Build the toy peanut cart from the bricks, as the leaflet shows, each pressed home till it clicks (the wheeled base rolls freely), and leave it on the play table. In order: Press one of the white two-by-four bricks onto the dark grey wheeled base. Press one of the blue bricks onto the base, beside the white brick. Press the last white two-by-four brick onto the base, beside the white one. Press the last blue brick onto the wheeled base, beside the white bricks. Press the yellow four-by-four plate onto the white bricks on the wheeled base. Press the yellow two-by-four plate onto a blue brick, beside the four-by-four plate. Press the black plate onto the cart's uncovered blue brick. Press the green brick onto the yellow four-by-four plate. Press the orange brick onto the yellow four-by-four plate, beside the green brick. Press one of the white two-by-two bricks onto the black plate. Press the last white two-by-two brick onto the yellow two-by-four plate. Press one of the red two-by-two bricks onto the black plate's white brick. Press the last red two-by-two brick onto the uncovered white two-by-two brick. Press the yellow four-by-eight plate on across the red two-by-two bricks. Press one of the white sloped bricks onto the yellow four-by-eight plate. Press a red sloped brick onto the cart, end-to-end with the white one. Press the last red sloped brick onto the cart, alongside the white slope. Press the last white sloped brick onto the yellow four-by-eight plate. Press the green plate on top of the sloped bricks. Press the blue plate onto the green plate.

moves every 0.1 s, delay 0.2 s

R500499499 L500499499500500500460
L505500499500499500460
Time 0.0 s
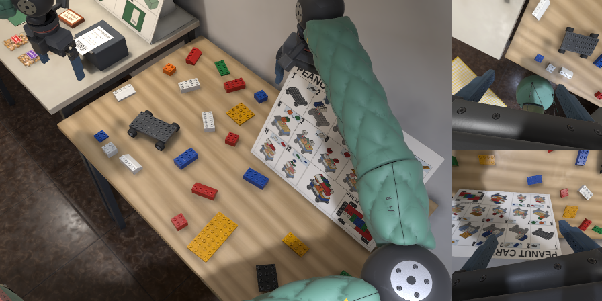C554 R546685424500600500414500551109e562649300 L398701458500600500586500449110e273666452

L515501500500496500460
L529510500500493500460
L542522501500491500463
R500499499 L550531502500489500500e552508519
L554534502501488500500e556509518
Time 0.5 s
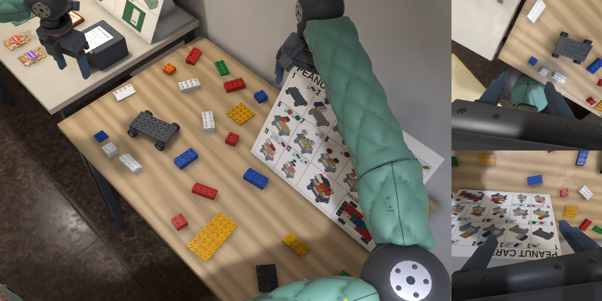C554 R546685424500600500414500551109e562649300 L413708459500600499591500460047e285666456

L557534501501487499500e559511516
L557532501501487499500e560512513
L558531502500487499500e561514511
L558530503500488499500e562515508
L557531503501488499500
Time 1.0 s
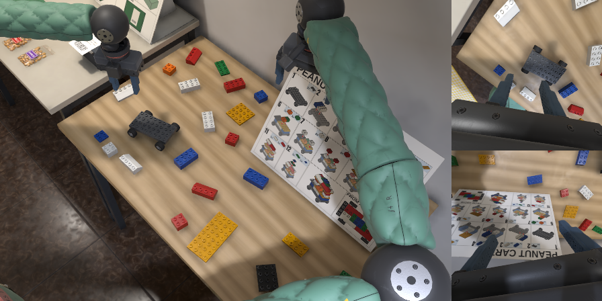C554 R546685424500600500414500551109e562649300 L444727460499600499599500483047e315671464

L558531503501487499500
R498497499 L559530503501487499500
L557529503501488499500e562518496
Re499501508 L551527503501489499500e557517493
L543524502501491499500e550518492
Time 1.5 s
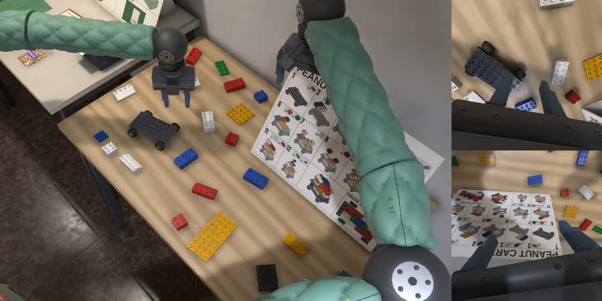C554 R546685424500600500414500551109e562649300 L473743462499600500600501504047e347679464

L531522501500493499500e538518493
Re499504509 L518514501500496499500e525513494
L507510501501498499500
hold
hold
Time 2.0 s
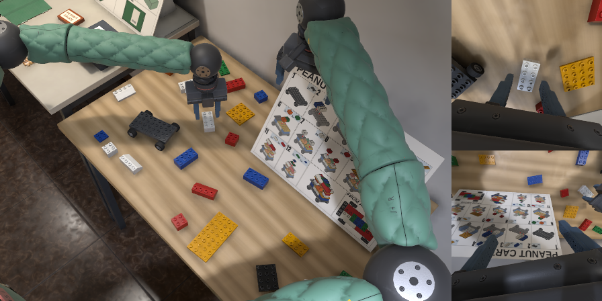C554 R546685424500600500414500551109e562649300 L489754463500600500599500515047e362685461

hold
hold
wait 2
L498497500
hold
hold
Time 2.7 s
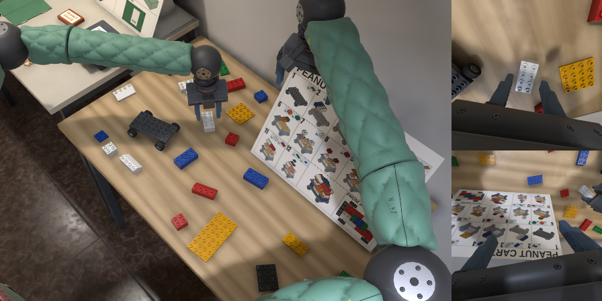C554 R546685424500600500414500551109e562650300 L489754463500600500599500515047e362685462

hold
L499505499
L498511499
L498513499
L499510500
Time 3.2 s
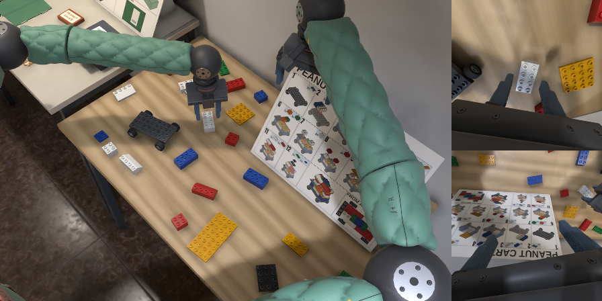C554 R546685424500600500414500551109e562650300 L488757463500600500599500515047e362686461

L499506499
L499502499
hold
L499498500500500500460
L499499500500500500460
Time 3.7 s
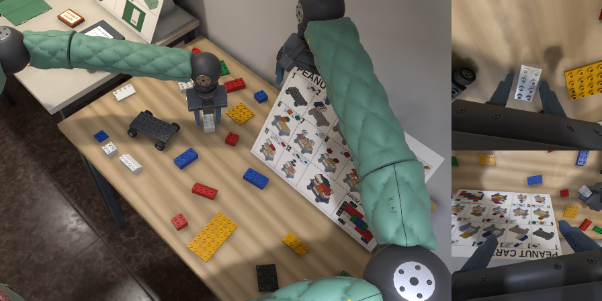C554 R546685424500600500414500551109e562649300 L488760463500600500599500515047e362688461

L499499500500500500460
hold
hold
L499498499
L499498499500500500469
hold
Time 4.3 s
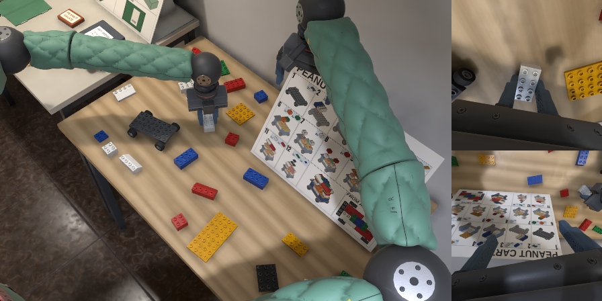C554 R546685424500600500414500551109e562649300 L489760463500600500599500515030e362688461

hold
hold
L498499500
hold
L499499499
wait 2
L499487500
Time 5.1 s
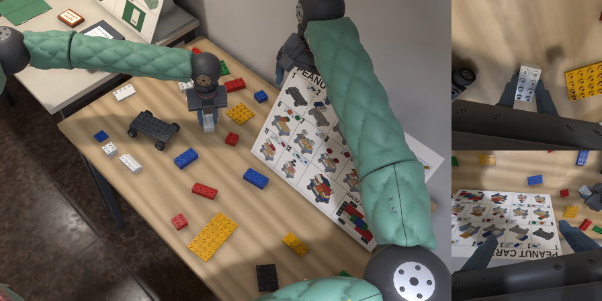C554 R546685424500600500414500551109e562649300 L488760463500600500599500515030e363688461

L498476499e505492499
L493472497500503500500e500488501
Re498503508 L485476495500507500500
L470479490500514500500
L457480485499522500500
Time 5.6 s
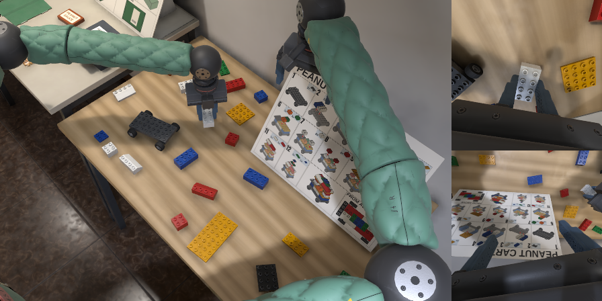C554 R546685424500600500414500551109e562650300 L487752462500600501599500512030e359683462

L448491484499527500500
L446497485500529500500
L450501487500526501500
L459503489499521501500e469504501
L473506493499514501500e482503500
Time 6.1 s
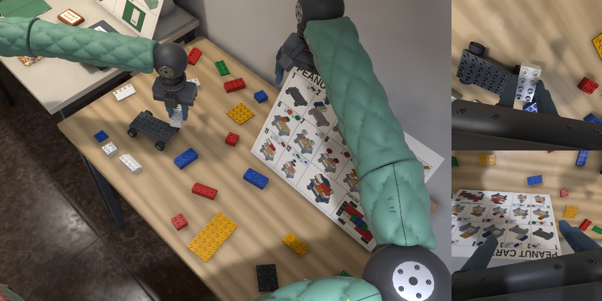C554 R546685424500600500414500551109e562649300 L460746454500600501593500464030e334681465

Re499504507 L484508496500508500500
L492506498e500508500
L497500499500501500500
hold
hold
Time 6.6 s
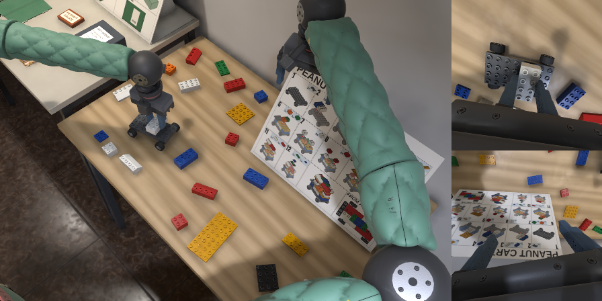C554 R546685424500600500414500551109e562649300 L452749452500600500587500451030e327681465

hold
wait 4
L500499499
L500500499
L499501499
L498502500
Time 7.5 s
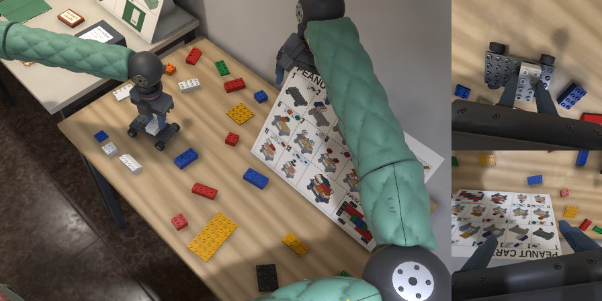C554 R546685424500600500414500551109e562649300 L452750452500600500587500451030e327682465

L499503500
L499504500
L499504499
L499506499
L499509499
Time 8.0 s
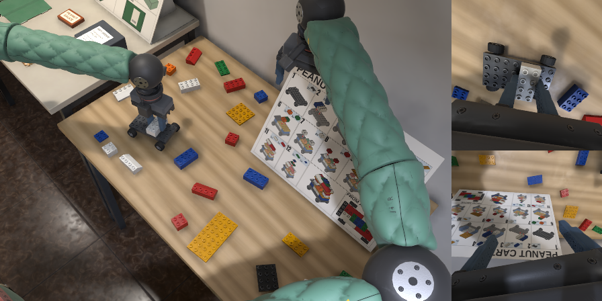C554 R546685424500600500414500551109e562649300 L452751452500600500587500451030e327682465

L498511500
L498513500
L498514500
hold
hold
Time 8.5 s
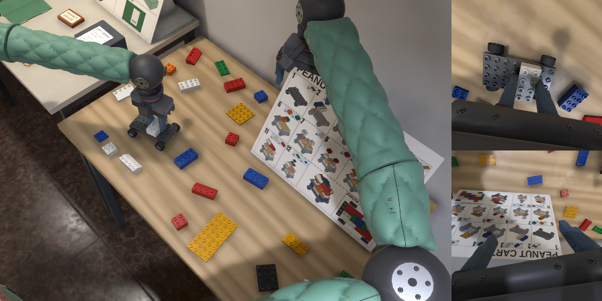C554 R546685424500600500414500551109e562649300 L452752452500600501587500451031e328683465

L498507500
L498504500
L498501500
L498499500
hold
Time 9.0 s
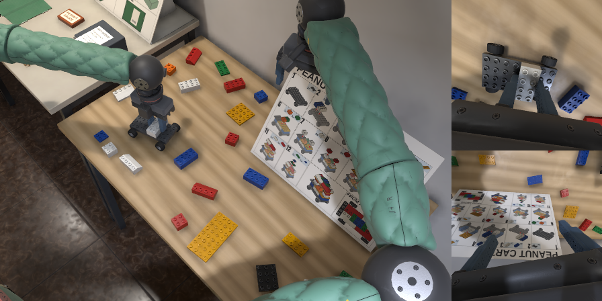C554 R546685424500600500414500551109e562650300 L452752452500600500587500451030e327684465

hold
hold
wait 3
L499499499500500500510
L499499499500500500509
hold
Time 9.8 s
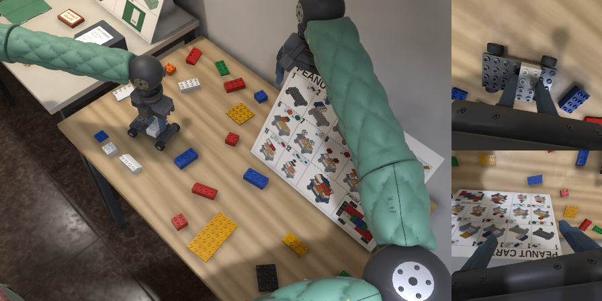C554 R546685424500600500414500551109e562649300 L452752452500600500587500451032e327683465

hold
R497500499500500500470 L499492499
R493504497 L499482499
R489515494500501500500 L500477503500504500500
R485528492 L502480508500511500500e506492500
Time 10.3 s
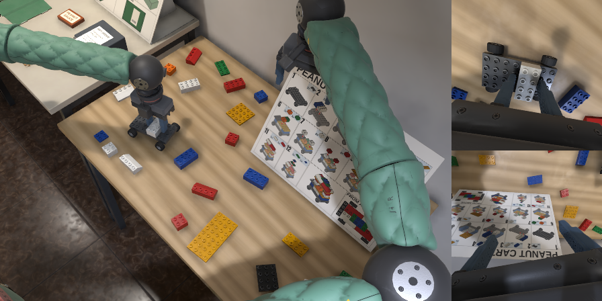C554 R545686424500600500414500551103e562650299 L452749452500600500587500451039e327682465

R481539491500502500500 L506486516500522500500e510494500
R478545489500502500500 L510492525500534500500e514500500
R477546488500502500500e504518498 L512496531500543500540e516505501
R477545487500502500500e504516499 L513497533500546500500e518505500
R477541488501502500500e503516501 L513498533500546500500e520505500
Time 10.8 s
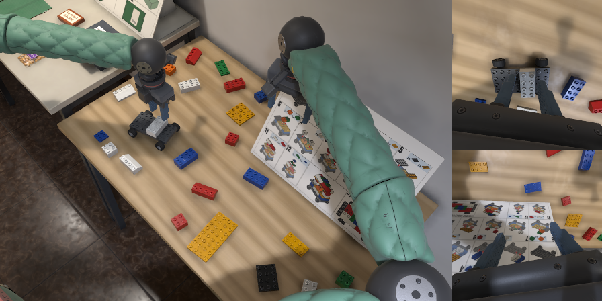C554 R536705419500600500415500553079e565658295 L456743461500600500560500420039e330679465

R477542487500502500500 L513501534500546500500e521507500
R479536489500502500500e502517504 L514504534500545499500e522509499
R482530491500502500500e501518505 L514506534501546499500e524509499
R487526492e501518504 L513510534501546500500e525512498
R492515496e500509506 L513507533501546499500e526509498
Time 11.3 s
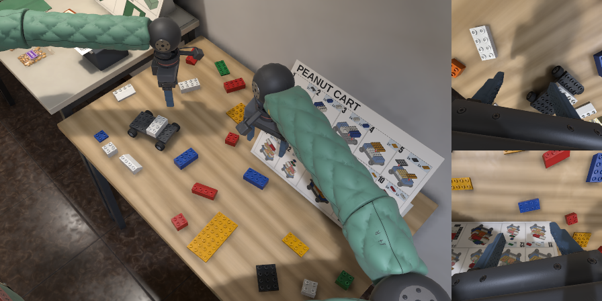C554 R524730412500600500418500557079e566666293 L465745481500600499469499405079e339681465

R495511498 L511510531501544499500e525510498
R496504499 L510511528501541499500
L508510523501533500500
L505511515501523500500
L503510508501513500500
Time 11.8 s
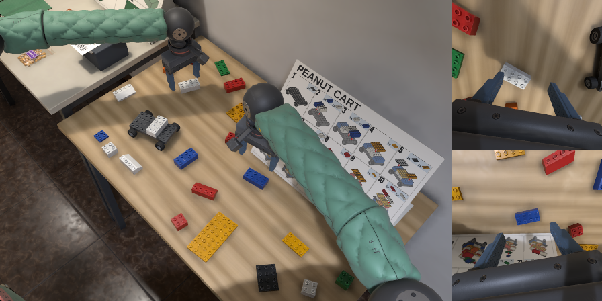C554 R522735411500600500418500557079e567668293 L471751497500600499411500454079e349685464

L500505504
hold
L499499499500500499500
hold
R499499500
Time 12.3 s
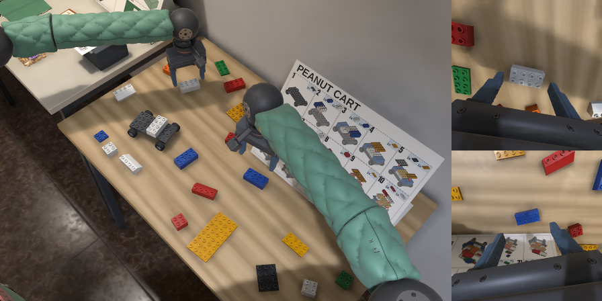C554 R522735411500600500418500557079e567668293 L472754500500600500406500465079e351687464

hold
hold
R498497499
hold
hold
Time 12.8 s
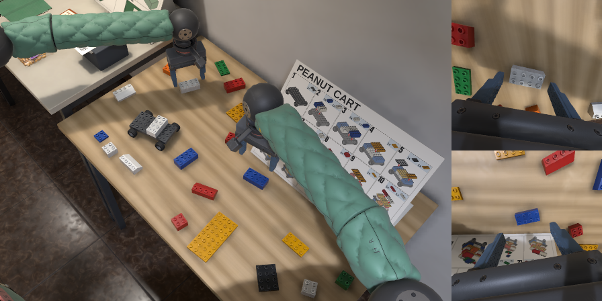C554 R522735411500600500418500557079e567668293 L473754500500600500406500465079e351687464

R499499500
R499505500
R498513500500501500500
R498523500
R499530500
R499530500e500513508
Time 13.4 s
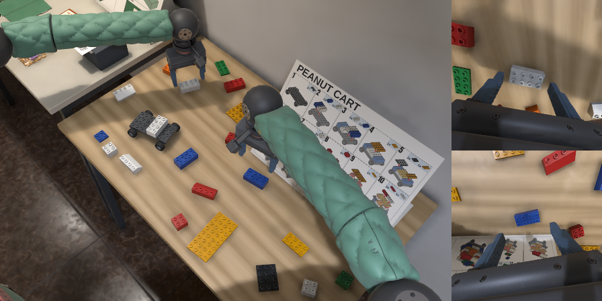C554 R522741412500600500418500558079e567670294 L472754500500600500406500465079e351687464

R499524500
R498516500
R499510499
R499504499
hold
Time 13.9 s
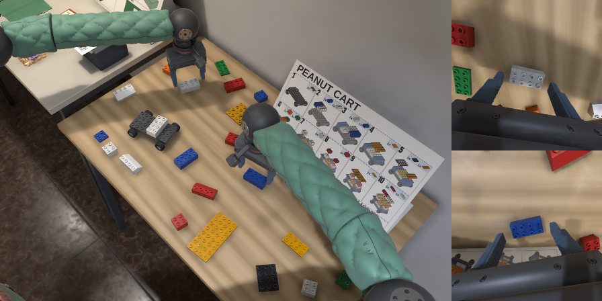C554 R522753412500600500418500558079e567675296 L472754500500600500406500465079e351686464

R499498500
hold
R499499500
R499505500
R499510500
R499511499
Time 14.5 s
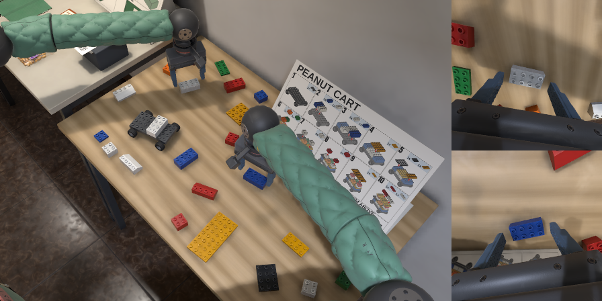C554 R522754412500600500418500558079e567676296 L472754500500600500406500465079e351686464

R499509499
R499505499
R499502500
hold
hold
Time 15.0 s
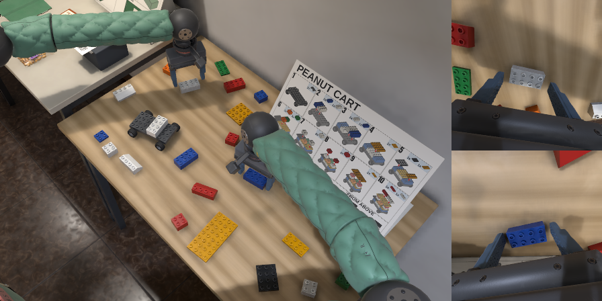C554 R522760412500600500418500558079e567678296 L473754500500600500406500465079e351686464

R499498499500499500460
R499498499500499500460
R499499500500500500460
R499499500500500500490
R499499500500500500490
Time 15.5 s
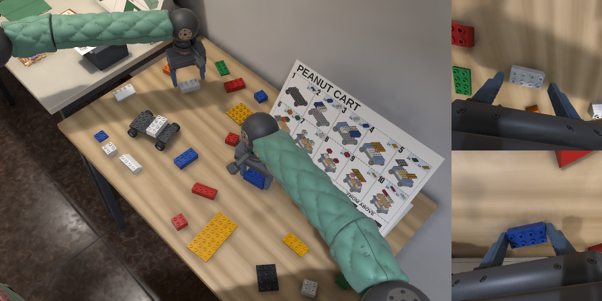C554 R522760412500600500418500557062e567678296 L472754500500600500406500465079e351686464

R499499499501500500490
hold
R499500500500500500500
R499500500
hold
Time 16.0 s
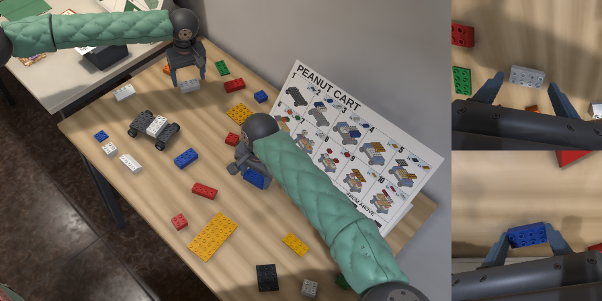C554 R522760412500600500418500557062e567678296 L472754500500600500406500465079e351687464

hold
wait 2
R499488499
R498478500e499491503
R495475502500503500500
R489478505500507500500
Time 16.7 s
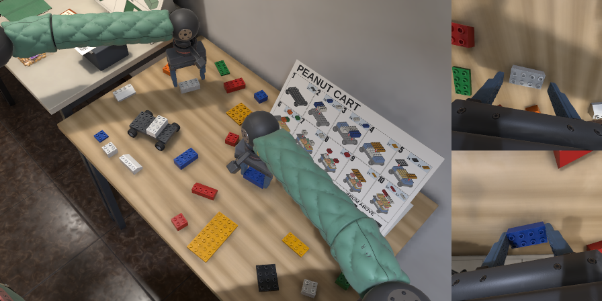C554 R522756412500600501418500557062e567676295 L473754500500600500406500465079e351687464

R476484512500515500500
R464489519500524500500
R455491525499529500500
R450491527500532500500e483496551
R448492528500533500500e481495551
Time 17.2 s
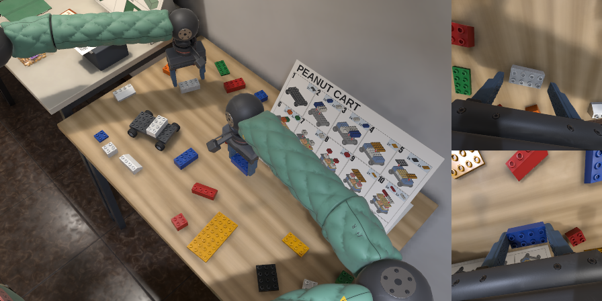C554 R505748422500600500447500585062e564672308 L472754500500600500406500465079e351687464

R449492528500532500500e478497552
R450492528500532500500e476498551
R449492528501532500500e474500550
R450492528501532500500e473499547
R451492527501532500500e471499546
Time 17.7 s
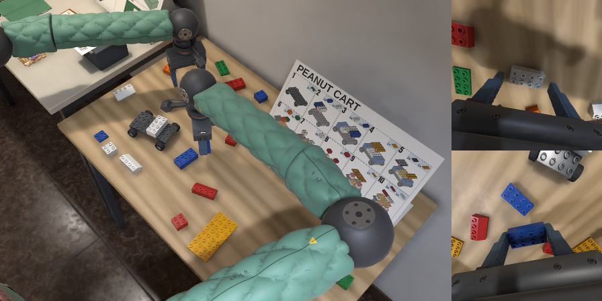C554 R481745436500600500499500600062e552668334 L473754500500600500406500465079e351686464

R457493524501528500500e473501540
R465495519500523501500e476501533
R477500512500516501500e483505523
R487504506501510500500
R494504502
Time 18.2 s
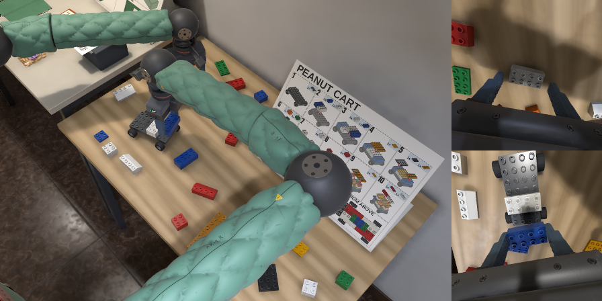C554 R459743448500600500547500588062e540666352 L472754500500600500406500465079e351686464

R499500500
R500498499
hold
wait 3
R501498498
hold
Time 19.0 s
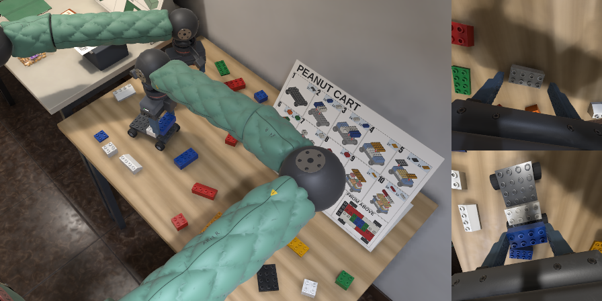C554 R458744449500600500549500587062e539667353 L472754500500600500406500465079e350686464

hold
R500499499
hold
R500502499 L500502499
R500506500 L499508499
R500509500500501500500 L499511499
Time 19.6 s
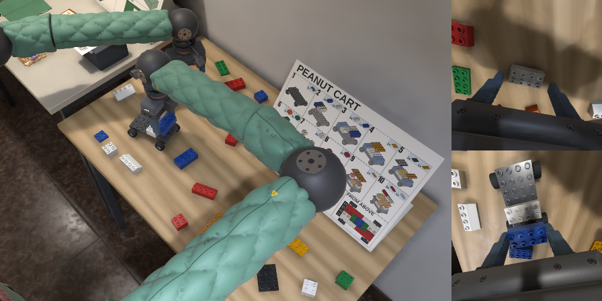C554 R459744448500600501549500587062e539667353 L472754500500600500406500465079e351687464

R500509499 L500510500
R500508499500500500500 L500507499
R499506499 L500503499
R499505499 L500500499500500500460
R499504499 L500499499500500500460
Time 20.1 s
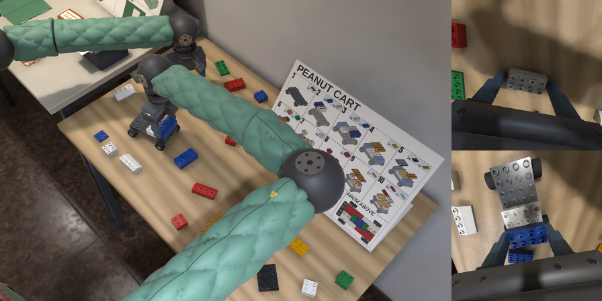C554 R459750449500600500549500587062e539670354 L472760500500600500406500465079e351690464

R499504499 L499499499500500500460
R500505499 L499499499500500500460
R500507499 L500499499500500500490
R501508499 L501499499501500500490
R501510499 L500499500501500500490
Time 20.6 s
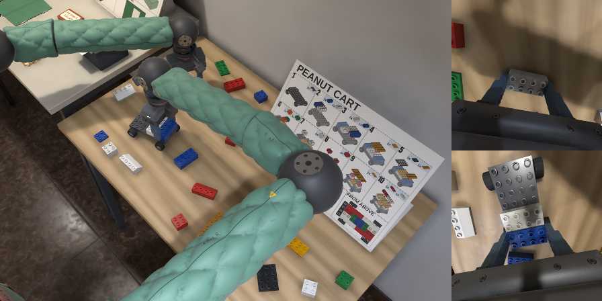C554 R458751449500600500549500587062e539671354 L472760500500600500406500465062e351690464

R501512499 L500499500
R500511499
hold
R500509499
R500506499
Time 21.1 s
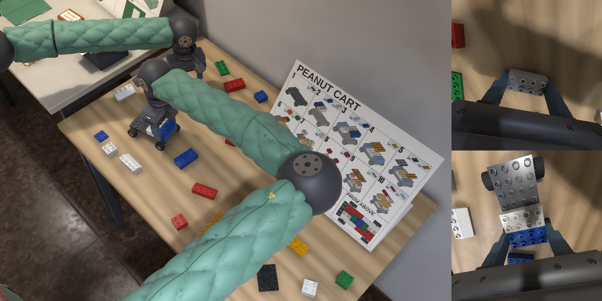C554 R458752449500600500549500587062e539671354 L472760500500600500406500465062e351690464

R501503499
R501500499 L500499499500500500500
R500499499
hold
hold
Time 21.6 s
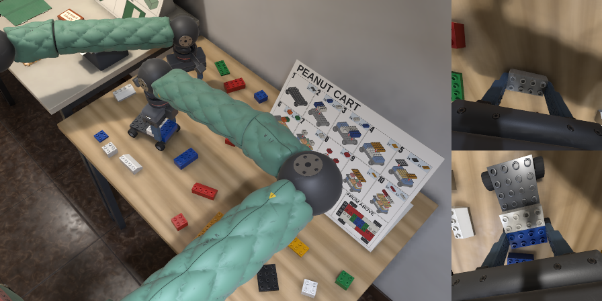C554 R458752449500600500549500587062e539671354 L472760500500600500406500465062e351690464

hold
hold
hold
R500499499500500500510
R500499499500500500509
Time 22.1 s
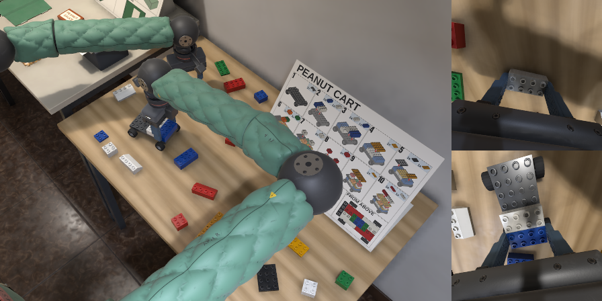C554 R458752449500600500549500587062e539671354 L472760500500600500406500465062e351690464

hold
hold
hold
R500492499 L500494499e510499499
R500482499e497495503 L500486499
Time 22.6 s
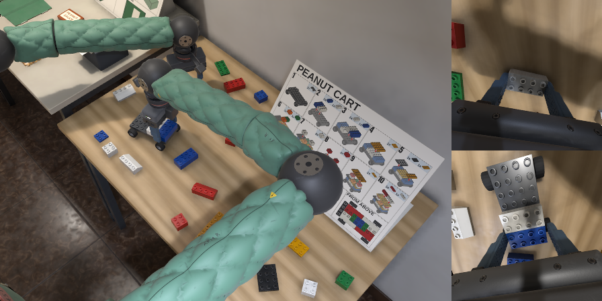C554 R458752449500600500549500587071e539671354 L472760500500600500406500465062e351690464

R504479495500502500500e501492498 L499478498
R509482489500506500500e506494492 L498477497
R520491478500513500500e515499480 L495482491500497500500
R532495469500520500508 L491483484500494500500
R540500461500524500500 L485485474500490500500
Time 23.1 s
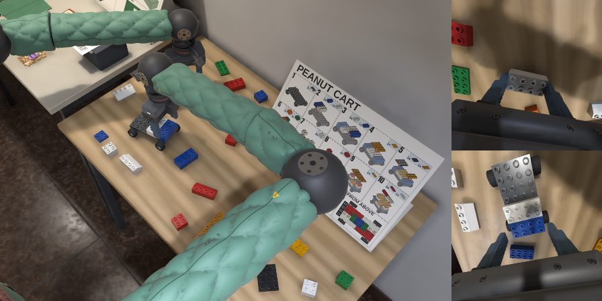C554 R461745445500600500555500584071e543666348 L472753499500600500406500465062e349684464

R542502458500526500500 L480486466500486500500
R544502456500527500500e527505452 L476485461499483500500
R542502457500526500500e524502451 L476485461499482500500
R543502457499526500500 L476487461499480501500
R545502457499526500500 L474490460499479501500
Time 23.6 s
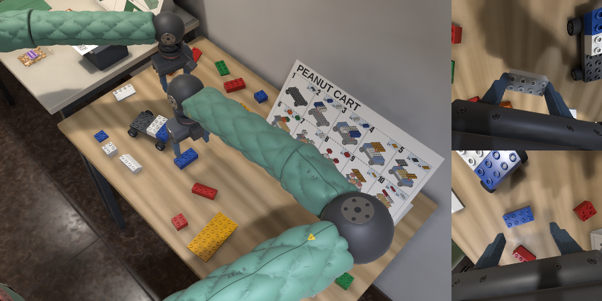C554 R485746422500600501589500546079e558666321 L461744481501600501420501440062e334680465

R544502458499525500500 L476493461499481500500e482501500
R543502457499525500500 L477497463499483500500e483500499
R544502456500526500500e512507443 L479501468499486500500
R544503456500526500500 L482505474499489501500
R542500459500526499500 L489503483499493500500
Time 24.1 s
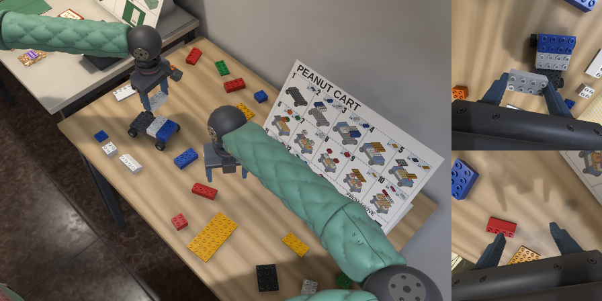C554 R508748400500600500600500503079e568669287 L449742463501600501442501418062e321679465

R542505458499526499500 L493508490500496500500
R542504459499526500500e501510449 L496506496500498500500
R542503458499527500500e498507451
R538503462499525500500
R532504468500521499500
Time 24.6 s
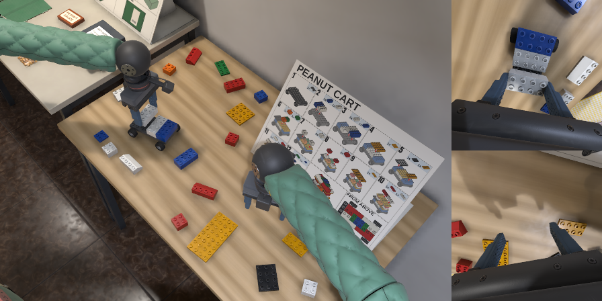C554 R534750375500600500587500450079e569673255 L445745456500600500450500413062e319680465

R523505478500515499500
R514507486500509500500
R506506493499505500500
R501502497
R499499499
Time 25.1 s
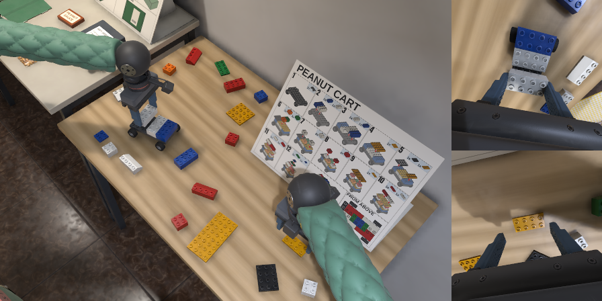C554 R545754364500600500571501430079e567677241 L445745456500600500450500413062e319680465

R499498499
hold
hold
hold
R497498501
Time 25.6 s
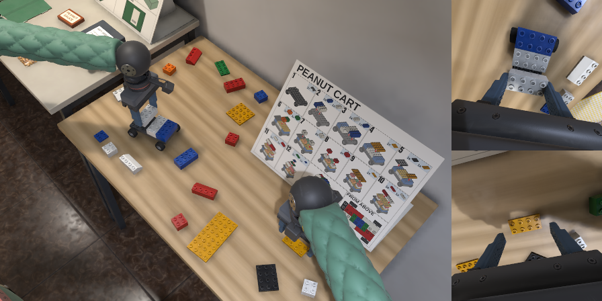C554 R545754364500600500571500429079e567678241 L445745456500600500450500413062e319680465

hold
hold
hold
L499503499
L499507500
L499509500
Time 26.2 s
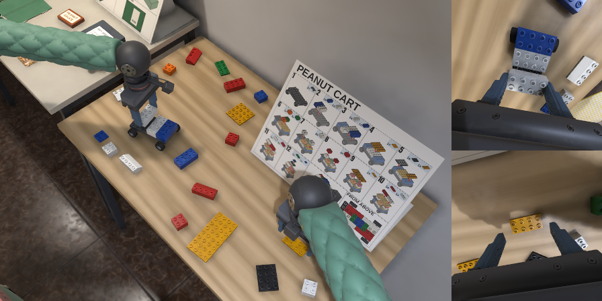C554 R545754364500600500571500429079e567677242 L445745456500600500450500413062e319680465

L499509500
L499507500
L499506499
L500504499
L500504499
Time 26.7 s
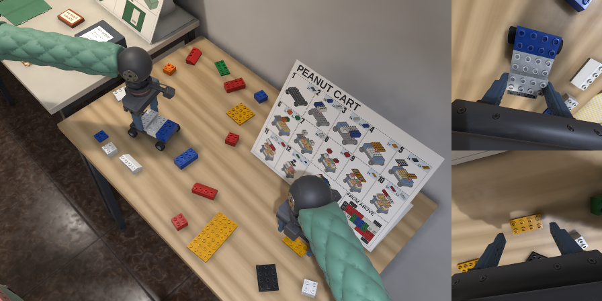C554 R545754364500600500571500429079e567677242 L445750456500600500450500413062e319683465

L499504499
L498506500
L498508500
L498510500
L499511500
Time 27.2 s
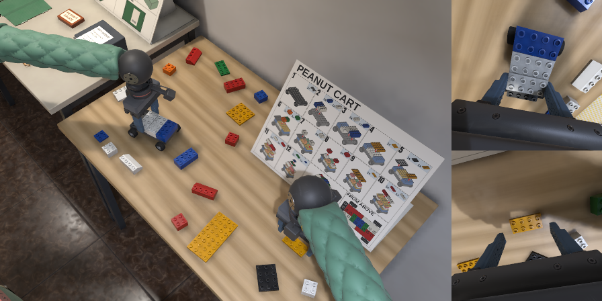C554 R545754364500600500571500429079e567677242 L445752456500600501450501413062e319684465

L498512500
L498510500
hold
L498507500
L498504500
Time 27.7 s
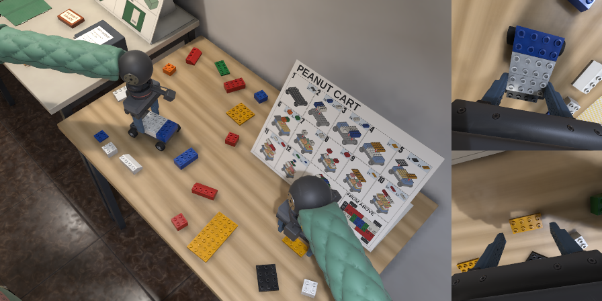C554 R545754364500600500571500429079e567677242 L445752456500600500450500413062e320685465

L498502500
L498500500
L498499499
L499499499
hold
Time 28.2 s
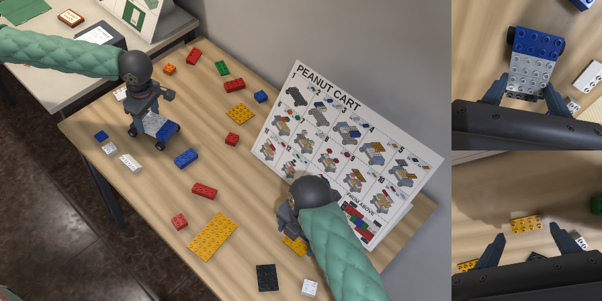C554 R545754364500600500571500429079e567678242 L445752456500600500451500413062e319685465

hold
hold
hold
hold
L498499500500500500510
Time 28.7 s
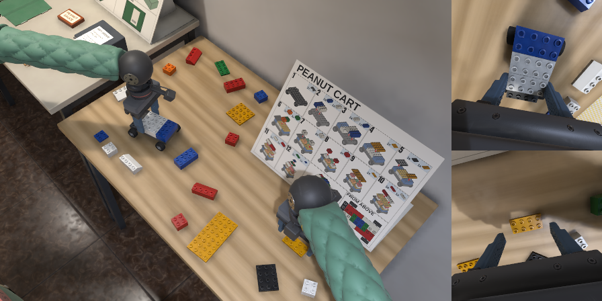C554 R545754364500600500571500429079e567677242 L445752456500600500451500413062e319685465

L498499500500500500509
hold
hold
L499493499
L499482499e505493501
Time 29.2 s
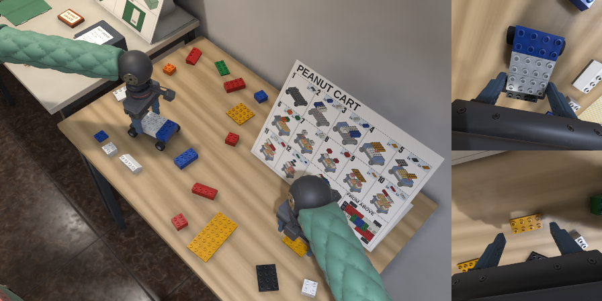C554 R545754364500600500571500429079e567677242 L445752456500600500451500413072e319685465

Re501496507 L503477496500501500500e509489501
L509478490500502500500
L520483480500506500500
L534487469500511500500
L541497461500514500508e552500500
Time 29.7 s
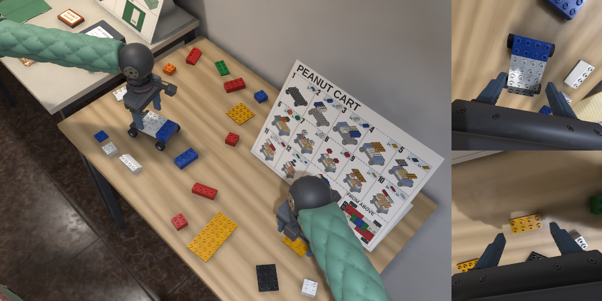C554 R545754364500600500571500429079e567677242 L452742450500600500445500417071e324680465

L540509461500515500500e552506498
L535517464500514500500e546513497
L529522468500511500500e541515496
L521519478500506499500
L513516486500504499500
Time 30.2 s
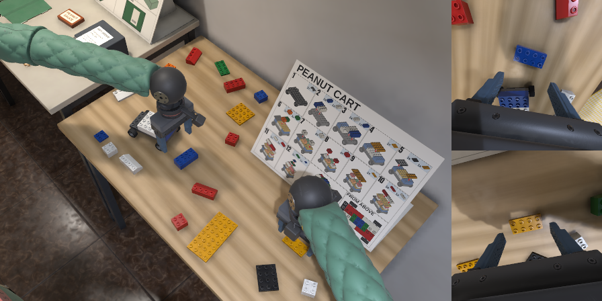C554 R545754364500600500571500429079e567676242 L470749432499600500428500431079e349682464

L505511494
hold
hold
hold
L499505500
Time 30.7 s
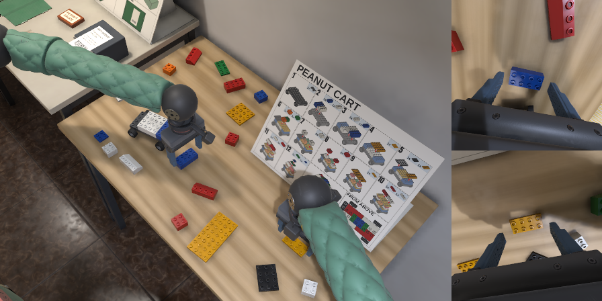C554 R545754364500600500571500429079e567676242 L474754428500600500425500434079e353685463

L499511500
L499512500
L499510499
L498506499
L498502499
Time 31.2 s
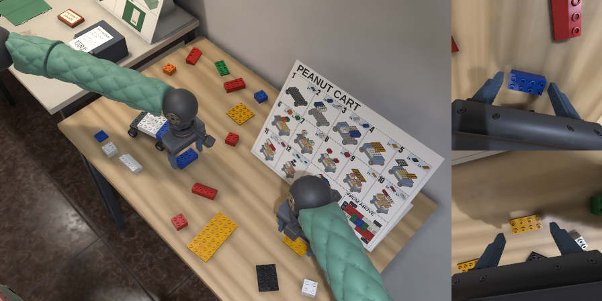C554 R545754364500600500571500429079e567676242 L474759428500600500425500434079e354688463

hold
L499499500
L500498500500500500460
L499498500500500500460
L499499500500500500460
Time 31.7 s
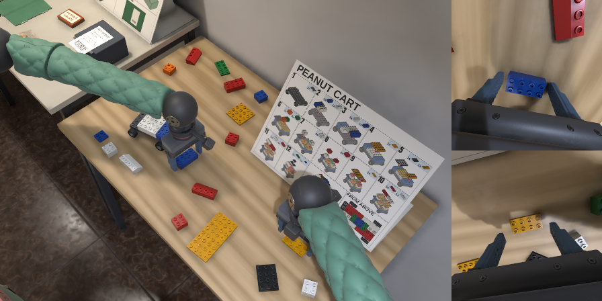C554 R545754364500600500571500429079e567676242 L474760428500600500425500434079e354689463

hold
hold
L499498499500500500460
L499498499500500500490
L499498500500500500490
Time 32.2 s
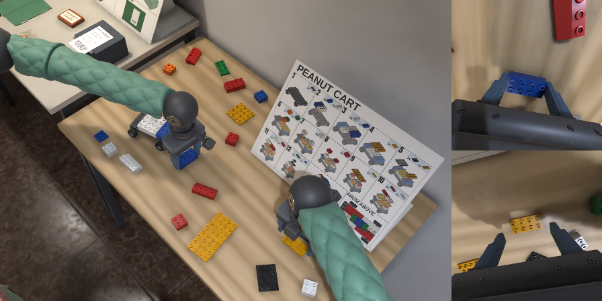C554 R545754364500600500571500429079e567676242 L474760428500600500425500434062e354689463

L499498500500500500490
L499499500
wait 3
L498486499e502493500
L497472501
L492462507500497500500
L483461515500494500500
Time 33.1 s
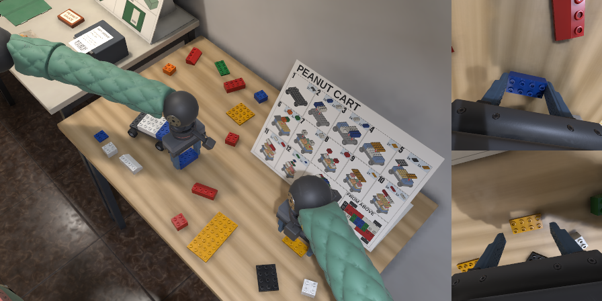C554 R545754364500600500571500429079e567676242 L474757429500600500425500434062e353685463

L470464526500490500500e468483504
L460472536500488500500
L453487541500487500500
L450501541500488500500e450505501
Re501503505 L452506539500489500500e455504499
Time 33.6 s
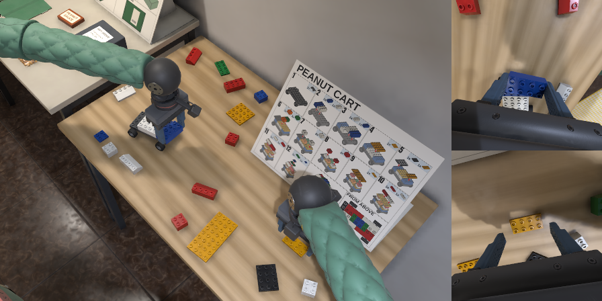C554 R545754364500600500571500429079e567676242 L457740444500600500439500421062e333678465

L460506532500491501500
L472508521500494501500
L485506512500497500500
L492506505
hold
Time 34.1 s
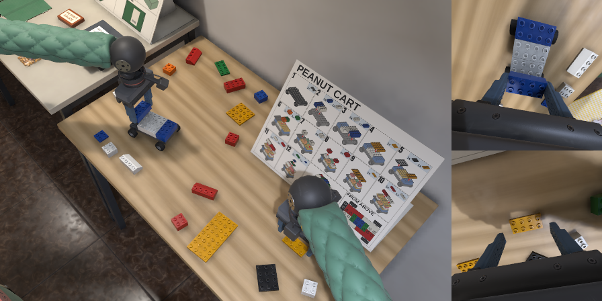C554 R545754364500600500571500429079e567677242 L440743459500600500450500413062e313680464

hold
hold
L499503500
L499508500
L499510499
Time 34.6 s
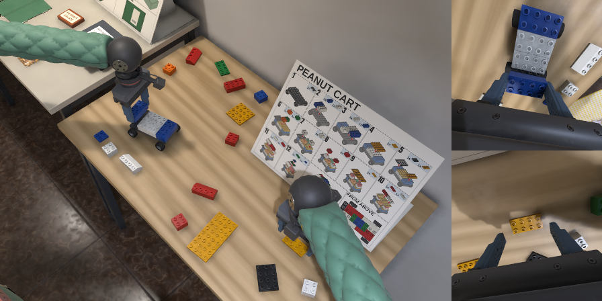C554 R545754364500600500571500429079e567677242 L439745460500600500451500413062e313681464

L500508499
L500507500
L499506500
L499505499
L499504499
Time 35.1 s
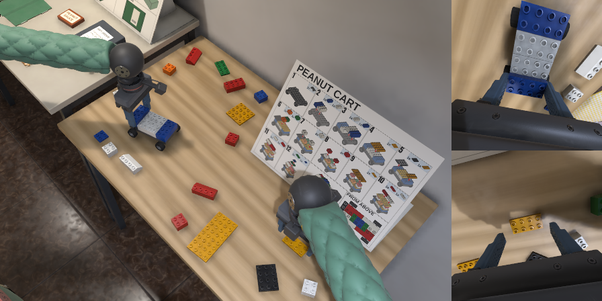C554 R545754364500600500571500429079e567677242 L439751459500600500451500413062e313684464

L499504499
L499505500
L499508500e505502501
L499510500
L498511500
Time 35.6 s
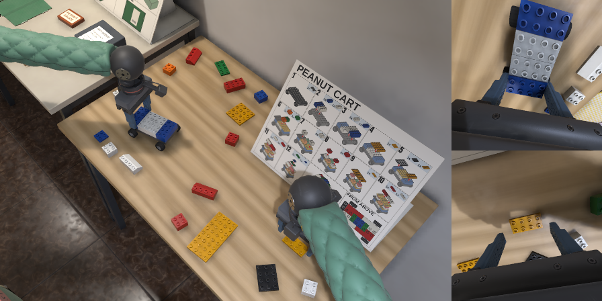C554 R545754364500600500571500429079e567677242 L439752459500600500451500413062e314684464

L498510500
hold
hold
L498507500
L498504500
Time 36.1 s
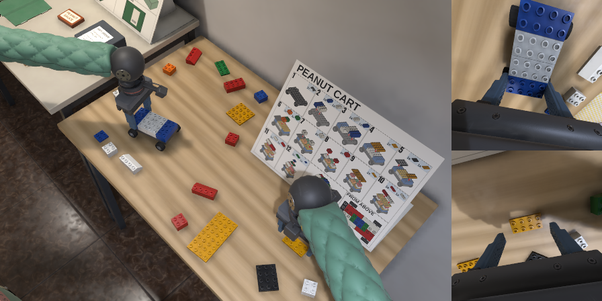C554 R545754364500600500571500429079e567678242 L439752459500600500451500413062e314684464

L498502500
L499500500
L499499500
hold
hold
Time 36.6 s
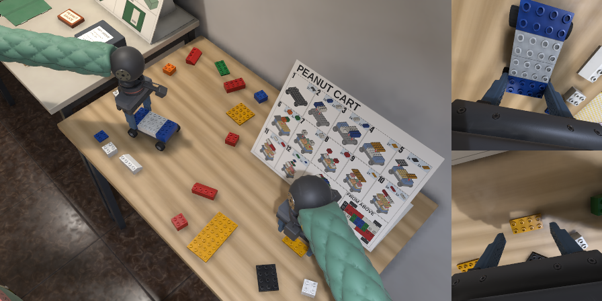C554 R545754364500600500571500429079e567678242 L439752459500600500451500413062e314684464

hold
L499499500500500500510
L499499500500500500509
hold
L499499499
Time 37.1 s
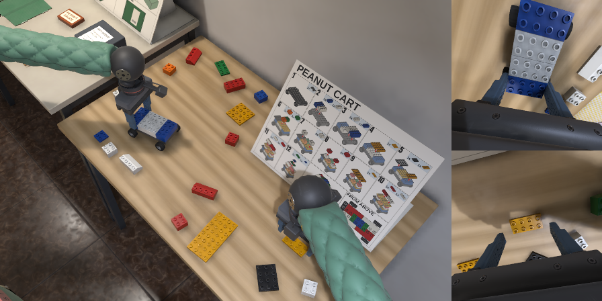C554 R545754364500600500571500429079e567678242 L439752459500600500451499413071e314684464

L499493499
L499482499
L504476501
L514479502500502500500
L530484505500504500500
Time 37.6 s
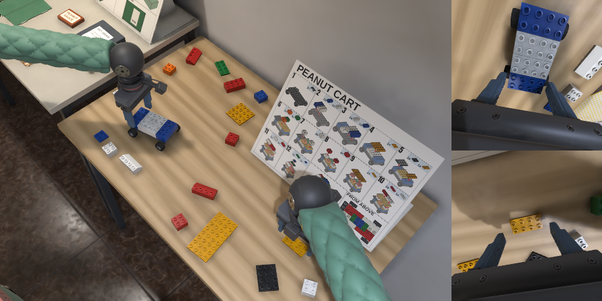C554 R545754364500600500571500429079e567678242 L440746460500600500451500413071e314681464

L548488508500506500500e553496503
L559493510500508500503e564499501
L564497510501509499500e568502497
Re501504505 L565503510501510499500e570505494
L565507511501510499500
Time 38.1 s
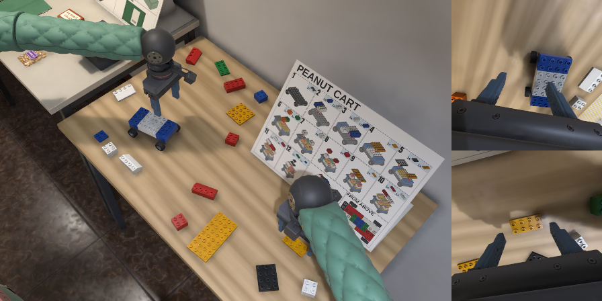C554 R545755364500600499571500429079e567678242 L470742464499600500439499421074e340679465

L563510511501510499500
L562516511500509499500
L557515510500507499500e567514480
L551514509501506499500
L536512506502505499500
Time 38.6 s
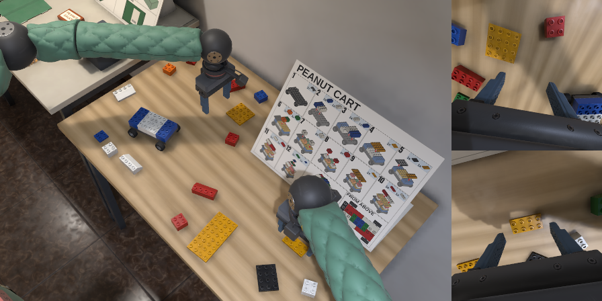C554 R545754364500600500571500429079e567678242 L504749470499600499427499432074e375684458

L522512504501503499500
L510508503
L502503502
hold
hold
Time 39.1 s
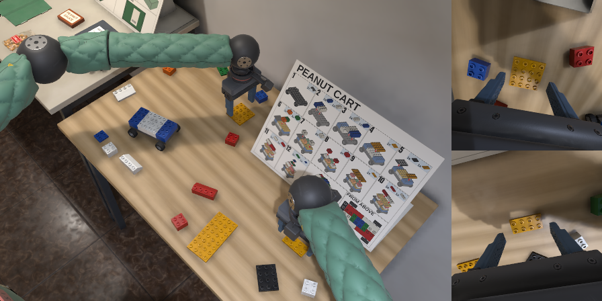C554 R545754364500600500571500429079e567678242 L513754472500600500424500435074e387687453

L499505499
L499511499
L499513499
L499509500
L499505500
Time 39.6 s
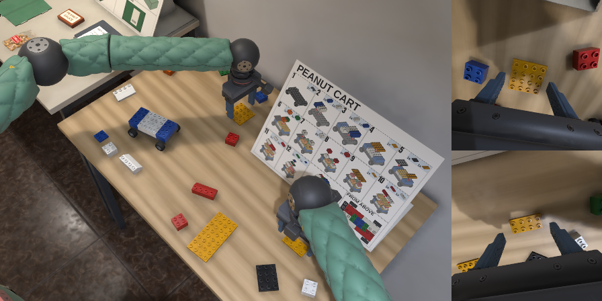C554 R545754364500600500571500429079e567678242 L513758472500600500424500435074e388690452

hold
L498499499
L498499499500500500460
L499499500500500500460
L499498500500500500460
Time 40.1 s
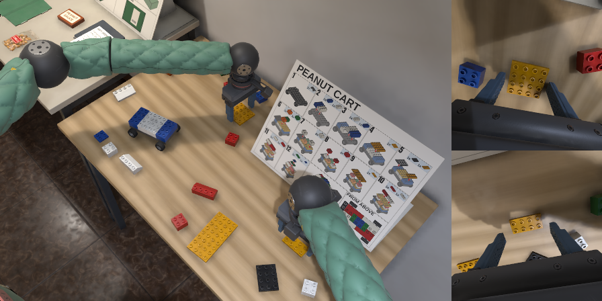C554 R545754364500600500571500429079e567678242 L513760472500600500424500435074e388691452

L499498499500500500460
L499498499500500500490
L499498500500500500490
L499498500500500500490
hold
L498499499
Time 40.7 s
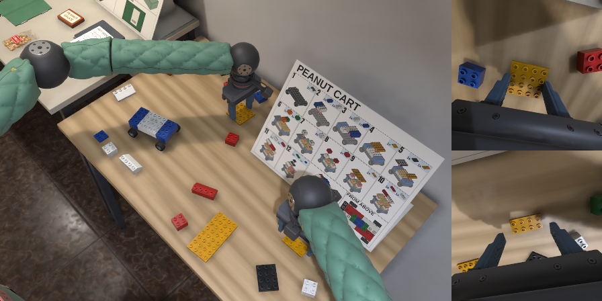C554 R545754364500600500571500429079e567678242 L513760472500600500424499435056e388691452

Le507501496
hold
hold
hold
hold
L499499500
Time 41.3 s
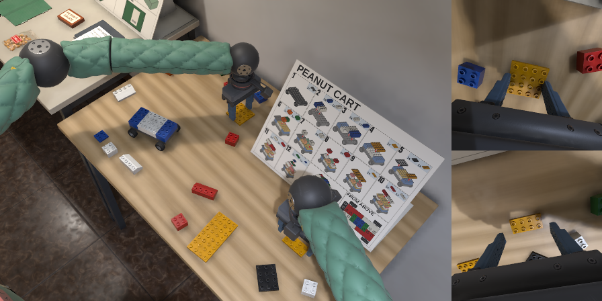C554 R545754364500600500571500429079e567677242 L513760472500600500424499435056e388690452

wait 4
L499488499
L498477499
L493474498
L485477496500498500500
L469480492500496500500e475492511
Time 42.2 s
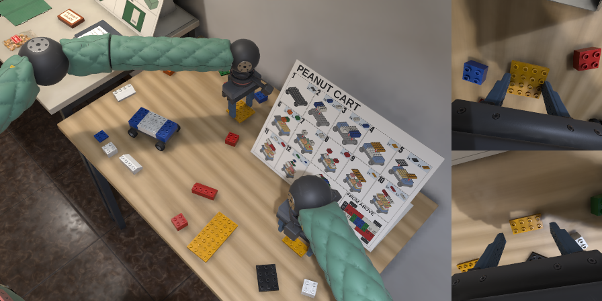C554 R545754364500600500571500429079e567677242 L512753472500600500424500435056e386687453

L454483488500494500500e460493516
Re501498506 L443484485500492500500e450494517
L440483484499491500500e448493515
Re501504504 L439484484499491500500e448495512
L439484483499490501500e449496509
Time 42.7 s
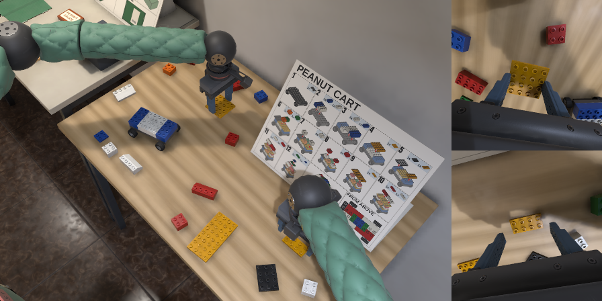C554 R545754364500600500571500429079e567676242 L488744465500600501433501426056e361681462

R499500498500500500500 L440493482499490501500e452500506
R500496500 L442495483499491501500
L447503484499492501500
L458506487499493500500
L471509491499495500500
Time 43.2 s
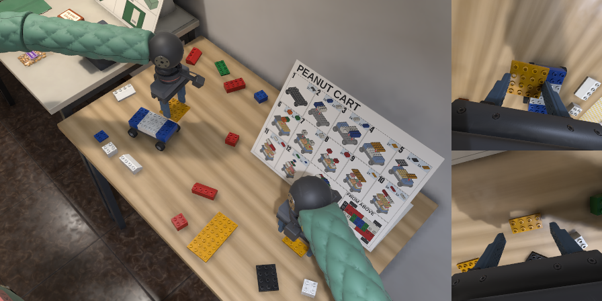C554 R545754364500600500571500429079e567678241 L460740457500600501445501416056e331679465

L484510495
R499499500 L493506497
R499499500
hold
hold
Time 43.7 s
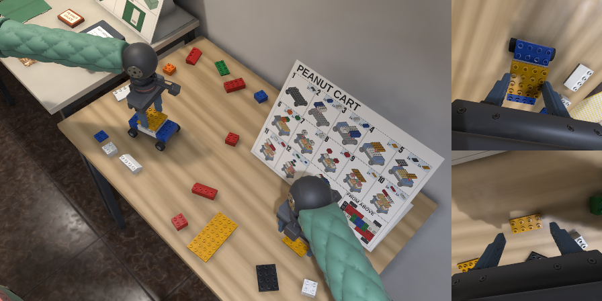C554 R545754364500600500571500429079e567678241 L449745454500600500450500413056e323681465

L499499500
L499500500
L499501500
L499502500
L499503499
L499503499
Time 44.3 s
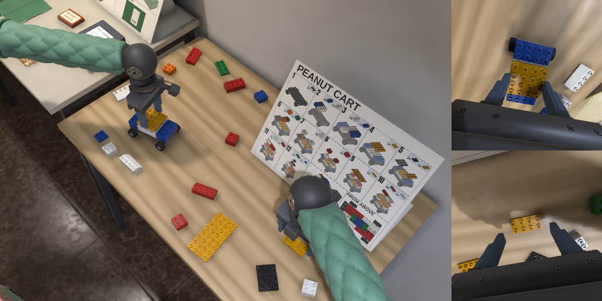C554 R545754364500600500571500429079e567678241 L449746454500600500450500413056e323682465

hold
L498500500
hold
hold
hold
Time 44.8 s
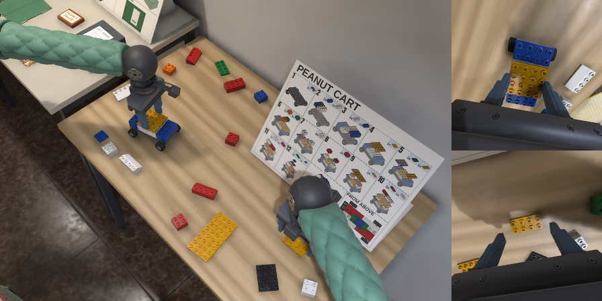C554 R545754364500600500571500429079e567678241 L449747454500600500450500413056e323682465

R499506500 L499502500e507499500
R499514500e502501509 L499504500e507501500
R499516499 L499506500
R499512500 L498509500
R499509500 L498511500
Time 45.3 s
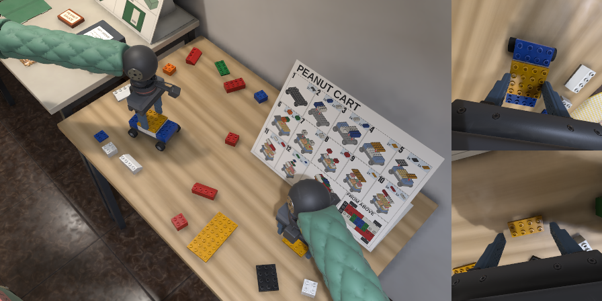C554 R545760364500600500571500429079e567679242 L449747454500600500450500413056e323681465

R499502501500500500460 L498514500
R499500500500500500460 L498516500
R500499500500500500460 L498517500
R500499500500500500460 L498520500
R499499501500500500490 L498522500
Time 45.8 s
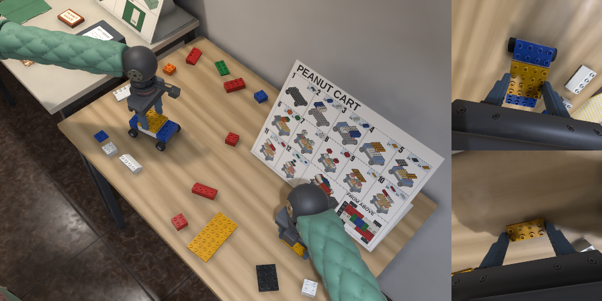C554 R545762364500600500571500429062e568679243 L449747454501600500450500413056e323682465

R499499501500500499490
R499499500500500500490 L497518501
R499499500500500500500 L497514501
L497508500
L498503500
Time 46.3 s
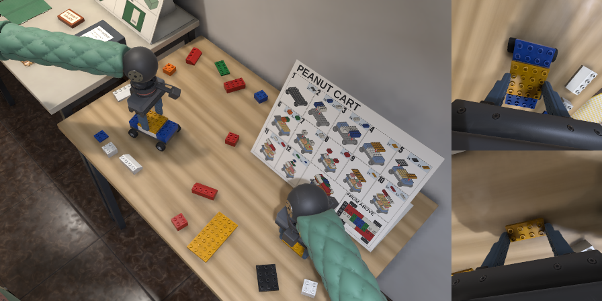C554 R545762364500600500571500429062e568680243 L449748454500600500450500413056e324683465

L498500500
L498499500
hold
hold
L499499499500500501510
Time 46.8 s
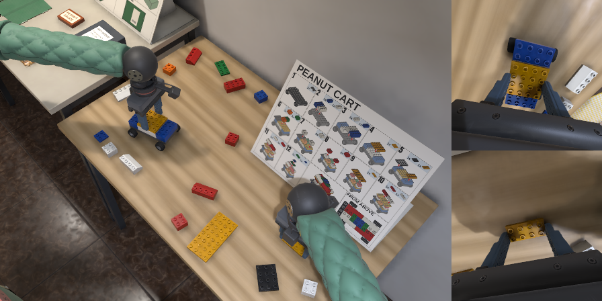C554 R545762364500600500571500429062e568680243 L449748454500600500450500413056e323682465

L499499499500500501509
hold
hold
R499493500 L498495500
R499482499 L497486499500499500500
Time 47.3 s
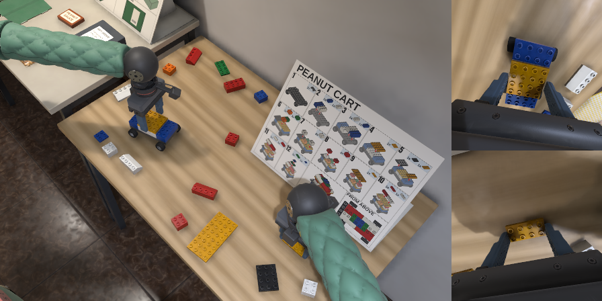C554 R545761364500600500571500429062e568680243 L449748454499600500450499413065e324682465

R496475502500499500500 L490482494500494499500e496491499
R491476506500496500500e502493512 L477486486500487499500e483493499
R480481516500491500500e504488527 L464490478500480500500
R466485529500484500500e506485543 L454492472500474500500
R457490537500480500500e505489557 L448496470500471500500
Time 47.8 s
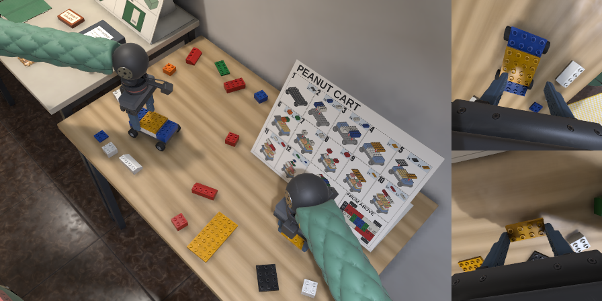C554 R539751369500600500577500437062e568676246 L437741447500600500472500404065e314678464

R453488542500478500500 L447492469500470500500
R451490542500476500500 L447491468499470500500
R451490543500476500500 L447490468499469500500e456497487
R450489543501476500500 L451490471500471501500e460494487
R450489543501476500500e490491568 L457491475500476501500
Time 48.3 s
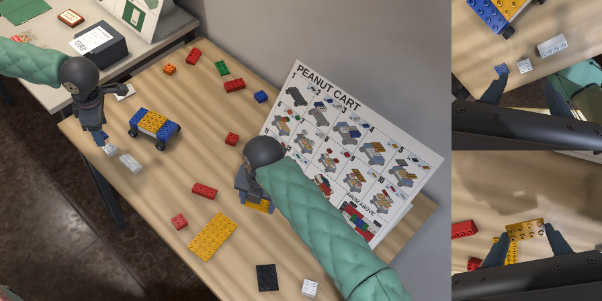C554 R514746393500600500597500475062e569670277 L410737430501600500528500404065e289677459

R452490542500476500500e486491568 L469496481499483500500
R452490542500476500500e482492568 L480501488499488500500
R452492542500476500500e480497565 L489504493499494501500
R452491542501476501500e477498562 L496502497500498501500
R453491541501477501500e474498560
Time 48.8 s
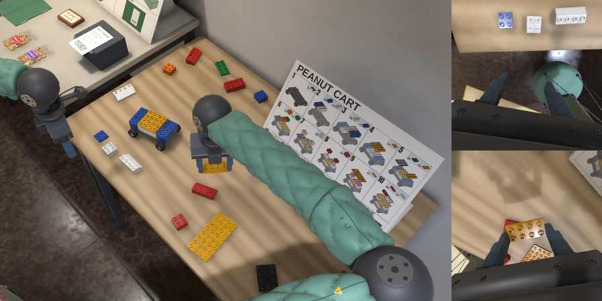C554 R490742414501600499599499517062e561665313 L397737423500600500550500413065e275676454

R453493541501477500500e471499559
R451495543501475500500
R452497542500476500500
R453500541500477500500
R452502541501476500500e460508553
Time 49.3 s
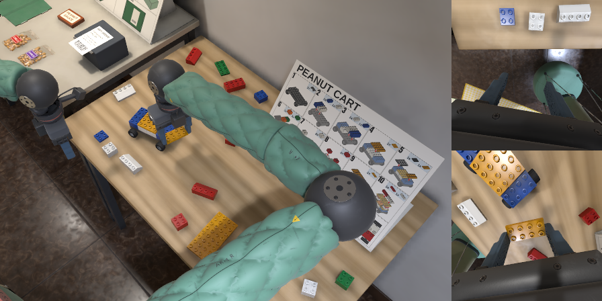C554 R463739438501600499581500559062e545664344 L397737423500600500550500414065e275676454

R456504538501478501500e461509547
R463506533501482501500
R472508525501486500500
R483509515501491500500
R492506507501495500500
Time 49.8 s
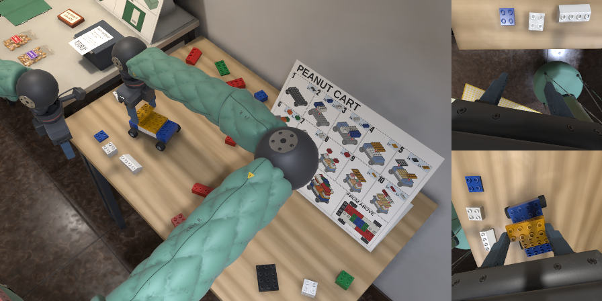C554 R440743458501600499552500585062e526667366 L397737423500600500550500414065e276676454

R498502502
R500499499
hold
hold
hold
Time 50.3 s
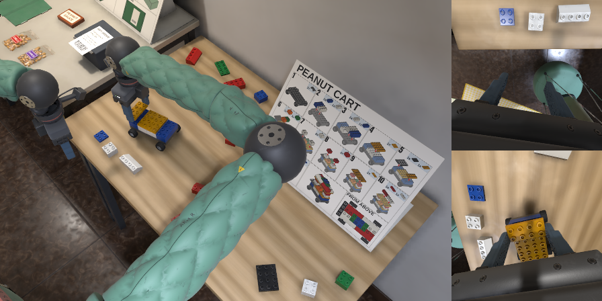C554 R439744460501600500550500587062e524668369 L397737423500600500550500414065e276676454

R501499499
R502499498 L501499498
R503499498 L502499498
hold
hold
hold
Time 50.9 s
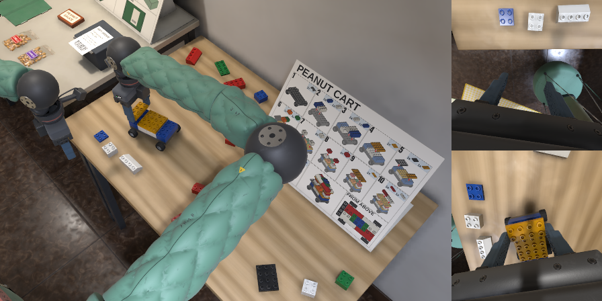C554 R440745460501600500550500587062e525669368 L397737423500600500550500414065e276676454

R500501498
R501505497
R502505497
R501503498
R500502499
R500502498
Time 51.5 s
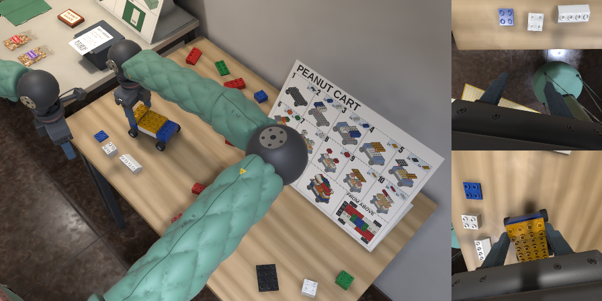C554 R440747459501600500550500587062e525670368 L397737423500600500550500414065e276676454

R501501498
R501500498
R501500499
hold
hold
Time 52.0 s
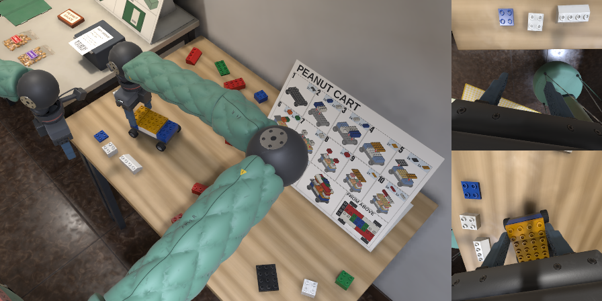C554 R440748459500600500550500587062e525670368 L397737423500600500550500414065e276676454

hold
R500503499
R500505499
R501507499
R501510499
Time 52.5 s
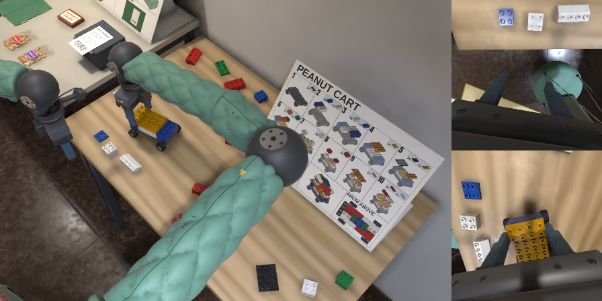C554 R440748459500600500550500587062e525671368 L397737423500600500550500414065e276676454

R501511499
R501510499
hold
hold
R501507499
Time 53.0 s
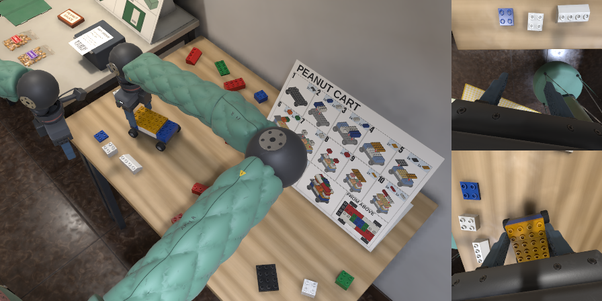C554 R440749459500600500550500587062e525671368 L397737423500600500550500414065e276676454

R501504499
R501501499 L500498499
R501499499
hold
hold
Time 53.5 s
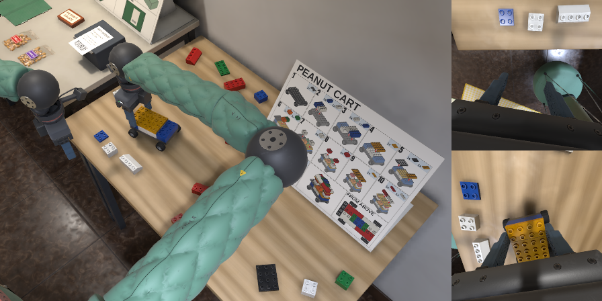C554 R440749459500600500550500587062e525671368 L397737423500600500550500414065e276676454

R501499499500500500510
R501499499500500500509
hold
hold
R500493498
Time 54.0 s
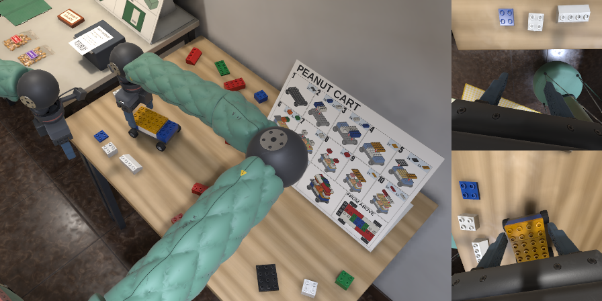C554 R440749459500600500550500587071e525671368 L397737423500600500550500414065e276676454

R500484498
R507480492 L504497496500500500514
R518482483 L512494492500501500500
R531486472500501500476e525494474 L523495485500502500500
R542490463e533496464 L535499477500503500500
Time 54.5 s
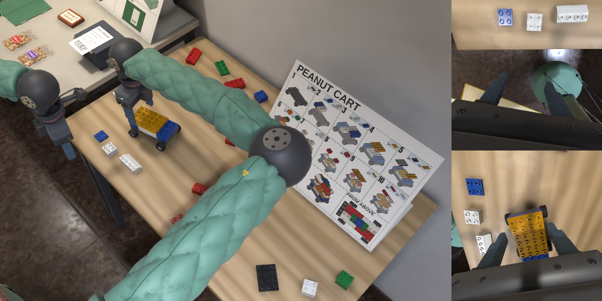C554 R444743456501600500550500587071e529668364 L399736422500600500550500413080e279676455

R547493458500502500500e537498456 L543503472500504500500
R548496456e535500454 L546505470500505500500
R549497456500502500500 L547507469500505500500
R548497457500502500500 L546507469500505499500
R549499455499502500500 L548507468500505499500
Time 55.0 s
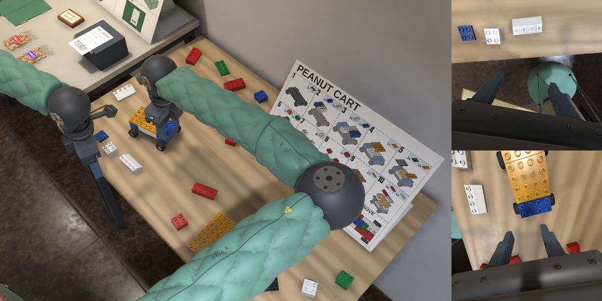C554 R468739434500600501553499585047e549665338 L422738408499600500543500410079e310675464

R549501455499502500500e527506445 L548506468500505500500e569505502
R549502455e524505443 L549506468500505500500e568504499
R547503457500502500500e520508444 L547506469500505499500e564507495
R547504457e518510443 L547506469500505499500e562508491
R547504458499502500500e514510444 L546506470500505499500
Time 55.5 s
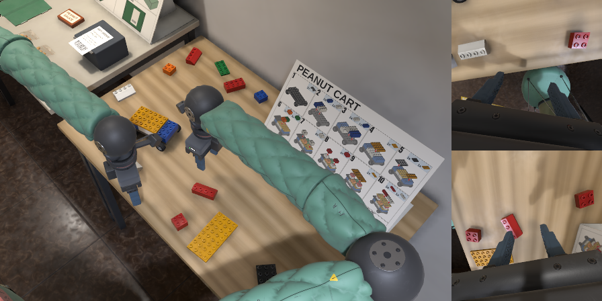C554 R498741407500600501556499583047e564667305 L451743389499600500533500406079e348677464

R547505458e511510443 L546505470500505499500
R547506457500502499500e508512442 L547505470500505499500
R548505457500502499500e505513442 L548504470500505499500
R548505456499502500500e502512443 L548504469500505500500
R547506456499502500500e499512445 L547504469500505500500
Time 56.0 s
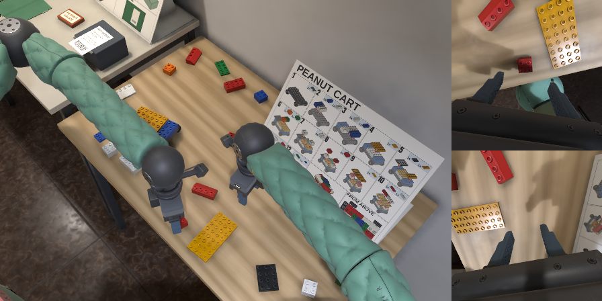C554 R525745384500600501559500581047e569672270 L478746372500600500524500403079e381679455

R547505458500502499500e496511448 L546504470500505499500
R548505457500502499500e494513446 L547504470500505499500
R547505457e492513450 L547504470500505499500
R548505457500502500500e490511453 L547503470500505499500
R547505458e489511459 L545504472500505499500
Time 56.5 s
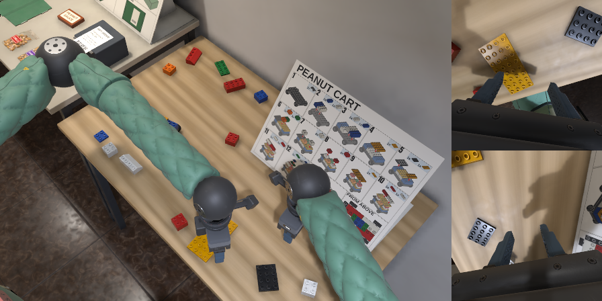C554 R549748363500600500561500579047e567679238 L502749357499600500516500401079e408682440

R544505461499502499500e489509464 L541504475500504499500
R536506467 L533505480500503499500
R527506476 L523506485500503499500
R517506484500501500500 L514506491
R508505492 L507505496
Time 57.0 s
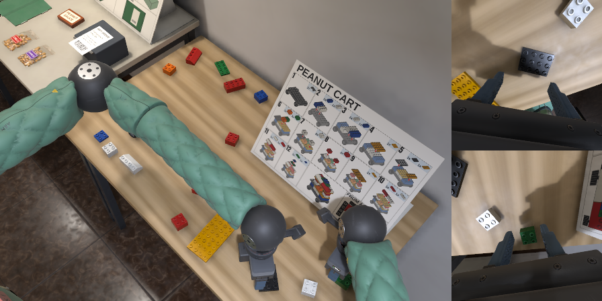C554 R572753343500600500563500578047e561683218 L523753344499600500508500400079e426685425

hold
hold
hold
hold
hold
R497498500 L498498500
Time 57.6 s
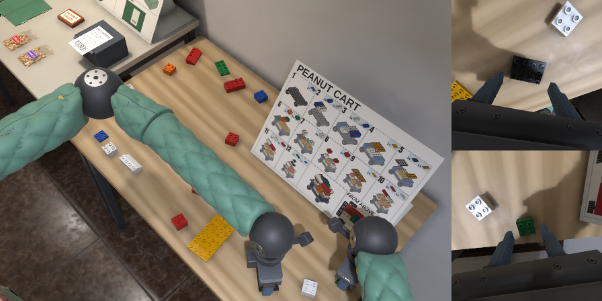C554 R573754341500600500564500577047e560684216 L524754343500600500508500400079e428686424

R497498501 L497498500
hold
hold
L499500500
L499507500
L499513500
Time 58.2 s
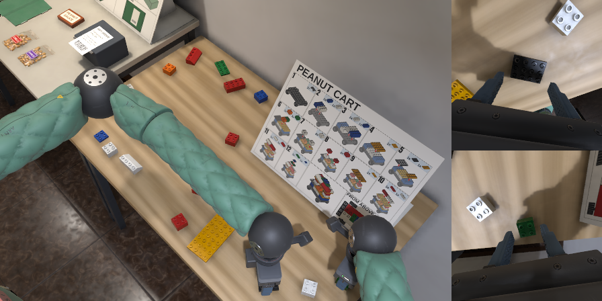C554 R573754342500600500564500577047e560684217 L524754343500600500508500400079e427686424

L499514500
L498512500
L498507500
L499502500
L499500500
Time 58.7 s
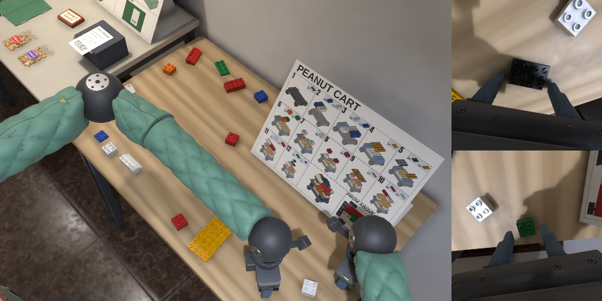C554 R573754342500600500564500577047e560684217 L524761344500600500508500400079e427690424

hold
L499498499500501500460
L499498499500501500460
L499498500500500500460
L499499500500500499460
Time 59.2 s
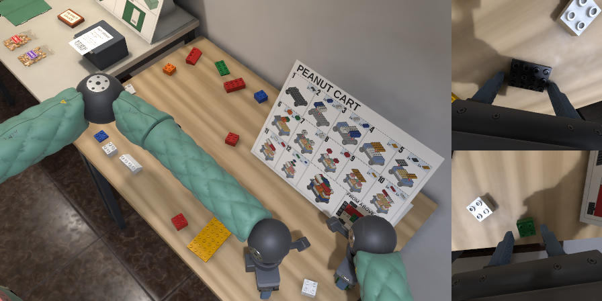C554 R573754342500600500564500577047e560684217 L524762344500600500507500400065e427691424

L499499500500500499490
L498499500500500500490
L499500500500500500490
hold
L499500499
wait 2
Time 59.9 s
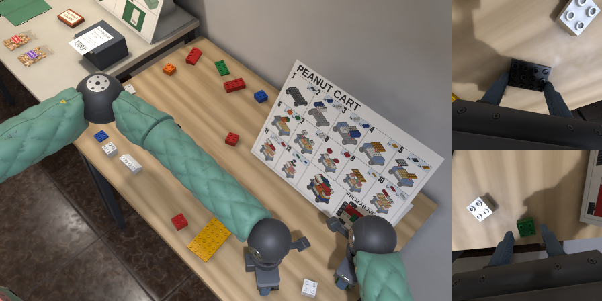C554 R573754342500600500564500577047e560684217 L524762344500600500507500400063e427691424

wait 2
L499488499e502495498
L498477501e503489498
Re502501504 L494474507500501500500
L488478515500502500500
L479482532500505500500
L469490546500507500500
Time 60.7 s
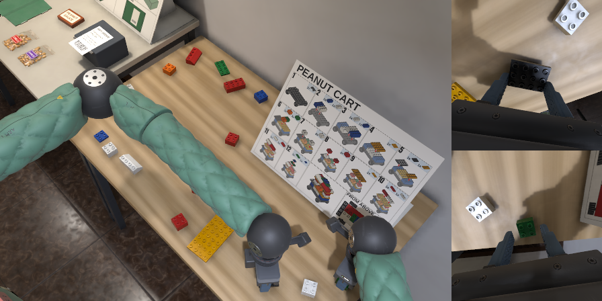C554 R573754342500600500564500577047e560684217 L523753346500600500507500400063e424684427

L464491555500509500500
L463492556500510501500
R499498499 L463493557500509501500e454498530
L462493558500509501500e450496529
Re502498505 L462494557500510500500e449498525
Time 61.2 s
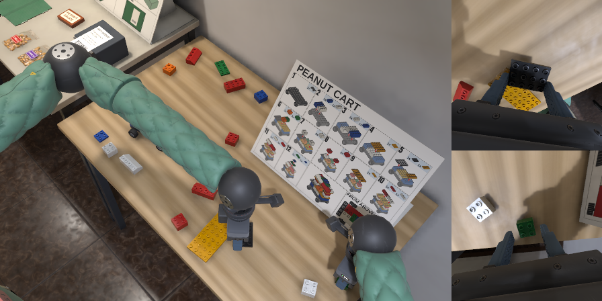C554 R573754342500600500564500577047e560684217 L503748376500600500490500401063e399682447

L462494558500510500500
L462494558500510500500
L463496557500510501500e450500517
L462494559501510501500e451497514
L463493558501509500500e451500512
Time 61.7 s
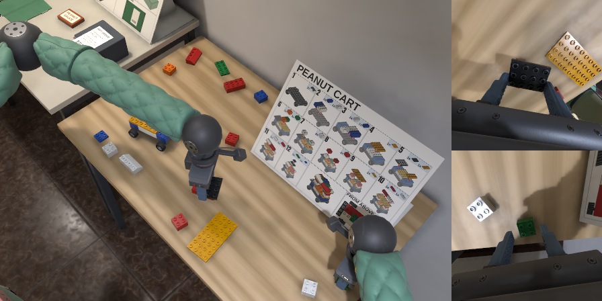C554 R572754342500600500564500577047e560684217 L485746405500600499473500404063e368680460

L463492559501509500500e451501510
L465493556500509500500e459499506
L468496551500508500500
L474496542500507500500
L482500529501505500500
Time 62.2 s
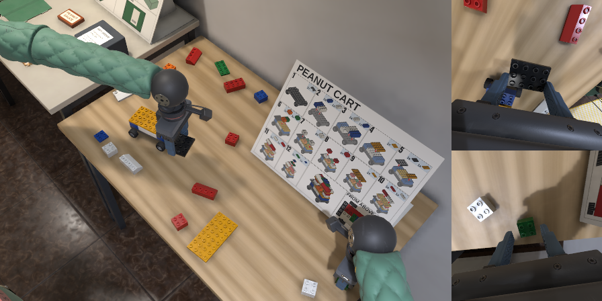C554 R572754342500600500564500577047e560684216 L466743437500600500456500410063e340679465

L489504518501503500500
L494503508
hold
L499499499
hold
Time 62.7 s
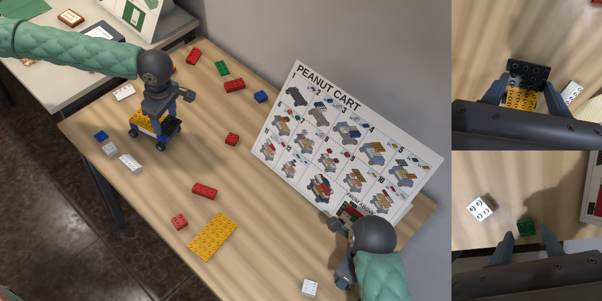C554 R573754342500600500564500577047e560684216 L459744448500600500450500413063e334680465

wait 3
L499499499
hold
hold
L499498499
hold
L499500500
L499504500
L499506499
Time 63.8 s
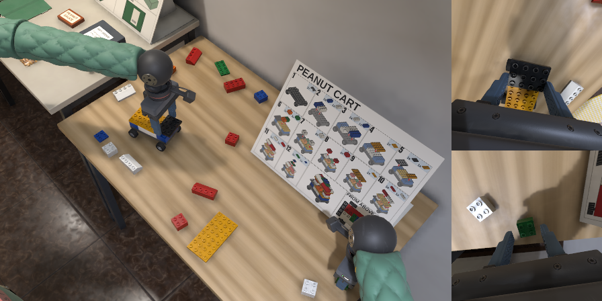C554 R573754342500600500564500577047e560684216 L459745448500600500450500413063e334680465

L498504499
L498502500500501500500
L498501500
L498501500500500500500
L498501500
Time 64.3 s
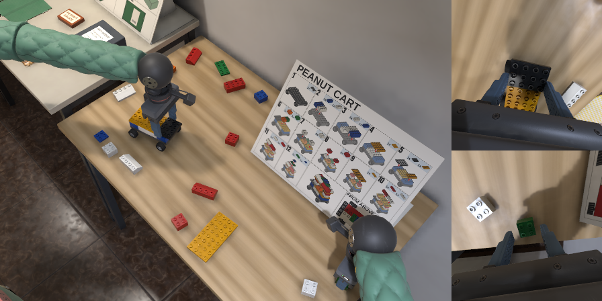C554 R573754342500600500564500577047e560684216 L459747448500600500449500414063e334682465

hold
L499500500
hold
hold
hold
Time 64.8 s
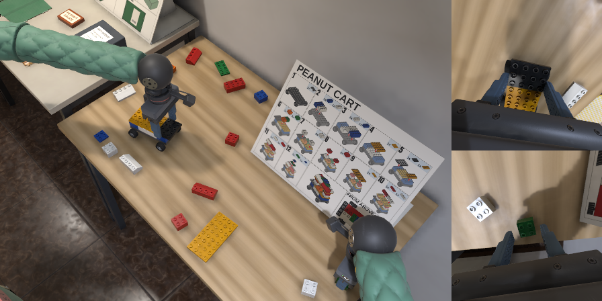C554 R573754342500600500564500577047e560684217 L459748448500600500450500414063e334682465

R498505500 L499503500
R498511499 L499505500e505503500
R499512499 L499507500e505504500
R500509500 L498509500e505506500
R499505500 L498511500e505507500
R499502500 L498510500
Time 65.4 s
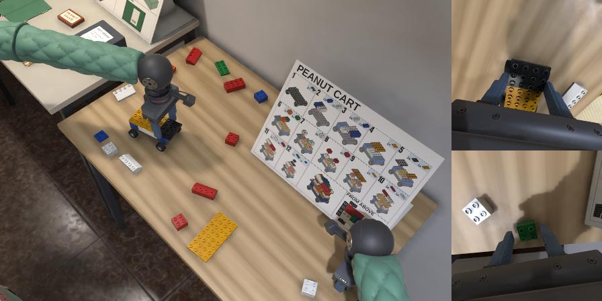C554 R572759342500600500564500577047e560684217 L459748448500600500450500414063e334682465

L498510500
hold
R499498500500500500460
R499498500500500500460
R499498500500500500460
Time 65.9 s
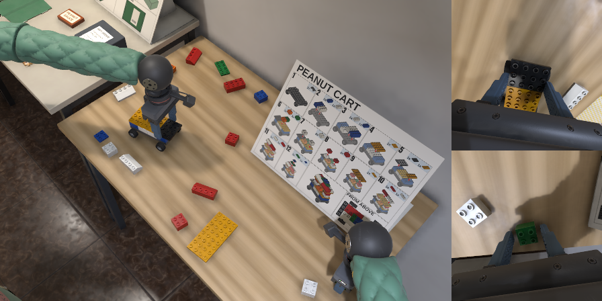C554 R572760342500600500564500577047e560684218 L459749448500600500450500414063e334682465

R499498500500500499460
hold
R499498500500500500500
hold
L499507500
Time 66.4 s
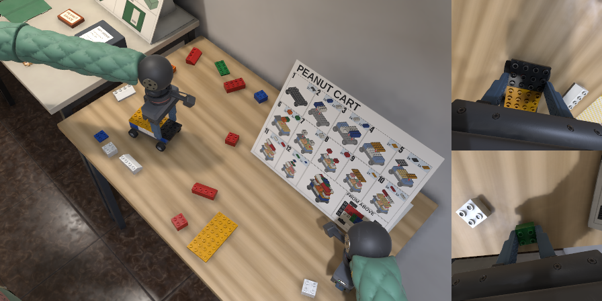C554 R572760342500600500564500577030e560684218 L459749448500600500450500414063e334682465

L499504500
L498501500
L498499500
hold
hold
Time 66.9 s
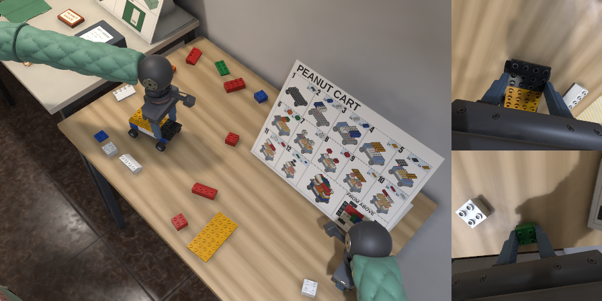C554 R573760342500600500564500577030e560684218 L459749448500600500450500414063e334682465

hold
R499499499
R499499499
hold
hold
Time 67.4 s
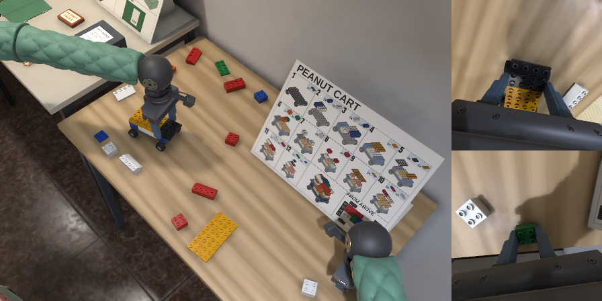C554 R573760342500600500564500577030e560684217 L459749448500600500450500414063e334682465

hold
L499499500500500500510
L499499500500500500509
hold
hold
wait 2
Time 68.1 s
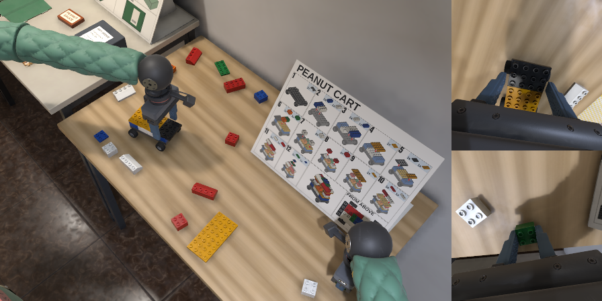C554 R573760342500600500564500577030e560684217 L459749448500600500450500414072e334682465

R499492499 L499493499
R499481499 L499484500
R495475502 L499480508500495500500
R489477508 L498483521500486500500
R478482519500499500500 L498488536500477500476e501497500
R464486531 L498494550500470500500e502497499
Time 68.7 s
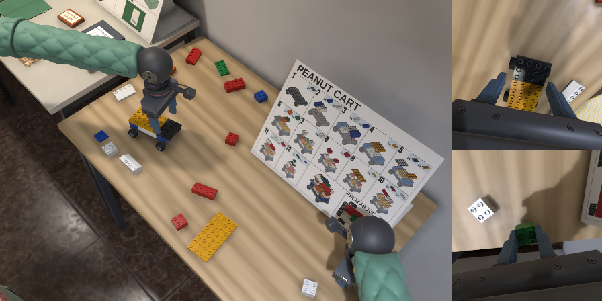C554 R569751344500600500564500577030e560683217 L459742454500600500463500407072e333679465

R454488539500498500500e515492545 L497499557500466500500e503500499
R449490542 L496503560500464500500e504506500
R447488544500498500500 L496505560501464499500e507505500
R446492543500498500500 L494512557501465500500
R447491543501498500500 L494513557501465500500
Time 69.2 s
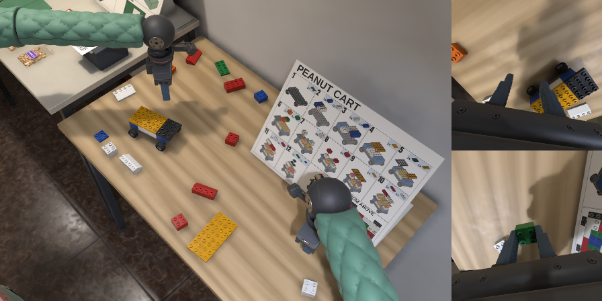C554 R544746366501600499561500579030e567677240 L458744486500600500526500403048e332679465

R447489544501498501500 L495512558501464500500
R447490544500498501500e503488570 L495512553501466499500e519509501
R447490544500497500500e500488571 L495512546501471499500
R447490544e495489573 L495511535501478500500
R448492543501498500500e491493571 L497512520501487500500
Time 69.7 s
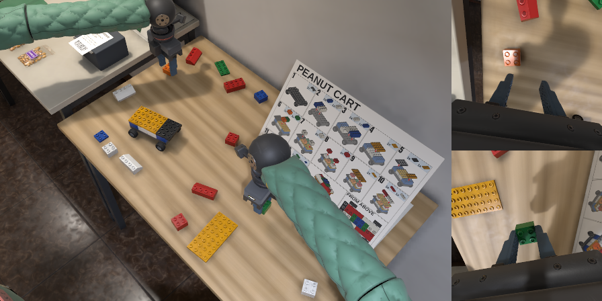C554 R516742390501600500558500582030e569671274 L455751514500600499577500436048e338683465

R448491544501498501500e487493571 L500507509501494500500
R447492544501498501500e483493571 L499503503501497500500
R448493543500498500500e479495571
R448495543500498500500e476497569
R446497544501498500500e473500567
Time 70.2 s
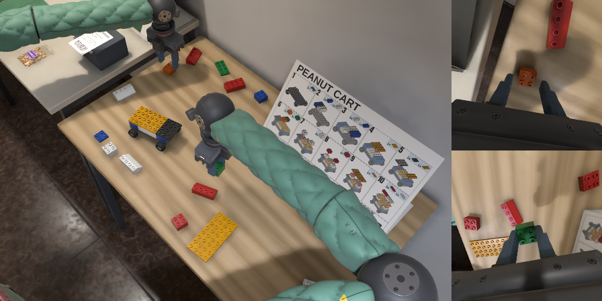C554 R491739412500600500555500583030e562666310 L455754519499600500583500444048e340685465

R447499544501498500500e469502566
R447500545501498500500e465504565
R449502543501498500500e463507561
R452504539501498500500e463509555
R458505534501498500500e466509546
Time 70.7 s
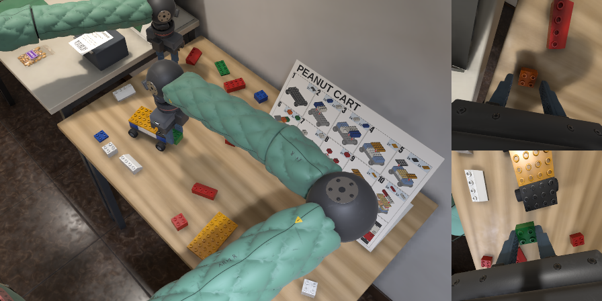C554 R459739439500600499551500586030e545664344 L455754519500600500583500443048e340685465

R469506526e473509534
R481507517
R490506508 L501497498
hold
hold
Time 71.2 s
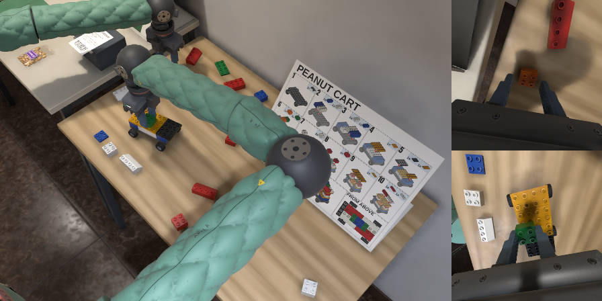C554 R447743450500600500550500586030e533666360 L455754519500600500582500443048e340685465

hold
hold
hold
hold
R502499499 L501498498
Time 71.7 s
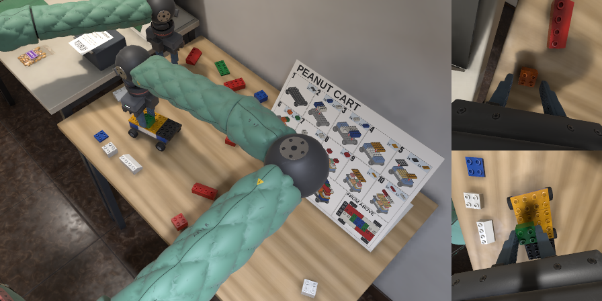C554 R446743450500600500550500586030e533666360 L455754519500600500583500444048e340685465

hold
hold
hold
R501499498 L500504499
L501511499
R501500499 L501512498
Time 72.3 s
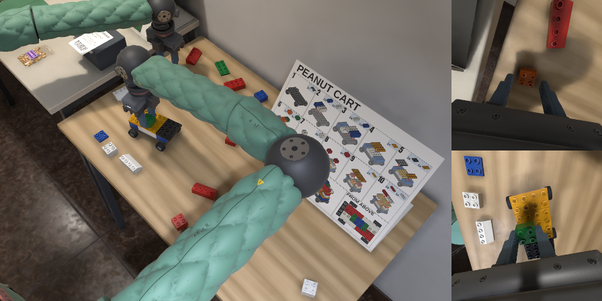C554 R447743450500600500550500586030e533667360 L455754518500600500582500443048e340685465

R501501499 L500509498
R500502499 L500504499
R500503499 L500501499500500500460
R500504498 L500499499500500500460
R501505498 L500499499500500500460
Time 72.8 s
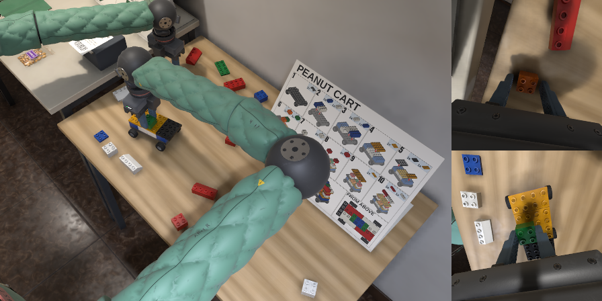C554 R447745450500600500550500586030e533667360 L455760518500600500582500443048e341688465

R500507499 L500499499500500500469
R500508499
hold
hold
R501504498 L501500499
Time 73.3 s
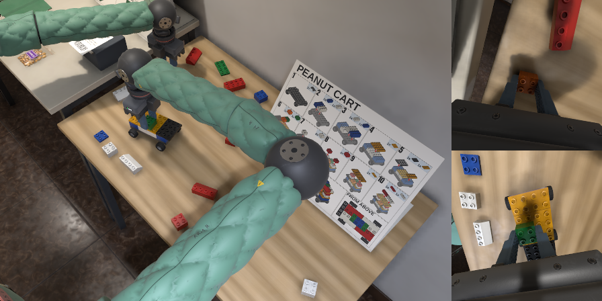C554 R447745450500600500550500586030e533668360 L455760518500600500583500443030e341688465

R501502498
R500501499
R500500499
hold
hold
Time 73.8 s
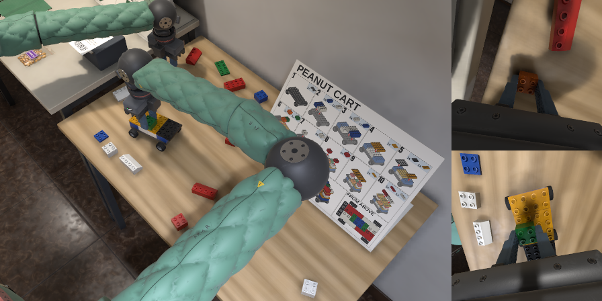C554 R447745450500600500550500586030e533668360 L455760518500600500583500444030e341688465

hold
R500499498500500500510
R500499499500500500509
hold
hold
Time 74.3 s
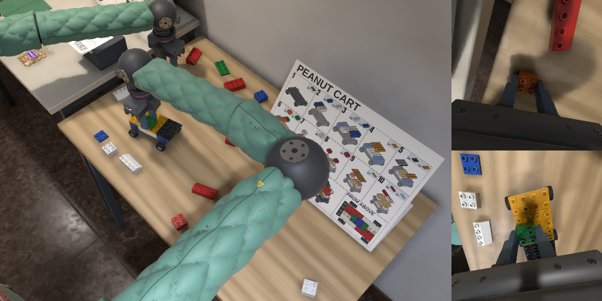C554 R447746450500600500550500586039e533668360 L455760518500600500583500444030e341688465

R500493498 L500495498
R500482498 L500486498
R505477493500501500500 L500478498
R513480484500504500500 L499476496e507492500
R525486473500509500508 L500478488
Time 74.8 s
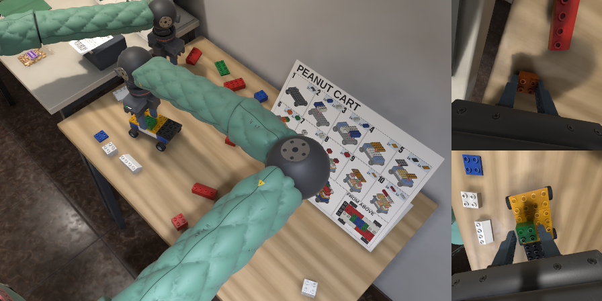C554 R448740449500600500551500586039e534665358 L455756518500600500582500443030e340686465

R536492461500514500500e530497462 L501483475
R544497453500516501500e535500452 L501486463500499500500
R546500450500517501500e535504447 L500487454500498500500
R548502448500518500500e532507445 L498487448500498500500
R546502450499517499500e529507444 L499485447499498500500
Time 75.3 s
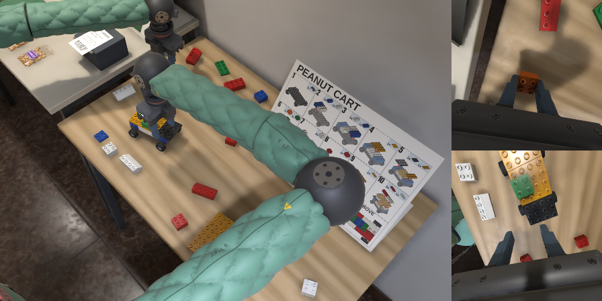C554 R468737428499600501571500571047e551662334 L455747503500600501583500445030e334680465

R546504451499517500500e526508442 L498484448499498500500
R546507449499517500500e524509438 L497484447499498500500
R545507450499517500500 L497485449499498501500
R546507450500517500500 L496487451499498501500
R545508451500517500500e512512436 L495490457499498500500
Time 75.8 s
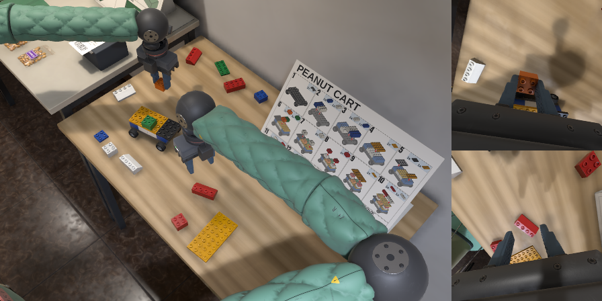C554 R493740401500600501590500544047e565666298 L454739475500600501585500448030e328676465

R545509450499517499500 L494493463
R545508451499517499500 L495497474499499500500
R546508450499518500500 L497503484
R545508450499518500500e497513434 L498505491
R545508450500517499500
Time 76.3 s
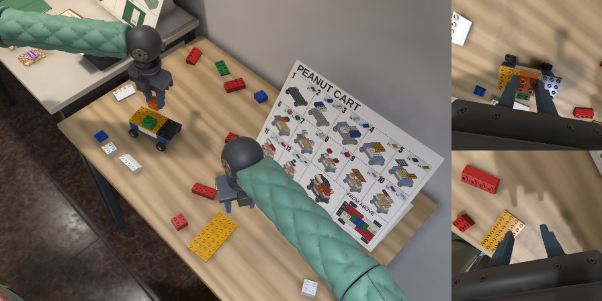C554 R518745374500600501599500513047e569674259 L452737458500600500587500450030e326676465

R544506451500517499500
R544507450499517500500
R542507454499516500500
R536508461500514499500
R527508471500511499500
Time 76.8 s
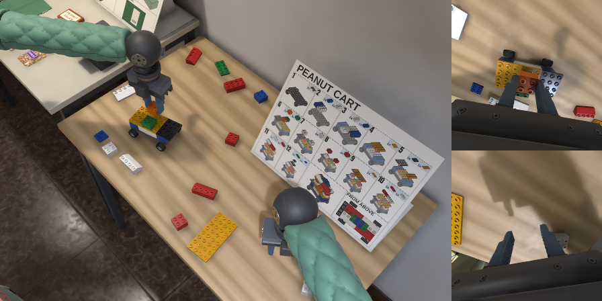C554 R543750347499600500598501481047e562682222 L452738457500600500587500450030e326676465

R517508481499507500500
R508506491499504500500
L499499500
R499499499
hold
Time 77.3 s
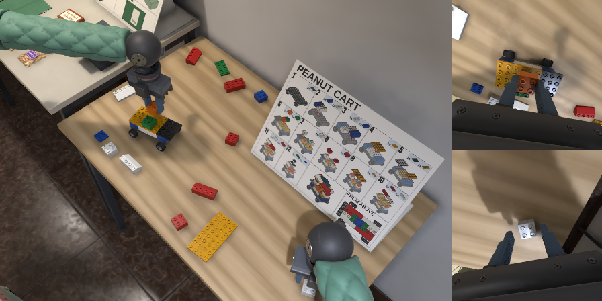C554 R552754338500600500595500468047e558685212 L452738457500600499587500450030e326676465

R499498499
hold
hold
R497498501 L498499500
L497499501
hold
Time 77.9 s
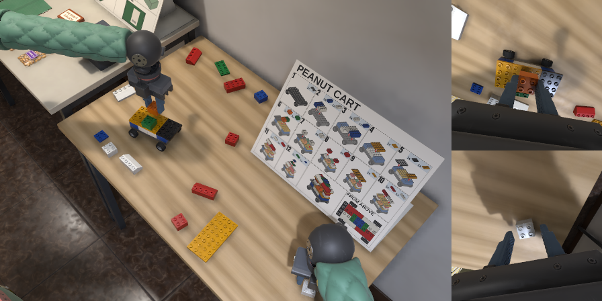C554 R552754338500600500595500468047e558685212 L452738457500600500587500450030e326676465

hold
hold
R499504500 L499503499e507499500
R499511500 L499508499e507502500
R499512500e503498507 L499509499e505507500
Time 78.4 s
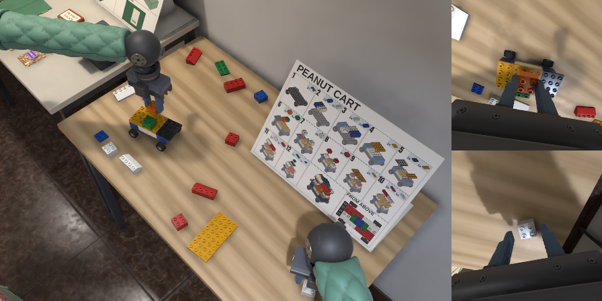C554 R551755338500600500595500468047e558685212 L451739457500600500587500450030e325676465

R499509500 L498508499
R499504500 L498506499
R499502499500500500460 L498507499
R499499499501500500460 L499505499
R499499499501500500460 L499504499
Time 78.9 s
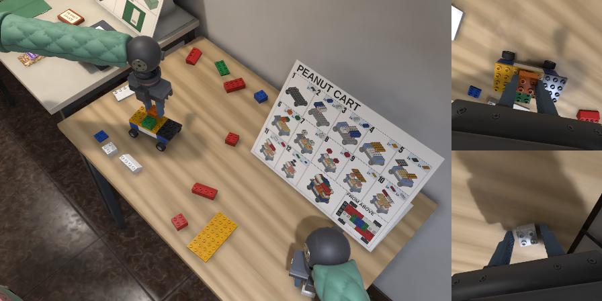C554 R551760338500600500595500469047e558685213 L451744457500600500587500450030e325678465

R499499500500500499460 L498504499
R499499500500500499490 L498505500
R499499500500500500490 L499507500
R499499500500500500490 L499508499
hold
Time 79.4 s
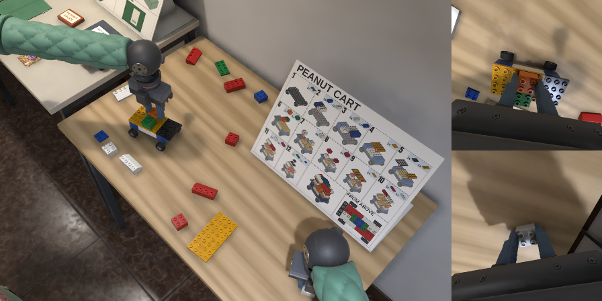C554 R551760338500600500595500468030e558685213 L451746457500600500587500450030e326679465

hold
R499499500500500500500 L498504500
L498502500
L498500500
L499499500
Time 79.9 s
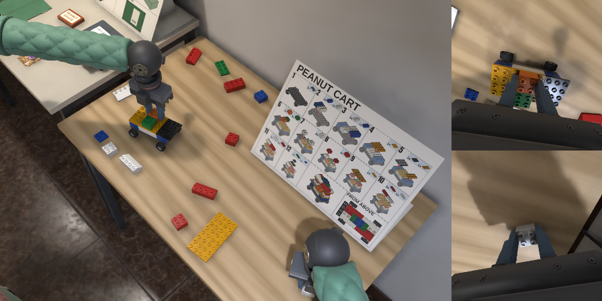C554 R551760338500600500595500469030e558685213 L451746457500600500587500450030e326680465

hold
hold
hold
hold
L499499500500500500510
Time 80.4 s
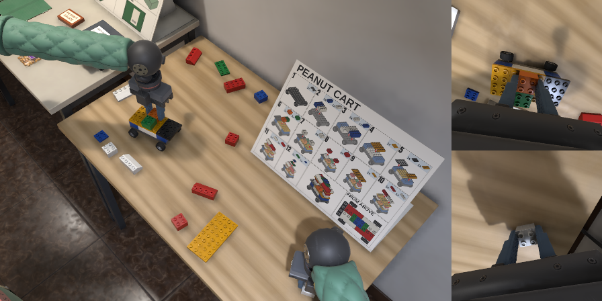C554 R551760338500600500595500469030e558685213 L451746457500600499587500450030e326680465

L499499499500500500509
hold
hold
R499493499 L499493500
R499482499 L499482500
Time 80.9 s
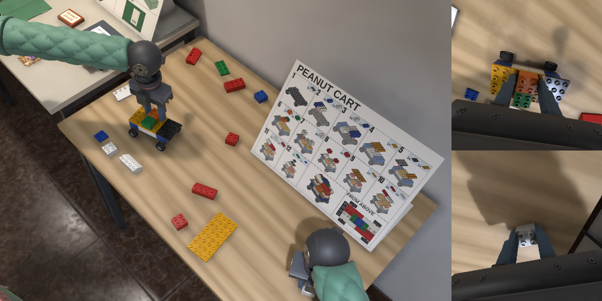C554 R551760338500600500595500469030e558685213 L451746457500600499587500450039e326680465

R496475503500499500500 L494477496500501500500
R492476508500497500500 L487479489501503500500e494489499
R483482519500493500500 L477487480501506499500e482494499
R472486532499489500500 L465494471502510498500e470500498
R463488543499485500500 L456507468502513498508e465505496
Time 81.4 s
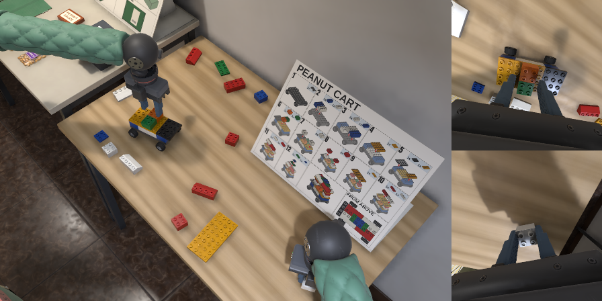C554 R548751342500600501596500474030e560683217 L446737452500600501584500446039e320675465

R457490549500483500500e519486565 L453521471502515498500e460513495
R457491550501482500500e515484569 L456528478502514498500e463517494
R457490550501482500500e512483572 L461528484501512499500e465516493
R457491549500482500500e508486572 L471525489501509499500e476515496
R457491549500482500500e504487574 L483519493501505499500
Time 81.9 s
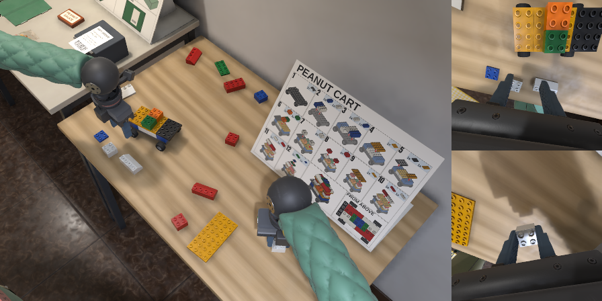C554 R527746368500600500600500505030e568675250 L424748439504600504568500427047e298680462

R457491550501482500500e500487573 L492512496500502500500
R458491549501483501500e495488572 L497504499
R457490549500482500500
R457490548500482500500
R457491549501482500500e484494569
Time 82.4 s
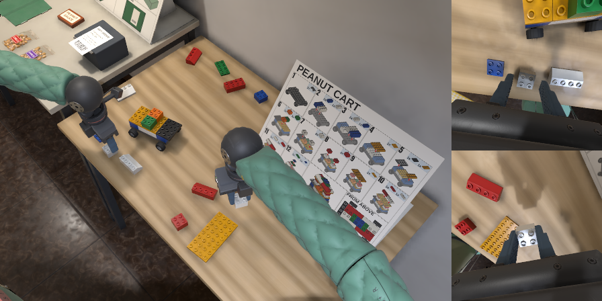C554 R504742395500600499592500538030e567667288 L419754438505600505565500424047e294683460

R457491549501482500500e480493568
R457492550501482500500e476496568
R457493549501482501500e474500564
R457493549501482501500
R459494547501483500500
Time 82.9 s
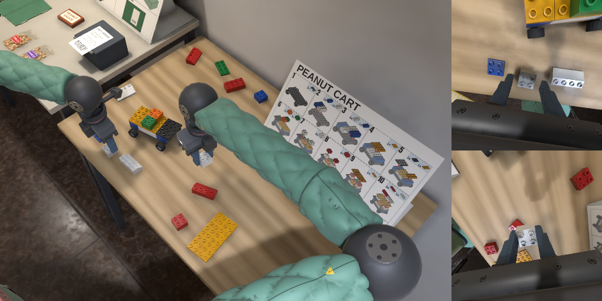C554 R480738423500600500574500567030e556663324 L419754438505600504565500424047e294683460

R462496543501484500500
R466497539501486500500e469503547
R475501528500490500500
R484504518501493500500
R493504509501496500500
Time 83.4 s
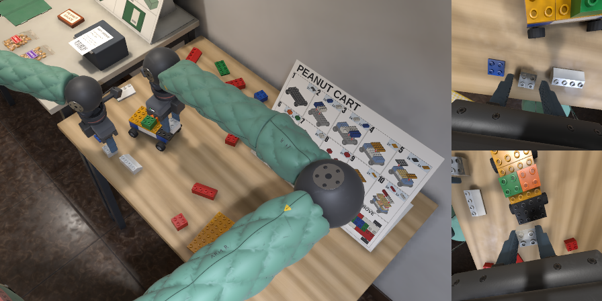C554 R462736444500600499554500584030e541663350 L419754438505600504565500424047e294683460

R498501502
hold
hold
hold
hold
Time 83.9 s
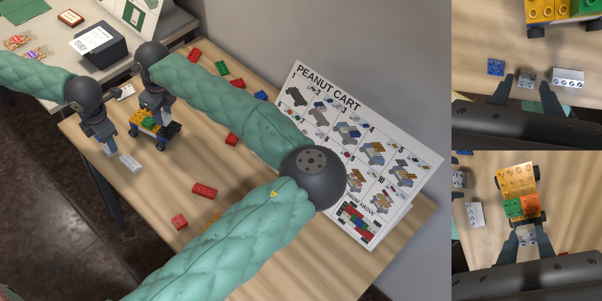C554 R459738448500600500550500587030e539664352 L419754438505600504565500424047e294683460

hold
R502499498 L502499498
hold
hold
hold
R500503499 L500505499
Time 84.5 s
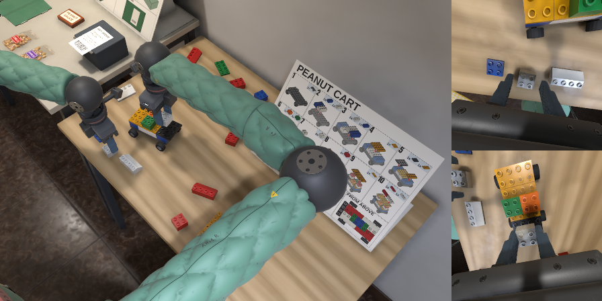C554 R459738448500600500550500587030e539664352 L419754437505600504565500424047e294683461

R501507499 L500511499
R501509499 L500512499
R500508499 L501509499
R500507498 L501505498
R500506498 L500502499500500500460
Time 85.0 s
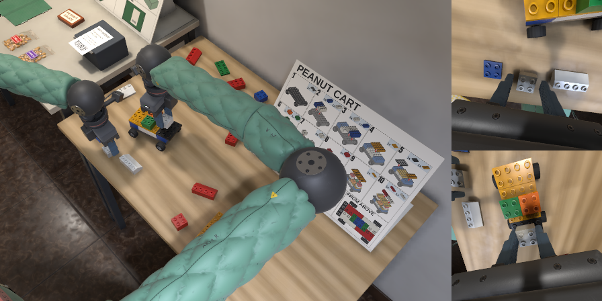C554 R459742448500600500550500587030e539667352 L419759438505600504565500424047e295686461

R500504499 L500500499500500500460
R500504499 L500499499500500500460
R501504499 L500499499500500500469
R501505499
R500507499
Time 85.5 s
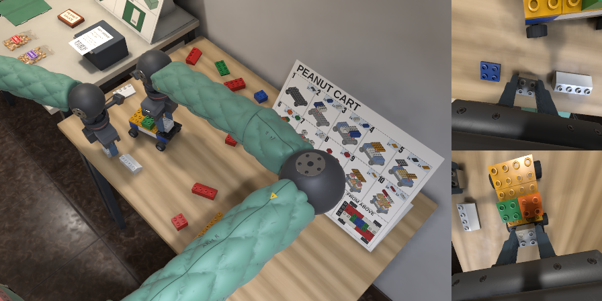C554 R459745448500600500550500587030e539668353 L419760437505600504565500424030e295686461

R500507499
hold
hold
R501504498
R501502498
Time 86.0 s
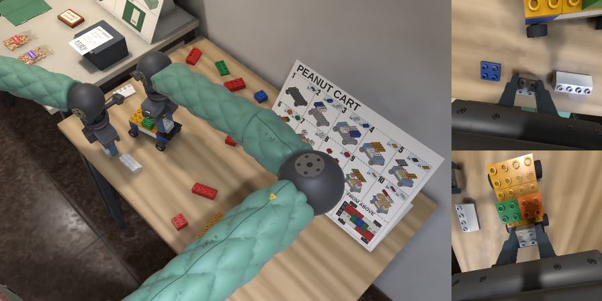C554 R459746448500600500550500587030e539669353 L419760437505600504565500424030e295686461

R500500499
R500499499
hold
hold
hold
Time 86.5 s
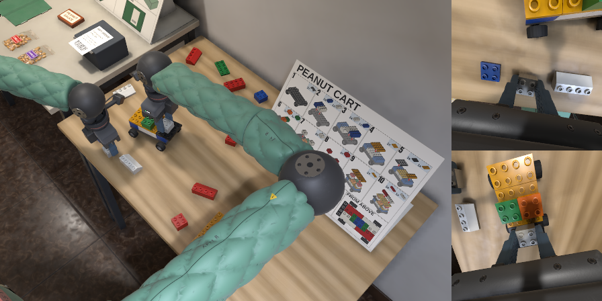C554 R459746448500600500550500587030e539669353 L419760438505600504565500424030e295686461

R500499499500500500510
R500499499500500500509
hold
hold
R500492498 L500494498
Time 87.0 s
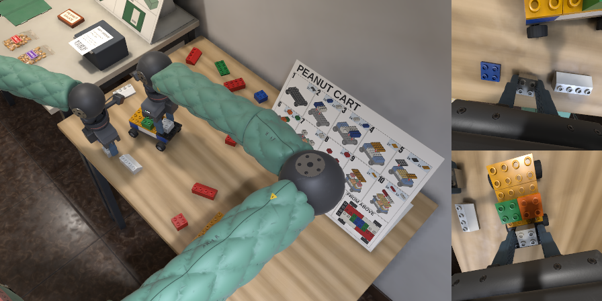C554 R459746448500600500550500587039e539669353 L419760438505600504565500424030e295686461

R500481498 L500483498
R506476497 L501475500501502500500
R518481495500499500500e501501499 L503473501501506500500e504488501
R534492494500498500500e513501483 L508472504500515500500e507487502
R552504493501498501500e519505474 L515472510500527500500e511489504
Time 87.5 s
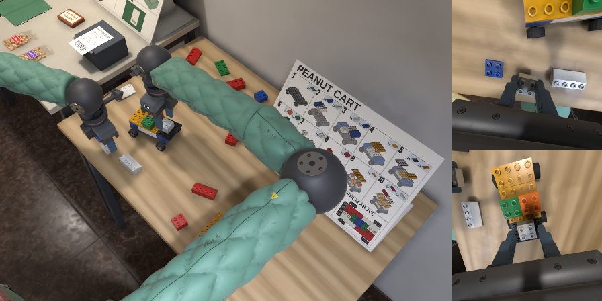C554 R461739447500600500550500587039e541666350 L419753438506600505563500422030e294682461

R562514494500497501508 L520471515500536501500e514491504
R564522497500497500500 L523470518500540501500e520490504
R559524500500497499500 L524475523500540500500e521493505
R554521502500498499500 L525483527500541500500e525498505
R539515503501498499500 L523492527500537500500
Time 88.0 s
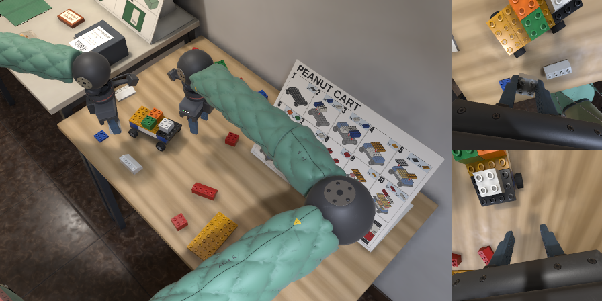C554 R493747446500600500545501589047e552671335 L430737447506600500502500400030e301676462

R524518500 L520500524500532500500
R511508500 L515501518501523499500
R503503499500500500500 L508506510501514499500
L503506504501507500500
hold
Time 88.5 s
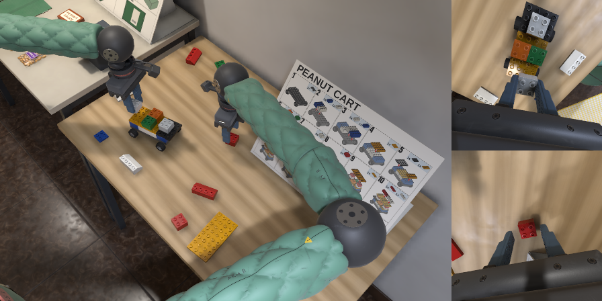C554 R506754446500600500543500590047e554675331 L440737458506600496454499411030e310677464

L500500500500501500500
L500499499
hold
hold
hold
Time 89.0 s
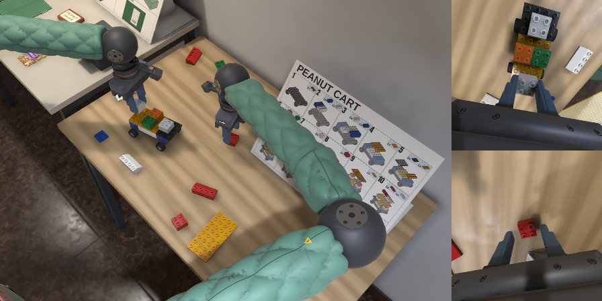C554 R506754446500600500543500590047e554675331 L440738459505600496449500414030e311678464

R499498500 L499498499
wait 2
R499499499
hold
R500500499 L500499499
R500505499 L499503499
R500510499 L499507499
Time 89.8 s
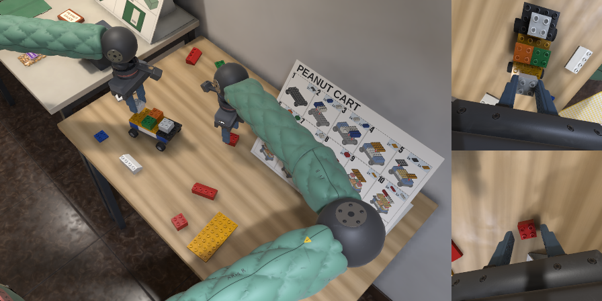C554 R505754447500600500543500590047e554675332 L440738459505600496449500414030e311678464

R500512499 L500509499e504504501
R500510499 L500509499
R500506499 L500507499
R500502499500500500460 L500506499
R499499499500500500460 L500504499
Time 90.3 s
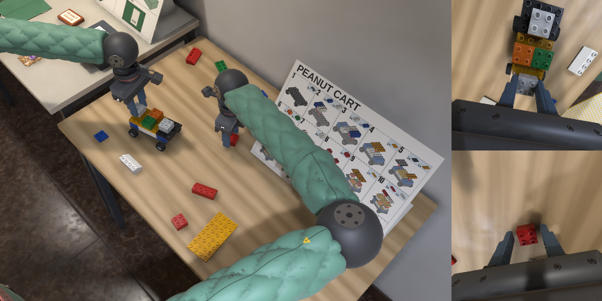C554 R506760447500600500543500590047e554678332 L440743459505600496449500414030e311679464

R499499499500500500460 L499503499
R500499499500500500490 L499504499
R500499499500500500490 L500505499
R500499499500500500490 L500507499
L500508499
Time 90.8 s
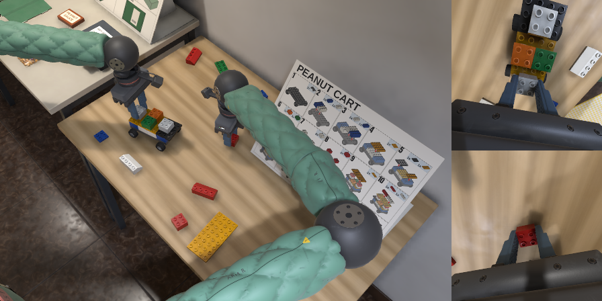C554 R505760446500600500543500590030e554678332 L440745459506600497450500414030e311680464

hold
hold
L499504500
L499501500
L499500499
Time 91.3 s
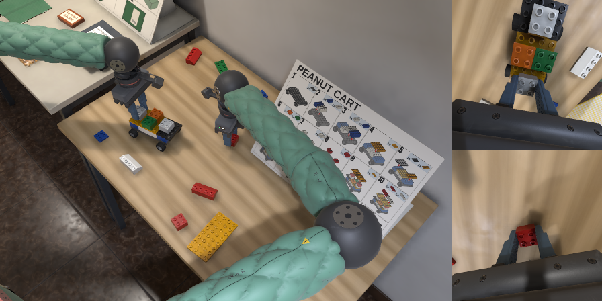C554 R505760446500600500543500590030e554678333 L440746459505600497450500414030e311681464

L500499499
hold
hold
hold
hold
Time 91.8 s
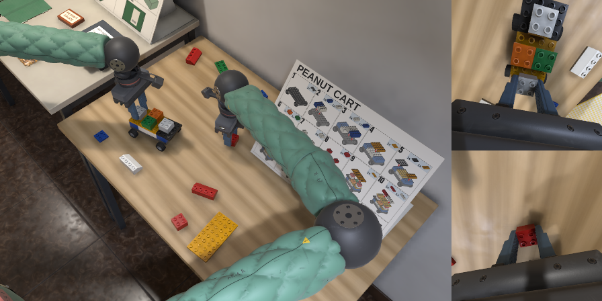C554 R505760447500600500543500590030e554678332 L440746459505600497450500414030e311681464

L499499499500500500510
L499499499500500500509
hold
L500498499
L500492499
L500482499
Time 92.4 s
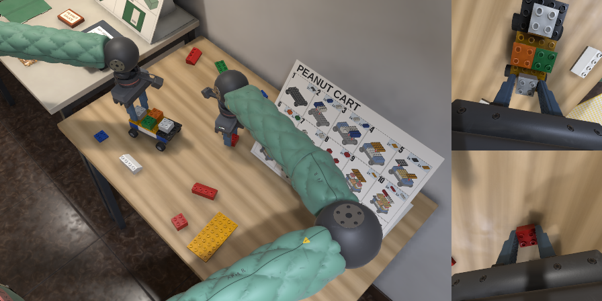C554 R505760447500600500543500590030e554678332 L440746459505600496450500414039e311681464

L502478494500503500500
L504480486501509500500
L509485474501518501500e519492502
L514489461501527502500
L518492450502534502508
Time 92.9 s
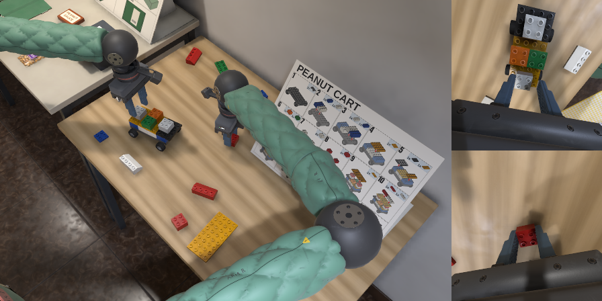C554 R505760447500600500543500590030e554678332 L441738455505600497442500419039e313676464

L519497447502536501500
L519501448502536501500e538501502
L519504448502536501500e541502501
R500492500 L520508447502536501500e543505500
R499480500 L520512448502536500500e544508498
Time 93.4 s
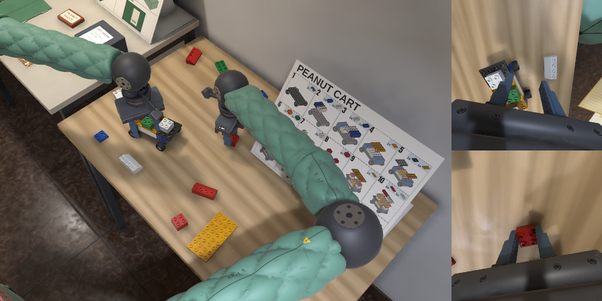C554 R505760447500600500543500590030e554677333 L451736429501600499405500470047e332674465

R494472499 L520514449502536500500
R484470499500501500500 L520514450502536499500
R468470499e491487514 L520516450502537499500
R450470499500502500500 L519515451502536498500
R439471500500503500500 L517514455502533498500
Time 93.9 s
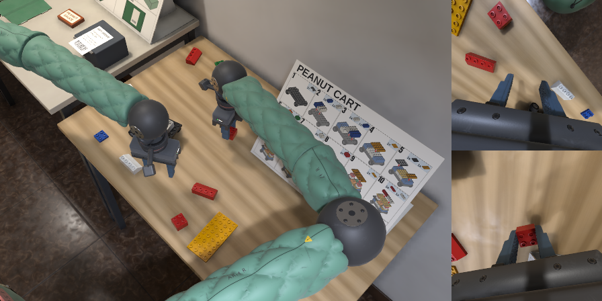C554 R501749447500600500544500590030e553671334 L462744401501600503408500538047e357678463

R435471501500503500500 L514514461501528498500e534509491
R438477502500503500500 L511513470501522499500e524509494
R444489502500503500500e477496531 L506511481500514499500e515511495
R456501502 L503509490500507499500
R472505502500501500500
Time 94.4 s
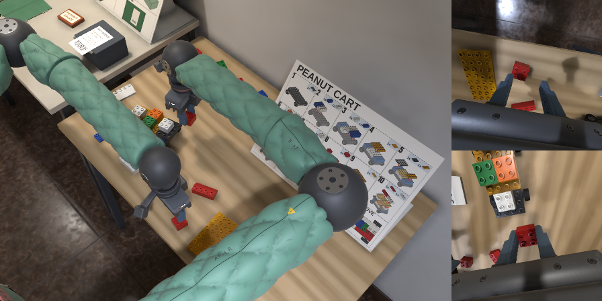C554 R466736447500600500549500587030e542664348 L471753380505600504442500581047e374682458

R486509500
R495502500
hold
hold
hold
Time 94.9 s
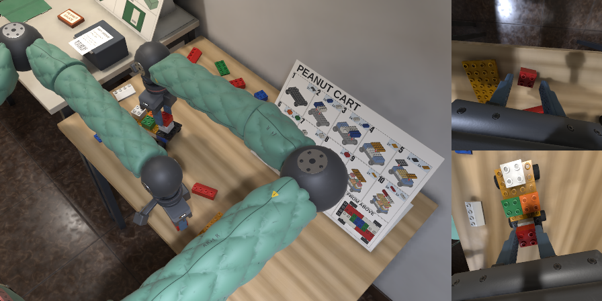C554 R459738448500600500550500587030e539664352 L471754379506600504443500582047e375682458

R499499500
hold
R499499500 L499499500
R499499500
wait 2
L499505500
R498500500 L499511500
R498501500 L499513499
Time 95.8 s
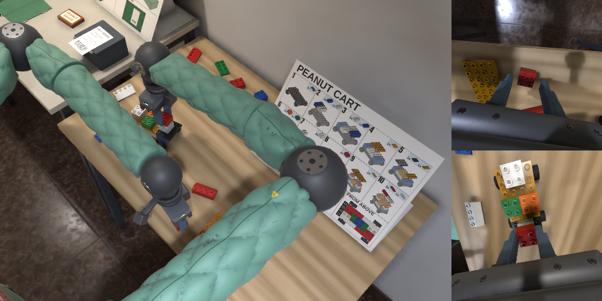C554 R459738448500600500550500587030e539664353 L471754379506600504443500582047e374683458

R499502499 L499509499
R499503499 L499505499
R499504499 L499502500500500500460
R499504500 L499500500500500500460
R499506500 L499500500500500500460
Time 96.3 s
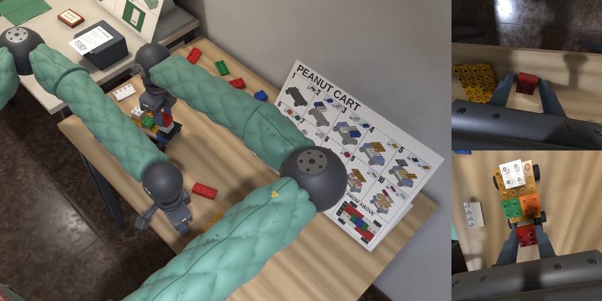C554 R459740448500600500550500587030e539665353 L471760379506600504443500582047e375686458

R499508499 L499500500500500500490
R500508499 L499500500500500500490
L499500500500500500490
hold
R499504500
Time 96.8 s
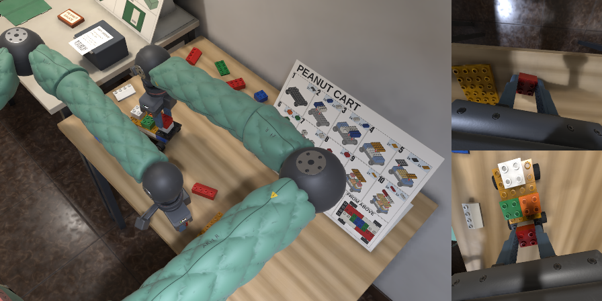C554 R459741448500600500550500587030e539666353 L471760379506600504443500582030e374686458

R499502500
R500501499
R500500499
hold
hold
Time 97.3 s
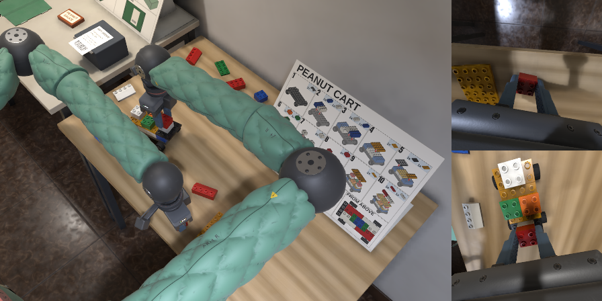C554 R459741448500600500550500587030e539666353 L471760379506600504443500582030e374686458

hold
R499500500500500500510
R499500500500500500509
hold
R499498499
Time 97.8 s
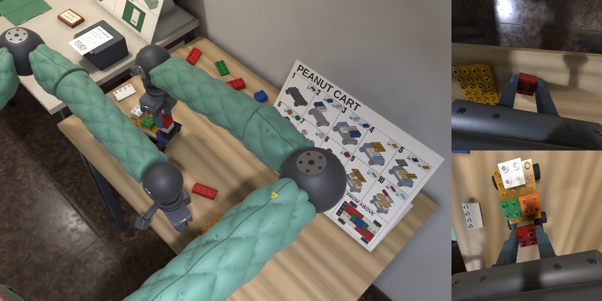C554 R459741448500600500550500587040e539666353 L471760379506600504443500582030e374686458

R499492499
R499483499
R503478497500504500500
R509480494500510500500
R520484489500519500500e510493485
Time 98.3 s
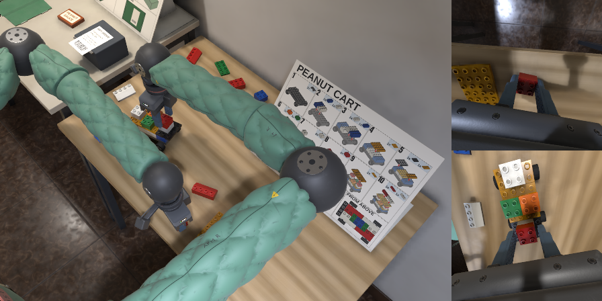C554 R459736448500600500552500585039e539664352 L471760379506600504443500582030e375686458

R531487484500530500500e516493476
R539489479500537500500e520494469
R542490477500541500500
R543491476500542500500 L499494499
R542490476500542500500 L499483499
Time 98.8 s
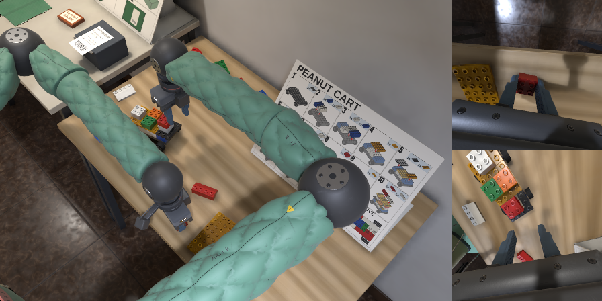C554 R477730439500600501590500544039e549658336 L471760379506600504443500582030e374686458

R541489476499542500500 L498475502500498500500
R541488475499542500500e515495465 L495474508500494500500
R540488475499541500500e513494465 L490476519500486500500
R539488475500541500500e512497466 L485477532500475500500
R540487474500542499500 L480477543500467500500
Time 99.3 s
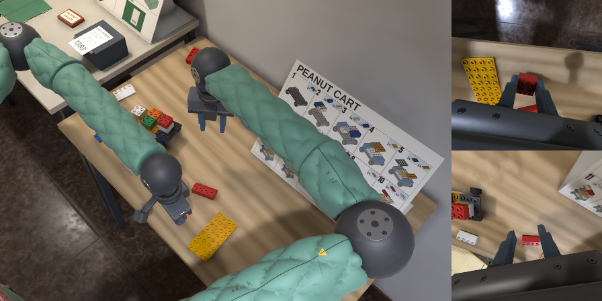C554 R500724425499600501594501466039e559655314 L469749383505600505434500575030e370680459

R540486474499542499500 L478477548500464500500
R540486474499542500500 L477478549500463500500e458488507
R540486473500542500500e507499466 L477478550500463500500
R539485473500541500500e505497468 L478478549501463501500
R538484473499541500500 L477479550501463501500
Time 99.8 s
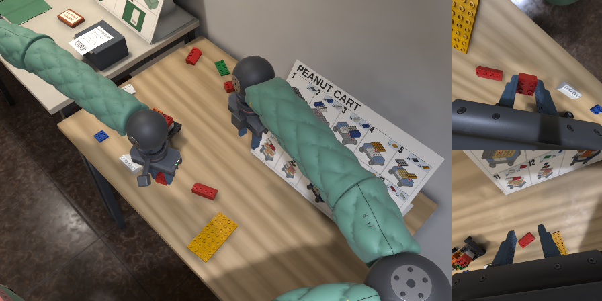C554 R523718411500600501541501409039e564653291 L458737409502600506402500518030e346673464

R539484473499541500500 L477482552500464500500
R538484474499540500500 L478486553500464500500
R536485475500538499500 L479491554500462500500
R530489477500533499500e501500480 L480496553501462500500e476501499
R523493483499525500500 L481500550501465500500e481501499
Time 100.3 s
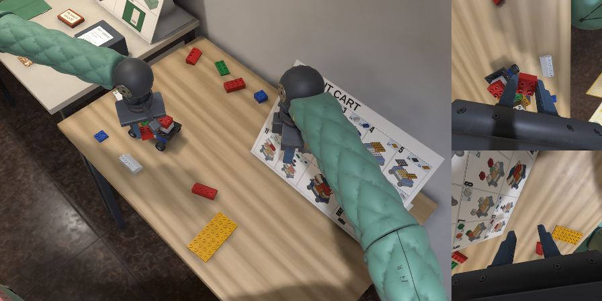C554 R544710397500600501467500406039e566654271 L447729438497600505414500450030e326670465

R515499489499517500500 L484503543500470500500e486503499
R507502494500509500500 L489507532500478500500e495507500
L493508521501486500500
L496506509501493500500
L497504503
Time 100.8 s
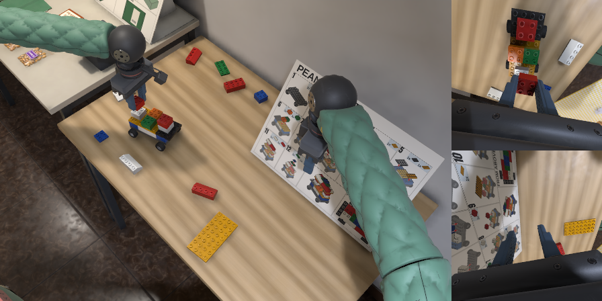C554 R552710391499600500441500419039e567654265 L440732458494600503448500415030e317671464

hold
hold
R499498500
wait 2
L499498499
R498497499
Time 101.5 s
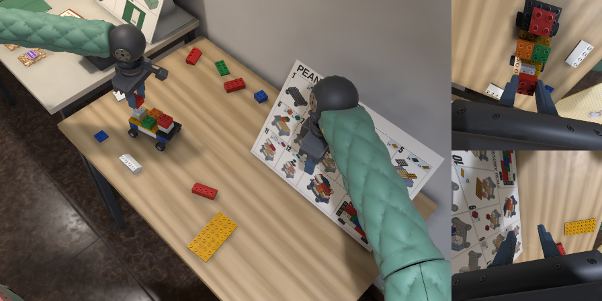C554 R552710391500600500442500419039e567654265 L440733459494600504450500413030e317671464

hold
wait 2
L499504500
L498508500
L498509500
L499508500
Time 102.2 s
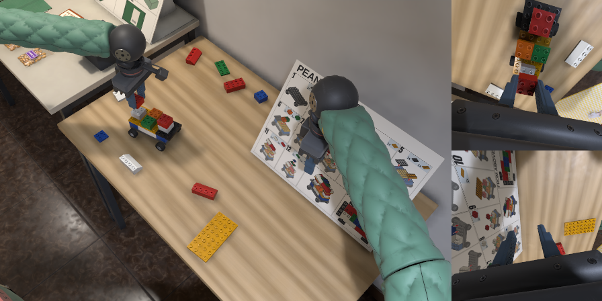C554 R552709391499600500442500419039e567654265 L440735459494600504450500413030e317673464

L499507499
L499505499
L499504499
L499504500
L499505500
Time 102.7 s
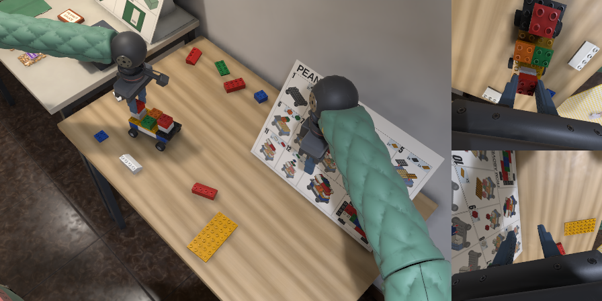C554 R552709391499600500442500419039e567654265 L440739459494600504450500413030e317675464

L499505500
L499507500
L498509500
hold
L498506500
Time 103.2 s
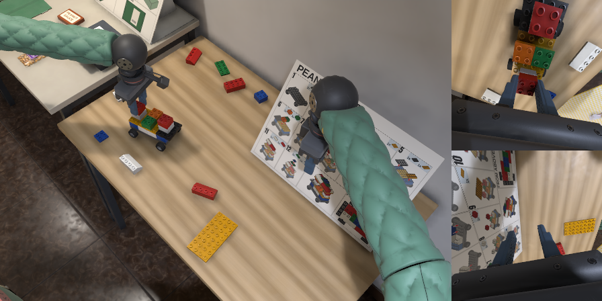C554 R552709391500600500442500419039e567654265 L440741459494600504450500413030e317676464

L498504500
L498502500
L499500500
hold
L499499500
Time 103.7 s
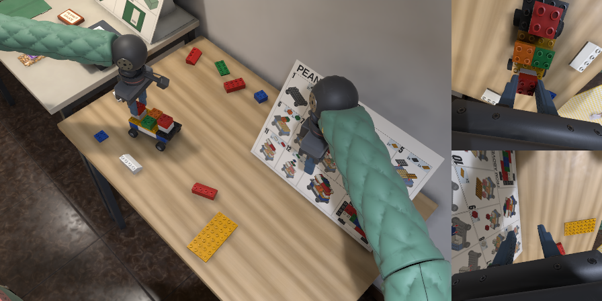C554 R552710391499600500442500419039e567654265 L440741459494600504450500413030e317676464

hold
hold
hold
L498499500500500500510
L499499500500500500509
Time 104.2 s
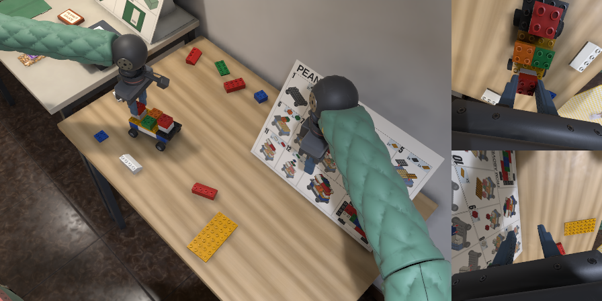C554 R552709391500600500442500419039e567654265 L440741459494600504450500413030e317676464

hold
L499499499
L498493499
L498483499e503494500
L502478495500502499500e506491500
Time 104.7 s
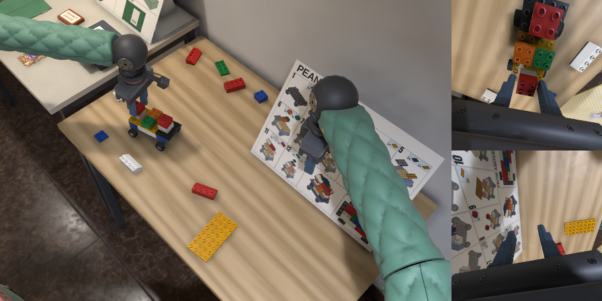C554 R552709391499600500442500419039e567654265 L440740459493600504450500413039e317676464

L507480488500506499500e513491500
L514484476500513500500
L522488463499520500500
L528492454499525499540
L529496451499527499500e539501501
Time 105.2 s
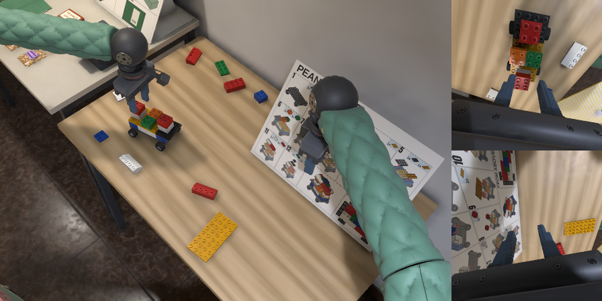C554 R552709391499600500441500419039e567655265 L446731449495600504434500424039e324670464

L530499448499528499500e543503500
L531503448499529499500e547504498
L530509449499529499500
L529512451499528499500
L529515450498528500500
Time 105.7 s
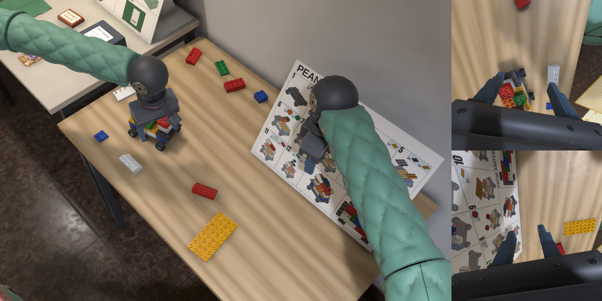C554 R552710391499600500442500419039e567654265 L463732422498600504405500468079e346671464

L529516450498528500500e550513491
L529517449498528499500
L528517450499527499500
L528518451499527500500
L528518452499527500500e550516482
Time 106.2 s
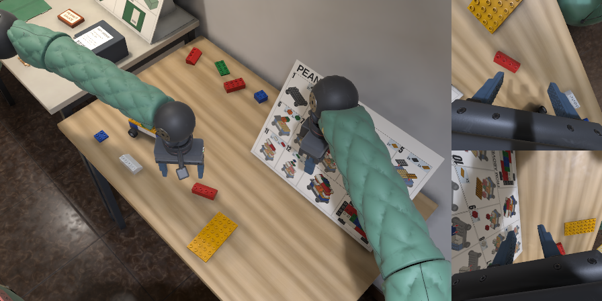C554 R552709391499600500442500419039e566654265 L479742394500600502402500521079e372677458

L525517455499526500500e546513481
L521516462499521500500
L514514473499515500500
L509511483499510499500
L504508492500505499500
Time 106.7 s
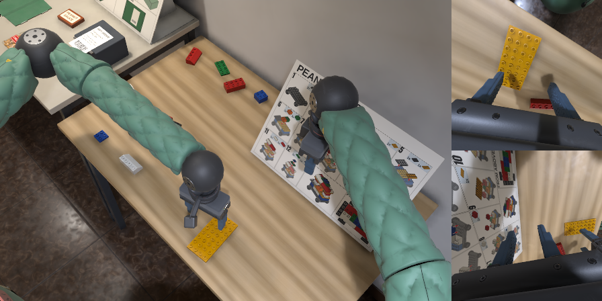C554 R552709391499600500442500419039e566654265 L492752373499600500420499559079e394684449

L500503496
hold
hold
hold
L499507500
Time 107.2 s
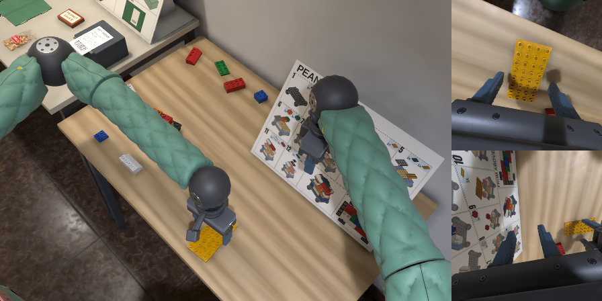C554 R552709391500600500442500419039e566654265 L494754370500600500422500563079e396685448

L499514500
L499515500
L499511500
L499507499
L499503499
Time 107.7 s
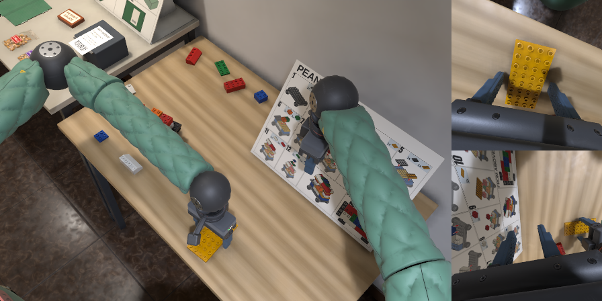C554 R552709391499600500442500419039e566654265 L494761371500600500422500563079e396689448

hold
hold
L499499500500500500460
L499499500500500500460
L499499500500500500460
L499498500500500500460
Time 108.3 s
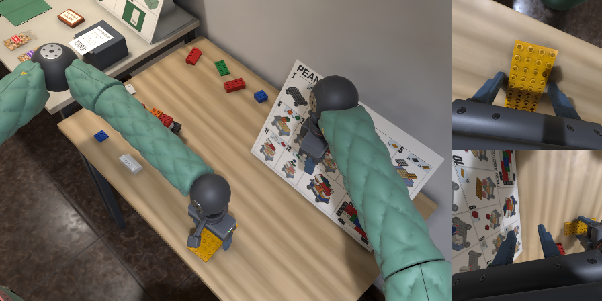C554 R552709391500600500442500419039e566654265 L494762371500600500422500563063e396690448

L498498500500500500490
L499499499500500500490
L499500499500500500490
hold
hold
hold
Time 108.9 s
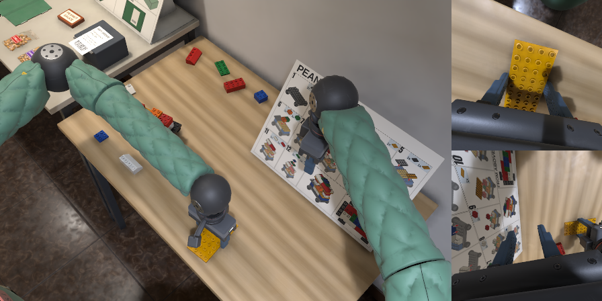C554 R552709391500600500442500419039e566654265 L494762371500600500422500563063e396690448

hold
L499488500
L498477501e499489501
L496473505500497500500e497485502
L493475511500492500500
L488476524500483500500
L482474538500474500500
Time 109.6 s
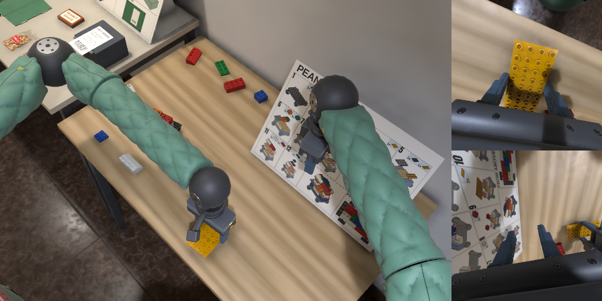C554 R552709391500600500442500419039e566654265 L493753372500600500420499560063e393684450

L478474547500470500500
L477476548500469500500
L477476548500468500500e460488514
L476475549500467500500e460486512
L476476548500469500490
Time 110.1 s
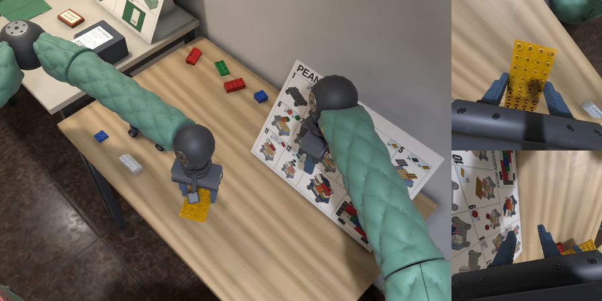C554 R552709391500600500442500419039e566654265 L483741395500600500401500513056e371677459

L476480550500469500490
L476484551500468501490
L475489553501467501500e464497506
L475496551501468500500e468498504
L475501551500468500500e467503504
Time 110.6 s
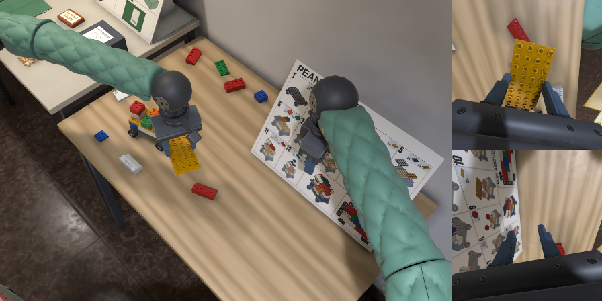C554 R552709391500600500442500419039e567654265 L470730422500600499411499454056e349672463

L479504543500473500500e477505502
L483507536500478500500
L488509523501485500500
L492508514501491500500
L496505506500496500500
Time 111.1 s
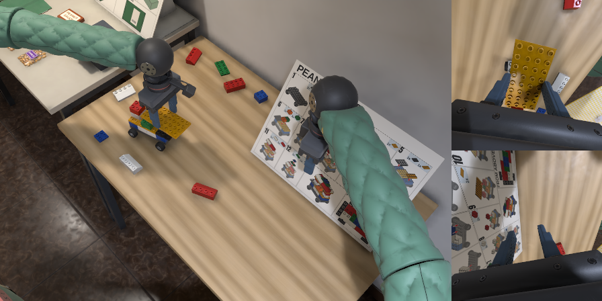C554 R552709391499600500441500419039e566654265 L459733447500600499447499415056e334673465

L498501501500499500500
hold
hold
L499496499
L499493499
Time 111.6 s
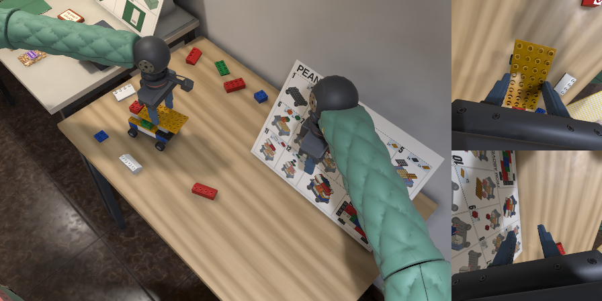C554 R552709391499600500442500419039e566654265 L458735449500600500450500413056e333674465

hold
hold
hold
L494498503
L488498506500501500500
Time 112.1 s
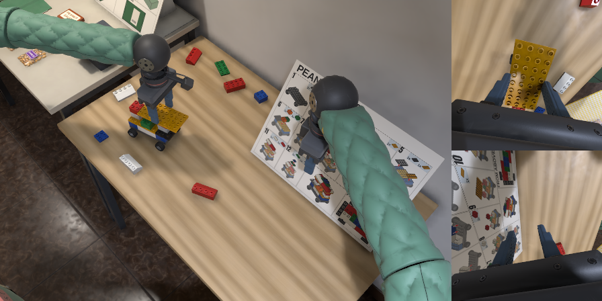C554 R552709391500600500442500419039e566654265 L458733448500600500450500413056e333673465

L483498509
L480499510e487501500
L482499509
L486498506
L493499503
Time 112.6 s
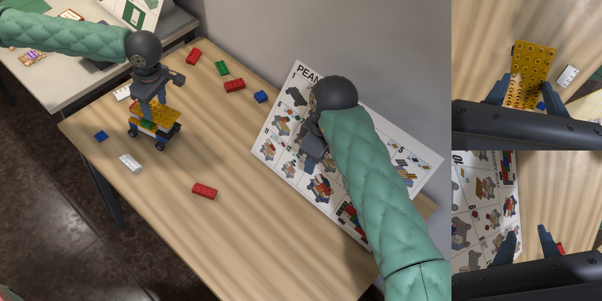C554 R552709391500600500442500419039e567654265 L451733453499600500449500414056e325673465

L497499501
L499501500
L499502499
L498503499
L498503500
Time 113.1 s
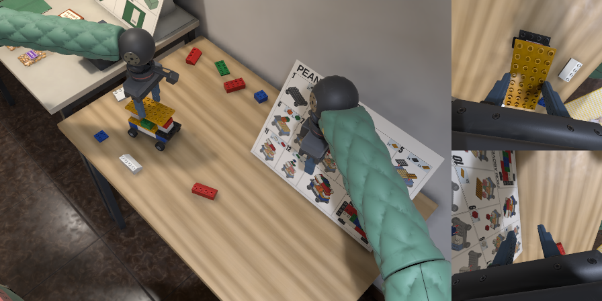C554 R552710391499600500442500419039e567654265 L449734454499600500449500414056e323674465

L499503500
L499504500
R499499500 L499506500
L499508500
L499510500
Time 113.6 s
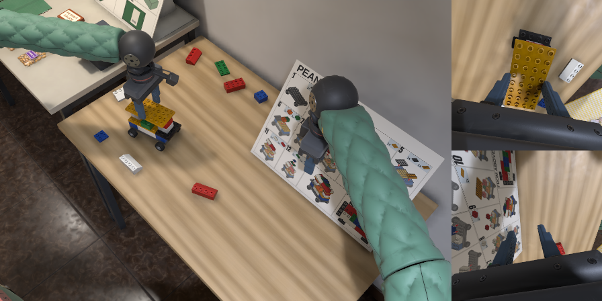C554 R552709391500600500442500419039e567654265 L449735454500600500449500414056e323674465

L498511500
L498510500
L498512500
hold
hold
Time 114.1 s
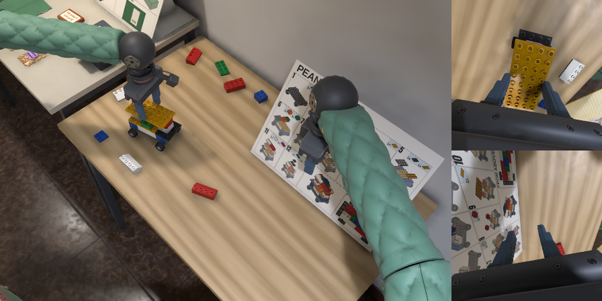C554 R552709391500600500442500419039e567654265 L449736454500600500449500414057e323675465

L498507500
L498503500
L498501500
L499499500
L499498500
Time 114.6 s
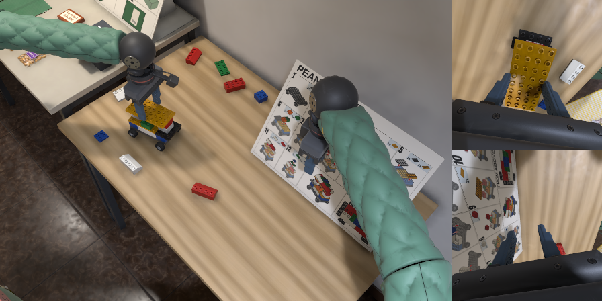C554 R552710391499600500442500419039e567654265 L449736454500600500449500414056e323675465

hold
hold
hold
L498499499500500500510
L499499499500500500509
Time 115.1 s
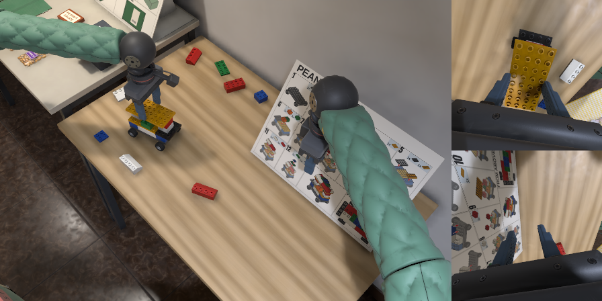C554 R552709391500600500442500419039e567654265 L449736454499600500449499414056e323675465

hold
hold
R494500500500500499488 L498494501500499500500
R485502501500499499500 L498487501500497500500
R473512503500497500500 L496483505500490500500e502491499
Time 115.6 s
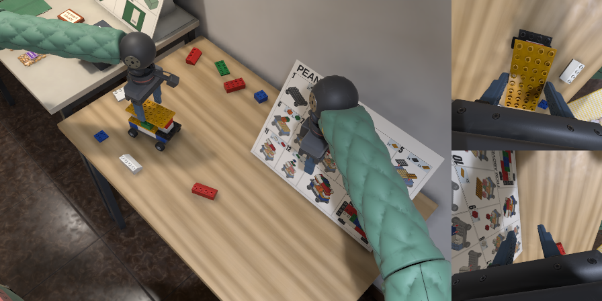C554 R551710391500600500442500419039e567654265 L449736454499600500450499414065e323675465

R461526505500495500500e501504521 L493485512500478500500
R450537507500494500500e501504527 L490488521500466500514
R444538509500494500500e500504534 L488491526500458499500
R442539508500494500500e499507537 L486495528500454500500
R441537508500494501500e498506540 L485494529500452500500
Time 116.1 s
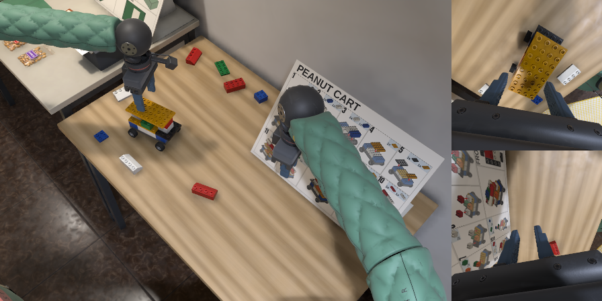C554 R533723394500600500448500415027e567655275 L446729461499600500487499401071e319670464

R441536508500494501500e496507545 L484498529501451500500
R440534509500494500500e494507550 L483503528501452500500
R442532509500495500500e493509550 L481509528500452500500
R450528508501496500500e491508546 L480515526500453500500
R463523505501497501500 L480521522500454500500
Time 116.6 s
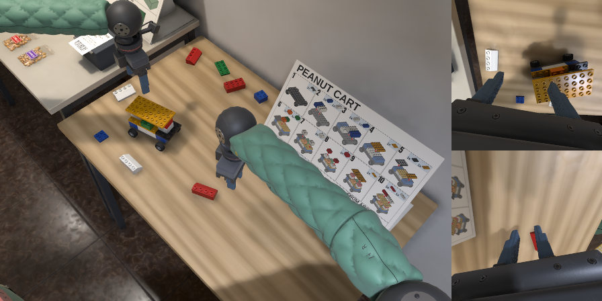C554 R498745400500600499459500409027e564658297 L437730478500600499577500436079e311669463

R477517503500498501500 L480523519501453500500
R489511501 L480525516501453500500
L480526514501454500500e490513499
R499500499 L482524512500457500500e492511499
L485521510500463500500
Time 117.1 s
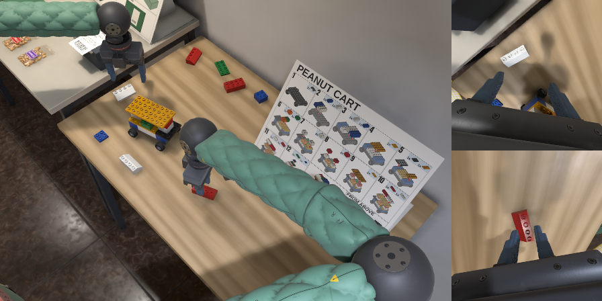C554 R487754402500600500461500408027e562661307 L426744489500600500598500519079e303675462

L489518507500473500500
L493516504500482500500
L497510502501491500500
hold
hold
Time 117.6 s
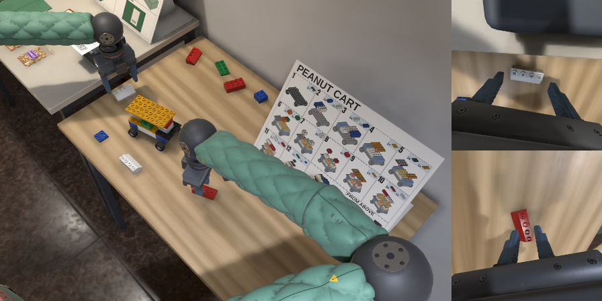C554 R486754402500600500461500408027e562661307 L421754493500600500580500560079e299680462

L500498498500500500500
hold
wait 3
R501499498
hold
hold
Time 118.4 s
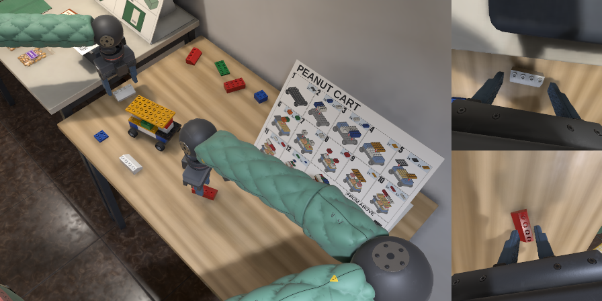C554 R487754401500600500461500408027e562661307 L421754493500600500580500561079e299680462

L500498499
hold
L500499499
L500505499
L500511499
L500512499
L500509499
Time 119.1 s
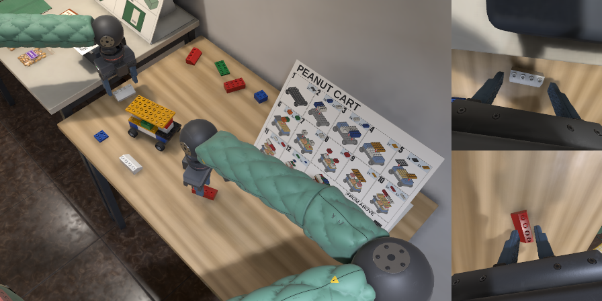C554 R487754401500600500461500408027e562661307 L421756493500600500580500561079e300681462

L500504498
L500502498e508502502
Le508501502
hold
hold
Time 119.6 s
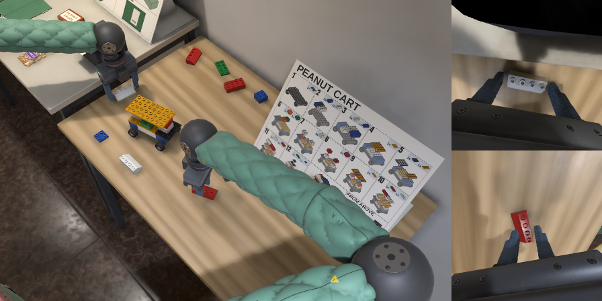C554 R487754401500600500461500408027e562660307 L421760493500600500580500561079e300682462

L500498500500500500460
L500497499500500500460
L500498499500500500460
L500498499500500500460
L500498499500500500490
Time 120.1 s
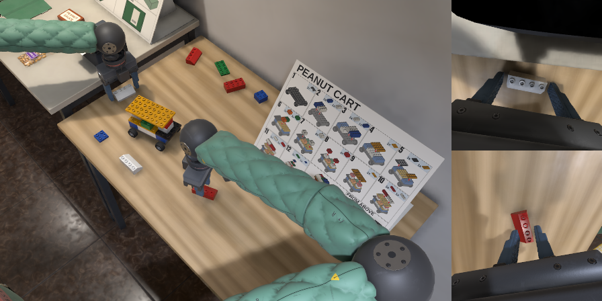C554 R487754401500600500461500408027e562660307 L421760493500600500580500561062e300682462

L499499499500500500490
L499499499500500500490
hold
L500499499
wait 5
L500487499
L500475498500501500500
L501468494500506500500
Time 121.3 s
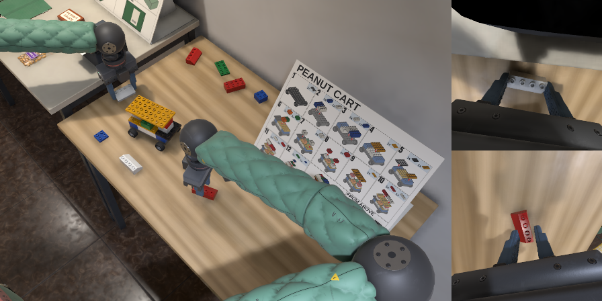C554 R487754401500600500461500408027e562660307 L421757493500600500580500560062e300682462

L502466487500512500500
L505460478500522500500e504484500
L508457468500532500500e508483501
R500499499 L511457463500536500500e509484501
L515461460500536500500
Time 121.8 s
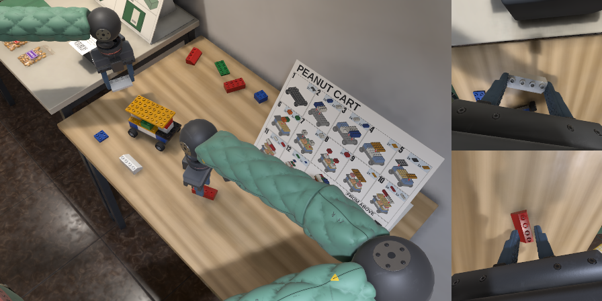C554 R487754401500600500461500408027e562660307 L423739484500600500595500531062e299674461

L522475457500536501500
L528486455500536501500
L528498460499531500500e533502506
L526504466499527500500e531502505
L518508477500518500500
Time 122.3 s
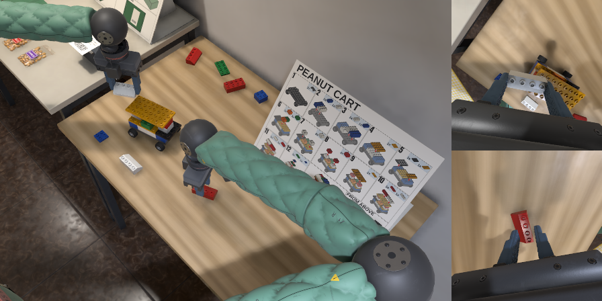C554 R487754401500600500461500408027e562660308 L437729460500600500593500462062e309669463

L509509487500510500500
L503505494500505499500
hold
hold
hold
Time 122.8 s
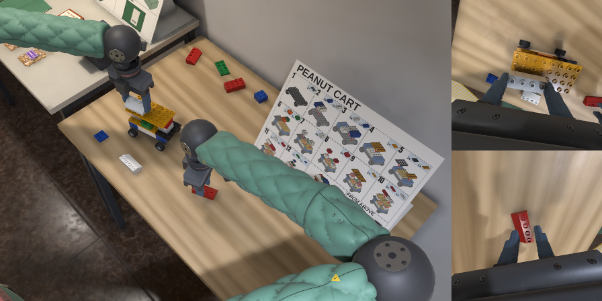C554 R487754401500600500461500408027e562660307 L441732455500600500586500449062e315670464

hold
L499499500
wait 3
R499502499
R499505499 L499499499
R500505500 L499501499
R500503500 L499503500
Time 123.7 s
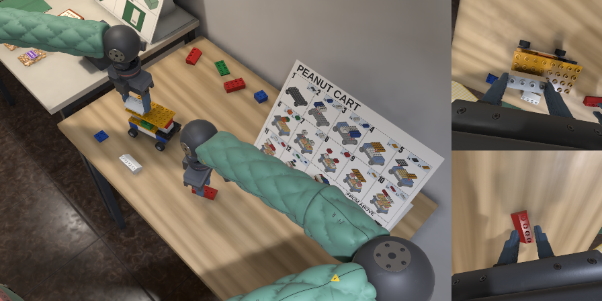C554 R487755401500600500461500408027e562661308 L441732455500600500586500449062e315670464

R499502499 L499503500
R499501499500500500473 L499503499
L499504499
L499507499
L499509499
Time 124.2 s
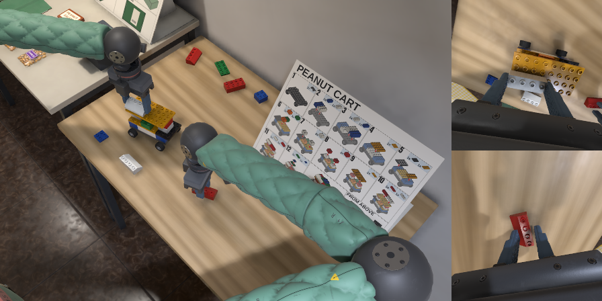C554 R487757401500600500461500408008e562662308 L440734455500600500586500449062e315671464

R500501500 L499511499
L499513499
L499514500
hold
hold
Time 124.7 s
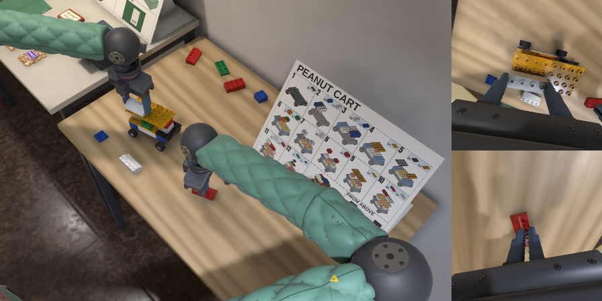C554 R487757401500600500461500408008e562662308 L441734455500600501586500449062e315671464

L498511500
R499500500 L498508500
L499506499
L499504499
hold
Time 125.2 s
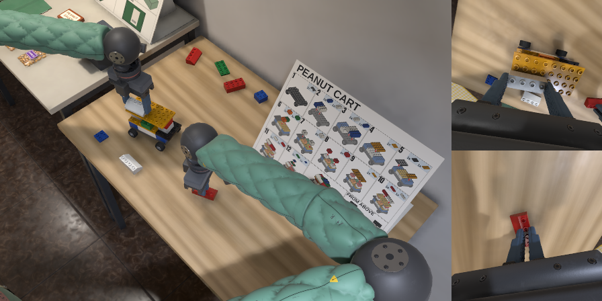C554 R487757401500600500461500408008e562662308 L441734455500600500586500449062e315672464

hold
L499503499
hold
hold
L499499499
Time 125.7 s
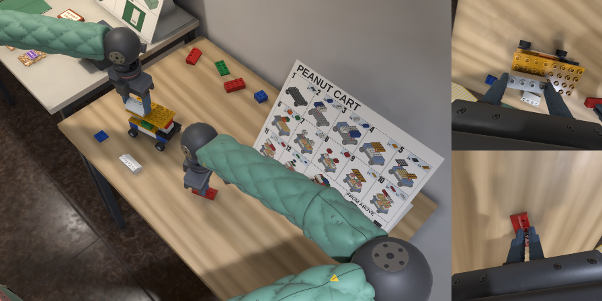C554 R487757401500600500461500408008e562662308 L441734455500600501586500449062e315671464

L498496499
L499495499
hold
hold
hold
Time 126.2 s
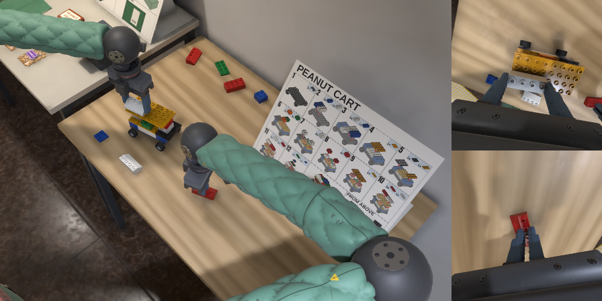C554 R487757401500600500461500408008e562662308 L440733455500600500586500449062e315671464

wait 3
L500500499
L500502499
L499504499
L499505499
L499506499
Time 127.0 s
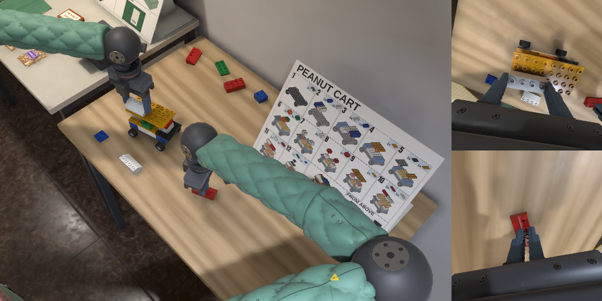C554 R487757401500600500461500408008e562662308 L441734455500600500586500449062e315672464

L499508499
L499510500e505504501
L499511500
L499511500
hold
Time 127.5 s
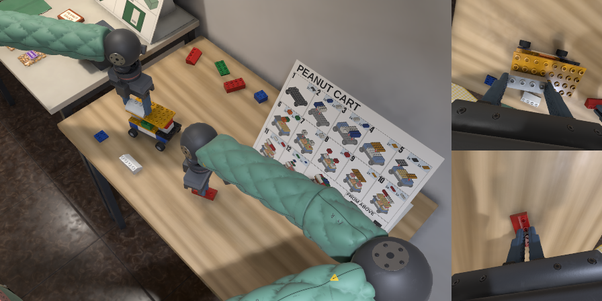C554 R487757401500600500461500408008e562662308 L441735455500600501586500449062e315671464

L499510500
L499507500
L499504499
L499502499
L499500499
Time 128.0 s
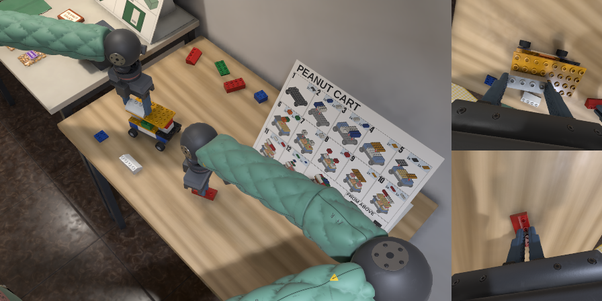C554 R487757401500600500461500408008e562662308 L441735455500600501586500449062e315671464

L499499499
hold
hold
L499499499500500500510
L499499499500500500509
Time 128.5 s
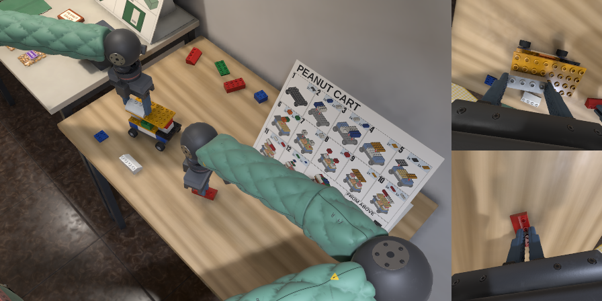C554 R487757401499600500461500408008e562662308 L440735455500600501586500449062e315671464

hold
L500499499
R500494499 L500493499
R500483499 L499483499
R498474500501496499500 L500479503500498500500
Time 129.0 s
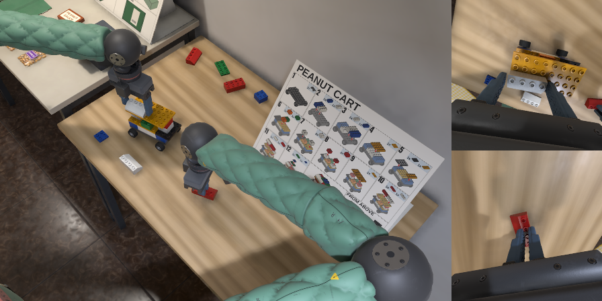C554 R487755401500600500461499408008e562662308 L441733455500600500586500449071e315671464

R496473503501491500500 L503483510500494500500
R494474508500481500500e495489509 L507491523500487500500
R492475515499467500500e492490517 L512500538500479500500e517502503
R488472520500457500500e491492522 L516506549500473500508e522504502
R487472522500453500500e490494524 L518510553500469500500e527506503
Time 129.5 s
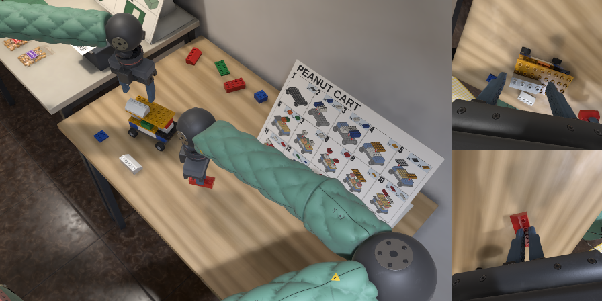C554 R485743405500600500491500400008e561655309 L444728465500600500594500466071e317669464

R486472522500453500500e489495525 L519513551500469500500e530510503
R485471523500452500500e488496526 L521515550501468499500e534512503
R483471524501452500500e487496527 L522517550501468499500e537514502
R483472525501452500500 L523518550501468500500e542515500
R481474527500451500500 L524519550501468500500e548517499
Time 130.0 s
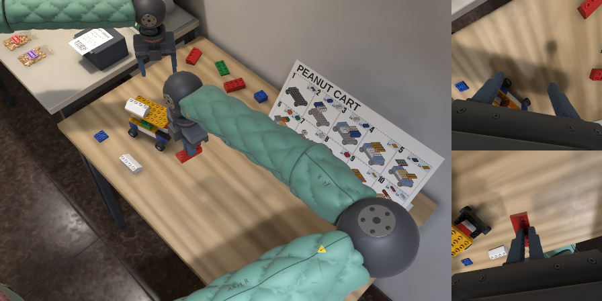C554 R477728418500600499572500430008e555650321 L455736493500600499597500524079e332672465

R480480528500451500500 L523519549501468500500e550518497
R478487528501452500500 L522518549502468500500e551518494
R477492528501451500500 L522518549502467500500e557519491
R477497528500450500500 L520517544501469499500e558519489
R478501526500452500500 L517514537501474499500
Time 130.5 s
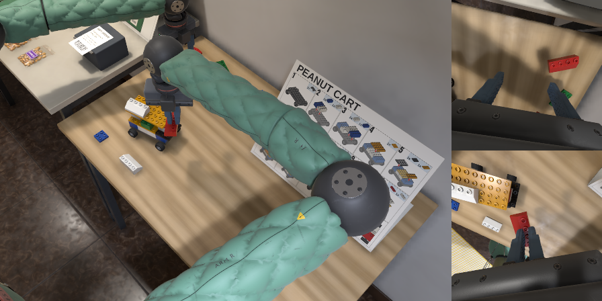C554 R466719434500600500599500516008e546650337 L468747521499600499565501576079e355678463

R478503524501454500500 L513513528502480500500
R481506520501460500500 L507513516502488500500
R486507515501469500500 L503508508502494500500
R491507510501480500500
R495506504500490500500
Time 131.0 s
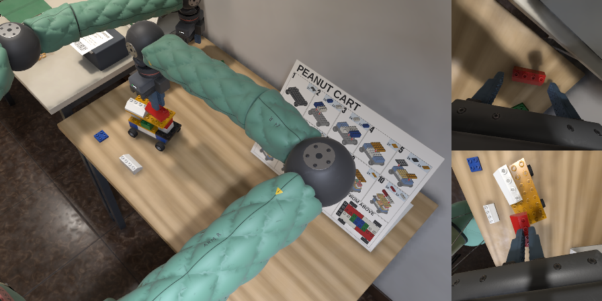C554 R456722447501600500556500583008e538656351 L474754535500600500538500593079e371684459

R498503500500496500500
hold
hold
hold
R500503500
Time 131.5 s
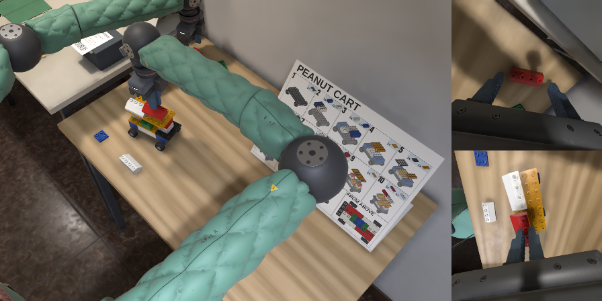C554 R455724447501600500551500586008e538658353 L474754535500600500538500592079e371684459

R500507500
R500509499e498509505
R500509499e498509505
R499507499e498509505
R499505499e498507504
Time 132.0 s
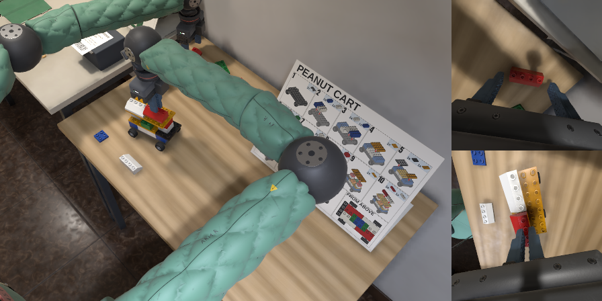C554 R455729448501600500551500586008e538659353 L474754535500600500538500592079e371684459

R499504500e498507504
R499503500
R499501499
hold
hold
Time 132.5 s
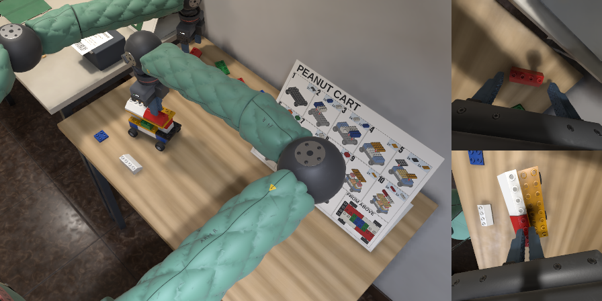C554 R455730448501600500551500586008e537660354 L474754535500600500538500592079e371684459

R500500499500500500510 L500505499
R500500499500500500509 L500511499
R500499500 L499512498
R501498501500500501500 L499508498
R500498501 L499504498
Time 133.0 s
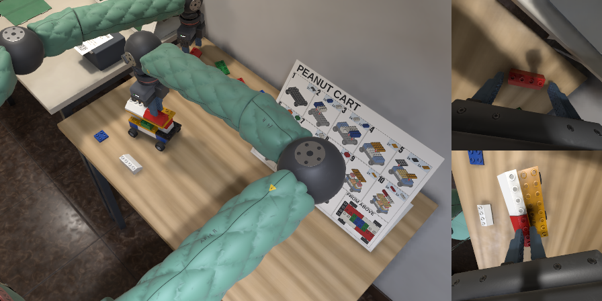C554 R455731448501600500551500586017e537660354 L474758535500600500538500592079e372687459

R500501499 L500501499500500500460
R500503499 L500499499500500500460
R500504499 L500499498500500500460
R500506499 L499499498500500500460
R500509499 L499500499500500500490
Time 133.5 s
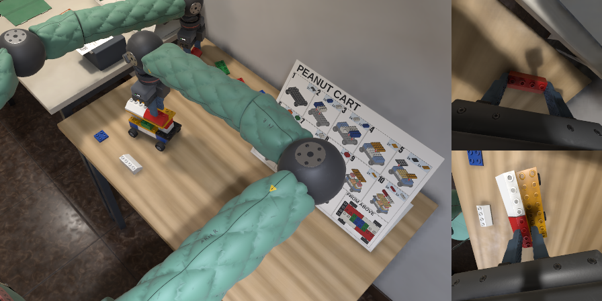C554 R455731449500600500551500586017e538661354 L474760534500600500538500592062e373688458

R500511499 L499500499500500500490
R500511499 L500500499500500500490
R500511499
hold
R500507499
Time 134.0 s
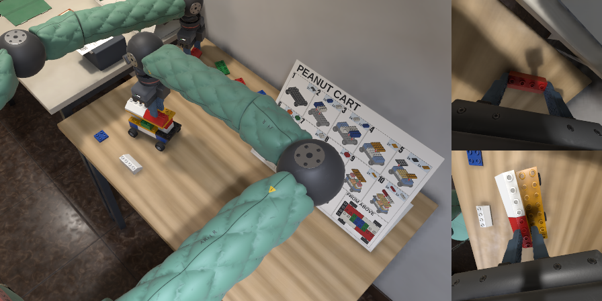C554 R455732449499600500551500586017e537662354 L474760534500600500538500592062e373688458

R500504499
R500501499
R500499499
hold
hold
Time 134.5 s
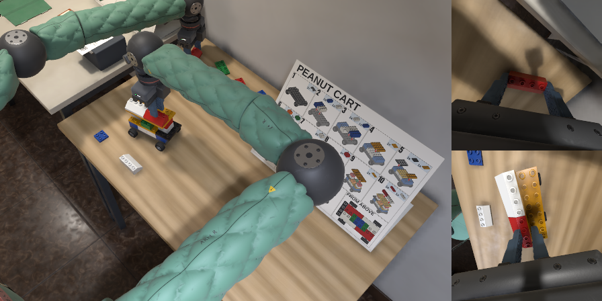C554 R455732449500600500551501586017e537662354 L474760534500600500538500592062e373688458

R502490498 L498488499
R507482497 L498478498500501500500
R522479495500504500500e501500499 L498473496500505500500e508492497
R540483492500507500500e516498479 L497477492500512500500e506493498
R555484489501509500500 L495480486500525500500e498497501
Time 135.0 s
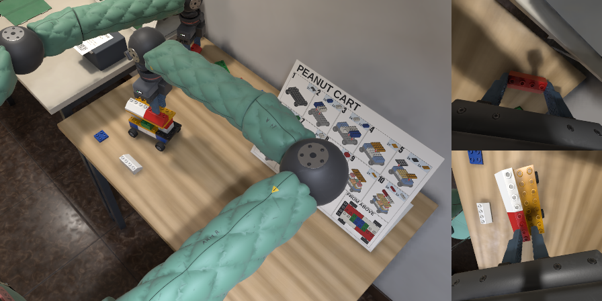C554 R462725448500600499554501584017e540659351 L474752534500600500544500590062e371684459

R562484488501510500500 L493483481500536500500e490498502
R565483489500511500500 L491483477500544500500e488498504
R564482490500511500500 L490484476499548500500e485498502
R563479490500512500500 L489486475499549500500e487499503
R560477491500511499500 L489485475499549500500e486499502
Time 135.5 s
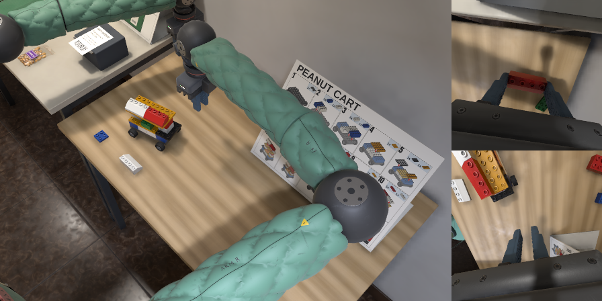C554 R493718442499600500568500573017e552657330 L470745524500600501590500544062e358678462

R553479491499510499500 L489485473500550500500e488500503
R543483493499508500500 L489486473500549500500e487502502
R531490496500506500500 L488486473499549501500e489499501
R519499497500504499500 L488486474499549501500e490501501
R507501498 L489486474500548500500e489500501
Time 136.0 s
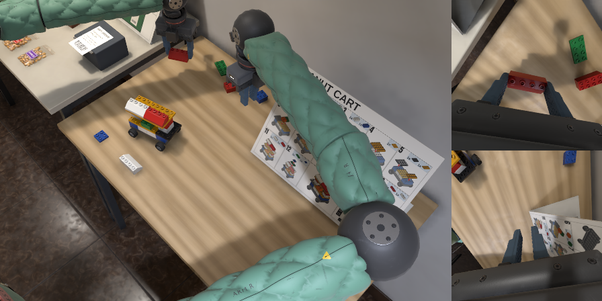C554 R519709439499600500580501560017e558655317 L464738510500600501589500454062e345674464

L488487474500548500500e489501501
L488487473499549500500e492501501
R499498500 L488487473499550500500e492502501
L489488473500549500500e493502501
L489490474500548500500e492501500
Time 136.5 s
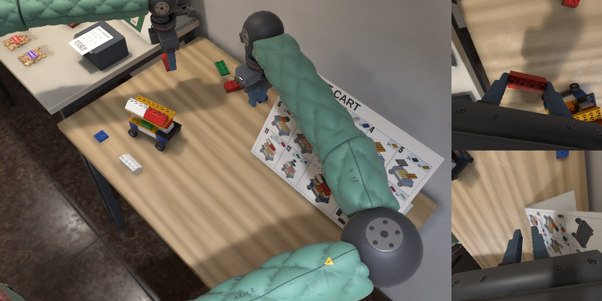C554 R522709438500600500581500559017e558655316 L459731496500600500516500401062e335672465

L489490473500550501500e493503500
L488491474500549501500e492503500
L488491473500550500500e492501500
L488493473499549500500e492504500
L489493473499549500500e493505500
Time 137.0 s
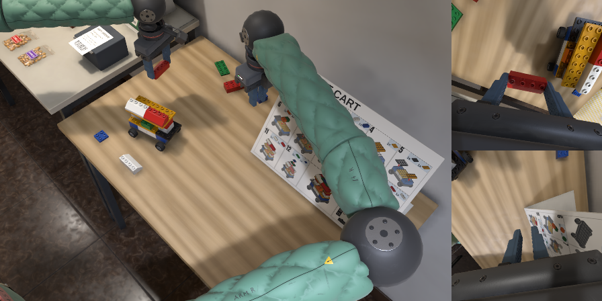C554 R522710438500600500581500559017e558655317 L452726480500600500423501436062e326671465

L489495473500548500500e494504500
L488496473500549500500
L488497474500548500500
L490500476500542500500
L491502480500535500500e499504500
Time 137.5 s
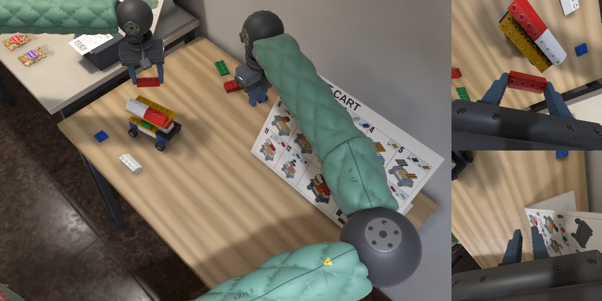C554 R521709438500600500581500559017e558655317 L446725466501600500402500520062e320672464

L493505486499525501500e501505501
L496505492499514500500e503508501
L498504495500507500500
hold
hold
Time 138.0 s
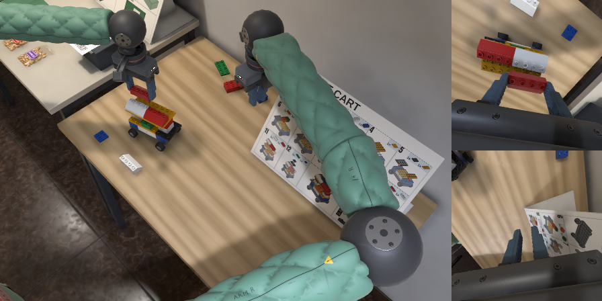C554 R521710438500600500581500559017e558655317 L444727461500600500414500551062e317674464

hold
hold
hold
L500503499
L500507499
L499509499
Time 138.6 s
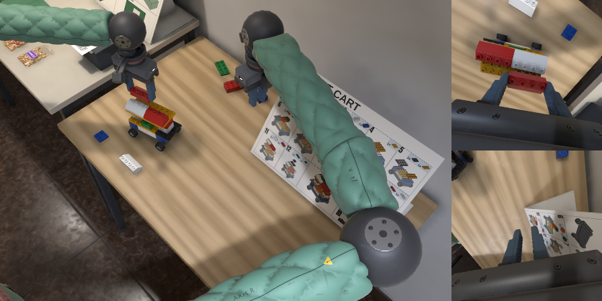C554 R521710438500600500581500559017e558655317 L444728461500600500414500551062e318674464

L499508499
L499507499
L499506499
L499505498
L499504498
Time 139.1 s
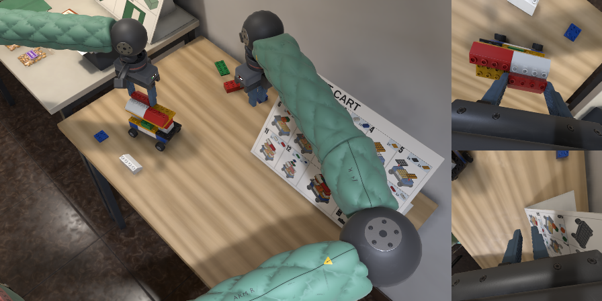C554 R521710438500600500581500559017e558655317 L444733461500600500414500551062e317676465

L499504499
L499506499
L499508499
L499510500
L499511500
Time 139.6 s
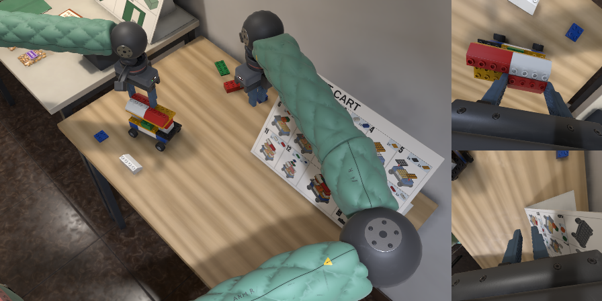C554 R521709438500600500581500559017e558655317 L444734460500600500414500551062e317677465

L499510500
hold
hold
L498507500
L498504500
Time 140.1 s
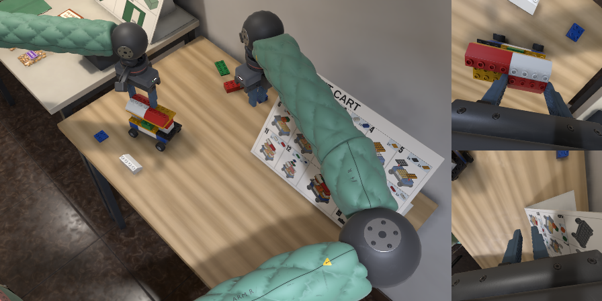C554 R521710438500600500581500559017e558655317 L444735460500600500414500551062e318678465

L498502499
L499500499
L499499499
hold
hold
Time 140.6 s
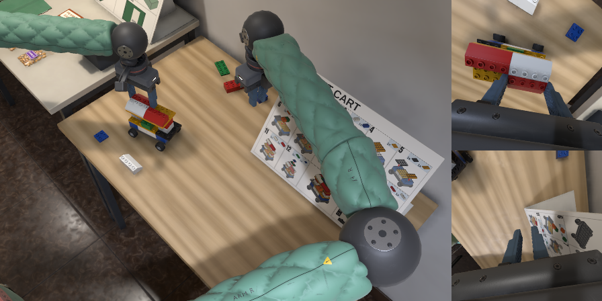C554 R522710438500600500581500559017e558655317 L444735460500600500414500551062e317678465

hold
L499499499500500500510
L499499499500500500509
hold
hold
R499499500500500500530 L499497499
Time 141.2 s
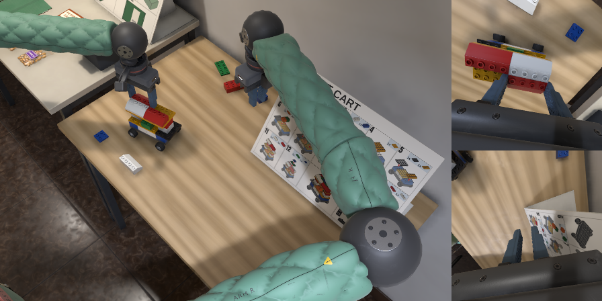C554 R521710438500600500581500559017e558655317 L444735460500600500414500551071e317678465

R497500507501501501500 L499490499e505495500
R494502517502502501500 L499483499
R490511529502503501500 L499481497500498500500
R487522541503504502500 L497482493500495500500
R485530548504505502500e482518544 L492487483500488500500
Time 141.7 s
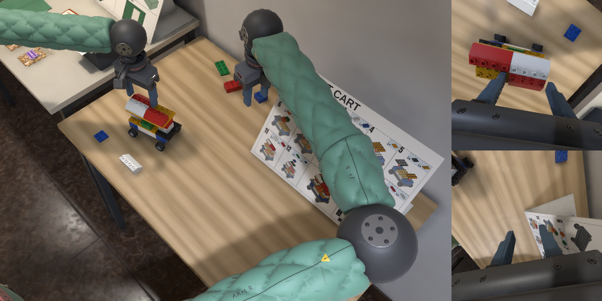C554 R519712446499600502582500557047e556657323 L444729460500600500413500550071e317674464

R485530550505505502500 L488492472500481500460
R484528551505505502500 L485495463500476500460
R484529553505505503500 L483501458500472500460
R484528555505505502500 L486509461500469500475
R484528555505505502500 L490518465500468500500e500509501
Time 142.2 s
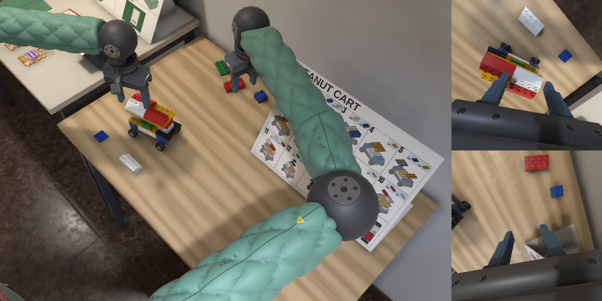C554 R512728474494599509587501549047e545666345 L437726445500600500401500515032e313672464

R484525554505505502500 L494527471499468500500e505511501
R484525555506505502500 L496533474499467500500
R484524555506505501500 L498535478500468500500
R485522553505505501500 L498532480500469500500
R487520545504505501500 L499528483500474500500
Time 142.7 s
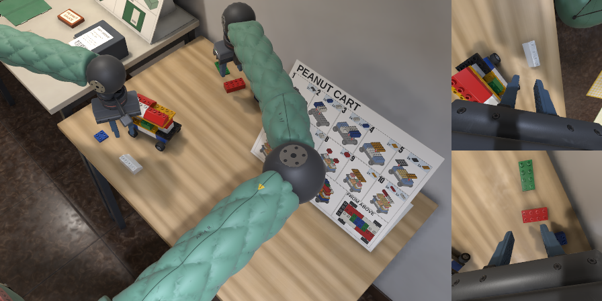C554 R503743504491598517591501541047e526678368 L434741430500600500410500456027e313678464

R490518536504504501500 L500522487500480500500
R495514522 L500516492500488500500e506509501
R497510511502501500500 L500512495500494500500
R500504504 L500505497
R500500500 L500501498
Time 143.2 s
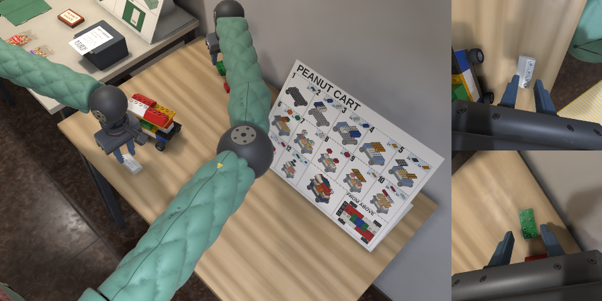C554 R499753521491597522593501536047e509686382 L433753424500600500429500430027e315683465

L500499499500500500500
hold
hold
hold
L501498498
hold
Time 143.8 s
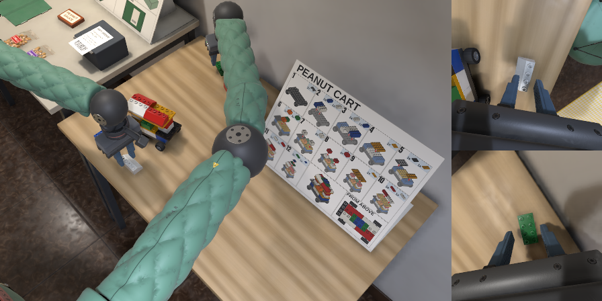C554 R498754522491597523593500536047e508687382 L433754424500600500429500429027e315684465

hold
hold
L501502499
L501505499
L501505498
L500503498
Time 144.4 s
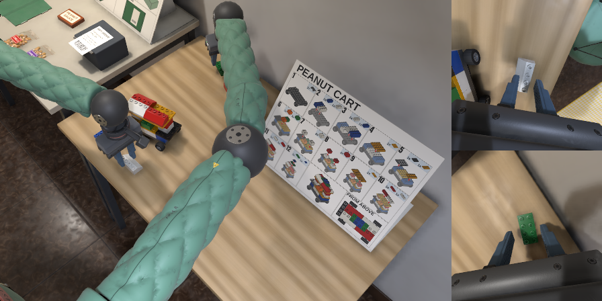C554 R499754522491597523593500536047e508687382 L434756424500600500429500429027e316685465

L500502499
L500501499
hold
L500499499500500500473
hold
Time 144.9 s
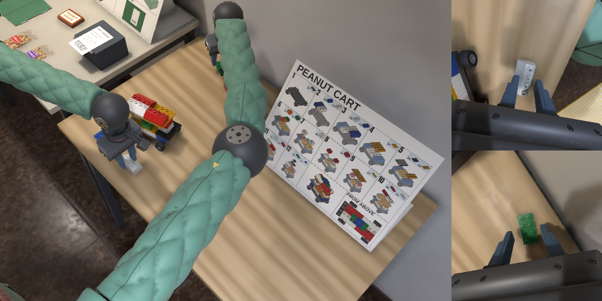C554 R499754522491597523593500536047e508687382 L434757424500600500429500429027e316686465

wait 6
L501499499
hold
hold
L500488498
L501476499
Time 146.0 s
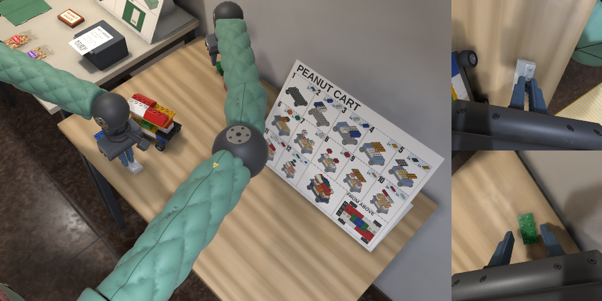C554 R498754522491597523593500536047e508687382 L434757424500600500429500429008e316686465

L504464502500498500500
L509456506500496500500
L515450511500495501500e511477501
L521447516500493500500e516474500
L522452518500492500500
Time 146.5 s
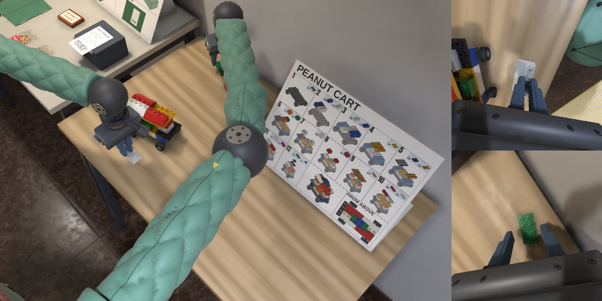C554 R499754522491597523593500536047e508686382 L437737427500600500433500426008e318676465

L522461520500492500500
R500497499 L525474528501492500500
L527488534501493500500e521499501
L525499534500494500500e521503501
L522504529501495500500e519506501
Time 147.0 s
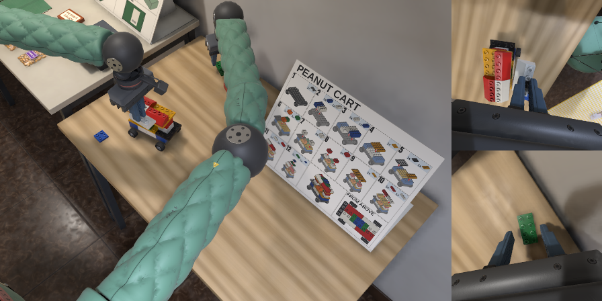C554 R499754522491597523593500536047e508686382 L451720442500600499445500417008e327668464

L515507520e515509501
L508508509501499499500e509510501
L503505504
hold
hold
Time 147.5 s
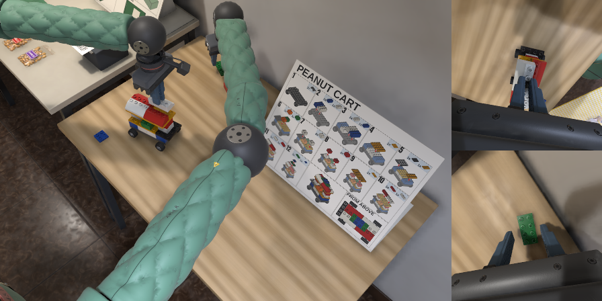C554 R498754522491597523593500536047e508686382 L457724452501600500449500414008e332669465

hold
L500503498
L500507498
L500509499
L500508499
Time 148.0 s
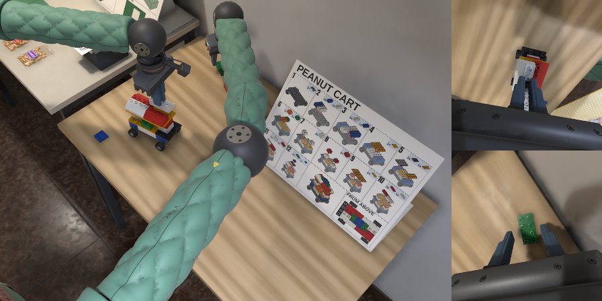C554 R499754522491597523593500536047e508686382 L457726451501600500449500414008e332670465

L499507498
L499506498
L499505498
L499503499
L500501499
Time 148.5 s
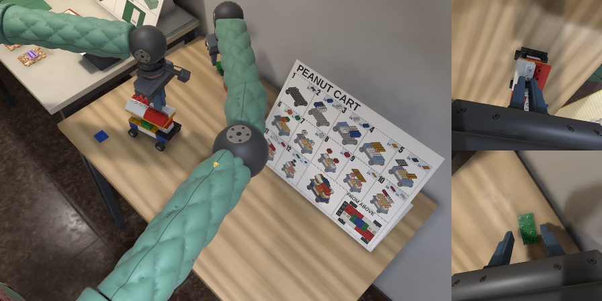C554 R499754522491597523593500536047e508686382 L457730451501600500449500414008e331673465

hold
hold
hold
L500500499500500501510
L500500499500500501506
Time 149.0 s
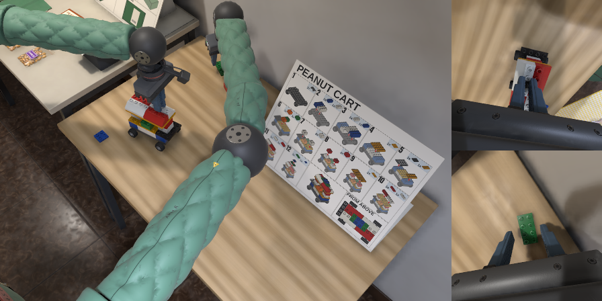C554 R499754522491597523593500536047e508686382 L457731451501600500449500414008e331673465

hold
hold
R500502498 L500497498
R500509498 L500494498
R500514498 L502493500
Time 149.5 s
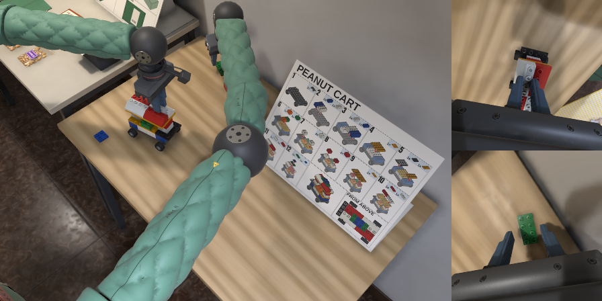C554 R499755522491597523593500536047e508687382 L457730451500600500449500414014e332673465

R500513498 L504495503
R500509498 L505498505
R500504498 L504498506
R500500498 L503498505
hold
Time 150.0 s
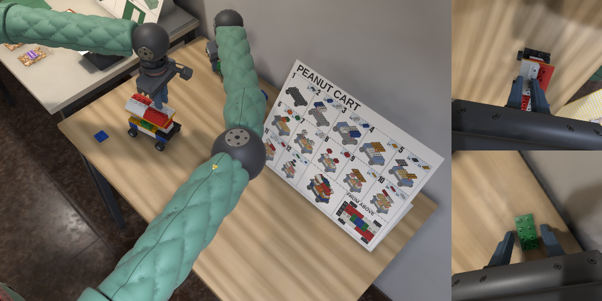C554 R499761522491597523593500536047e508690382 L458729454500600500449500414014e333672465

R500498498 L501499499
R500498498501500500460 L501499498500500500485
R500498498501500500460
R500498498500500500460
R500498498500500500460 L500498499
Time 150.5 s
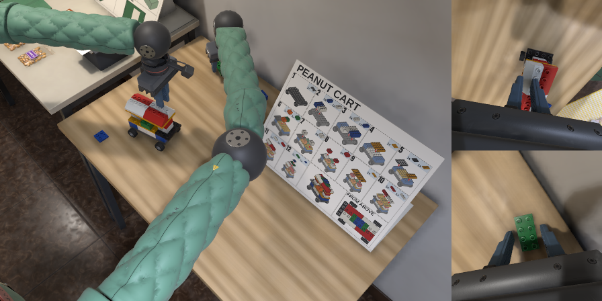C554 R499761522491597523593500536034e508690382 L459729455500600500449500414000e333673465

R500498498500500500490 Le504501500
R500498498500500500490
R500498498500500500490
L500501499
R500499499 L501503499
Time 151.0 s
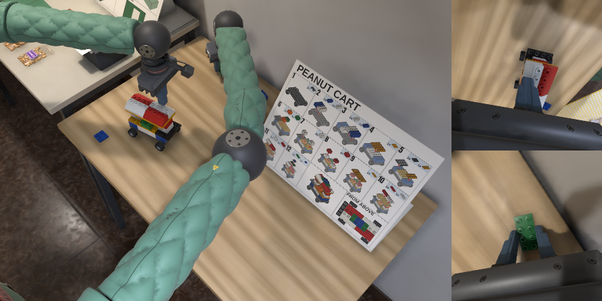C554 R499761522491597523593500536030e508690382 L459729455500600500449500414000e333672465

L501503499
R500499498 L500503498
L500503498
L500503499
L500506499
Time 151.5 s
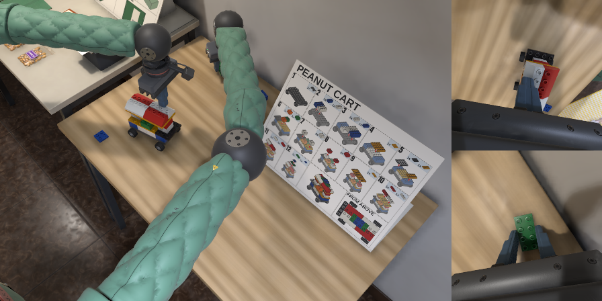C554 R499761522491597523593500536030e508690382 L459731455500600500449500414000e333673465

L500508499
L500511499
L500512499
hold
hold
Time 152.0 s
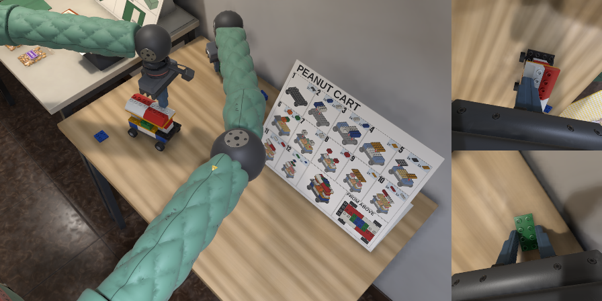C554 R499761522491597523593500536030e507691382 L459732455500600500449500414000e333674465

L500507499
L500504498
L500501498
L500499499
hold
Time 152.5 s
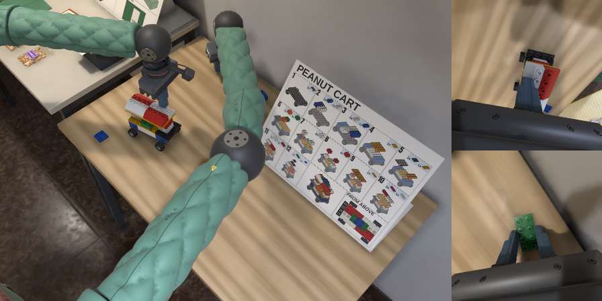C554 R499761522491597523593500536030e507691382 L459732455500600499449499414000e334674465

hold
hold
R500487498 L499491498501499500500
R499476497 L496483498500497499500
R496471492500498500500 L485480499500491499500e485495500
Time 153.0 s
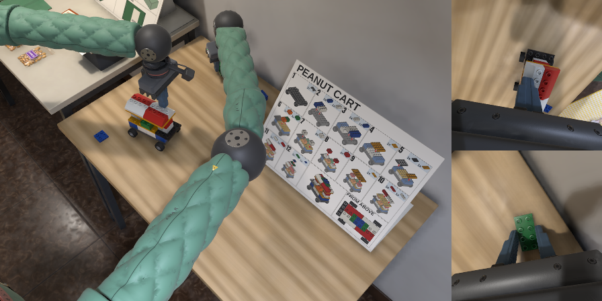C554 R499760522491597523593500536030e508690382 L459731455500600500449500414000e333673465

R490474484500496500500 L472484499500483498540e474494499
R479473471500492500500e520489486 L460488500499475497540
R470475458500488500500e528486478 L452493500499470497540
R466474452500486501500 L450499499499468497522
R464474449499485501500 L451509497499467497500
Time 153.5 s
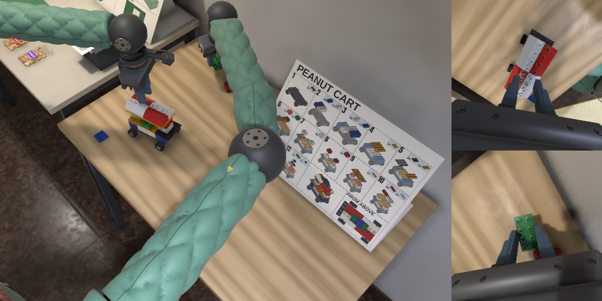C554 R490746510489597523589499546030e521679373 L442724455504600500483501401044e314669464

R464473450499485501500 L457522495500469497500
R463474449499485501500 L461533493500469497500
R463474449499485501500 L466539492501469498500e468520492
R463476449499485500500 L471539491501472498500e474517492
R463480448499486500500e511493486 L477536492501476498500
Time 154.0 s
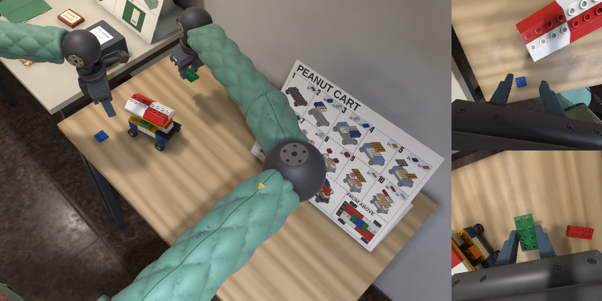C554 R470732483483597519573499569030e535671359 L419737453510599505542500409047e288677459

R464486448499486501500 L481531494501480498500e485517495
R467490453499487501500 L488522496501487499500
R473500459499490501500 L493518496501493500500
R481503472499493501500 L499507499
R489506484499496500500 L500501499
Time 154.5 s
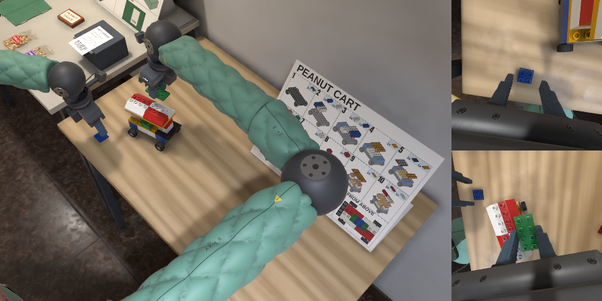C554 R452726458479597514555499584030e541667350 L410753450510599510569500427047e280684456

R495504492500498500500
hold
R500499498
hold
hold
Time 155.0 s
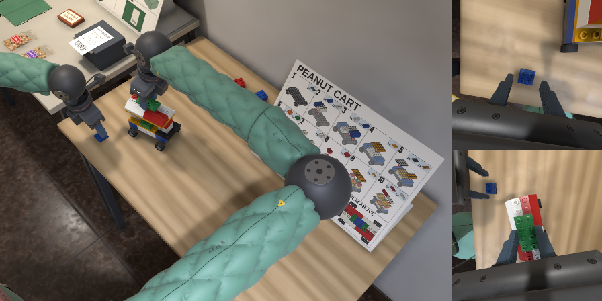C554 R449728454479597513551500586030e542668350 L409754450510599510569500427047e279684456

hold
R500500499
R500501499
R500502499
R500503499
R500503499
hold
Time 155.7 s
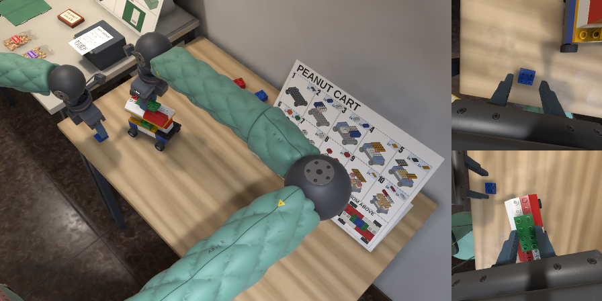C554 R449729454479597513551500586030e542669350 L410754450510599510569500427047e279684456

hold
R500503498 L501507499
R500506498 L501514499
R500508498 L500516499
R500510498 L500512499
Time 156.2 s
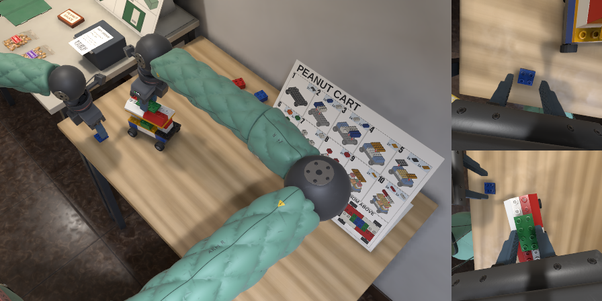C554 R449730454479597514551499586030e542669350 L410757450510599510569500427047e280686456

R500511498 L500507499
R500510499 L501502499
R500511498 L501500499
hold
hold
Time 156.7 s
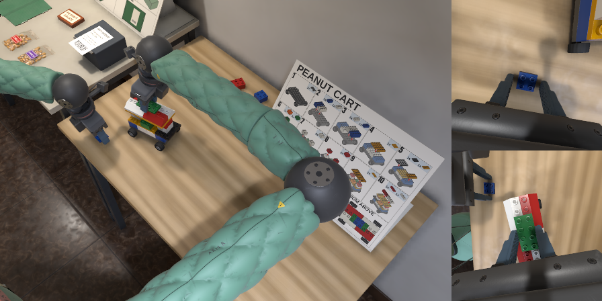C554 R449731454478597514551499586030e542670350 L410761450510599510569500427047e280688456

L500498500500500500460
L500498499500500500460
L500498499500500500460
L500498499500500500469
R500510498
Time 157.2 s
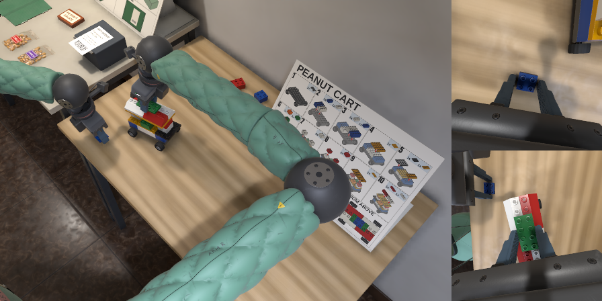C554 R449731454478597514551499586030e542670350 L410761450510599510569500427031e280688456

R500508498 L501499499
R500504498
R500502498
R500500498
hold
hold
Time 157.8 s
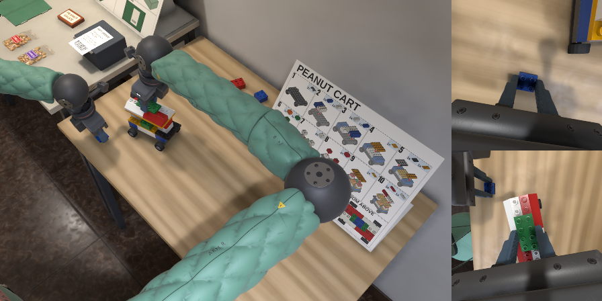C554 R449731454478597514551500586030e542670350 L410761450510599510569500427031e280688456

hold
hold
R500499498499500500510
R500499498499500500509 L500499499
hold
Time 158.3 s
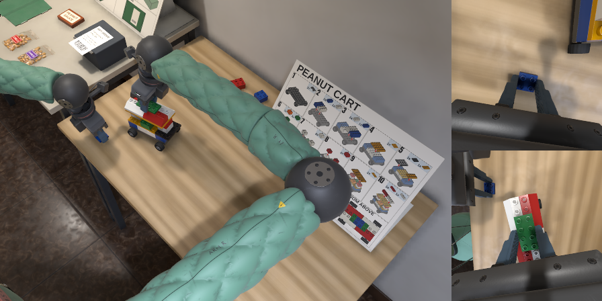C554 R449731454478597513551500586030e542670350 L410761450510599510569500427031e280688456

hold
R501494499e496497505
R501485497e497494503
R503480487500498499500 L500493499
R508483469499497497500 L500483498
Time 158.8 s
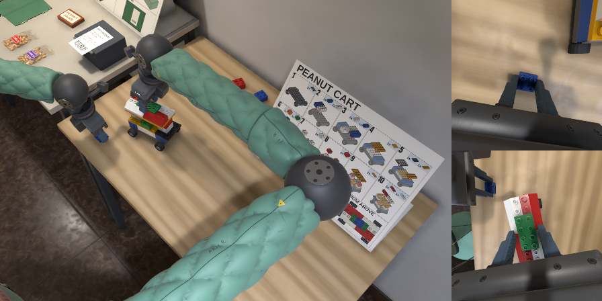C554 R449727453478597512551500586039e542667350 L410761450510599510569500427031e280687456

R513488451498495496500 L502474498500502500500
R514494438497494495500 L505471496500506500500
R513503431496493493500e519494467 L511468492500514500500e511487505
R511510431496492492500e517497469 L519464489500524500500e519484508
R512515430496492492500e517502468 L525461487500531501500e525484510
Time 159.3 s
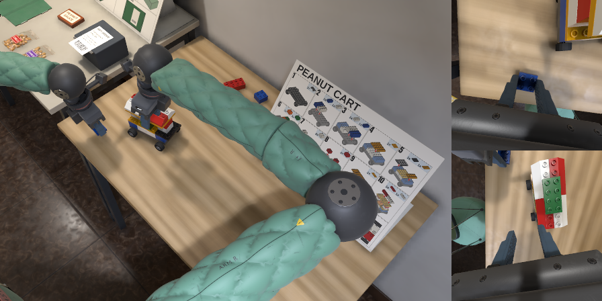C554 R455725424487599507542499591039e551662334 L413747448512599508557500418031e281682456

R512519431496492493500e517503467 L529459486500534501500e530485510
R511518436497493494500e515504468 L533459489500535500500e533486510
R509515443497494495500e512505472 L536462494500535500500e537488511
R507512457498495496500 L538471504500534500500e539493510
R504512472498497497500 L542482514500534500500e544499510
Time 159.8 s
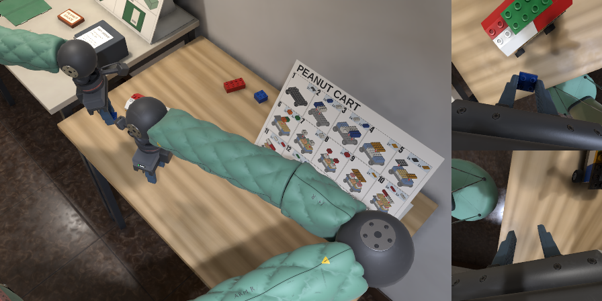C554 R460733394497600502530499595039e560662316 L428728443514599500503500400031e296673461

R502510486 L540493520500530499500e542503508
L533500520500525499500e536506506
R499500498500500500500 L524504516501519499500e529506504
L513507509501511500500e519509503
L505506504501505500500e511509502
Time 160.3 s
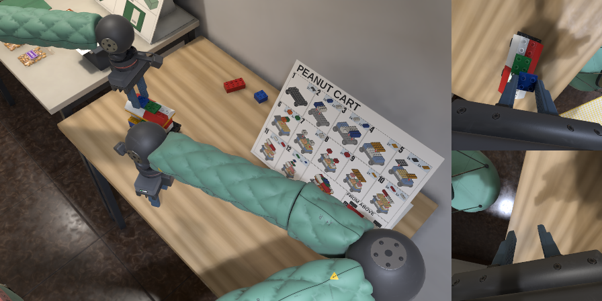C554 R461737386500600500528500596039e561664312 L448725453512599493451500413031e315673464

L502503501e507504501
Le504504501
hold
L499498499
hold
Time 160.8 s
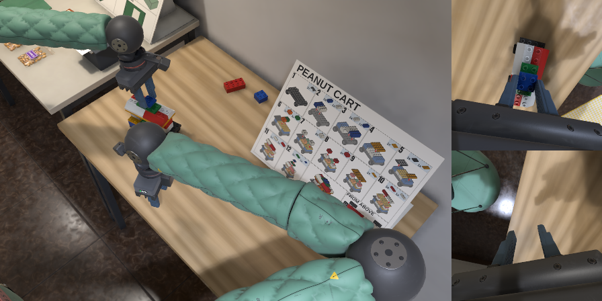C554 R461737386500600500528500596039e561663312 L449727454512599493449500414031e317674464

L499499499
L499500500
L499502500
L499503499
L500503499
L500504499
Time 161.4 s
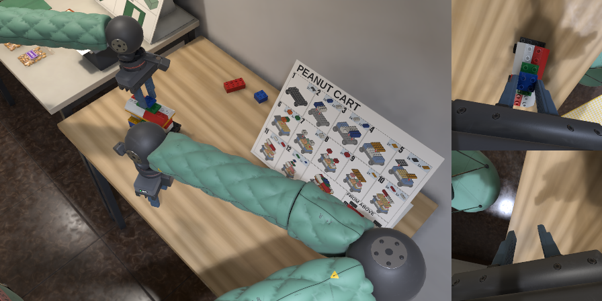C554 R461737386500600500528500596039e561663312 L449728454512599493449500414031e316675464

L499505499
L499507499
L499509499
L500510499
hold
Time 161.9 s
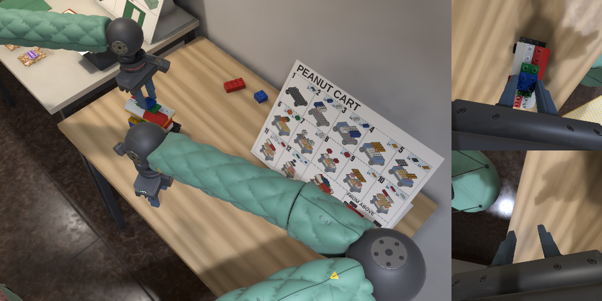C554 R461737386500600500528500596039e561663312 L449728454512599493449500414031e317676465

L499509499
L499507499
L499505499
L499504499
L499503499
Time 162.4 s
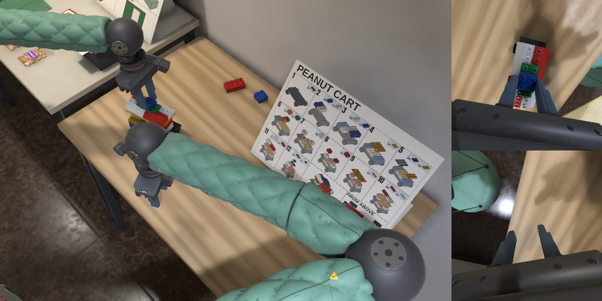C554 R461737386500600500528500596039e561664312 L449728454512599493449500414031e317676465

hold
hold
L499499499
L499495499
hold
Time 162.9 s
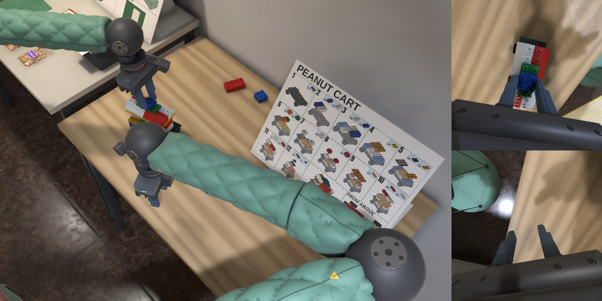C554 R461737386500600500528500596039e561663312 L449728454512599493449500414031e316676465

hold
hold
hold
hold
hold
L499498500
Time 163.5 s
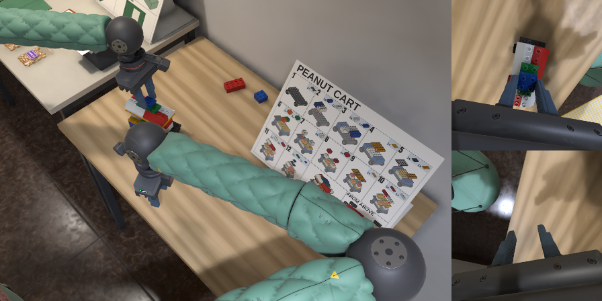C554 R461737386500600500528500596039e561663312 L449728454512599493449500414031e316675464

L498498500
hold
hold
L500499499
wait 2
L499499499500501500500
hold
L499500499
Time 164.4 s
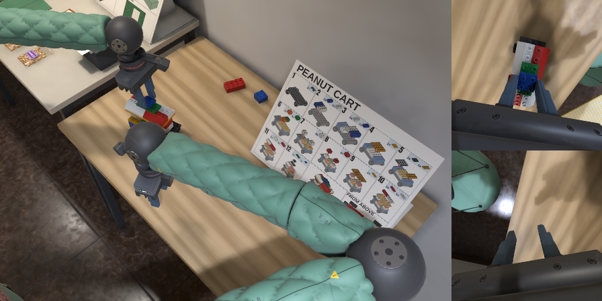C554 R461737386500600500528500596039e561663312 L449727454512599493449500414031e316675464

L500501499
L500503499
L499504499
L499505499
L499507499
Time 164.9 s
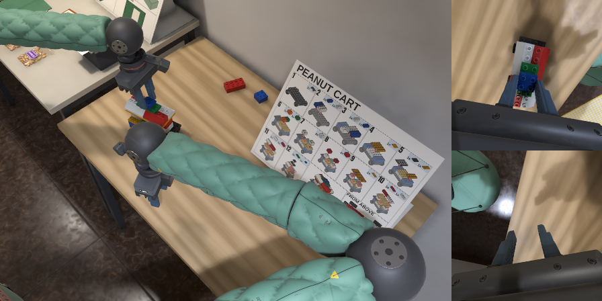C554 R461737386500600500528500596039e561663312 L449729454512599493448500415031e316676465

L499508499
L499507499
hold
L499505499
L499503499e505500500
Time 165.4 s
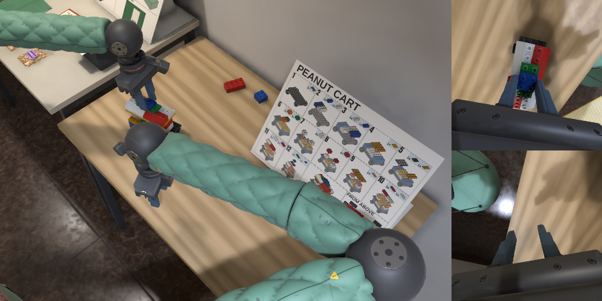C554 R461737386500600500528500596039e561663312 L449729454512599493448500415031e316677465

Re499502502 L499501499
L499500499e503503501
Le505504501
hold
hold
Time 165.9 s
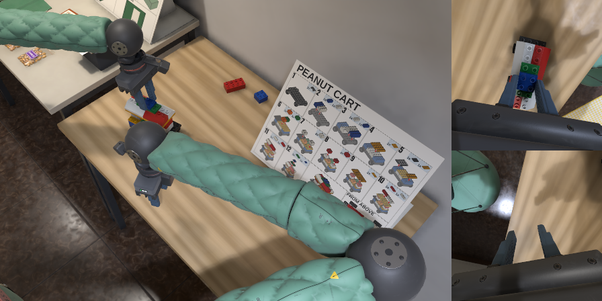C554 R461737386500600500528500596039e561663312 L449729454512599493448500415031e316676465

hold
hold
L499500499500500500510
L499500499500500500509
L499499499
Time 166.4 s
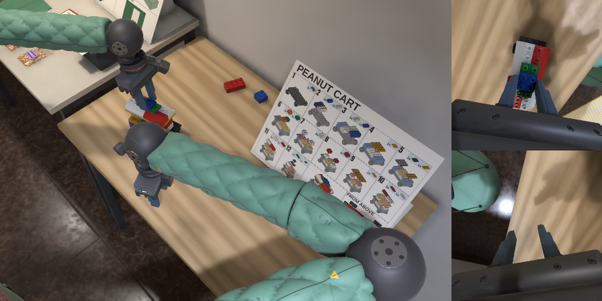C554 R461737386500600500528500596039e561663312 L449729454512599493448500415031e316676464

hold
L499490499
L499478499
L500469499
L500464499
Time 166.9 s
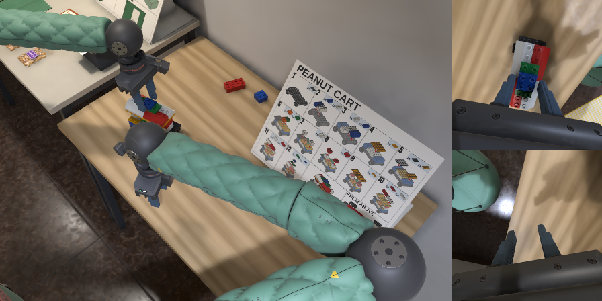C554 R461737386500600500528500596039e561663312 L449727454512599493448500415040e316674464

L500462499500500500540
L499465499e506485499
L499463499e506484499
L500457499e507484499
L500461499e508486499
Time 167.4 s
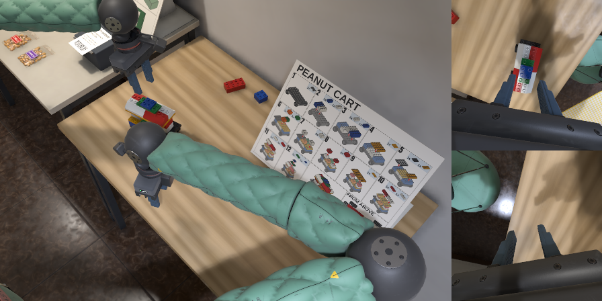C554 R461737386500600500528500596039e561663312 L449707454512599493448500414061e317665464

L499474499e507491499
L499487500
L499495500
hold
hold
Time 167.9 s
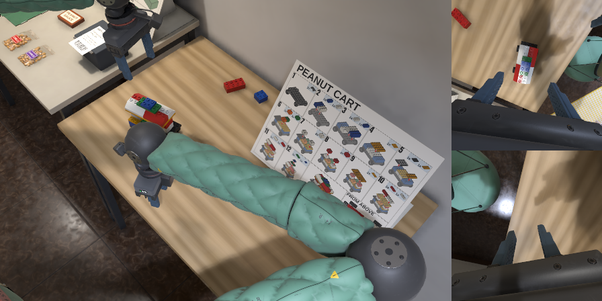C554 R461737386500600500528500596039e561663312 L449695454512599493448500415080e317660463

hold
hold
hold
hold
hold
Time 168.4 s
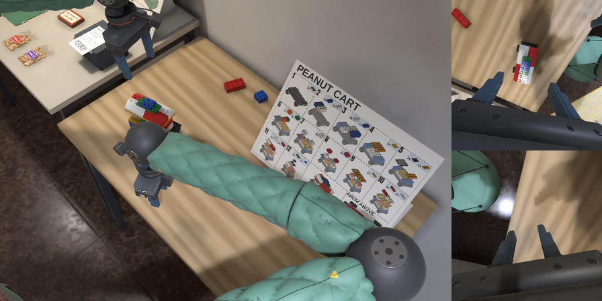C554 R461737386500600500528500596039e561663312 L449695454512599493448500415080e317660463

hold
hold
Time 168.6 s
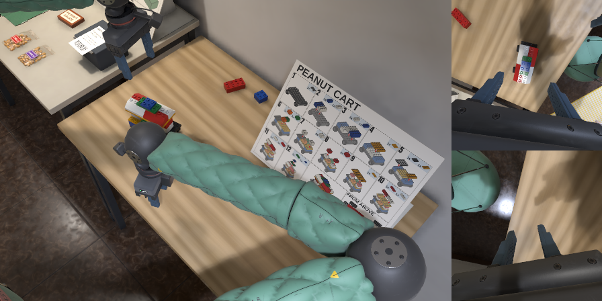C554 R461737386500600500528500596039e561663312 L449695454512599493448500415080e317660463

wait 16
L500498499
done
